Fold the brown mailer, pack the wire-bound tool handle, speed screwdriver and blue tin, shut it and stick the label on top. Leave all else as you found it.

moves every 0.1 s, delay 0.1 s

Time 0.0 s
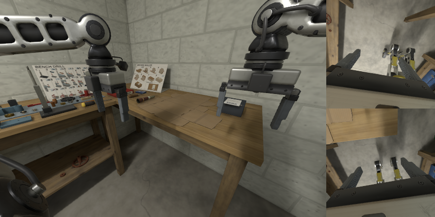C524 R556538312500600500583500445110e583496247 L462541327500600500583500445110e402498289 E533524

hold
R500498500 L500498500
R500494500e500494500 L500494500e500494500
R500489500e500488500 L500488500e500488500
R500483500e500482500 L500483500e500483500
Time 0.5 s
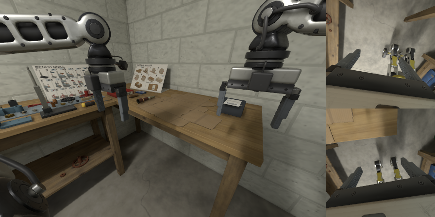C524 R556537312500600500583500445110e583497247 L462540327500600500583500445110e402499289 E533524

R500478500e500480500 L500479500e500480500
R500473500e499477500 L500474500e501476499
R500475500e499477500 L500474500e501476499
R500478500e500478500 L500477500e500478500
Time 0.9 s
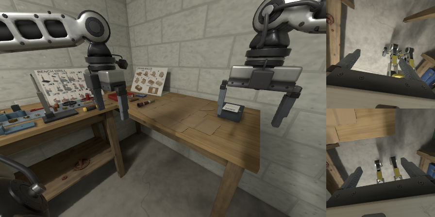C524 R556536312500600500583500445110e583497247 L462539327500600500583500445110e402499289 E533524

R500478500e500478500 L500478500e500478500
R500478500e500478500 L500478500e500478500
R500478500e500478500 L500478500e500478500
R500478500e500478500 L500479500e500478500
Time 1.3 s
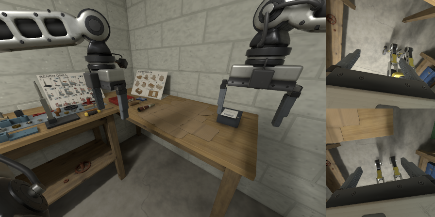C524 R556536312500600500583500445110e583497247 L462539327500600500583500445110e402499289 E533524

R500478500e500478500 L500479500e500478500
R500479500e500479500 L500479500e500479500
R500479500e500479500 L500479500e500479500
R500480500e500479500 L500480500e500479500
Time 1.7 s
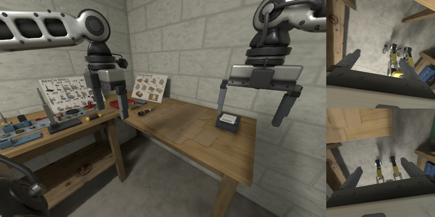C524 R556536312500600500583500445110e583497247 L462539327500600500583500445110e402499289 E533524

R500480500e500479500 L500480500e500479500
R500480500e500480500 L500480500e500480500
R500481500e500480500 L500481500e500481500
R500481500e500481500 L500481500e500481500
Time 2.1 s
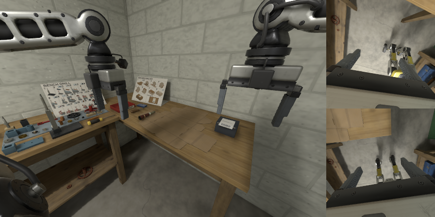C524 R556536312500600500583500445110e583497247 L462539327500600500583500445110e402498289 E533524

R500482500e501481500 L500482500e499481500
R500485500e502481500 L500485500e498482501
R500491500e502487500 L500491500e498488501
hold
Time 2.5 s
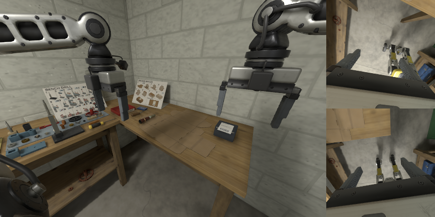C524 R556537312500600500583500445110e583497247 L462540327500600500583500445110e402499289 E533524

hold
hold
hold
hold
B500500501
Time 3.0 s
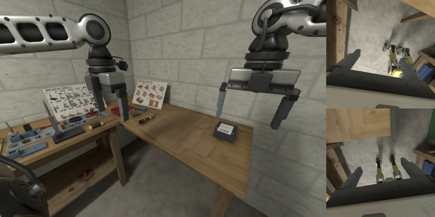C524 R556538312500600500583500445110e584496247 L462540327500600500583500445110e402498289 E533524

B500500506
B500500514
B500500523
L499500500 B500500531
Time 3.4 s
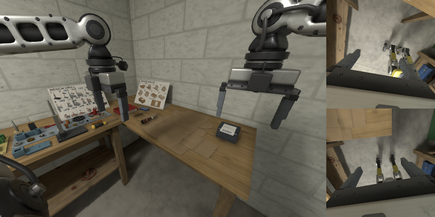C524 R556538312500600500583500445110e584496246 L462540327500600500583500445110e402498290 E533524

B500500540
R499500501 B500500548
B500500555
L499500500 B500500561
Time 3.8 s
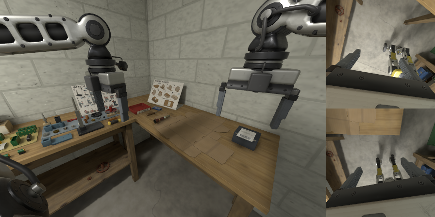C524 R555538313500600500583500445110e584496245 L462540327500600500583500445110e403498291 E533524

B500500567
B500500572
B500500576
B500500579
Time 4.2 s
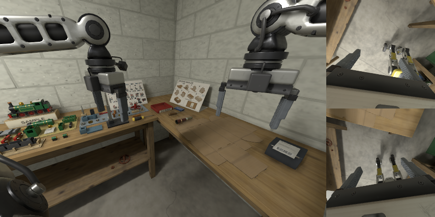C524 R555538313500600500583500445110e584496245 L462541327500600500583500445110e404499292 E533524

B500500582
L499500499 B500500583
R499500500 B500500584
B500500583
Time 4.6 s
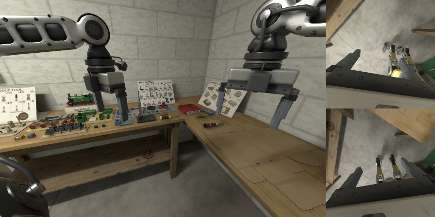C524 R555538313500600500583500445110e584496245 L461541327500600500583500445110e404499292 E533524

B500500581
B500500579
B500500576
B500500571
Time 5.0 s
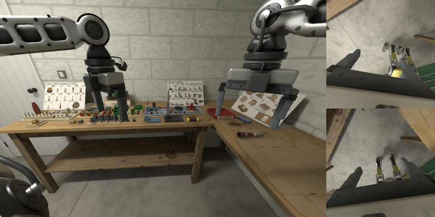C524 R555538313500600500583500445110e584496245 L461541327500600500583500445110e403499292 E533524

L501499500 B500500566
B500500560
B500500554
R501499499 B500500546
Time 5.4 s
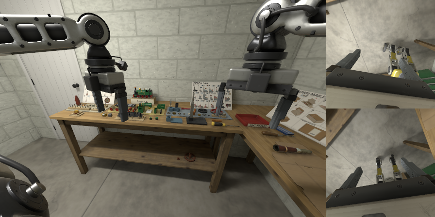C524 R555538313500600500583500445110e584496246 L462540327500600500583500445110e403499291 E533524

B500500539
L501500500 B500500530
B500500522
R501501500 B500500513
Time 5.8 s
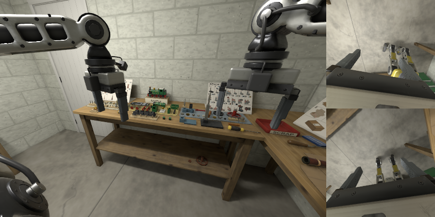C524 R555537312500600500583500445110e584496247 L462540327500600500583500445110e402499290 E533524

L501500501 B501500504
R501500500 B505500498
B513500496
B522500494
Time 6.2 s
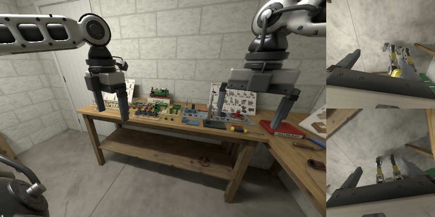C524 R556537312500600500583500445110e583496247 L462540327500600500583500445110e402498289 E533524

B531500492
B539500489
B546499487
B552499485
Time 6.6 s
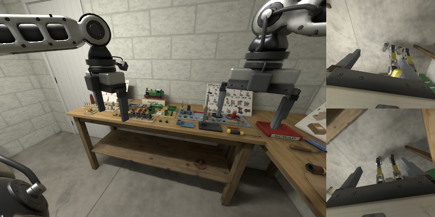C524 R556537312500600500583500445110e582496246 L462540327500600500583500445110e400498287 E533524

B557499484
B562499482
L500500500 B566499481
B569499480
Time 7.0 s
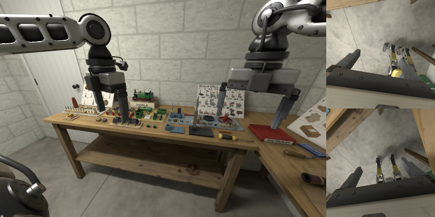C524 R556537312500600500583500445110e581496245 L462540327500600500583500445110e400498286 E533524

L501500500 B571499480
B571498479
B571498479
R501500499 B570499480
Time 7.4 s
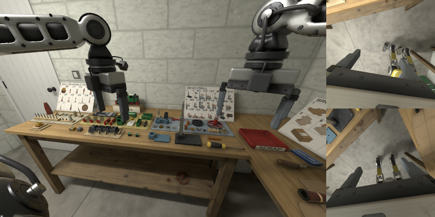C524 R556537312500600500583500445110e581496245 L462540327500600500583500445110e399498285 E533524

B568499481
B565499481
R499500500 B561499482
B556499484
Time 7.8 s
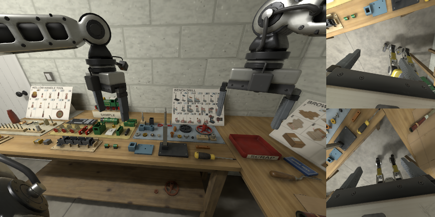C524 R556538312500600500583500445110e582496245 L462540327500600500583500445110e400498286 E533524

B550499486
L499500499 B543500488
B536500490
B528500492
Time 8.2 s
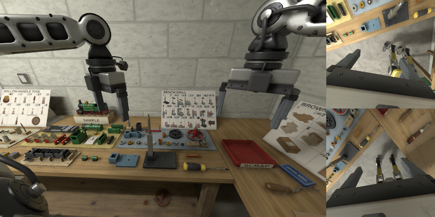C524 R555538312500600500583500445110e582496246 L462540327500600500583500445110e400498287 E533524

B520500494
B511500496
B504500498
B500500494
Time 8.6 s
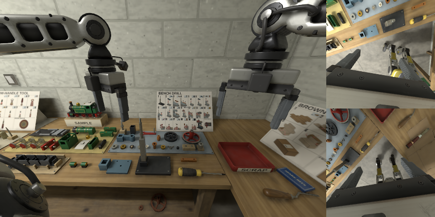C524 R555538312500600500583500445110e583496247 L462540327500600500583500445110e401498289 E533524

B499500485
B500500474
R502500500 B500500466
L501500501 B501500458
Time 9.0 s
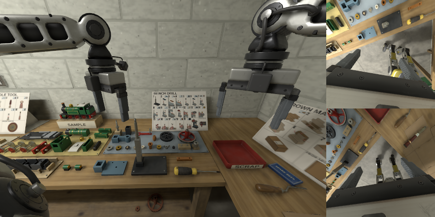C524 R556538312500600500583500445110e583496248 L462540327500600500583500445110e401498288 E533524

B500500450
R500500499 L501500500 B500500442
B500500435
B501500430
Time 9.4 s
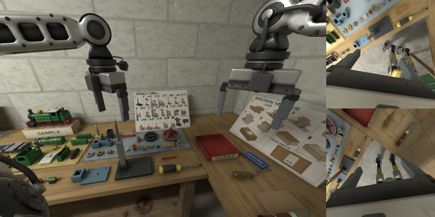C524 R556538312500600500583500445110e583496249 L462540327500600500583500445110e400498287 E533524

R501500500 B500500426
B500500422
B500500419
L501500500 B500500418
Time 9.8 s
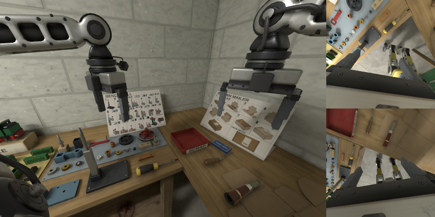C524 R556537312500600500583500445110e583496250 L462540327500600500583500445110e400498287 E533524

B500500418
B500500418
B500500419
B500500422
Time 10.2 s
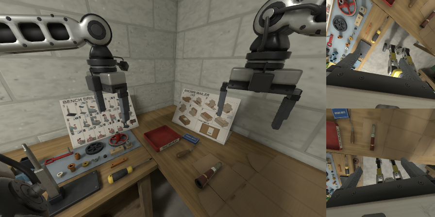C524 R556537312500600500583500445110e583496250 L463541327500600500583500445110e400498287 E533524

B500500426
B500500431
B500500437
L499500500 B500500443
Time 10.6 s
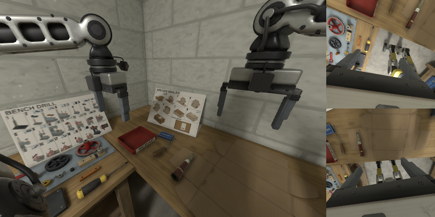C524 R556537312500600500583500445110e583496249 L463541327500600500583500445110e401498287 E533524

B500500450
R499500500 B500500458
B500500467
B500500475
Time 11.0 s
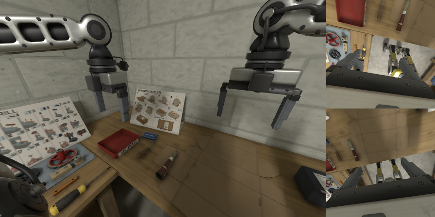C524 R556537312500600500583500445110e583496248 L462541327500600500583500445110e401498288 E533524

R499500501 L499500500 B500500484
R499500501
L499500500
hold
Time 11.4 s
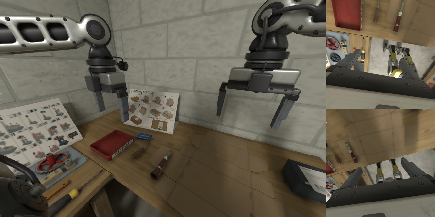C524 R556537312500600500583500445110e583496247 L462540327500600500583500445110e402498289 E533524

hold
hold
E491506
E467524
E435549
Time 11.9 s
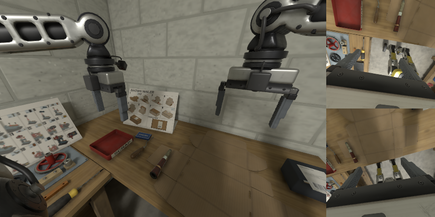C524 R554537313500600500584500446110e583496249 L460540327500600500584500446110e401498288 E532524

E406570
E394579
E403572
E432550
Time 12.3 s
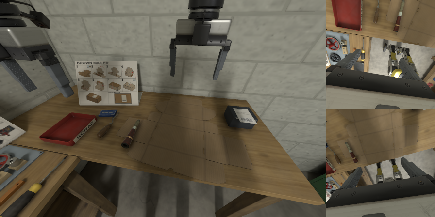C541 R518531329500600500598500481110e569489279 L426534306500600500598500481110e385491248 E510540

hold
hold
hold
hold
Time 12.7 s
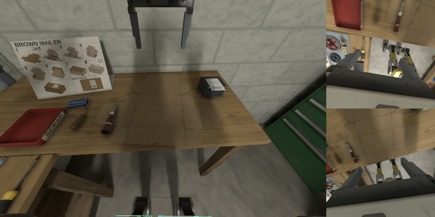C548 R500528331500600500600500499110e559487292 L414531293500600500600500499110e384489229 E500548

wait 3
L499500500
L497501500500499499500
L495504501501497498500
L491506502502495497500
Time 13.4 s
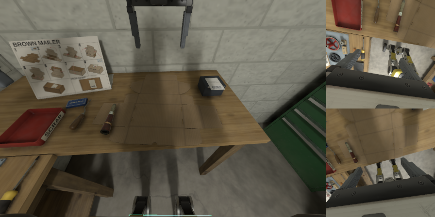C548 R500528331500600500600500499110e559487292 L413531293501600500600499500110e383489228 E500548

L488509503502494496500
L486512504502493494500
L485515505501492493500
L485519506501491493500
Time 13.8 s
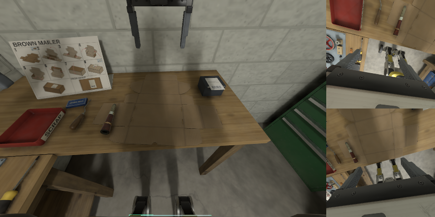C548 R500528331500600500600500499110e559487292 L408536295508600504599491509110e379496227 E500548

L486524507501491492500
L488528509501492492500e489531501
L492531512500493492500e489534507
L497534515499493492500e490536511
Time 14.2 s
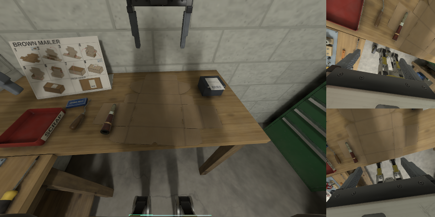C548 R500528331500600500600500499110e559487292 L402546298520598506595480522110e375508226 E500548

L502536517498495492500e492537516
L508538519498497493500e494536522
L515538521497499495500
L520536523497500497500
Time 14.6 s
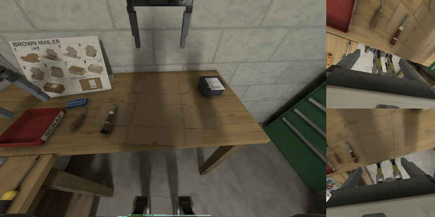C548 R500528331500600500600500499110e559487292 L404562306530595505591470528110e371523233 E500548

Re500500500 L525534523497502498500e503526533
L528531524498503500500e506520536
L530526524498505503500e508513537
L531525522498506505500e511510539
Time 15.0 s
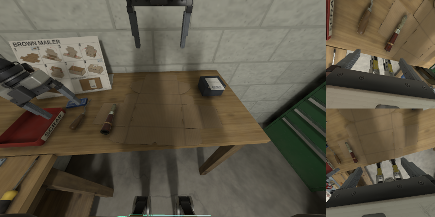C548 R500528331500600500600500499110e559487292 L415576316532595500591470527110e373535247 E500548

L529521522499506506500e512503537
L527518520500506508500e513500534
L523513518501506509500e514496532
L521511516502506509500e513495527
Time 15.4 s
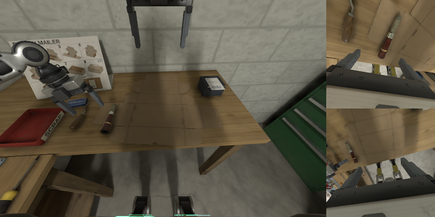C548 R500528331500600500600500499110e559487292 L427585325521598496596480518110e378537263 E500548

L517508515502506509500e514492526
L513506513502505509500e513492522
L510504511503504508500e511493517
L507503509503503507500e510492515
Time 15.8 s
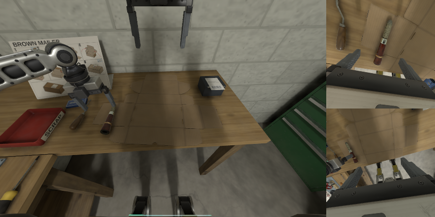C548 R500528331500600500600500499110e559487292 L434588331508600497599492510110e384534275 E500548

L505501507502502506500e508492511
L503500505501502504500e506495508
L501500503501501502500
L500501501
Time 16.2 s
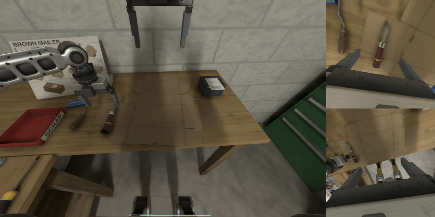C548 R500528331500600500600500499110e559487292 L436588334500600500600500506110e388531280 E500548

hold
hold
L501511503500501500477
L501522507500501500460
L501528508500501500472
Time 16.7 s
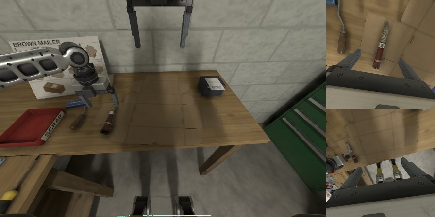C548 R500528331500600500600500499110e559487292 L436590334500600500600500506093e388532280 E500548

L501528508500500500482
L501530504500500500500
L500531502
L500524500
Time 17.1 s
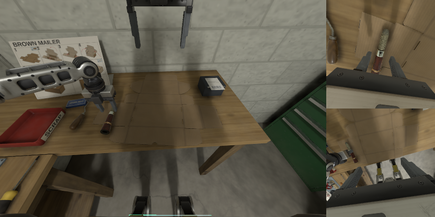C548 R500528331500600500600500499110e559487292 L437602337500600500600500506052e391537283 E500548

L500515500
L500507500
hold
hold
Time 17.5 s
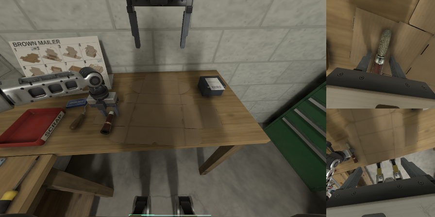C548 R500528331500600500600500499110e559487292 L437610337500600500600500505052e391540283 E500548

L500499500500500500460
L500499500500500500460
L500500500500500500469
hold
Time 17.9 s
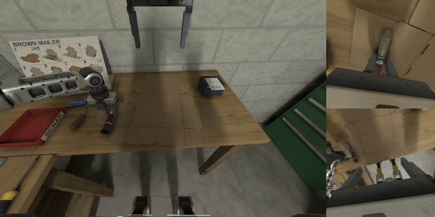C548 R500528331500600500600500499110e559487292 L437610337500600500600500505025e391540283 E500548

L500498500
L500490500e498493499
L500482500e498488500
L500478500e498491499
L500478500e499493500
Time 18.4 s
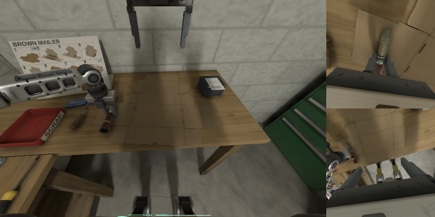C548 R500528331500600500600500499110e559487292 L437606337500600500600500505025e391537283 E500548

L500486500
L500495500
L500499500
hold
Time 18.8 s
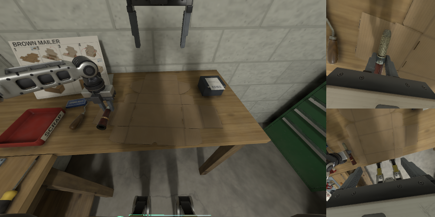C548 R500528331500600500600500499110e559487292 L437600337500600500600500505025e390535282 E500548

L500499499500501500500
L496500495500507500500
L492500490500514500500
L491500487500518500500
L491500487500518500500
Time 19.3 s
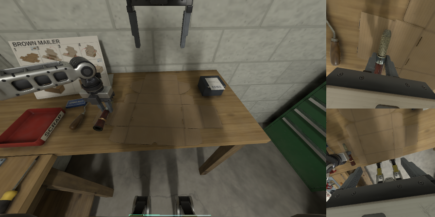C548 R500528331500600500600500499110e559487292 L435600335500600500600500495025e389535280 E500548

L490500487500517500500
L490500487500517500500
L491501487500518500500
L491501487499518500500
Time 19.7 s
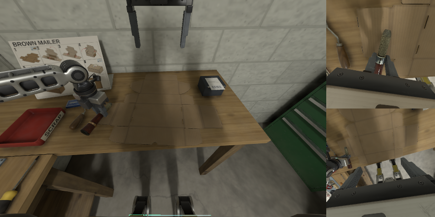C548 R500528331500600500600500499110e559487292 L431600329500600500595500469025e384535275 E500548

L490500487499518500500
L491500487500517500500
L491500487500517500500
L490500487500518500500
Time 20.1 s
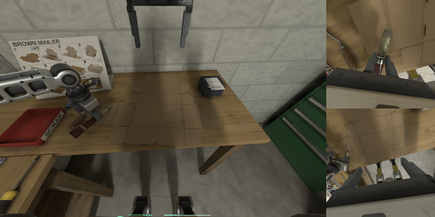C548 R500528331500600500600500499110e559487292 L427601324500600500584500445025e381535269 E500548

L490500487500518500500
L491500487500517500500e493495486
L491500487500517500500
L491500487500518500500
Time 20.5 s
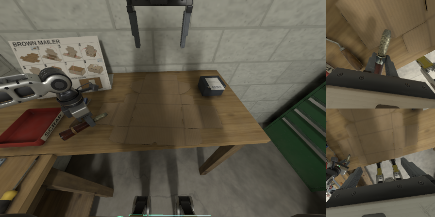C548 R500528331500600500600500499110e559487292 L423601318500600500566500425025e378534263 E500548

L490501487500518500500
L491502487500517500500
L492510488500515500500
L493517490500513500500
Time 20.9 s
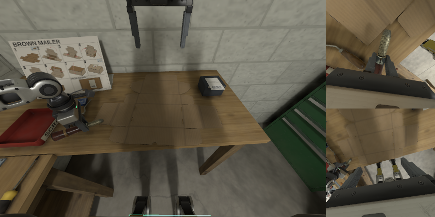C548 R500528331500600500600500499110e559487292 L418602313500600500544500410025e375533257 E500548

L496516495500508500500
L498511498
L500509500
L500508500500500500511
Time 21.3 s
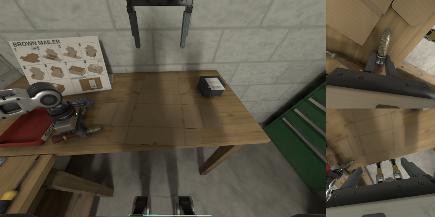C548 R500528331500600500600500499110e559487292 L417608310500600500533500405025e374534255 E500548

L500505500
hold
hold
L501497500
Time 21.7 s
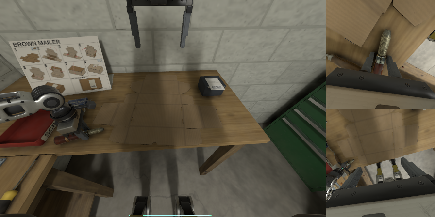C548 R500528331500600500600500499110e559487292 L416610310500600500533500405036e375535255 E500548

L502479502500498500500
L504463506500496500510
L511469516500491500500
R502503501 L517486525500486500508
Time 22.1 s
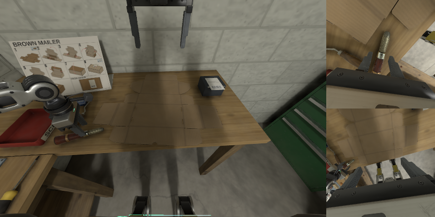C548 R500528331500600500600500499110e559487292 L418600312500600500537500407046e374534255 E500548

R510518510 L521496530499482500500e514499535
R519533518 L521499530499482500508
R524541522500501501500 L522499530500482500500
R524541522 L521500530500482499509
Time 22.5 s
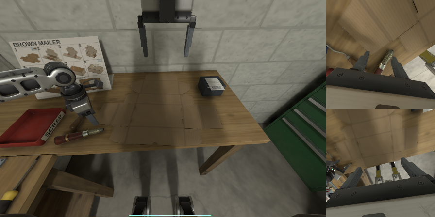C548 R505538336500600500600500499110e563490294 L427599324500600499559499419062e380534268 E500548

R523541522 L521500530500482499500
R523541522500501500500 L521499530500482500508
R524541522500501501500 L521499530500482500500
R524541522e511520506 L521499530501483500508
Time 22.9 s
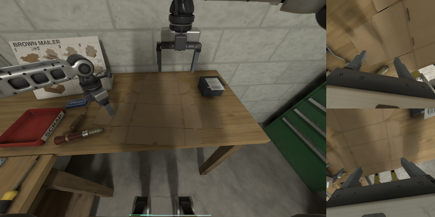C548 R516555346499600500600501497110e570499298 L436598337501600499579498438079e389535281 E500548

R524541522 L521500530501483500500e524499523
R523541522501501500500 L521499530500482499509e528498525
R523541522 L521499530500482499500
R523541521500501501500 L521499530500482500508
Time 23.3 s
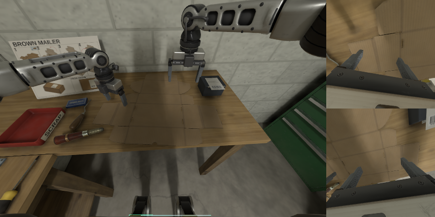C548 R526573355498600500600502496110e574508301 L445598350502600499592498461096e400535291 E500548

R521543519 L521499530500482500500
R518546516 L521501529501483500506
R511548510 L518510526501485500500
R505547505501501500500 L515517521500488500500
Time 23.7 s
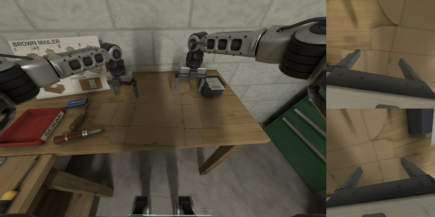C548 R534592362497600500600503496110e574520303 L454598362502600500599498486110e414536300 E500548

R501530502 L509513512500493500500
R500510500 L503505505
R500499500
hold
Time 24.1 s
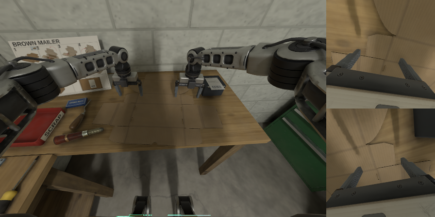C548 R535602363497600500600503495110e573528304 L457602367502600499600498495110e424538303 E500548

R500502500 L500502500
R500514500500500501500 L500513500500500499500
R500525500500500502500 L500524500500500498500
R500523501 L500523501500500498500
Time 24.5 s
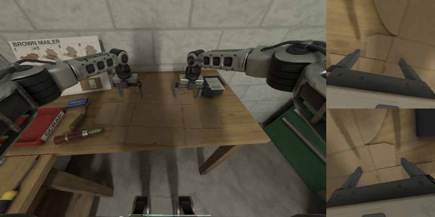C548 R535606363496600500600504495110e573529304 L457606367503600500600497495110e424540303 E500548

R499514500500500501500 L501514501
R493505500e493500501 L505506500
R486502500 L510503499
R486501500 L510504499500500501500
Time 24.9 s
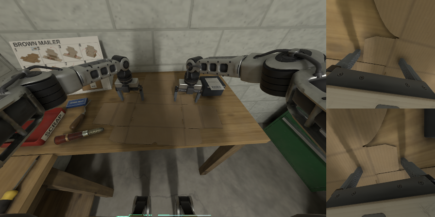C548 R533611364496600501600504495110e572533305 L458611367504600500600496495110e425544303 E500548

R494499500 L507505499500500502500
R496496500
R495493500 L505506499
R494489500
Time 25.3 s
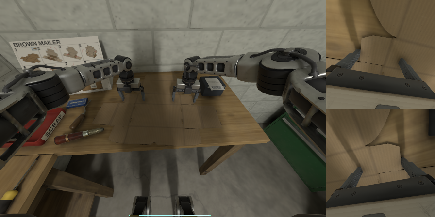C548 R532610364496600501600504495110e569533305 L459611367501600500600499495110e427543304 E500548

R492485500
R487479501500500505500
R482474501500499508475
R475474501500499510500
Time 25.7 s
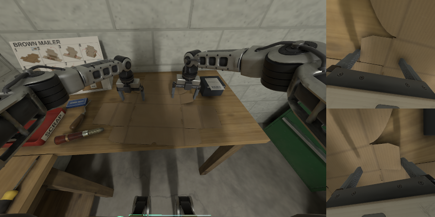C548 R530603364494600501600506494110e570529305 L459611367502600500600498495110e426543304 E500548

R467480501500499512460
R460498500500499512463
R462519500500499511462
R477538500499499508500
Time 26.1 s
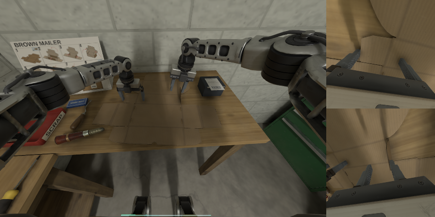C548 R519594365482598502598518495034e569526305 L459612368502600501600498496110e427544304 E500548

R487543501
R491529501500500503500 L503505499
R495518501
R498508501 L505503499500500499500
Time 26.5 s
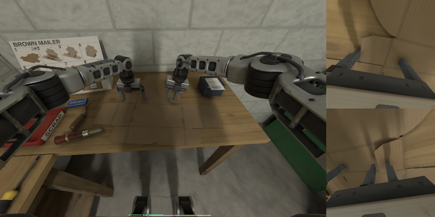C548 R513608364476597501597524495028e564535306 L460611367502600500600498495110e427543304 E500548

L507501499499500497500
L507497499
R500504500 L508494499
L508488500
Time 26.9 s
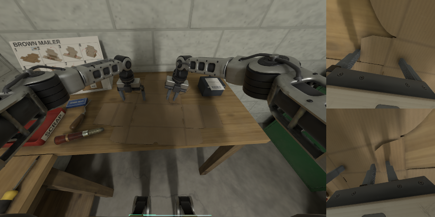C548 R513608365477597501597523495028e563536306 L460611367504600500600496496110e427543304 E500548

R499504499500500501500 L509484500500501498500
L513479499500501495500e496488501
L518475499500500493475
L525474499500500491500
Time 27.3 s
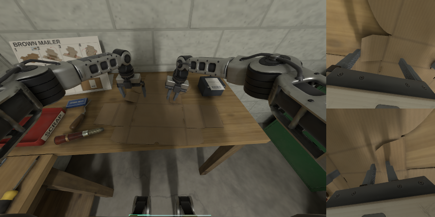C548 R513608365477597502597523495029e564536306 L462603367506600500600494496107e426540304 E500548

L534479498499501488460
L536496498499502488463
L537518497498502489471
L526539498498501493500
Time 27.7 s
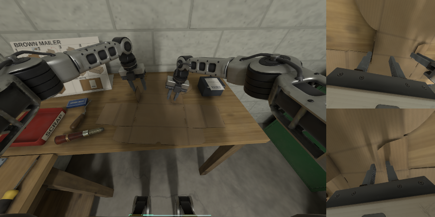C548 R514608365477597502597523495028e564536306 L473593367518598500598482495035e426536305 E500548

R495505499 L513549498498500496500
R495505499 L507535500
R499502499500500500519 L502516500501500499518
R511489499499500495500 L488496501501500505500
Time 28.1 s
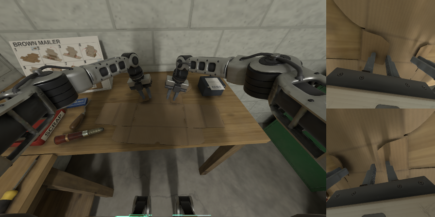C548 R513608365477597502597523495028e564536306 L480607366524597499597476495029e431544305 E500548

R523475498499500490532 L475477501500500511533
R526478498500500490500 L475477500500500511500e492479501
R521492494500500492512 L480492495500500509540
R516503481499500494500 L482503483500500506537
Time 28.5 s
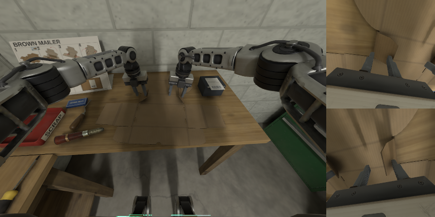C548 R521601364489599501599511495073e566530306 L471601366511599500599489495052e429540305 E500548

R513505466499500496509e528483494 L484505468500500504515
R511504455500500497500 L486505456
R509504450500500498509 L487505451500500501510
R509504449 L487505449499500501500e462498479
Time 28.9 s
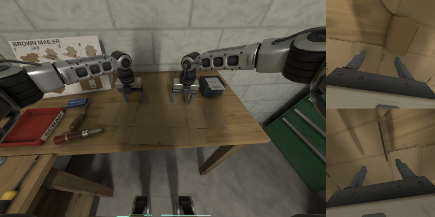C548 R526602348495600501600505495091e577523303 L464602352506600500600494495092e415538300 E500548

R508504452 L488505452499500501500e468496480
R505503469499500500500 L493502470
L498501489
R500501500
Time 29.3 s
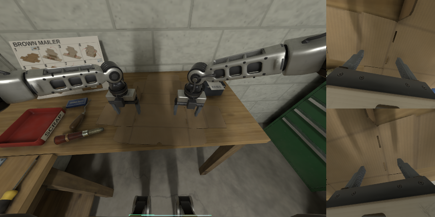C548 R529604332495600501600505495091e588518298 L460604336505600500600495495092e401538292 E500548

hold
hold
hold
R505504486500500499507
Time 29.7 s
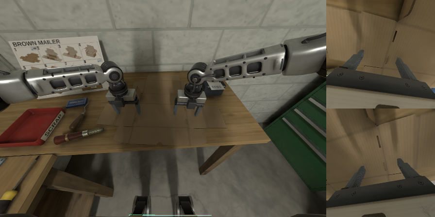C548 R529604332495600500600505495091e587518298 L460604336505600500600495495092e401538292 E500548

R511507471500500499513 L500501497500500500509
R514508465 L499505478
R514508465500499501506 L499510459500499501509
R513508465 L498513449
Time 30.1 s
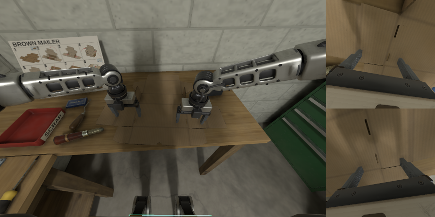C548 R533607321496600501600504495110e592517295 L460606329505600500600495495110e399538291 E500548

R512508468 L498513451
R507509480e512510494 L499512469500500499500
R502510493e505512499 L501510489
R493507500 L505506499
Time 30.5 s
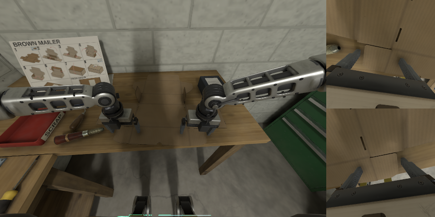C548 R537611310495600501600505496110e600520291 L460611313505600500600495496110e393541284 E500548

R486503502 L509504500
R486501501 L510505500499500500500
R493499501 L507506500500500501500
R495497501500500503500 L505506500
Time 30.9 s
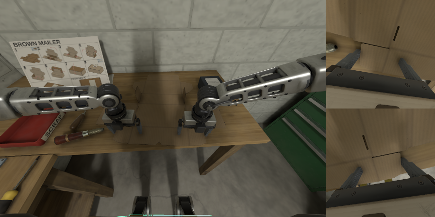C548 R534612310497600500600503496110e597521294 L461611313502600500600498496110e395542286 E500548

R495493501
R493489501
R491484501
R487478501500499506500
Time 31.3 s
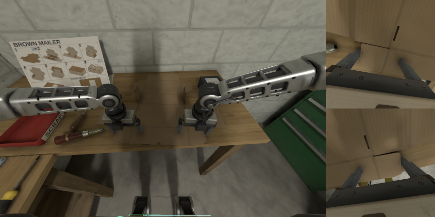C548 R534608310497600500600503495110e597520293 L461611313502600501600498496110e395542286 E500548

R481474501500499509475
R474475501500500511500
R463480501501499514460
R461498501500499514462
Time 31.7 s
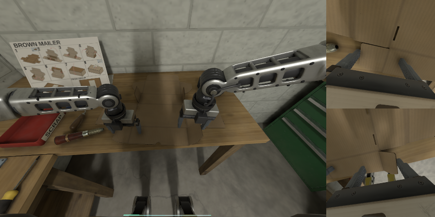C548 R530596311492600501600508495075e598516292 L460612314501600501600499496110e394542286 E500548

R463521501499499514471
R477539501499500509500e490524511
R486543501500500506500e489524510
R490529501e494515506
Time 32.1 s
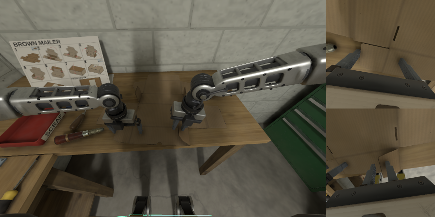C548 R517603311479598501598522496028e594520295 L462611313502600501600498496110e395542286 E500548

R495518500
R499508501 L505504500499500499500
R499505500500500501500 L507502500499500497500
L507498499
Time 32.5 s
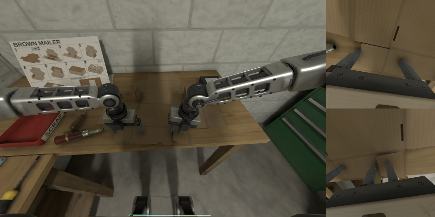C548 R515608311477597501597523496028e592524297 L462611314502600500600498496110e395542287 E500548

L508495499
L507495500
hold
hold
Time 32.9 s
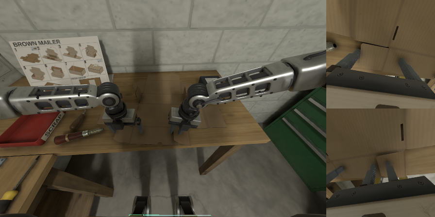C548 R515608311477597501597523496029e592524297 L462610313503600500600497497110e395541286 E500548

L507493501
L509485501500501497500
L514478501500501495500e500491502
L520474500500501492475e500490502
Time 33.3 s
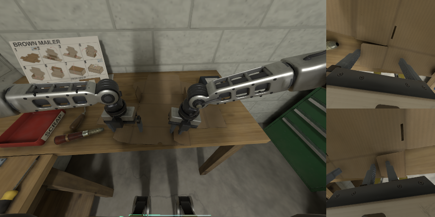C548 R515608311477597501597523496029e592524297 L463606313504600500600496496110e395540287 E500548

R498505500 L527474500499501489500e502493503
L534480499499501487460e503498504
L537498499499501487462e508505507
L537520499499501487468
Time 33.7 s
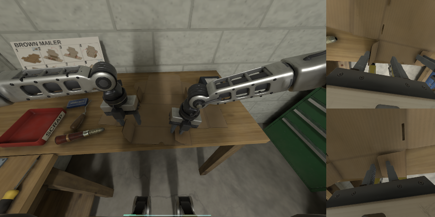C548 R516609312478598502597522496030e592524298 L472593314513599501599487496050e396535289 E500548

L525540500498501490500
L513547500499500494500
L509530500
R501502500500500501519 L504515500501500499519
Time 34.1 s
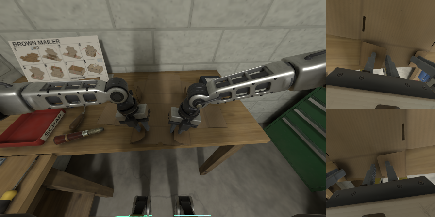C548 R515608311477597502597523496028e592523297 L481606312523597499597477496028e400542291 E500548

R511488499499500495500 L489492501500500505500
R524476499499500489530 L476475502500500511533
R525479498500500490500 L475478503500500511500
R521493494500500491500 L479493505500498510515
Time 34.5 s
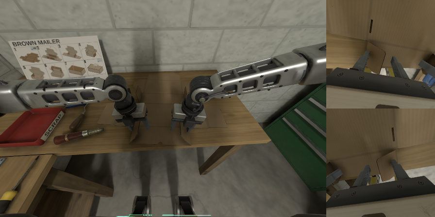C548 R521602311486599501599514496061e593519296 L476602313514599500599486496062e400541290 E500548

R518504480499500492500 L481504516500493509500
R515507464499500494500e503494497 L484506527500488508506
R514508453500500495500 L489505530500484506500
R512507453500500495489 L494505529500482503505e511499508
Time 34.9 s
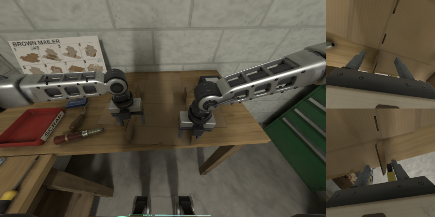C548 R528603300496600500600504496061e595516294 L468603321502600500600498509083e401538292 E500548

R507505470 L497505527500481501500e510499507
R502502489500500499475 L499505525500481500504
L499505524500481500500
R500500501499500500475 L499505524500482500504
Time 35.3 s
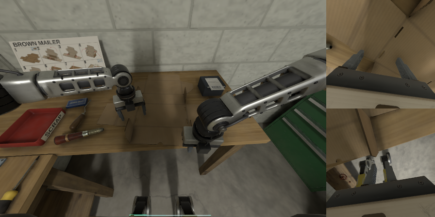C548 R531605289500600501600500496025e595516294 L467605332500600500593500536092e405539295 E500548

L499504524500482500500
L499505524501481500505
L499505524501481500500
L499505524500482500504
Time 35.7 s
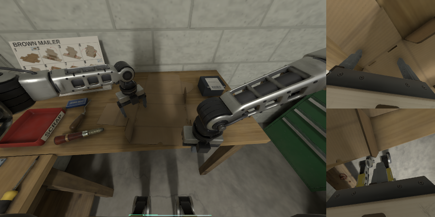C548 R531605289500600500600500496000e595516294 L467607342500600500580500561101e410541297 E500548

L499504525500482500500
L499504523501483500500
L500503514501489500500
hold
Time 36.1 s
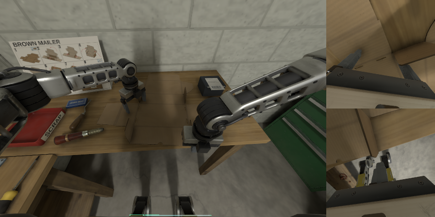C548 R531605289500600500600500496000e595516294 L466609352500600500562500579105e416542300 E500548

hold
hold
R498502502 L501500502
R497503504 L502501503
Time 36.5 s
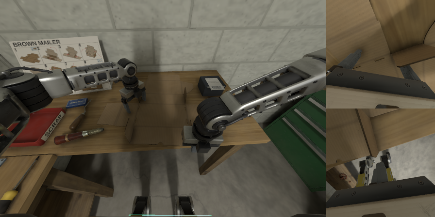C548 R531605289500600500600500496000e595516294 L466609352500600500561500579105e417543300 E500548

L502507502
R499501502 L501514501e504504501
R500501506 L500517500e504505501
R500500512 L500519500
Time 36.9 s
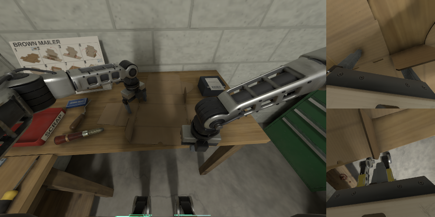C548 R530606291500600500600500496000e594517295 L467611354500600500561500579106e419543301 E500548

R500499514 L500521500
R500497513
R500492511
R500486511
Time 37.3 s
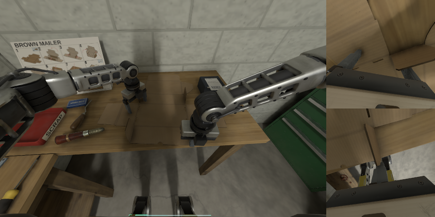C548 R530605296500600500600500496000e594517295 L467611354500600500561500579106e420544302 E500548

R500482513
R501482516
R500482521
R501482525
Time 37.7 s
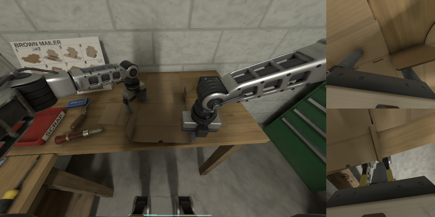C548 R530597300499600499600501496000e596513294 L467611355500600500560500580106e420544302 E500548

R501484528
R501487530
R501491531
R502496531e497497501
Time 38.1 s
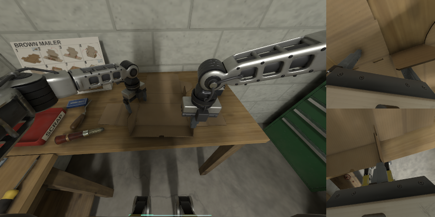C548 R531590309499600499600500496000e596511292 L467611355500600500559500581105e420544303 E500548

R503500531
R503504530501500499500
R503508527
R503511523
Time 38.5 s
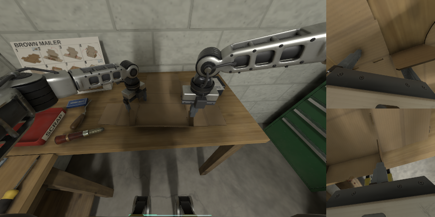C548 R531588320500600500600500496000e595510293 L467611355500600500559500581105e420544303 E500548

R503515519
R502518514 L499519498
R502517508 L499508498
L499497495
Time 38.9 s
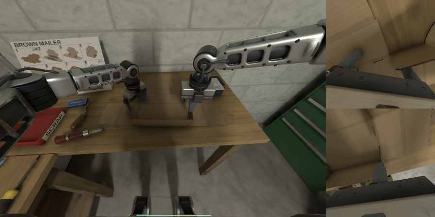C548 R532589328500600502600500495000e593512295 L467611355500600500559500581105e420543302 E500548

L499494479
L499494467
L499498475500501500500
L500500491
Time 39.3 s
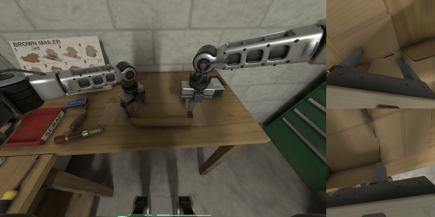C548 R532589328500600502600500496000e593512295 L467609345500600501561499579105e413543299 E500548

hold
hold
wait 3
L501501502
hold
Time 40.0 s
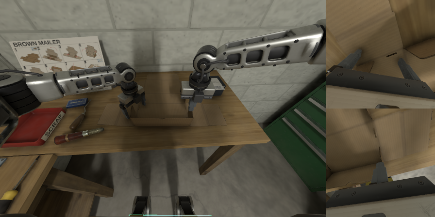C548 R532589328500600502600500496000e593512294 L467609344500600500561500579105e412543298 E500548

L500501501
hold
hold
L500502482e491496496
L499505466
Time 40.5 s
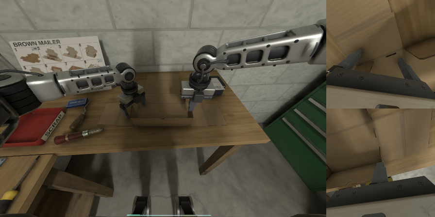C548 R532589328500600502600500496000e593512294 L467609343500600500561500579105e412543298 E500548

L499514473
R502512495 L500523490
R502506496 L500524497
R501499496497501500510
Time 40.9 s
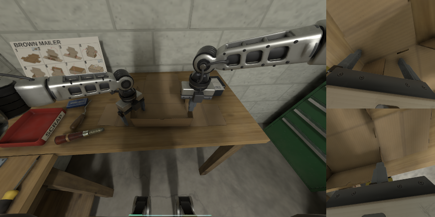C548 R532590328500600503600500496000e592512295 L467611336501600500561499579105e407543296 E500548

R501495501498508500508
R501493509499515500506
R501494515499518500500
R501497517499518500511
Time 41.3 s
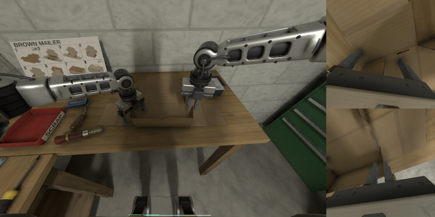C548 R533587329500600501598500481016e592511295 L467611336501600499561500579105e408543296 E500548

R500500518500519500500e491498504
R500502519500519500512e491498504
R500503521500518500500
R501503521500518500512
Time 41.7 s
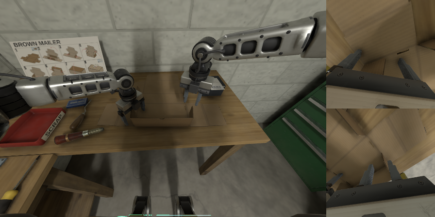C548 R533587337500600500589500455040e589511296 L467611336501600499561500579105e408543296 E500548

R501503521500519500500
R501503521500519500511
R500503521500518500500
R500503521500518500512
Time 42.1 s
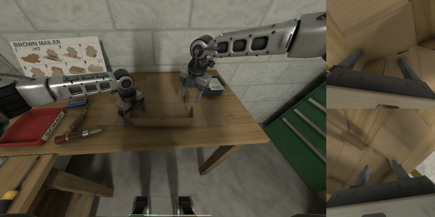C548 R534587345500600500573500432063e585512298 L467611336501600499561500579105e408543296 E500548

R500504521500518500500
R501504521500518500512
R501503521500519500500
R500503521500519500512
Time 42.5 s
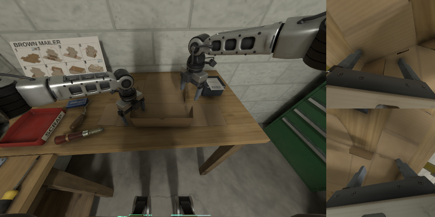C548 R534588353500600500552500415087e580515301 L467611336501600499561500579105e408543296 E500548

R500503521500518500500
R500504521500518500509
R501505519500518500500
R501507517500518500500
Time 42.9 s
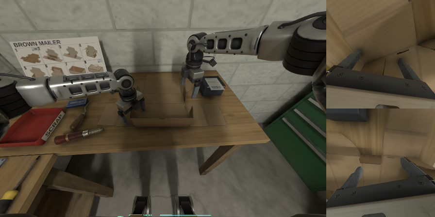C548 R534589362500600500527500404108e574518303 L467611336501600499561500579105e408543296 E500548

R500511512500519500500
R499517508500518500500
R500531504500513500500
R500541502500508500500e493520503
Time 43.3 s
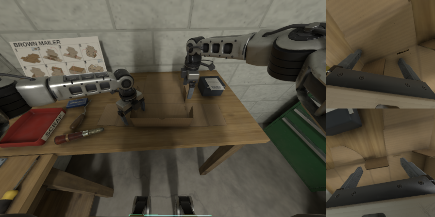C548 R534595366500600500500500400108e569522305 L467611336501600499561500579105e408543296 E500548

R500531501e495512501
R500516500e496507501
hold
hold
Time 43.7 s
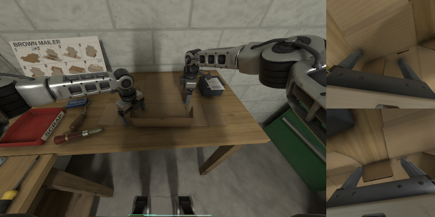C548 R535605366500600500495500400108e567527306 L467611335501600499561500579105e407543296 E500548

R498503501502498500500
R496504501503497500500
R497502499502497500500
R499499497
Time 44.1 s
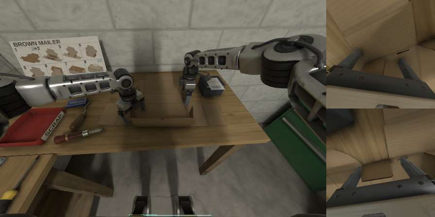C548 R533605366500600504498504400108e568527306 L467611336501600499561500579105e407543296 E500548

R500492495
R500486493
R499482491499500500500
R499481488498500500500
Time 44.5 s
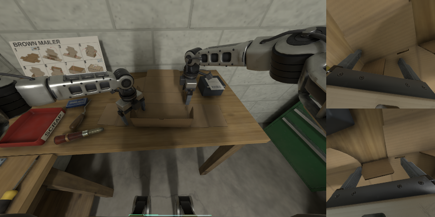C548 R534601363500600504499504400108e571524305 L467611335501600499562500578105e407543296 E500548

R499480484497500500500
R499480481496500500500
R499482479495500500500
R499485478495500500496
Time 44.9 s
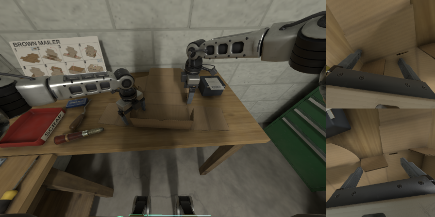C548 R533592357499600501498501400109e575517303 L467611335501600499562500578105e408543296 E500548

R500491477496499500500
R501493478497500499500
R500497479
R500501480499500500500
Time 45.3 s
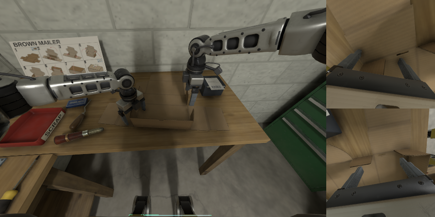C548 R534588346500600496498496400104e581512300 L467611336501600499562500578105e408543296 E500548

R500503483
R500505487502500500497
R499510495503500500500
R499514500503500500500e500500500
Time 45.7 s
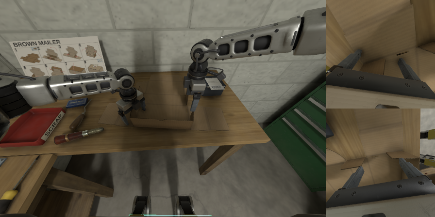C548 R534589339500600498499498400101e585509298 L467611336501600499562500578105e408543296 E500548

R499516502
R500517501501500500482
R501517500
R502513498502500500487
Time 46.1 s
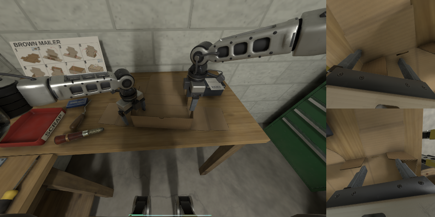C548 R534591340500600499499499400082e585509298 L467611336501600500562500579105e408543296 E500548

R502512495
R502510498
R501510498
hold
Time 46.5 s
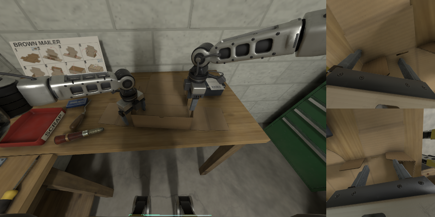C548 R534591339499600500499500400068e586509297 L467611336500600500562500579105e408543297 E500548

hold
R500497498
R501486501500500499514
R501487520501502500500
R501495538500503500512
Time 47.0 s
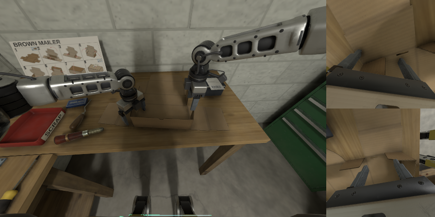C548 R534588338500600500499500400082e586508296 L467611336500600500562500579105e408543296 E500548

R502503545500503500500
R502504545500502500510
R502510542500502500500
R501518537500502500500
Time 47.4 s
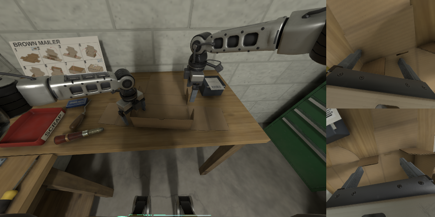C548 R536587355500600500495500400104e579513301 L467611336500600500562500579105e408543296 E500548

R500530523
R499539510501501500500
R499539503
R500530501501500500497
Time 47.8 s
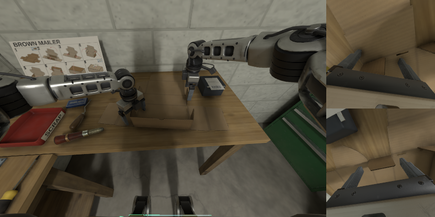C548 R536599365500600500492500400104e570524305 L467611336500600500562500579105e408543296 E500548

R499517501
hold
hold
R500501502499500500469
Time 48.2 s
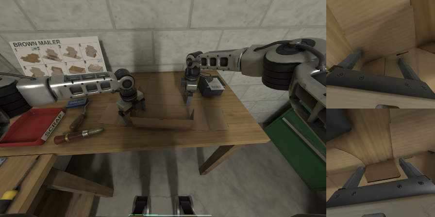C548 R536607365500600501492501400101e569528305 L467611336500600500562500579105e408543296 E500548

R500501502
hold
hold
R499501501500500499500
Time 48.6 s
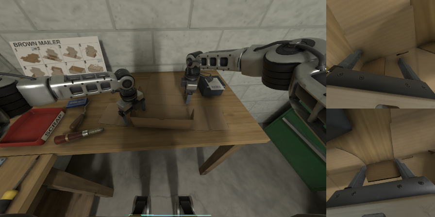C548 R536606365500600501493501400080e569528305 L467611336500600500562500579105e408543296 E500548

R499499500505500499500e508489498
R500498499510500499500
R500496498515500499500
R500495497517500499500e523482492
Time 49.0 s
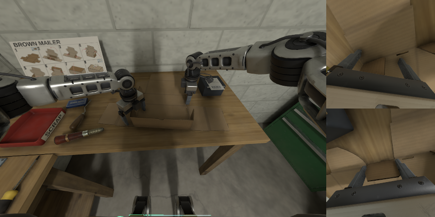C548 R536606365501600509493509401079e573524304 L467611336500600500562500579105e408543296 E500548

R500495496518501499500e523489492
R500495495518501499500e520494493
R500496495518500499500e518496493 L496521496
R499496496517500499500e515500494
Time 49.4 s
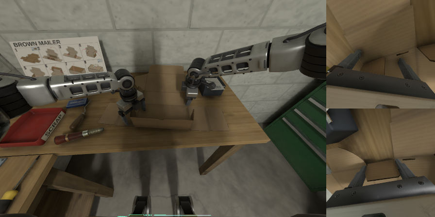C548 R536603363503594535493535407079e582519301 L467611335500600500562500578105e408543296 E500548

R499498498510500499500e508502497
hold
hold
L498510498
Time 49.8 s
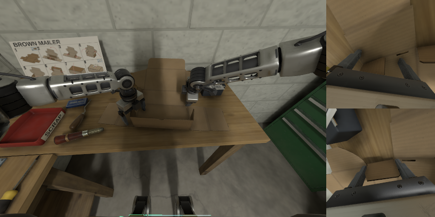C548 R536602361504587549493550413079e586518299 L467611335500600500562500578105e408543296 E500548

R500501501501500500500 L500501500
L503499497500500500500
R500500499500500500513 L504501494500502500500
R499496493493500500500 L503511495501502500500
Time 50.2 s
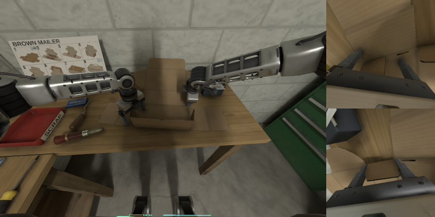C548 R536601361504587549493549413079e586518299 L468610334500600500562500578105e408543296 E500548

R498491487486500501520 L501521498
R499488485482500501500 L499523497
R500488484481500501500
R499488484481500501500
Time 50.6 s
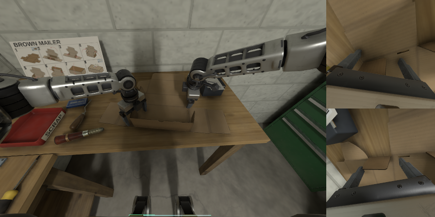C548 R536598357503594533492534406100e586516299 L469611335501600500563500577105e408544297 E500548

R499489484480500501500
R498489484479500502500
R498489482479500502500
R498492478483499501500
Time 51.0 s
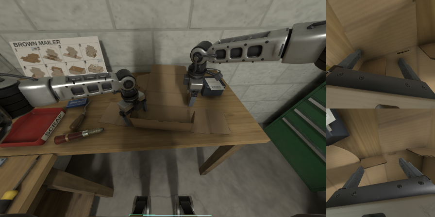C548 R535591351500600507492507401100e585516299 L469611334501600500564500577105e409543297 E500548

R499496477489499500500
R500500483493500499500
hold
R500506497
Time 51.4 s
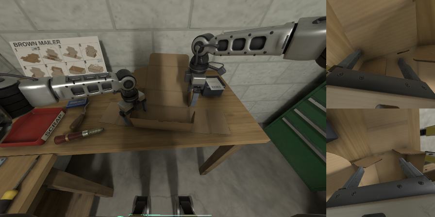C548 R535586343499600493493493401100e585515299 L469611335501600500564500577105e409544297 E500548

hold
R500507497497500500500
R499508494
R499509490
R499511485
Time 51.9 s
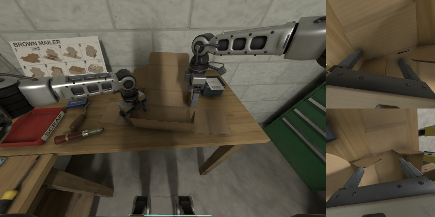C548 R535586343499600492492492401100e586515299 L469611335501600500564500577105e409543297 E500548

R500513482496500500497
R500515482
R501517484495500499492
R501518485
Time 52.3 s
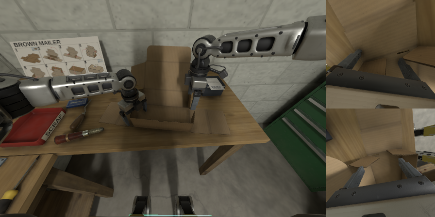C548 R534586338498600494493494400097e589513297 L469611335501600500564500577105e409544297 E500548

R501519487
R502518491
hold
hold
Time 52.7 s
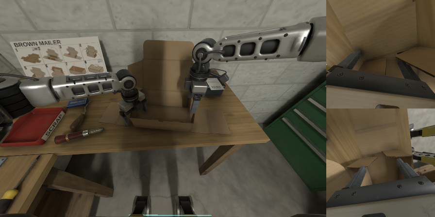C548 R533587334499600495493495400089e590513297 L469611335501600500564500577105e409544297 E500548

hold
R503518495494497500492
R504519491494494500482e501506501
R503519490495494500500
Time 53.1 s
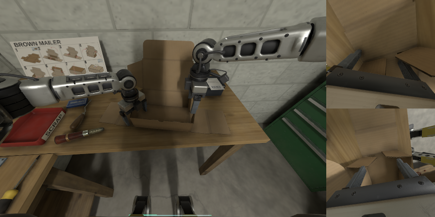C548 R534588333499600494494494400079e590513297 L469611335501600500564500577105e409544297 E500548

R503518494496495500486
R501518497496498500500
R500517499497503499490
R499519499497506499500
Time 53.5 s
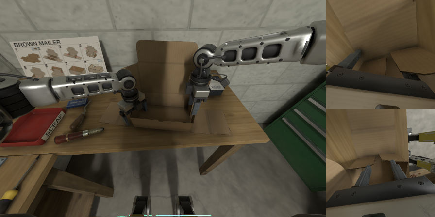C548 R534590330499600492501492400055e591513296 L469611335501600500564500577105e409544297 E500548

R499518499498507500500
R500518499498505500500
hold
hold
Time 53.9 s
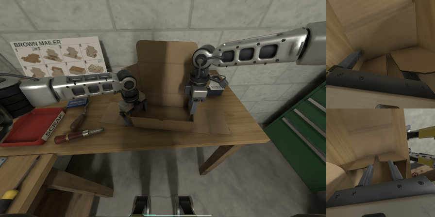C548 R533591330499600491493490401043e590514297 L469611335500600501564500577105e409544297 E500548

hold
L498498497499501499500e495495498
L498475497e492484498
R502518498 L499453501501502499500e494476500
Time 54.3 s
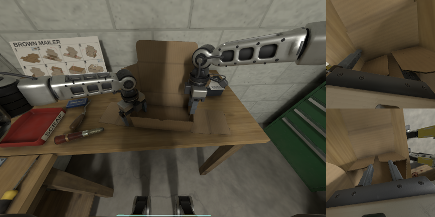C548 R533591329499599490493490401043e590514296 L468609333499600499565501576105e409543297 E500548

L499445502501503500490
L492452504500507500500
L483464506499511500476
L474483509499515500500
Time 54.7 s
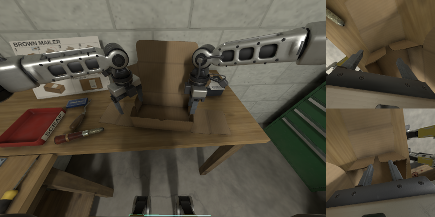C548 R533591330499599490493490401043e590514296 L466588334500600500570500571082e405533296 E500548

L469499510500518500484
L466508510500519500500
L466510510500519500484
L466510510500519500500
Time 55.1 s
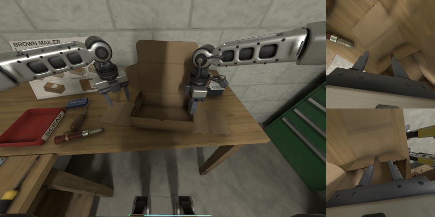C548 R533591330499599490493490401043e590514296 L452586337500600500586499550050e399532291 E500548

L466509510500520501484e488499489
L466509510499520501500
L466509510500519500485
L466510510500519500500
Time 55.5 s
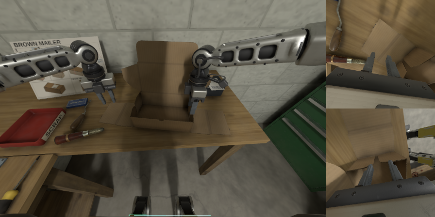C548 R533591330499599490493490401043e590514297 L438590341500600500597500523019e393532286 E500548

R503518498 L466510510500520500483
L468516510500519501500
L471525509500517501500
L482539506500512500500
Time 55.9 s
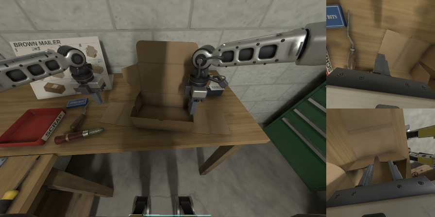C548 R533591330499599490493490401043e590514297 L424596345500600500600500496000e390534282 E500548

L493546503500506500500
L500533501
L501513501
hold
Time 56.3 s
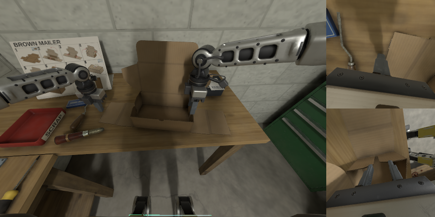C548 R533591329499599490493490401043e590514296 L420610346500600500599500487000e390540282 E500548

hold
L501506501e501498502
L502510500
L507508500
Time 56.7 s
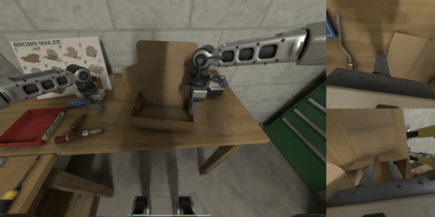C548 R533591330499599490493490401043e590514297 L420611346500600500599500488000e391540282 E500548

L511503499
L512499499499500497500
L508495500499500493500
L508489500498500489500
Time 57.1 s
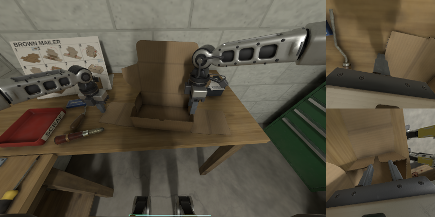C548 R533591329499599490493490401043e591514296 L423611345502600500599498488000e391540283 E500548

L509485500498500486500
L511484500498500483500
L513484500498500481500
L514486500497500480500
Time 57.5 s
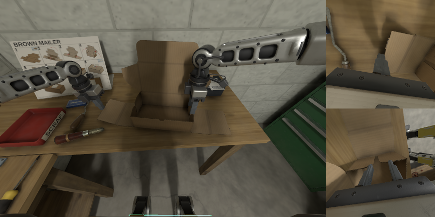C548 R533591330499599490493490401043e591514296 L424605345522598498597478489000e389540280 E500548

L516488500497501480500
L517490499498501480500
L519493499498500481500
L520499499498500487500
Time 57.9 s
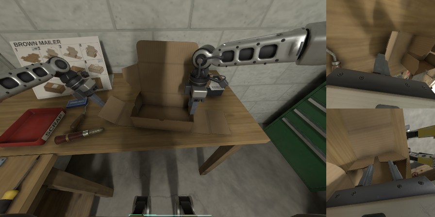C548 R533591330499599490493490401043e591514297 L428599345547588495587452490000e387541278 E500548

L520505499
L515507500
L505502501
hold
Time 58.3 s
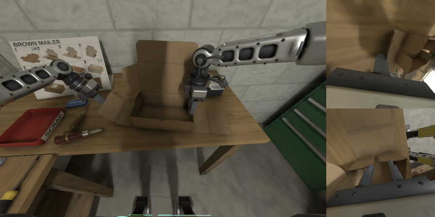C548 R533591330499599490493490401043e590514296 L433599344554584494583446490000e388543278 E500548

hold
hold
L510488500500500500520
L521475499500500501540e499488502
L527471498500500502532
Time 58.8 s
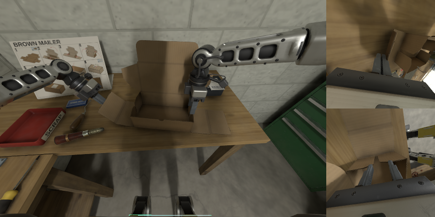C548 R533591329499599490493490401043e591514296 L435597344554584494583445490018e388543278 E500548

L529477498500500503540
L529484498500501504500
L530491498500501503521
L532499498
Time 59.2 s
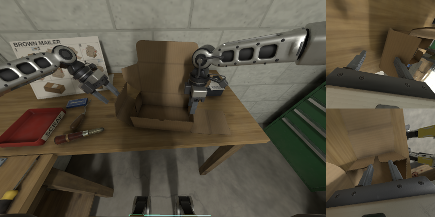C548 R533591330499599490493490401043e590514297 L446587342551586494585449490080e389538280 E500548

L532505498500500500496
L527513499499500497500
L521517499499500496492
L523514499e507503507
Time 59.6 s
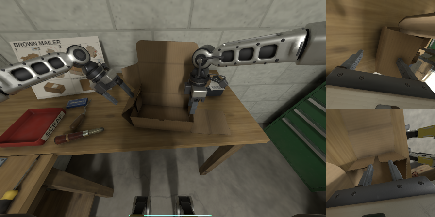C548 R533591330499599490493490401043e590514297 L459588341551586494585448490096e392540284 E500548

L529508499500500502495
L530505498500500504500
L528507498500500504496
L523509499500500504500
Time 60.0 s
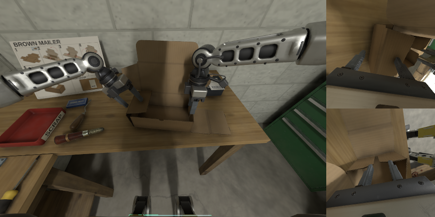C548 R533591330499599490493490401043e590514297 L470591340551586494585449490084e396540288 E500548

L518512500501500505500
L510516501501500509500
L504519501501501512487
L500522501501501516500
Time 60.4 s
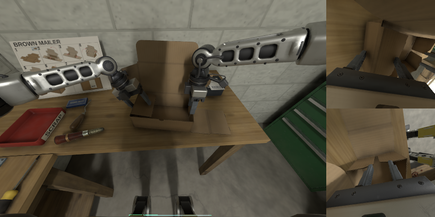C548 R533591330499599490493490401043e590514297 L478596339544590495589456490080e402541292 E500548

L500524501501500517490
L496523502502500517483
L495521501502500516472
L493517502501500514500
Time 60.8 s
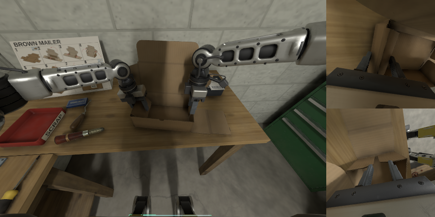C548 R533591330499599490493490401043e591514297 L476603339520598498597480488051e409539297 E500548

L497514501501500511490e514497508
L493512501500500508490
L493508501500500504490
L493506501499500502490
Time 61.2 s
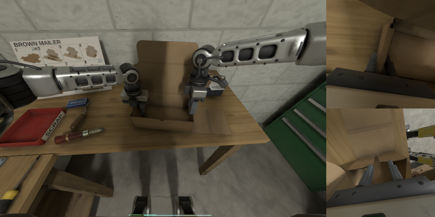C548 R533591330498599490493490401043e590514297 L472608340501600501599499488022e413538300 E500548

L497505501499500500492
L498509501
L499513501
L499518500
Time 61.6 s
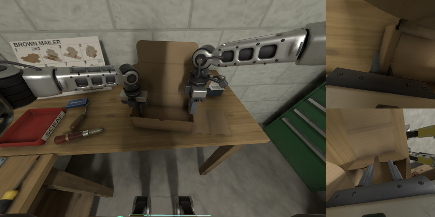C548 R533591330499599490493490401043e590514297 L471608340500600501599500488009e413538300 E500548

L499522500
L499519500
hold
hold
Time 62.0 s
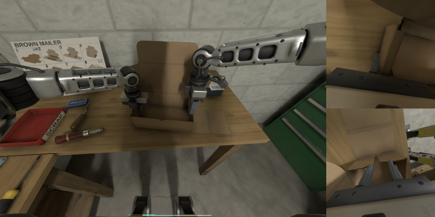C548 R533591330498600490493490401043e590514297 L471610341500600501599500488009e413539300 E500548

L499519500
L499521500
L499521500
L499520500
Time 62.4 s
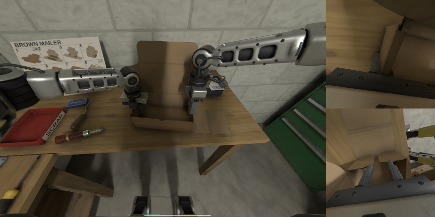C548 R533591330498600490493490401043e590514297 L471611341500600501599500488010e413539300 E500548

hold
hold
R503505499
R504493499500500499500
R508487501506498500500
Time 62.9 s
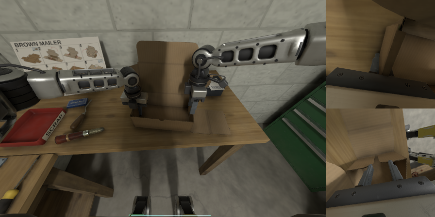C548 R533591330499599489493489401044e590514297 L471611340500600501599500488009e413539300 E500548

R513486504510494500500
R518492502507488500500
R519497500503483500497
R518500498501481500500
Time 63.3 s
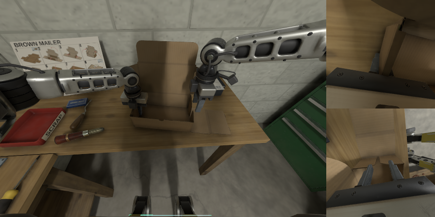C548 R538585329500600499502499400045e597511292 L470611340500600501599500488009e413539300 E500548

R518501497500481499500
R518501497500481499500
R518501498500480500495
R519502498499480500500e514501488
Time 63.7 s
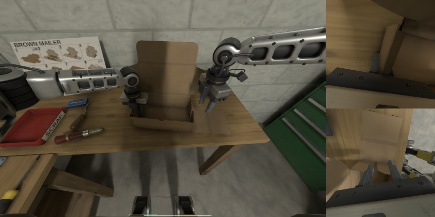C548 R546585327500600501530501405042e604512287 L470611340500600501599500488009e413539300 E500548

R520504499499481500495e513501488
R521506500499481500500
R523507501499480500494
R524508502500480499500
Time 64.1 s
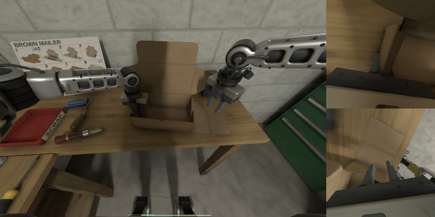C548 R555585325499600500556501417032e610513282 L470611340500600501599500488009e413539300 E500548

R524509503500481499493
R524509503499481500500
R524509504499480500494
R524509504500480500500
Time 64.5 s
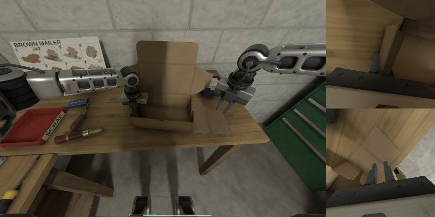C548 R565588325500600500578500437019e615516276 L470611340500600501599500488009e413539300 E500548

R524509503500481500496
R525509503500481500500
R525510504500480499492
R524516504500480499500
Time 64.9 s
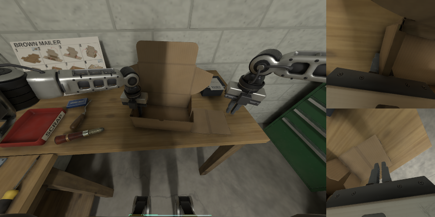C548 R576591325499600501593501462008e619520271 L470611340500600501599500488009e413539300 E500548

R521524503499482500500e503506496
R513539503499488500500
R505547503500494500500
R501534502
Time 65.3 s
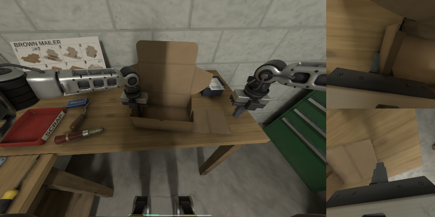C548 R584601326500600500599500486000e621523269 L470611340500600501599500488009e413539300 E500548

R500513502
hold
hold
hold
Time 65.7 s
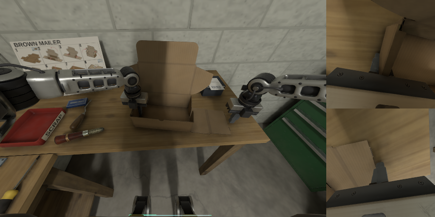C548 R585609326500600501599501488000e620526271 L470611340500600501599500488009e413539300 E500548

hold
R499502504
R499503505
hold
hold
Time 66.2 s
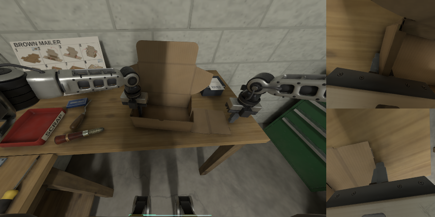C548 R584610327500600501599500488000e620526271 L470611340500600501599500488009e413539300 E500548

hold
R501506501
R500510501
R495509502
R489504503
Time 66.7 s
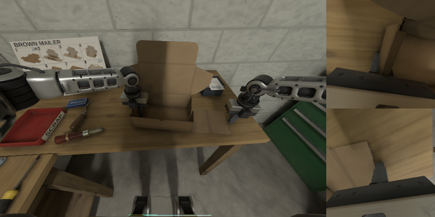C548 R584612326500600501599500488000e620526272 L470611340500600501599500488009e413539300 E500548

R489500502500499503500
R493495502500499506500
R492489502501500511500
R491485503501500514500
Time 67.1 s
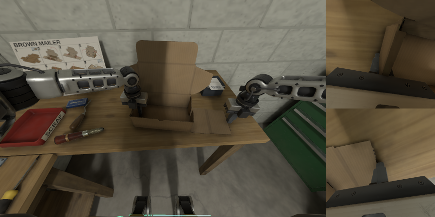C548 R582610327495600501599505488000e619526272 L470611340500600501599500488009e413539300 E500548

R489484503501499517500
R488484503502499520500
R486486503502499521500
R484488503502499520500
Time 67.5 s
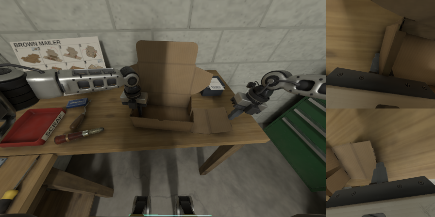C548 R580603327471596504595529488000e624527264 L470611340500600501599500488009e413539300 E500548

R482491503502500520500
R481493503502500519500
R481499503500499513500
R479503503499499505520e497499507
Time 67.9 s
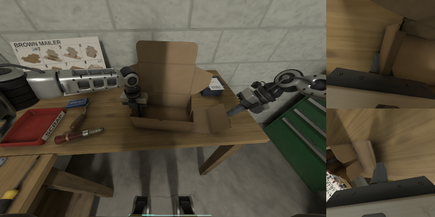C548 R576598328448585508584553490000e626530259 L470611341500600501599500488009e413539300 E500548

R475495504e496494509 Le502506500
R476477505500500500538
R473473506500500499500
R470477506499500497531
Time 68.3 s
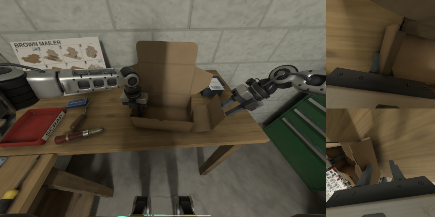C548 R566592328447584507584554490049e625528262 L470611340500600501599500488009e413539300 E500548

R471484505499500497500
R470491505500500497521
R468499506
R468506506499500500496e488495519
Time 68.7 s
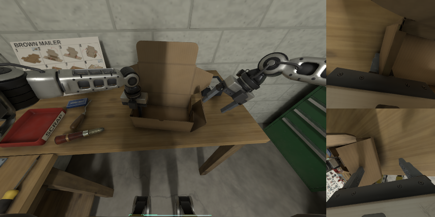C548 R554586330450587507586550490100e622525268 L470611340500600501599500488009e413539300 E500548

R474514505499500503500e490501516
R479517505500500505491e494506510
R477514505500499502500e490502514
R472509505499499497495
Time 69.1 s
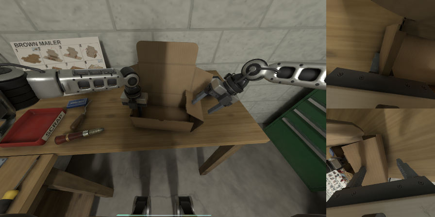C548 R543590331446584507583554490088e618525274 L470611340500600501599500488009e413539300 E500548

R470506505499500496500
R473507505500500497497
R478510505500500497500
R482512504499500495500
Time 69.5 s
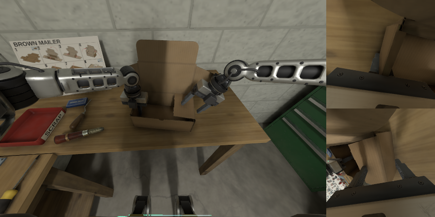C548 R531592332450586507586550490080e611523283 L470610340500600501599500488009e413539300 E500548

R489516504498500491500
R496520503498500487487
R501523502498500484500
R500525502498499483483
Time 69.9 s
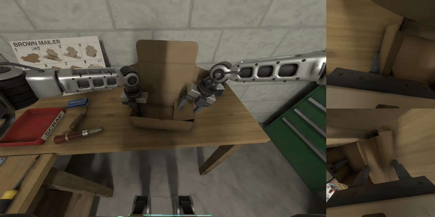C548 R528598333464593505593536489067e603521290 L470610341500600501599500488009e413539300 E500548

R504523501498500483500
R502521501498500485490
R506518501498500486479e477496512
R507514501498499488490e479496510
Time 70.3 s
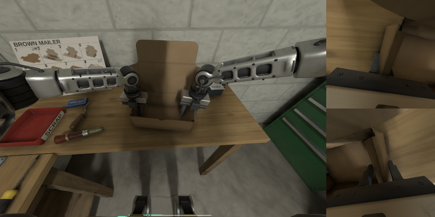C548 R532605333490599502599510488034e592519297 L470610341500600501599500488009e413539300 E500548

R506511501498499492490
R510508500498500496466
R507504501
R499504501500499500497
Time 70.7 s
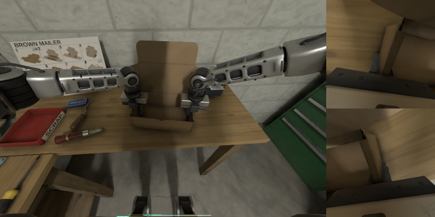C548 R535608332500600500599500488009e587517299 L470611341500600501599500488009e413539300 E500548

R499508501
R499513501
R499521501
R499528501
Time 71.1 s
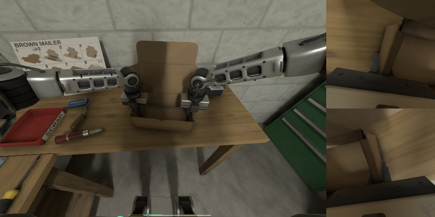C548 R535609333500600501599500488009e587518300 L470611341500600501599500488009e413539301 E500548

R500526501498500501507
R500523500498499501500
hold
hold
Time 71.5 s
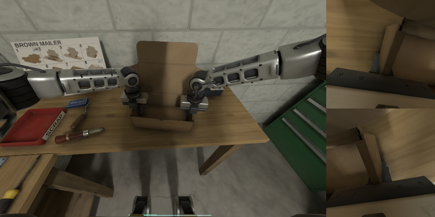C548 R535611333501600501599500488009e587520300 L470611341500600501599500488009e414539301 E500548

hold
hold
hold
R499510501499499501490 L500510498499499500495
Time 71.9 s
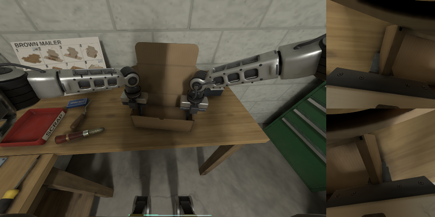C548 R535611333501600501599500488009e587519300 L470611341500600501599500488009e414539301 E500548

R499502502 L499502498499499500495
R496497504499498501500 L496498497499498499495
R491494507499497501500 L491495497499497500500
R486495510500495500500 L487494498499496500500
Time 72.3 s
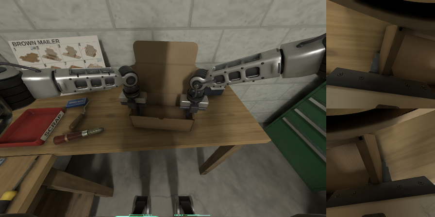C548 R534610332500600500600500490009e587519298 L469610339500600500600500490009e412538299 E500548

R484498513501494500500 L484498499500495500500
R485502512500495500500 L486502499500495500500
R489504509500496500500 L490505499500496500500
R494505505 L495506499
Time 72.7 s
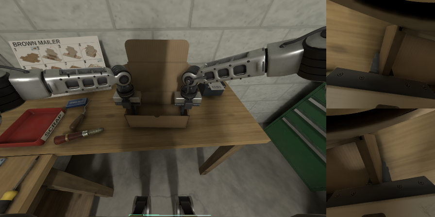C548 R528609337500600499600500498009e581520301 L463609338500600500600500498009e408538296 E500548

R497505502 L499506500
R499504501
hold
R500502500
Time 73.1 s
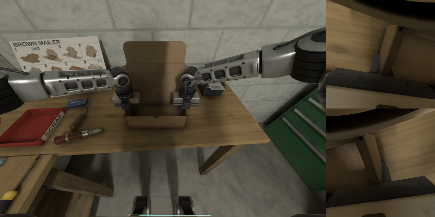C548 R527611338500600500600500499009e579522302 L462611339500600501600500499009e407539296 E500548

hold
R500502500500500500523 L501502499499501500523
hold
hold
R501504500499501500500
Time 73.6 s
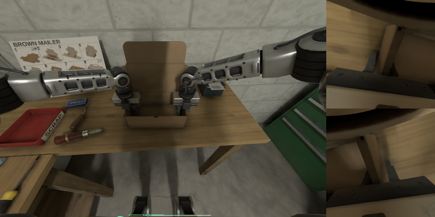C548 R527610339500600501600500500032e579522302 L462610339500600501600500499032e407538296 E500548

R501500500499501500504 L500500500499500500504
R501483500 L500481500
R501463500e505477495 L500458500500500500503e495478500
R501451500e505471493 L500444500e495472499
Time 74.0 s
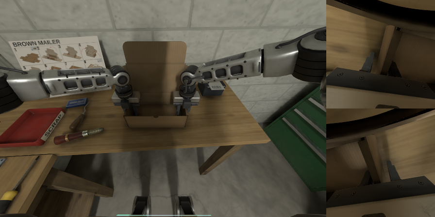C548 R527608338500600500600500499036e580520301 L462607338500600499600500499036e406537295 E500548

R501450500500500500508e504483496 L498445498500501500503e495474497
R506454499e510477490 L489456494500506500500
R515459499500500500512 L480469489500512500504
R529472497 L472485483500516500500
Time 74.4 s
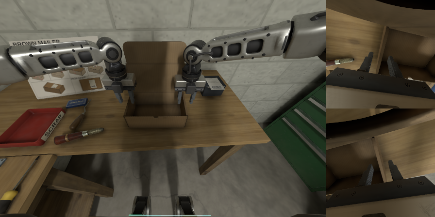C548 R528587338500600500600500499044e583510298 L460585337500600500600500495042e403527293 E500548

R542487496500500500512 L469497481499518501503
R549495497 L468502481499519501500
R550496497499500499512 L467502480500520500503
R550496496e530501477 L466502480500520500500
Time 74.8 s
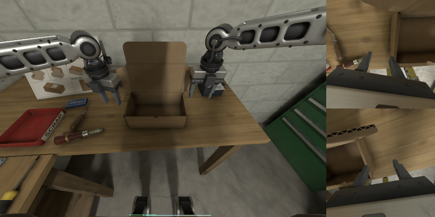C548 R544579337499600501600501499068e596506290 L448582330500600500595500470049e392526284 E500548

R546495496e527501477 L466502480500519500503
R529497498500500500500e517501485 L467501480499519500500
L467501480499519500504
R500501500 L467505481500519500500
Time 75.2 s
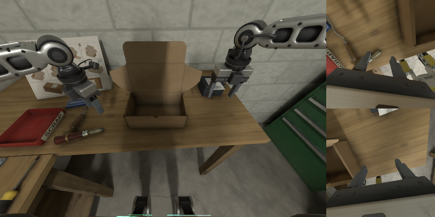C548 R562577335500600500600500499080e607507281 L433582321500600500583500444055e381527271 E500548

L468508481500519500503
L470512482500520501500
L473516484500520501503
L477523486500519500500
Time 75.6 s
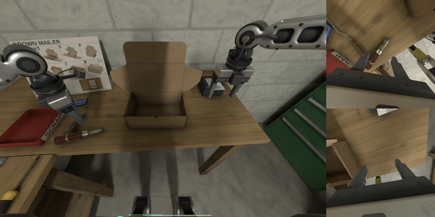C548 R562577335500600500600500499080e607507281 L420585313500600500563500423062e375529257 E500548

L482527489500518500500
L490519494500512500500
hold
hold
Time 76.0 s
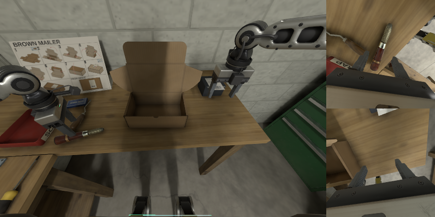C548 R562577335500600500600500499080e607507281 L412594309500600500543500409065e373531249 E500548

hold
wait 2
R500499499
R500499498
hold
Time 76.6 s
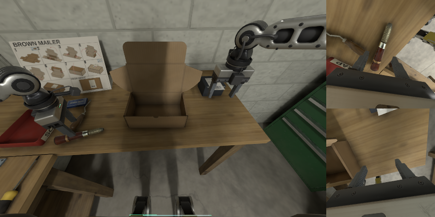C548 R562577335500600500600500499080e607507281 L412595309500600500542500409065e373531249 E500548

hold
L502502500500501500500
L512513503500506500500
L521525507500510500487
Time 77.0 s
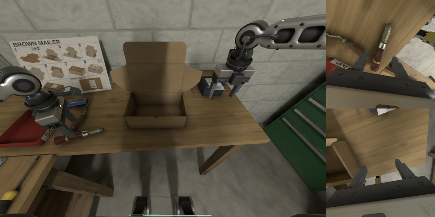C548 R562577335500600500600500499080e607507281 L413595309500600500541500409065e373531249 E500548

L516532506500508501500
L506533502
R500499500 L501525499500500500500
L500515499e501500504
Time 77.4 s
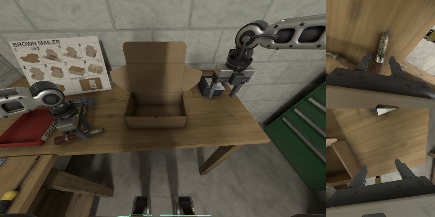C548 R562577335500600500600500499080e607507281 L418609311499600500533500405052e375534256 E500548

L500506500
hold
hold
L500500500500500500460
L500500500500500500460
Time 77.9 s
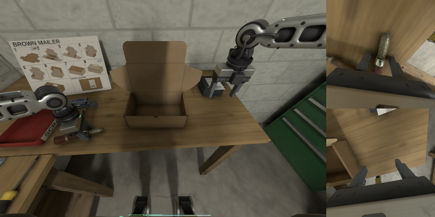C548 R562576335500600500600500499080e607507281 L418611311500600500533500406052e375534257 E500548

L500500500500500500460
L500500500500500500475
hold
hold
L500493500
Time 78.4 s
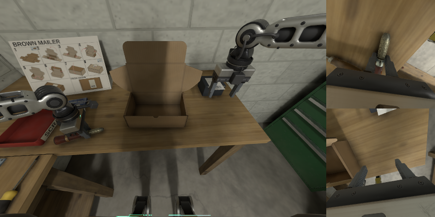C548 R562577335500600500600500499080e607507281 L418611311500600500533500406025e375534257 E500548

L500480500
L500464500
L500452500
L500458500
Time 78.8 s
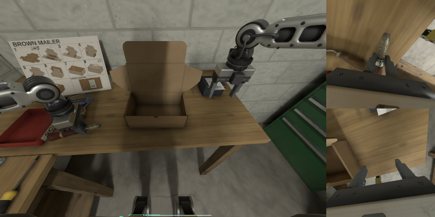C548 R562577335500600500600500499080e607507281 L418600311500600500533500406024e375532255 E500548

L500478500
hold
hold
hold
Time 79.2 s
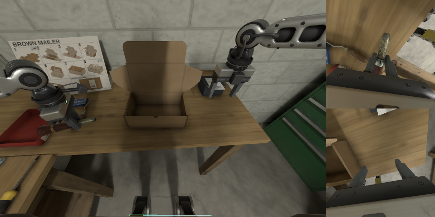C548 R562577335500600500600500499080e607507281 L418592311500600500533500406024e374530254 E500548

hold
L510481504500503500500
L522464507500505500500
L534462511500506500500
L541471513500506500500e517487538
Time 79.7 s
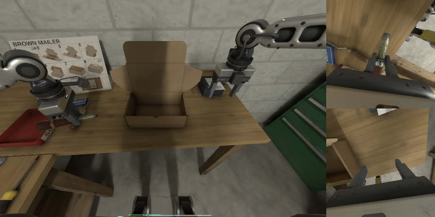C548 R562577335500600500600500499080e608507281 L422584312500600500529500404024e375529258 E500548

L545480515500506500500e521487541
L548487515500506500500e524490541
L549493516500506499500e529493541
L550497516500506499500e532494539
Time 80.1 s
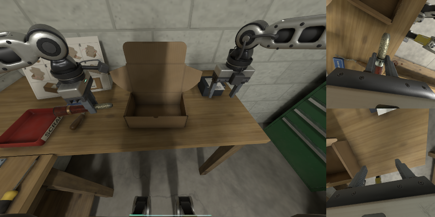C548 R562577335500600500600500499080e607507281 L441575318499600500521500402025e384524274 E500548

L550500516500506500500e535495537
L550500516500506500500
L550500517500506499500
L549502516501506499500
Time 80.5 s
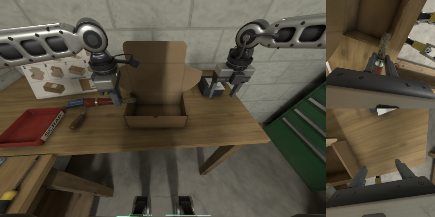C548 R562577335500600500600500499080e607507281 L463574325499600499512499401025e399522291 E500548

L549504516501506500500
L548508516501505500500
L542519515500505500500e540508517
L534531513500504499500e533511512
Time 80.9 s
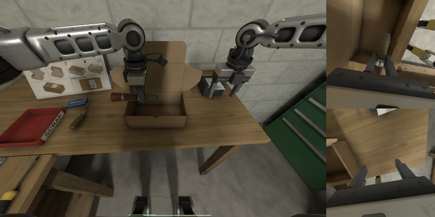C548 R562577335500600500600500499080e607507281 L484576331499600500503500400025e418523302 E500548

L520542512501503499500
L508548510
L501551508
L499550507500500500500
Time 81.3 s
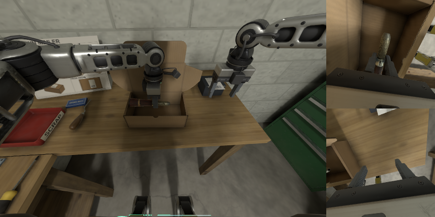C548 R562576335500600500600500499080e607507281 L494592336500600500499500400025e429530305 E500548

L499537505
L499523502500500500511
L499510500
hold
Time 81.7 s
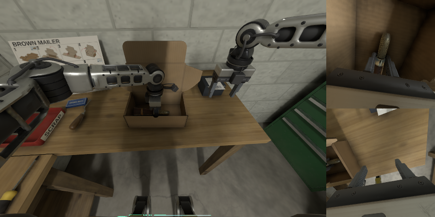C548 R562576335500600500600500499080e607507281 L494609338500600500499500400036e432539305 E500548

hold
hold
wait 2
L500477499e495485500
L500454497e494474501
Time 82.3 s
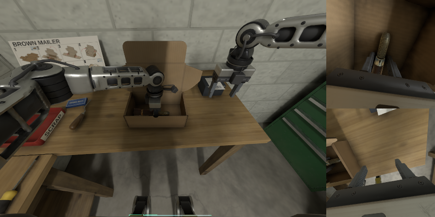C548 R562576335500600500600500499080e607507281 L494610338500600500499500400036e432540305 E500548

L500443495e492470500
L498446492500499500503e491474498
L488451492500495500500e484474495
L476458492500489500500
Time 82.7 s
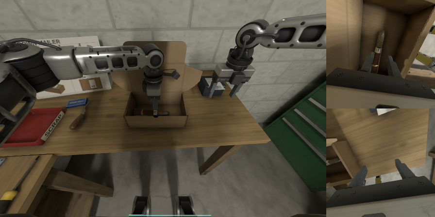C548 R562577335500600500600500499080e607507281 L493588336500600500499500400038e428528305 E500548

L466472494500485500500
L459485497499482500504
L455493498499481500500
L455496497500481500503
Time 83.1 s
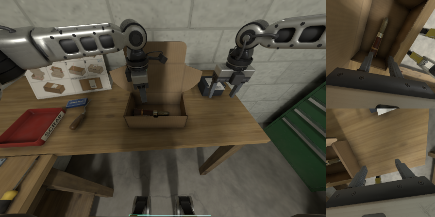C548 R562577335500600500600500499080e607507281 L480576334500600500520500402043e416522301 E500548

L454498497500481501500
L454499497499481501503e469497478
L454500497499481500500
L455500497500481500503
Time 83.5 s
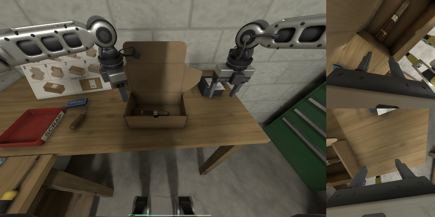C548 R562577335500600500600500499080e607507281 L460574333500600500547500412049e401522292 E500548

L454500497500480500500
L454500497500481500500
L454501497500481500500
L455502497500481501505
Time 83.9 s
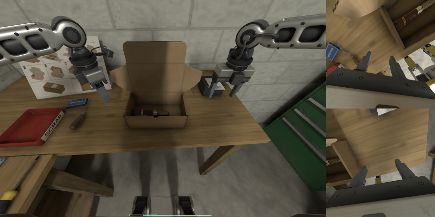C548 R562577335500600500600500499080e607507281 L441574332501600500570500429052e389523281 E500548

L455505497499481501500
L455508498499481500503e485501476
L457511498500481500500
L459514497500481501503
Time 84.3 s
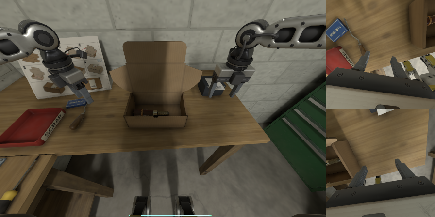C548 R562577335500600500600500499080e607507281 L421576330500600500587499451060e381525270 E500548

L463521497500481501500
L467526498500480500500
L473532499500481500500
L478534499500482500500
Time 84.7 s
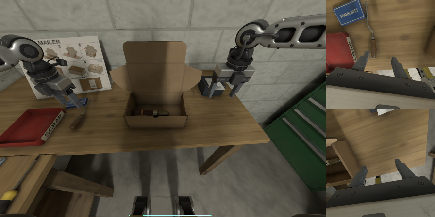C548 R562577335500600500600500499080e607507281 L405585330500600500598500478063e378528263 E500548

L487523499500489500500
L496508499501496500503
hold
hold
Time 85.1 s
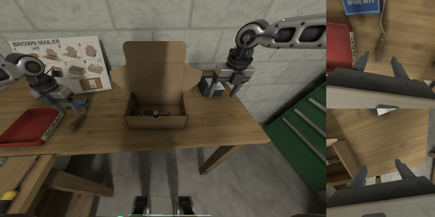C548 R562577335500600500600500499080e607507281 L399594329500600500600500495064e377530261 E500548

hold
hold
L500513510
L500526519500500500487
L499534515
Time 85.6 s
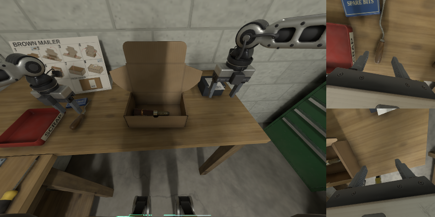C548 R562577335500600500600500499080e607507281 L399596331500600501600500495066e377531263 E500548

L499533505
R500500499 L499525499
L500515499
L501506500
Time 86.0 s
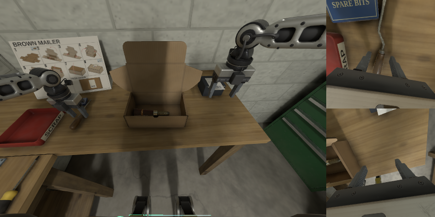C548 R562577335500600500600500499080e607507281 L399609334500600500600500495053e380535268 E500548

L500502500
hold
L500500500500500500460
L500500500500500500460
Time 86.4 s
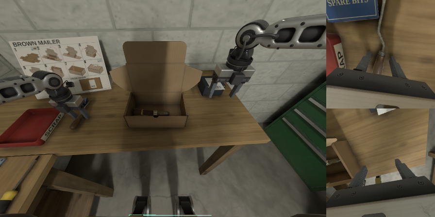C548 R562577335500600500600500499080e607507281 L399611334500600500600500495053e380535268 E500548

L500500500500500500460e501495503
Le501495503
L500497500
L500486500
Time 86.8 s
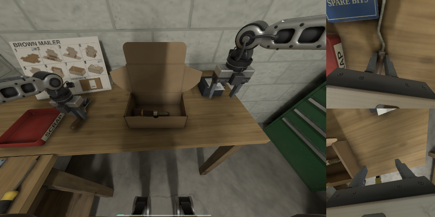C548 R562577335500600500600500499080e607507281 L399611334500600500600500495022e380534268 E500548

L500472500
L500458500
L500452500
L500467500
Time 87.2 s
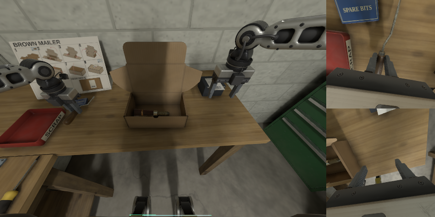C548 R562577335500600500600500499080e607507281 L399598335500600501600500495022e379532266 E500548

L500488500
hold
hold
hold
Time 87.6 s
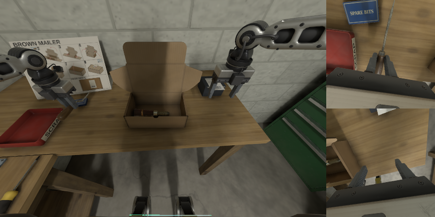C548 R562577335500600500600500499080e607507281 L399592334500600500600500495022e379530265 E500548

hold
hold
hold
L509484499500507500500
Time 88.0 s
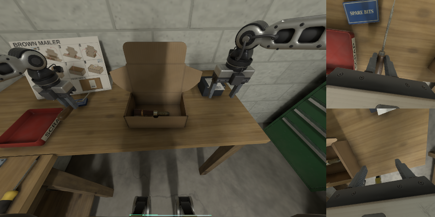C548 R562577335500600500600500499080e607507281 L399592334500600500600500495022e379530265 E500548

L519469498500515500500
L526467494500519500500
L528474489499519500500
L531482484499519500500
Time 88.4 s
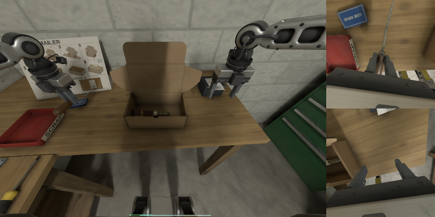C548 R562577335500600500600500499080e607507281 L407581332500600500597500474022e379528266 E500548

L534487481500519500500
L536491480500518500500e501494501
L537492482500518500500
L538495490499519500500
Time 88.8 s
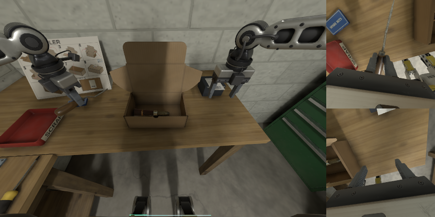C548 R562577335500600500600500499080e607507281 L422576324500600500586501449022e379525266 E500548

L539497499499519499500
L541499506500518499500
L542499511500518500500
L542499513500519500500e526493532
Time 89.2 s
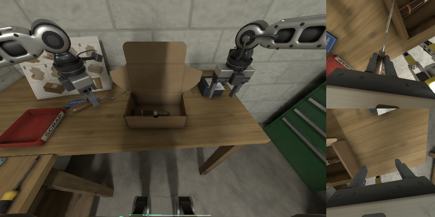C548 R562577335500600500600500499080e607507281 L439575324500600500568500427022e384524274 E500548

L542500513500519500500
L542500512501519500500
L543500510500518499500
L543502506500518499500
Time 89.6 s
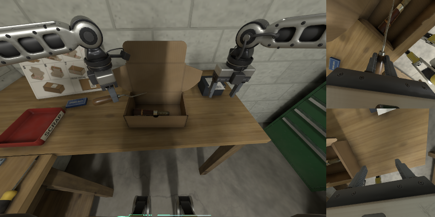C548 R562576335500600500600500499080e607507281 L457574329499600500545500411022e396521288 E500548

L543503503500519499500
L543505500501519500500
L542508499501518500500e532499518
L539517498500517500500
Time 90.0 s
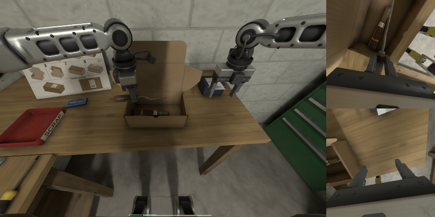C548 R562576335500600500600500499080e607507281 L476576330500600500519500402022e409522297 E500548

L534527498500516499500
L522540497500511499500
L510548498501505500500
L503552498
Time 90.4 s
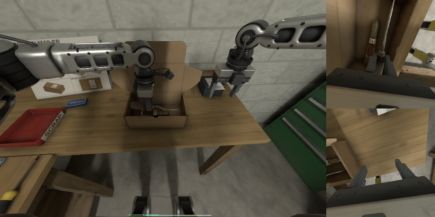C548 R562577335500600500600500499080e607507281 L488590329500600500500500400022e420527303 E500548

L501551498e503523500
L500538499
L500522499500500500511
L500510499
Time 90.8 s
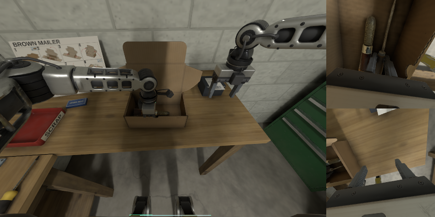C548 R562577335500600500600500499080e607507281 L488608329500600500499500400022e423537303 E500548

hold
hold
hold
hold
L500476501
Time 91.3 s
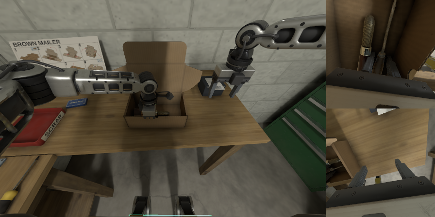C548 R562577335500600500600500499080e607507281 L488610328500600500499500400033e423538303 E500548

L500453501
L499443502
L496446502500499500505e494473498
L485455503500493499500e486476494
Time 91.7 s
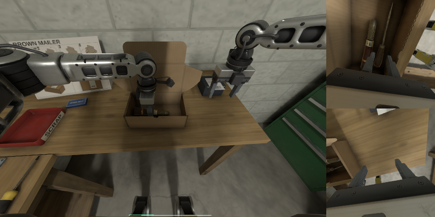C548 R562577335500600500600500499080e607507281 L488591329500600500499500400033e421531303 E500548

L473467502499487498506e474483488
L463484500499483498500e467494484
L459496498500482498506e465499481
L458503496501481498500
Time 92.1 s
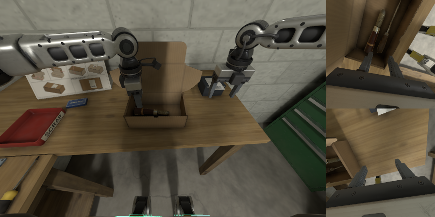C548 R562577335500600500600500499080e607507281 L476580330502600500519500402050e412524299 E500548

L458504495501481498506
L458504496500481498500
L459503499501481498506
L460502504501481498500
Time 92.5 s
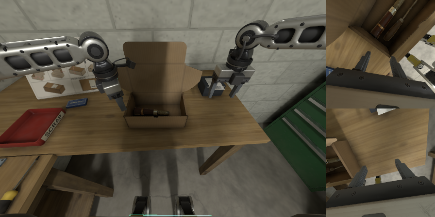C548 R562577335500600500600500499080e608507281 L458581328505600503546500411062e396526288 E500548

L460502508501480498506
L461502514501480498500e485499481
L462501518501481499506
L462499521502481499500
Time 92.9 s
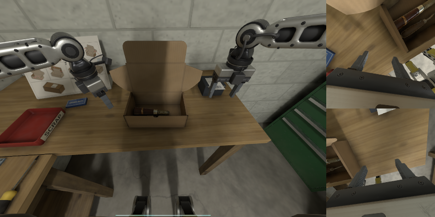C548 R562576335500600500600500499080e608506281 L441581333507600507569500428074e387525278 E500548

L462499522502481499506
L461501523502481499500
L462501522502481499506
L461502520502481499500
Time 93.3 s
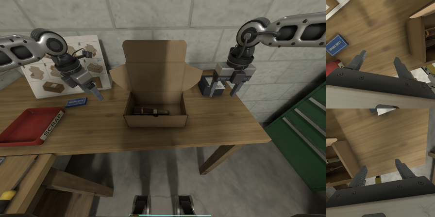C548 R562576335500600500600500499080e607506280 L424581342507599511587500450086e384526275 E500548

L460503517503481500506
L458504515503481500500e496500494
L458505513503480500506e497500496
L458507511503480500500e497500495
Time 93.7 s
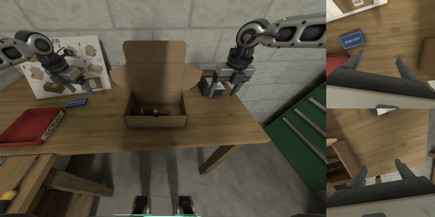C548 R562577335500600500600500499080e607507281 L407583350504599516597500477098e383528273 E500548

L459510510502481500506
L461514510502481500500
L466520509503481500506
L470527507503481501500
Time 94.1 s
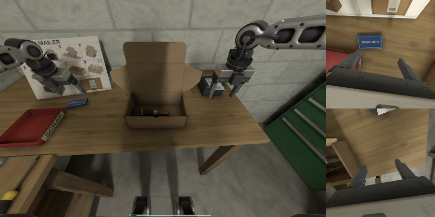C548 R562577335500600500600500499080e607507281 L390589354499598519600500506110e382530272 E500548

L474530505502482501500
L484520503502489501500
hold
L500500500
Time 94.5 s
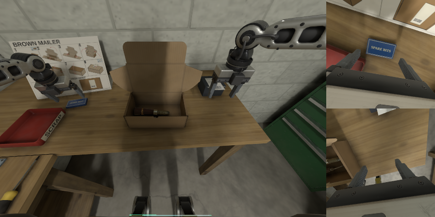C548 R562577335500600500600500499080e608507281 L381598356494597522597500526110e383534273 E500548

L500500500500500500500
hold
L500502502
L499510508
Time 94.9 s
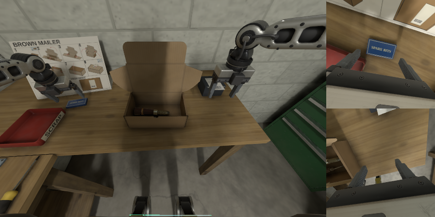C548 R562577335500600500600500499080e607507281 L381598356494597522596500526110e383534273 E500548

L498520514
L498525511
L499523504
L500517500
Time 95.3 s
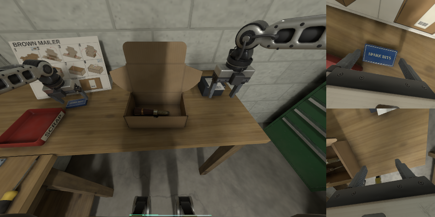C548 R562577335500600500600500499080e607507281 L380607360494597522597500526110e387537278 E500548

L500511500
L500506500
hold
hold
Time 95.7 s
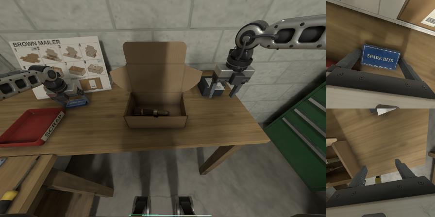C548 R562577335500600500600500499080e607507281 L380611360494597522597500526110e387539278 E500548

L500499500500500500460
L500500500500500500460
L500500500500500500460
L500500500500500500490
L500498500500500500490
L500487500500500500490e498490500
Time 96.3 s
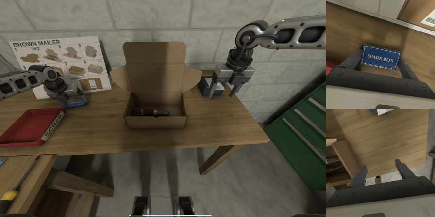C548 R562577335500600500600500499080e607507281 L380611360494597522597500526099e387539278 E500548

L500472500e496484498
L500457500e494483494
L500452499e495485496
L500468499e497490498
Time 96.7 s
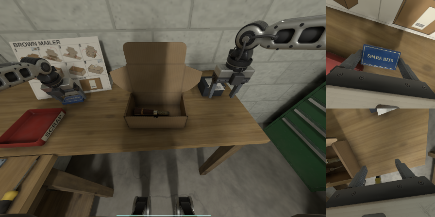C548 R562577335500600500600500499080e607507281 L380600360494597522597500526099e386534277 E500548

L500487500
L500500500
hold
L503497500
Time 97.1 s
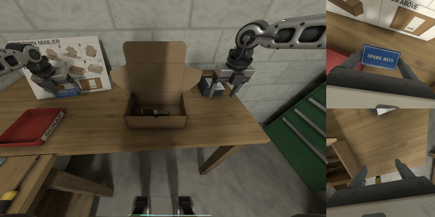C548 R562577335500600500600500499080e607507281 L380592360494597522597500526099e385531276 E500548

L515483498500501500500
L528468494500503500500
L538466489500503500500
L543472484500503500500
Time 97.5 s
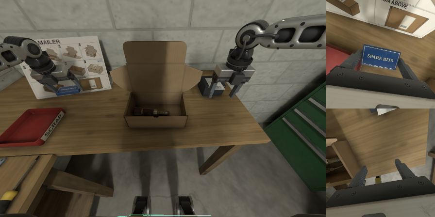C548 R562577335500600500600500499080e608507281 L387585359494597522597500524099e384529275 E500548

L546482480500503500500
L548489476499503499500e496494493
L548493474499503499500e497493494
L549495475499503500500
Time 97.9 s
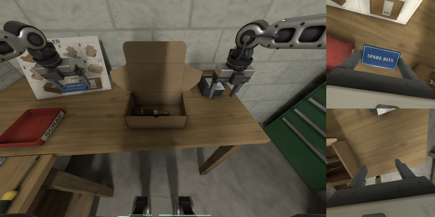C548 R562577335500600500600500499080e607507281 L406576351495597523598500520099e382526271 E500548

L550497476499503500500
L551497477500504499500
L551498478500504499500
L551500479
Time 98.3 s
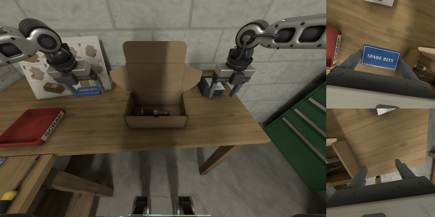C548 R562577335500600500600500499080e607507281 L426574340496597523599500515099e383524272 E500548

L551501480499503500500e515493520
L551500481499504500500
L552499487500503500500
L553500494500503499500
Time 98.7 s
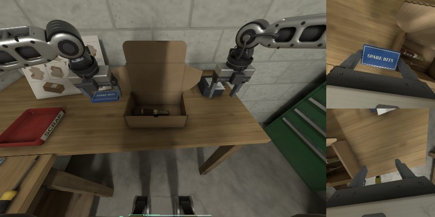C548 R562576335500600500600500499080e607507281 L448574331497597522599501511099e389522280 E500548

L553502506500504499500
L551502516
L549502523500503500500e545497530
L548502526500504500500e546499526
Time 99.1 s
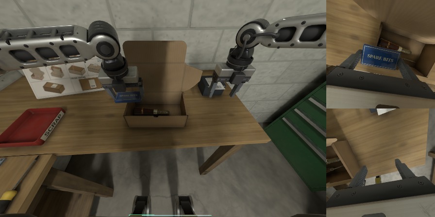C548 R562576335500600500600500499080e607507281 L470574333498597522600500507099e404521294 E500548

L548504525501504499500e547500522
L548509522501503499500
L545517517501503500500
L541526513500503500500
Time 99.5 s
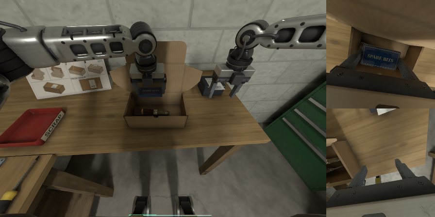C548 R562577335500600500600500499080e607507281 L491577343500598522600500502099e424522304 E500548

L527538511
L513548510
L503553509e510525501
L500551508
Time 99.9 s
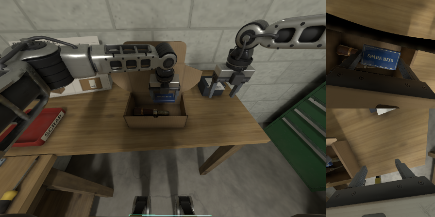C548 R562577335500600500600500499080e607507281 L504592347500598522600500499099e438531307 E500548

L498538506
L498524502501501500511
L499510501
L499503500
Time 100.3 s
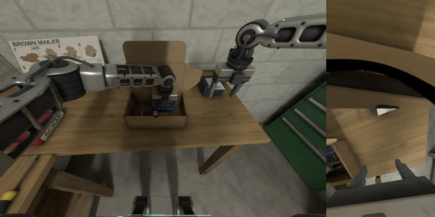C548 R562577335500600500600500499080e607507281 L504609349500598522600500499104e441539306 E500548

hold
hold
hold
hold
L500477499
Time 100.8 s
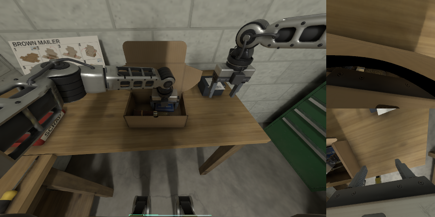C548 R562577335500600500600500499080e607507281 L504609349500597523600500498110e441539306 E500548

L500454497
L500444495e492469501
L499447491499500500497e492469499
L492452484499502500500
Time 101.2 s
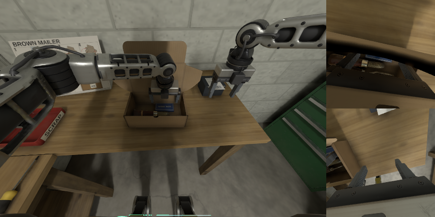C548 R562577335500600500600500499080e607507281 L504594348500597523600500498110e438531307 E500548

L484460476499505500493
L479471466499507500500
L477480457498509500494
L478484453498510501500
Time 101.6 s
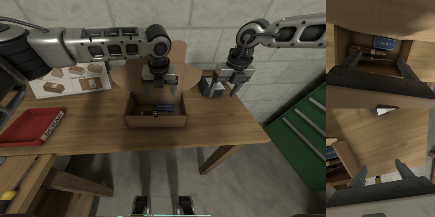C548 R562576335500600500600500499080e607507281 L498576338502598522600500492102e428521305 E500548

R498498500500499500497 L477483454498509501494e469489487
R489490502502494500497 L470480465497509501500e465487483
R479481503504487500500 L460478478497510501495
R475474504504484500500 L454477491498510500500
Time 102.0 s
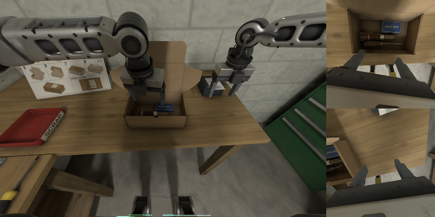C548 R560575335500600501600500502077e606506281 L487569320504598519598500478090e413517299 E500548

R475472504504484501496 L454476502498510500494
R475472504504484501500 L459478519498510501500
R475472503504484501500 L465482534497510501495
R474472504504484502500e487487503 L468484541498510501500
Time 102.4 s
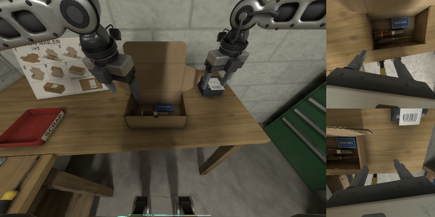C548 R550564337498600507597500526073e602502283 L469559321506598516593500464079e398517289 E500548

R476473506504485502497 L468486541498509501497
R481479518503488501500 L470488542499508501500
R487488532502492501500 L475492545500506501500e510496508
R494496543 L485496551500503501500e520495515
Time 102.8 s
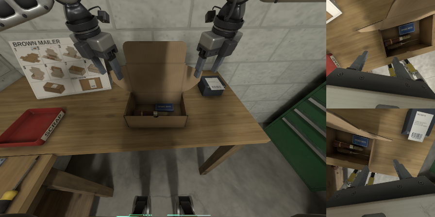C548 R540552341494599512589500546070e596497286 L455552339508599512588499452071e397517288 E500548

R500498543 L494498551e528496520
R502500527 L499500532501500501500
R501500510 L500500512
R500499501501500500500
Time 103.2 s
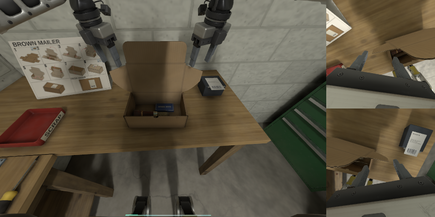C548 R538551356493599511587500549070e586500292 L451551357508599511586499449071e406515294 E500548

hold
R500503500500500500496 L501503501500500500495
R499513501499500499500 L501513501499500501500
R498523502497500499496 L501523501497500501497
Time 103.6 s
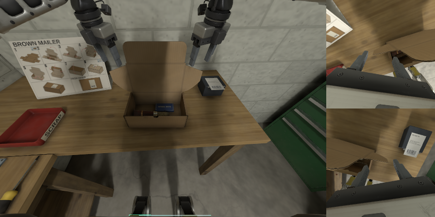C548 R538551357493599512587500549065e586500293 L451551358507599512586500449065e406515294 E500548

R497528503497499499500 L501528501497499501500
R498527503497499499477 L500527501497499501477
R499517501 L500517499
R499506498500500500486 L500506497499500500485
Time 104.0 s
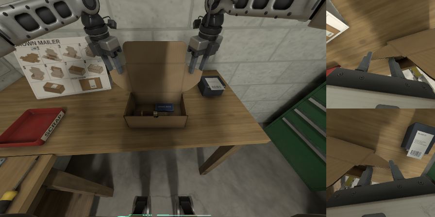C548 R537562358494600508587501550038e584505296 L451562358505600508587499450039e407520296 E500548

R499501492501500500500 L501500492501500500500
R499501488501501500490 L501500488502499500490
R497500485501501500500 L504500486
R496500486501501499491 L505500486501499501491
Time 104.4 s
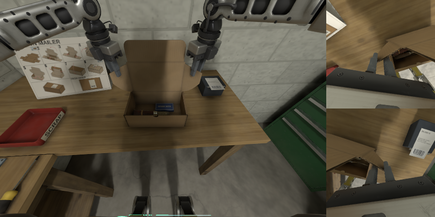C548 R537563355494599508586501550018e586505295 L452564355506599508586499449018e405521294 E500548

R492499487e501492496 L508499487
R493500489500501499495 L507499488500499501495
R490499489500500500495 L510499489500500500495e500494499
R491500491500502500500 L509499491500498500500e501494500
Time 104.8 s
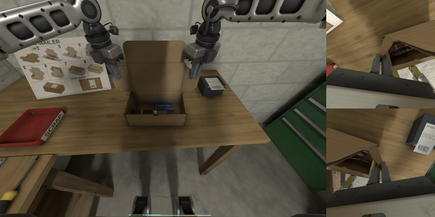C548 R533563349495599509586500550006e588503293 L455564349505599509586500449005e403521293 E500548

R492499493500509500500 L508499494500491500500
R491499495500515500500 L509499495500485500500
R490500496500518500500 L510500496500482500500
R490500497500519500500 L510499497500481499500
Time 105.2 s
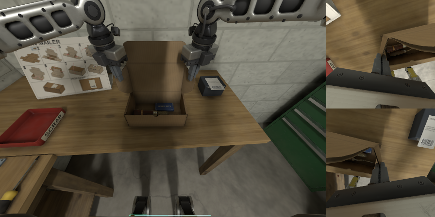C548 R530564346496599510592500540002e586501293 L459564346504599510592501460002e403519293 E500548

R491499497500519501500 L510499498500481499500
R491499497500518501500 L509499498500482500500
R491501496503517501500 L509501497503483500500
R492503494506516501500e496489496 L508503494506484499500
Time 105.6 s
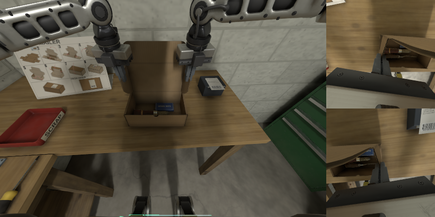C548 R527563345499599511599500513002e583499294 L462564345501599511599500487002e406519295 E500548

R494505491511513501500 L506505490511488499500
R496507488515509501500 L503507487514492499500
R498509486516504501500 L502509486516496499500
R500511486516501501500 L501511486516498500500
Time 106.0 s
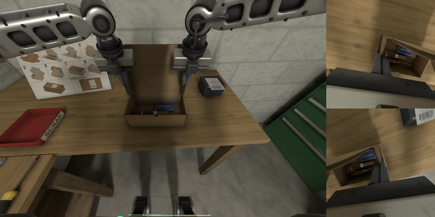C548 R524566341501597526600500494002e583494291 L465566341499597525600499505002e402520292 E500548

R500513486516500500500 L500513486516500500500e486504489
R500515486516500500500 L500514487516500500500
R500516487515500500500 L500515488515500500500
R500517488515500501500 L500516489515500500500
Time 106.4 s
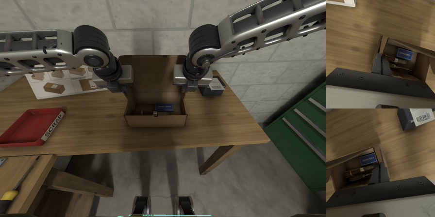C548 R524571336501587549600502494002e585491288 L465571336499587549600497506002e396522288 E500548

R501518490515500501500 L500517490515500500500
R501518491515500500500e486511512 L500517491515500500500
R500519492515501500500 L500518493515500500500
R500518494515501501500 L500517494515500500500
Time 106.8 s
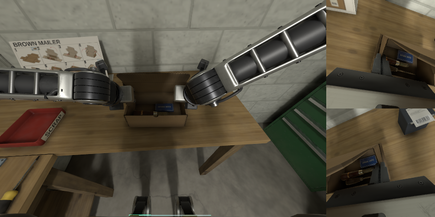C548 R524578331500573568600504495002e581493291 L465578331499573568600496505002e394528287 E500548

R500514496511500501500 L500514496511500500500
R500510498507500500500 L501509497507500500500
hold
hold
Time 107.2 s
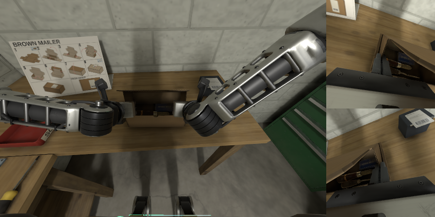C548 R524583329500559580600506496002e575501298 L465583329499559581600495505002e394536287 E500548

R500501500 L500500500499501500500
Le500495500
hold
hold
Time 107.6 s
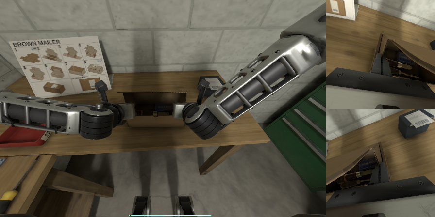C548 R524583329500559581600505496002e574501298 L465584329500559581600495504002e394535287 E500548

R500500500500500500500
hold
hold
hold
R500500500
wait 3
R500500500500500500532 L500501500500500500532
hold
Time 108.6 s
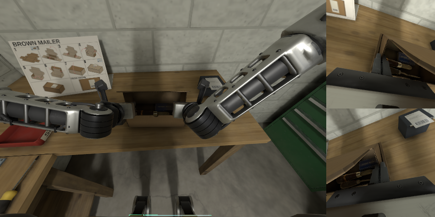C548 R524583329500559581600505496002e574501298 L465583329500559581600495504002e394535287 E500548

hold
hold
hold
R501498497496499499500 L499496496495500501500
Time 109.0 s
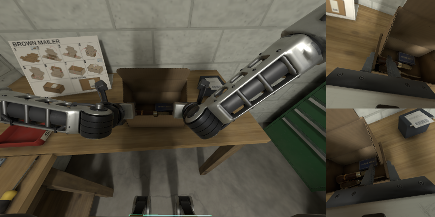C548 R524583329500559581600505496034e574501298 L465584329500559581600495504034e394535287 E500548

R502494491489498498500 L498491490488502502500
R502488487486497497503 L495487486484503502503
R502485486485496496508 L491487486482503502504
R500479487487494495500 L481490492482504500500
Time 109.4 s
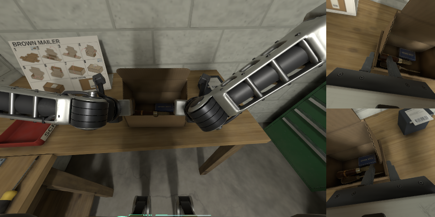C548 R524580326500568573600502498037e578495294 L464580326500570571600497502037e392530285 E500548

R498473489491492493507 L470492499482505497503
R495468491495490491500 L463494507483504494500
R494466495497489490507 L461495514484504492508
R494465497499488490500 L471499524484504493500
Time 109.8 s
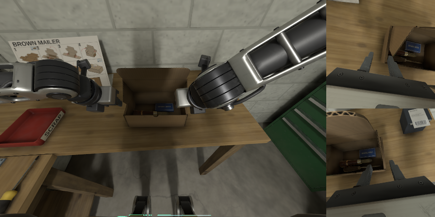C548 R524569321500578563599493510049e582484284 L452577325507586551600494497041e382526271 E500548

R494465497500488490507e501480478 L485503534483503494509e508494514
R495465497500488490500e502482478 L498506542483502495500
R494465498500487490507e503486481 L503506547483501495510
R494466497500488491500e504490484 L504507546484501495500
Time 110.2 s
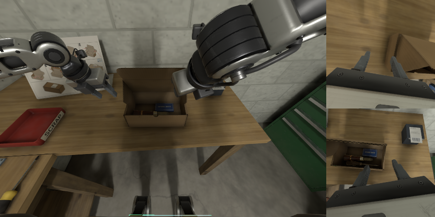C548 R521554319500579562594479527063e583475275 L445577339517594528599483495058e383524273 E500548

R494468498500489491500e503492486 L505507544485501495500
R494469498500489491508e502494489 L510511538487500496520
R492470500500488491500e500495492 L523517530490500496500
R490472504500488490510e496495496 L534524522494500497522
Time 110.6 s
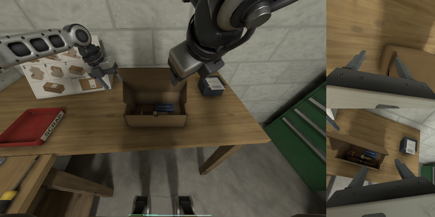C548 R518540318500579562584467543078e584471268 L448580357525597505597475499088e399525291 E500548

R486476510500488490500e490497502 L541528514498500497500
R482481516500488490510e485498508 L536529506500500498500
R478486523500487490500e479500513 L520527499
R475490527501487490512 L505522496
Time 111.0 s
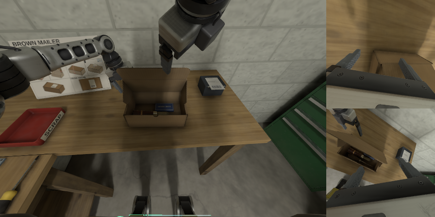C548 R513529322500579561569456557098e580470269 L463591363529596499596471500110e414531300 E500548

R474492529501488491500 L499513494
R478494525500490492500 L499504495
R488497514500494496500 L500500497
R496499504501498499500
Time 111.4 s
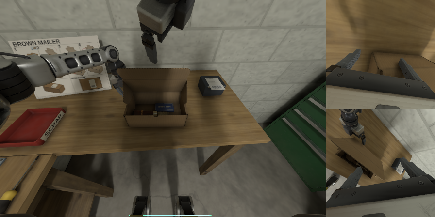C548 R503526334500579561552448568110e570472276 L464597362529596500596471500110e413534299 E500548

hold
hold
R500510504
R501519506
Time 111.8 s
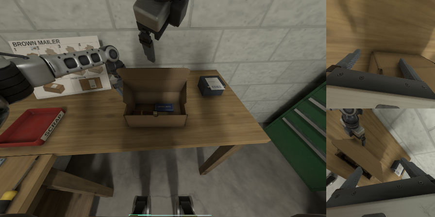C548 R502526335500579562550447568110e569472277 L464597361529596500596471500110e413534299 E500548

R501524503
R500523497
R500525486e497499500
R500529478499500500500e497498498
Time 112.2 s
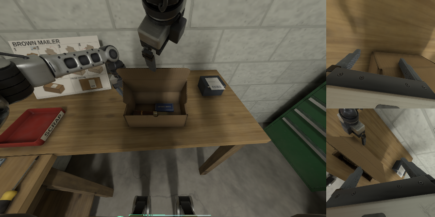C548 R502534336500579562550447568110e568474279 L464597361529596500596471500110e413534299 E500548

R501535481493500499500e496505506
R501539489487501499500e496513515
R501546497485501499500e495519521
R502552503486501499500
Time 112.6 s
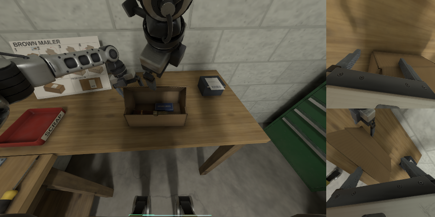C548 R501546326499585552549455574110e568476282 L464597362529596501596471501110e413534300 E500548

R501551511486502499500
R501543514486502499500
R501531513488502499500
R501522510490501499500
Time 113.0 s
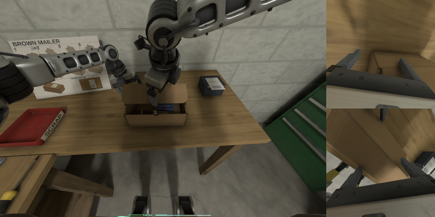C548 R502566328499595531550474583110e567488292 L464597362529596501596471501110e413534299 E500548

R501517508491500499500
R501518508492500500500
R500520510495501500500
R500521511499501500500e493510506
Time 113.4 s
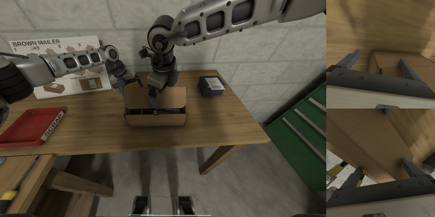C548 R502574331500599516549486586110e566496297 L464597362529596501596471501110e413534300 E500548

R500520509503501500500
R501517506506500500500
R501514501506500500500
R501511498505501500500
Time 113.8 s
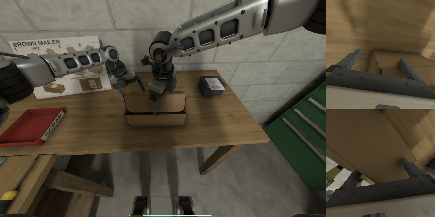C548 R502581334500598518550484585110e564499299 L464597362529596501596471500110e413534300 E500548

R500508498503501500500
hold
hold
hold
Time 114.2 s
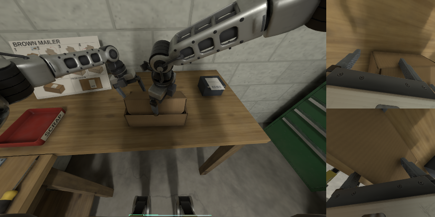C548 R502584334501597525549478584110e562498299 L464597362529596501596471500110e413534300 E500548

R500504497492500501500
R500505494486500501500
R500507494484501502500
R500508494484501502500 L500498500
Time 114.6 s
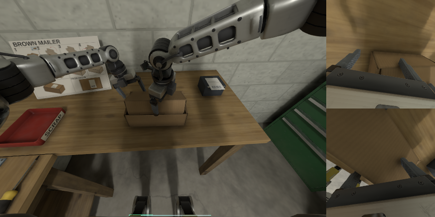C548 R502584333501599517549485586110e563501300 L464597362529596501596471500110e413534300 E500548

R500508495486501501500 L498482504500501501497
R500508495490500500500e504521506 L495465507500500502480
R500508495494500501500 L485460501500500504500
R500508496 L474464492499500507480
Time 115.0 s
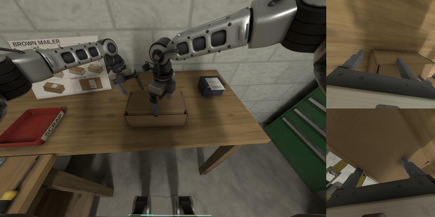C548 R502586331501600499550500587110e563508302 L464590363528596500596472500090e413531300 E500548

R500508496 L467468487500500510500
R500508497 L468472486500500510500
R500506497 L480483490499500506500
hold
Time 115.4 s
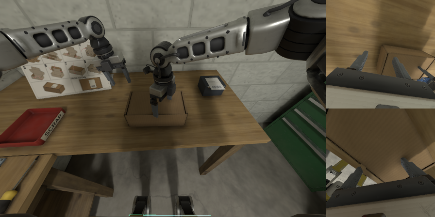C548 R502589331500600498550502587110e564510303 L451575359516599501599484500070e407522296 E500548

hold
hold
R504481498498502500471
R510462498498504500470
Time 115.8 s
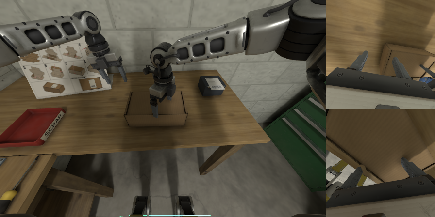C548 R502589331500600498550501587110e564510303 L450574358514599500599486500070e406522295 E500548

R526461501499509501500
R542475502499514500500e536484487
R551487504499517500500e542488484
R553494503500517500500e542494483
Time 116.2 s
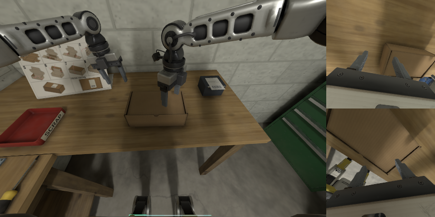C548 R513576331500600497560503580080e574503299 L450574358514599500599486500070e406522295 E500548

R553498503500516500500e541498482
R553500503500516500500e539501481
R553504504499517500500
R552510504499517499500e536514482
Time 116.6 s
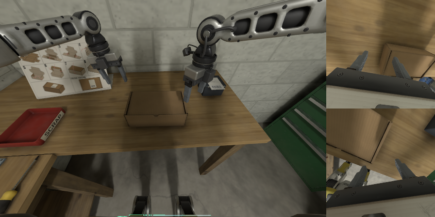C548 R535574332498600497578503562080e592502291 L450574358514599500599486500070e406522295 E500548

R548520503500517499500e531520485
R542529502500517500500e525519487
R532539502500518500500
R522543502500516499500
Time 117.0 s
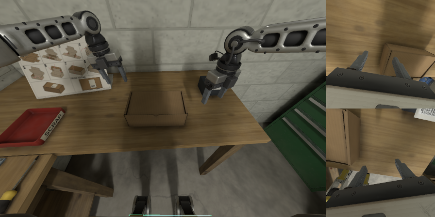C548 R556582333497600497591504541080e605509284 L450574358514599500599486500070e406522295 E500548

R512530501500510499500
hold
hold
hold
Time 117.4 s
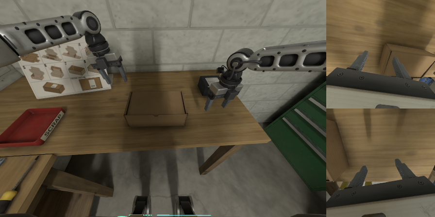C548 R562594333498600497597503525080e607514283 L450574358514599500599486500070e406522295 E500548

B500500499
B502500492
B505500480
R501501500 B508500465
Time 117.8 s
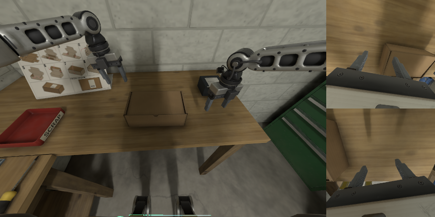C548 R562594333498600498597503526080e608514284 L450574358514599500599486500070e406522295 E500548

L501500501 B512499451
L502500501 B514499440
R501500500 B516499432
B517499427
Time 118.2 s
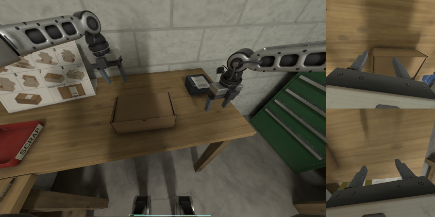C548 R562594333498600498597503526080e608514283 L450574358514599500599486500070e406521295 E500548

B518499426
B517499428
B515499433
B513499441
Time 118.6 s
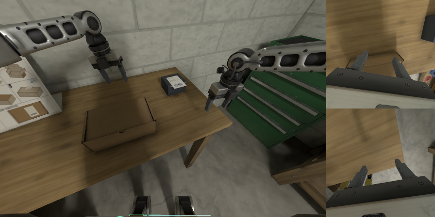C548 R562594333498600498597503526080e608514283 L450574358514599499599486500070e406522295 E500548

B511499452
B509500465
R499500500 L499500499 B505500479
L498500499
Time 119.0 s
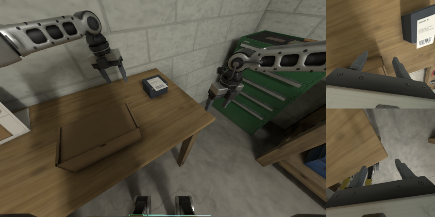C548 R562594333498600498597503526080e608514283 L450574358514599499599486500070e406521295 E500548

R499500500 L498499499501500500500
hold
hold
hold
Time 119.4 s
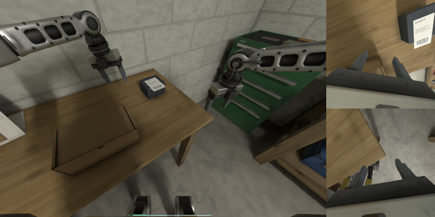C548 R562594333498600498597503526080e608514283 L450574358514599500599486500070e406521295 E500548

hold
L509501500500506506497
L518502501501511511500
L524502501501513514495
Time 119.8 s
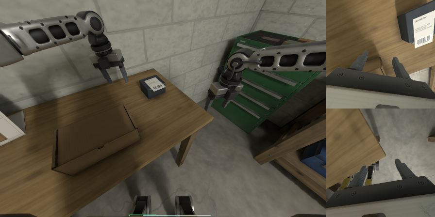C548 R562594333498600498597503526080e608514283 L452574358509600500599491494067e408521296 E500548

L522503501502513514493
L522504502503514514500
L522504502503514513496
L523504503504513513500
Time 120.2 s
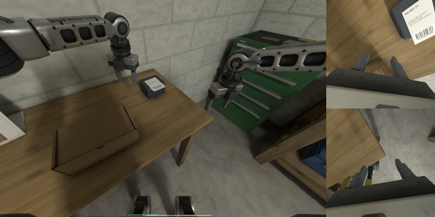C548 R562594333498600498597503526080e608514283 L462576358489599504596512475056e419519301 E500548

L523503503504513513497
L523503503505513513500e529494506
L523502503506513512497
L523502503507514512500
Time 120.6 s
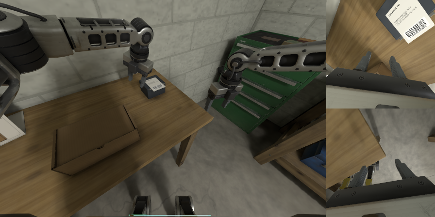C548 R562594333498600498597503526080e607514283 L471577360471595514585532459050e431517305 E500548

L523502504507514511496
L524502504507513511500
L524502504508513511497
L524502504509513511500
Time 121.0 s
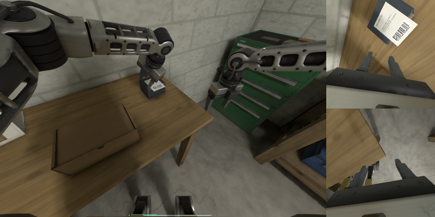C548 R562594333498600498597503526080e608514283 L482578361461587531569550447043e442516306 E500548

L525502505509513510496
L526502505509513509500e524498498
L526501504510514509497
L526500504511514509500
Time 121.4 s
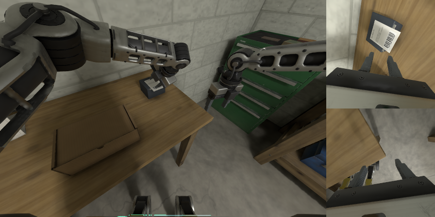C548 R562594333498600498597503526080e607514283 L492579363456575550549566444036e453516305 E500548

L524500504510512507500
L515500503506508504500
hold
hold
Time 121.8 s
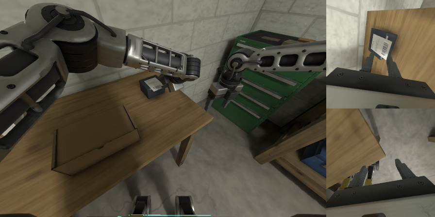C548 R562594333498600498597503526080e607514283 L500579364459564565535577446036e460517304 E500548

hold
L498519504506499504500
L495535509511499507497e513535502
L492534513510500507500e507538502
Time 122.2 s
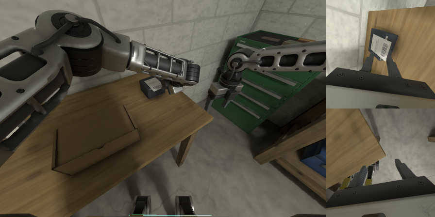C548 R562594333498600498597503526080e608514284 L500584365456559568532581450036e462519305 E500548

L489521516507500505500e501528502
L491511512504500502500e498516500
L495505507e499508501
L498502503501500500497
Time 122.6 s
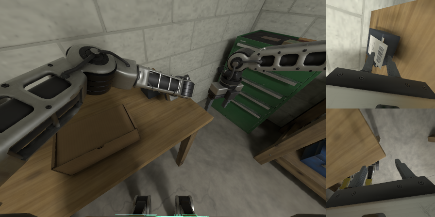C548 R562594333498600498597503526080e608514283 L496592371453550573527587458033e463532305 E500548

hold
hold
L500499500499500500470
hold
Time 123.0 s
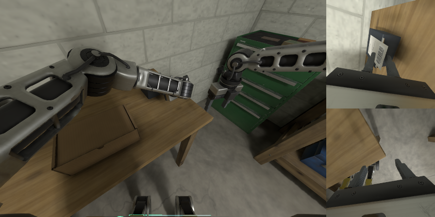C548 R562594333498600498597503526080e607514283 L496592371453550573527587458016e463532305 E500548

hold
hold
L500508500498500499500
L501498498500500500500
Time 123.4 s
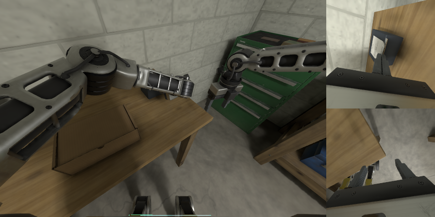C548 R562594333498600498597503526080e607514284 L496590372452548574526588460000e463531305 E500548

L502485497502500501500
L500472499502500501500
L498467502502500501500
L496467506
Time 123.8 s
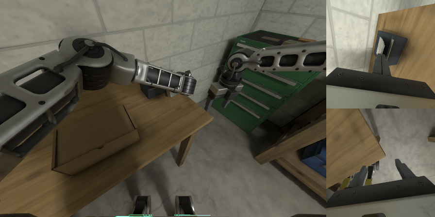C548 R562594333498600498597503526080e607514284 L496582371452544575524590463000e463528305 E500548

L496471506501500501500
L497481504501500501500
hold
hold
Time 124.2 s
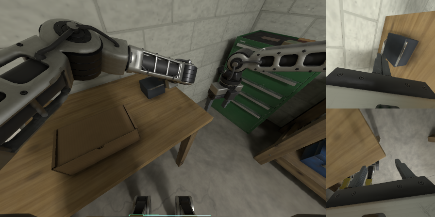C548 R562594333498600498597503526080e608514284 L495572373451543576523590464000e460521305 E500548

hold
hold
hold
hold
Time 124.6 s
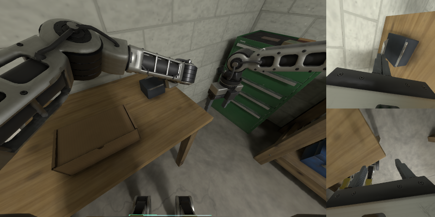C548 R562594333498600498597503526080e607514283 L495572373451542576523591464000e460521305 E500548

hold
L500500499
hold
L500500500
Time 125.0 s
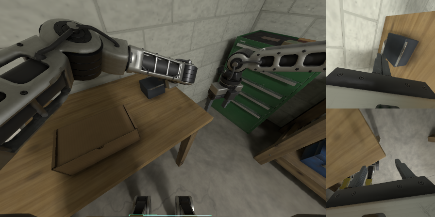C548 R562594333498600498597503526080e607514283 L495572373451543576523591464000e460521305 E500548

hold
L498491500500501500500e497490499
L493475501500504500500e486478499
L486466502500507500500e473470498
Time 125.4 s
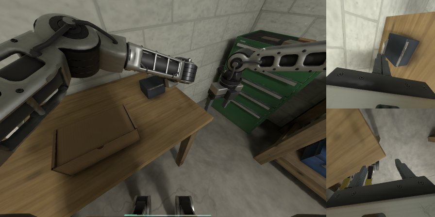C548 R562594333498600498597503526080e607514283 L494569373452542577523591464000e460520305 E500548

L478467503500508500500e465472497
L489479502500507500500
L516496500500507500500
L528505498500506500500
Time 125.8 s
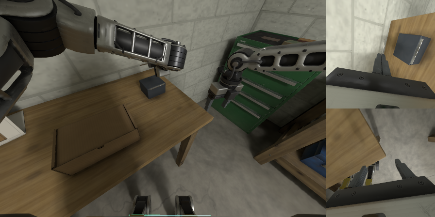C548 R562594333498600498597503526080e608514283 L489558374461542582519591462000e448509304 E500548

L518505499
hold
hold
hold
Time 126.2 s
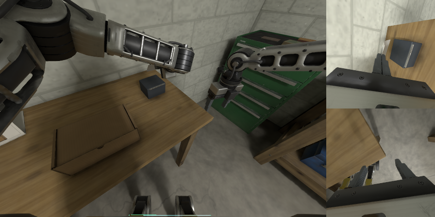C548 R562594333498600498597503526080e608514283 L496559374464542583517591461000e452511304 E500548

B499500504
B497500514
B493500528
R499500500 L498500499 B490500542
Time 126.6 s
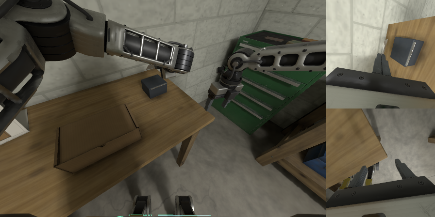C548 R562594333498600498597503526080e608514282 L496559374464542583517591461000e453511305 E500548

B487499554
R499500500 L498499500 B485499563
R499500500 B483499570
B482499573
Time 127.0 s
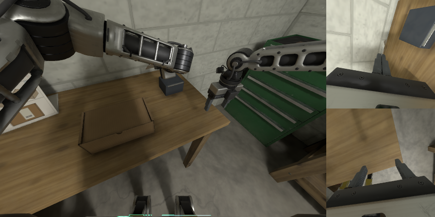C548 R562594333498600497597503526080e609514282 L495559373464542583517591461000e454511306 E500548

R499499500 B482499573
B484499570
B485499564
B487499555
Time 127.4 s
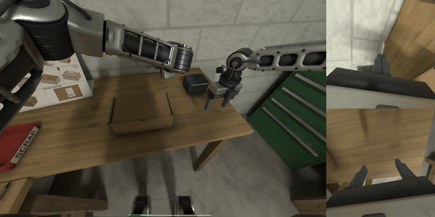C548 R561594333498600497597503526080e609514282 L495559374464542583517591461000e454511306 E500548

B490499543
R501500500 L501500500 B494500529
B497500514
R502501500 L502501500
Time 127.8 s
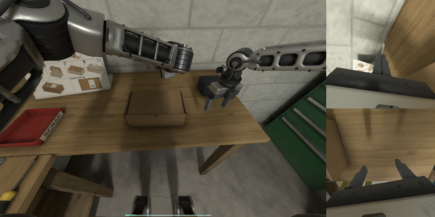C548 R562594333498600498597503526080e608514283 L495559374464542583517591461000e452510305 E500548

hold
L501500500
hold
hold
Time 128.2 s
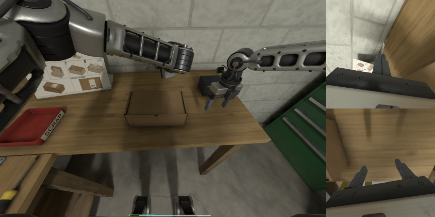C548 R562594333498600498597503526080e607514283 L496559373464542583517591461000e452511304 E500548

hold
R483492507501498506480 L500486486500504500500
R465483515502496513460 L499474471500509500500
R456476518502496516500 L497477459500511500500
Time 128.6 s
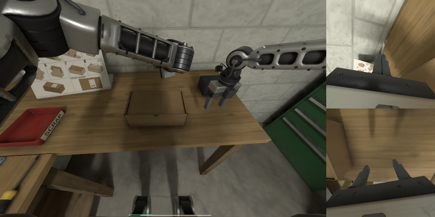C548 R557592335492600498596508528050e607514284 L496556369468542585516591461000e450509304 E500548

R458475517502496516481 L497490453500510500500e476479491
R459476517502496516500 L498500451500510500500
R459475517502495516480 L498506451500510500500
R458476517501495516500e484504513 L497517456500510500500
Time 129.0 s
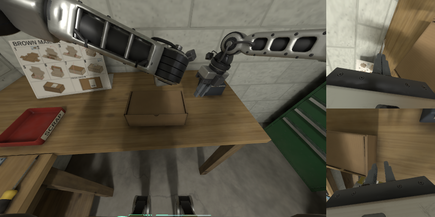C548 R539581343469595500589529534006e603515288 L494552350482542589509591459000e439500301 E500548

R461479516501496515500e484503512 L498529463500510500500
R475488510501498509500 L500541474500511501500
L502543484500510501500
R499499500500500501500 L502529492499506500500
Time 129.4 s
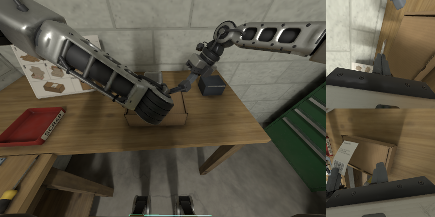C548 R526574348454589499582543539000e597517293 L494565336495542591502591458000e437503302 E500548

R501500500
hold
hold
hold
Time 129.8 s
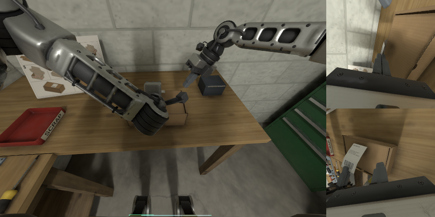C548 R526574348453588499581544539000e597517293 L494570335499542591501591458000e437508303 E500548

hold
L500500501
hold
L500500501
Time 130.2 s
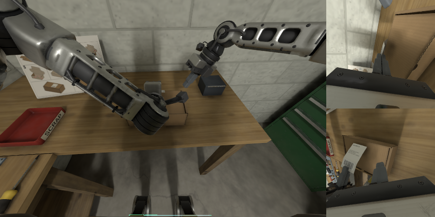C548 R526574348453588499581544539000e597517293 L494570335499542591501591458000e437507303 E500548

hold
hold
hold
R478507498 L500514495e508507503
R456514497 L500528490e514516506
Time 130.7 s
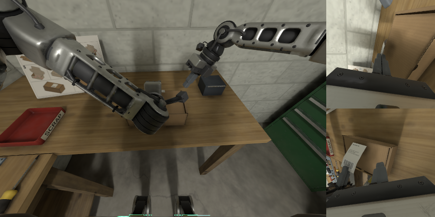C548 R526574349453588499581543539000e597517293 L494570335498542591501591458000e437507303 E500548

R446518496 L500532488
R448517497 L500528489
R451516497 L501520491
R457516498 L500513494
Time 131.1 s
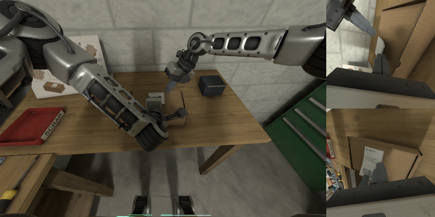C548 R503581347453588499581543539000e584519300 L494583330498542591501591458000e443515306 E500548

R474517500 L500507497
R491517500 L500502498500500500516
R500511500e498503501 L500498499
L500496498
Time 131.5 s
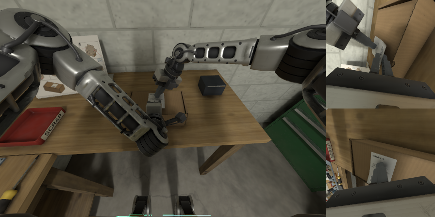C548 R494587347453588499581544539000e575523303 L494585329498542591501591458016e444519306 E500548

L500494488498500500500
L497492479495500500500
R501499499 L481488485490500500500e474482494
R501494500500500498510 L463486498486500500500e445471486
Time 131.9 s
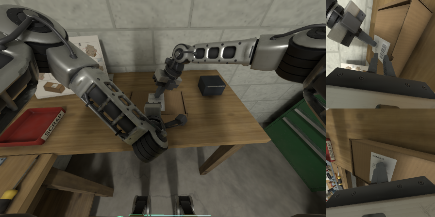C548 R494587347453588499581544539000e574523304 L493583323499547588501588453016e444517306 E500548

R501494502499504494508 L454486507484500499503e429469475
R500497504499508490503 L454488510484500499506
R499499504498510487500 L455490515485500499500
R500500505498510486506 L456491518486500500504
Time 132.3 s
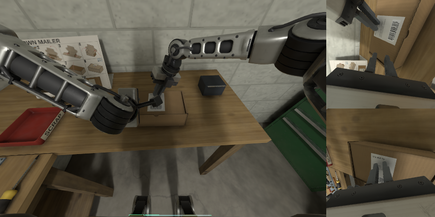C548 R494586348462592501588536532013e571519304 L474577326499566575501575434022e417505297 E500548

R500500505498510487500 L456491520487500500500e449500460
R500500504498510487507 L456491521487500500504e456508463
R499500504498510487500 L456492521487500500500e466510468
R499500504498510487506 L459493519487500499500e475513475
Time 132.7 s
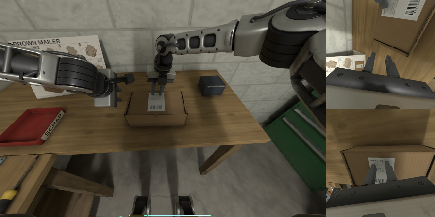C548 R494586350481598502597518517026e560515304 L455573335499579561502561421030e394505280 E500548

R500500504498510487500 L475495511e486510486
R500500504498510488500 L491498504e496505496
R500507502499506492500 L499500500500500501500
R500514500
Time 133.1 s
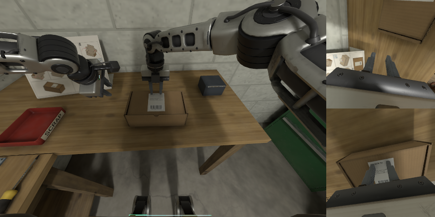C548 R494586351499600500600501502032e547514304 L447571339500585553502553416030e387509273 E500548

R500512500
R500504499
R500495493
R500487486
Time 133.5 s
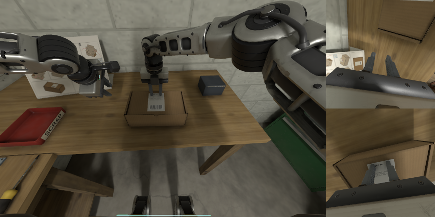C548 R494588351500600501600500502032e545516304 L447571339500585553502553415030e387509273 E500548

R501496483
R501514484
R501516490
R500504495 L500500501
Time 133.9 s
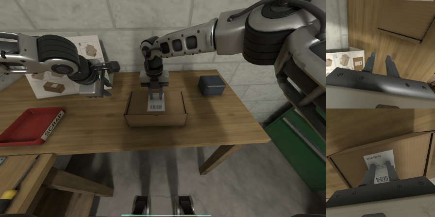C548 R494589345500600501600500502032e549513304 L447571339500585553502553415030e387509273 E500548

R500494490
R500486484e505484496
R500496484e505488497
R501515484e503498500
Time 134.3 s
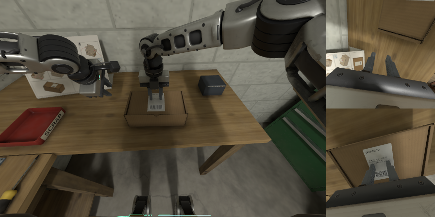C548 R494585340500600501600500502032e551509303 L447571339500585553502553415030e387509273 E500548

R501516490e501504502
R500504496e502500500
R501494490
R501486484
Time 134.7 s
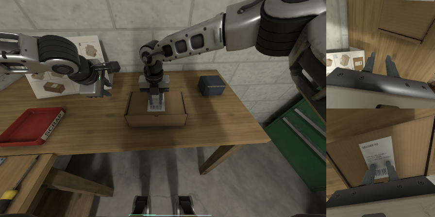C548 R494589337500600501600500502032e552508302 L447572339500585553502553415030e387509273 E500548

R500496484
R500515484
R500517490
hold
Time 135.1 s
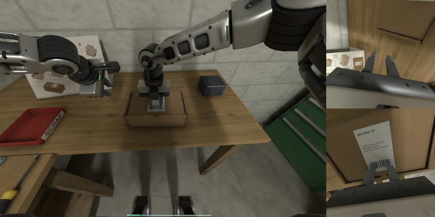C548 R494589330500600501600500502032e554506302 L447572339500585553502553415030e387509273 E500548

R500502500
hold
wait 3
R505484499500500501503
R512468499500500502508
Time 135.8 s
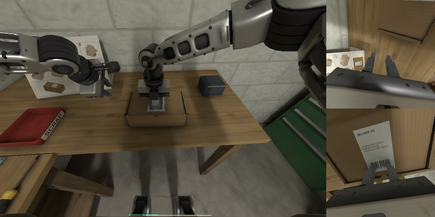C548 R494589330500600500600500502032e554506302 L447572339500585553502553415030e387509273 E500548

R524467503500500503500
R534478505499500504507
R540484507499500506500
R541485507499500506507e544495488
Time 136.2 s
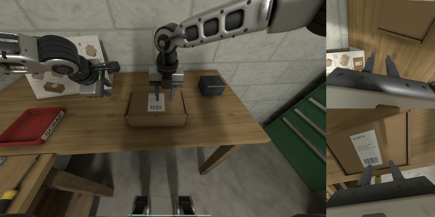C548 R506577331495600500600505502047e566500299 L447572339500585553502553415030e387509273 E500548

R541484508500500505500
R540484508500500505506
R540485507500500505500
R538486507499500505500
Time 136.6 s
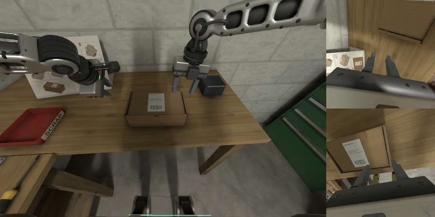C548 R523570335486599500599514502060e585499293 L447572339500585553502553415030e387509273 E500548

R524491504
hold
hold
hold
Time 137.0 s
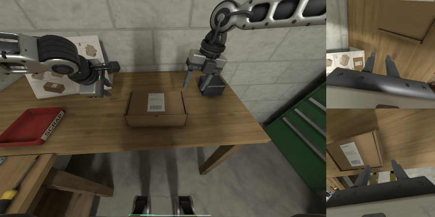C548 R531567336482598499598518502060e594501289 L447572339500585553502553415030e387509273 E500548

hold
hold
hold
hold
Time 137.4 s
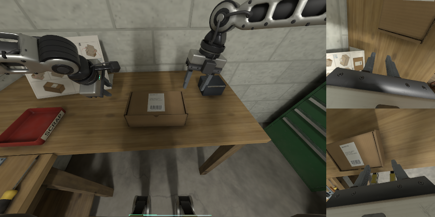C548 R531567336483599499598517502060e594501289 L447572339500585553502553415030e387509273 E500548

hold
hold
hold
hold
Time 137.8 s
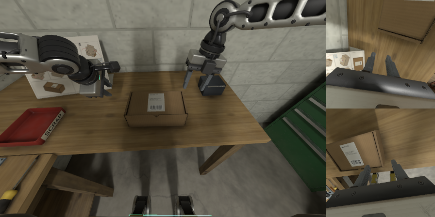C548 R531567336483599499598517502060e594501289 L447572339500585553502553415030e387509273 E500548

done
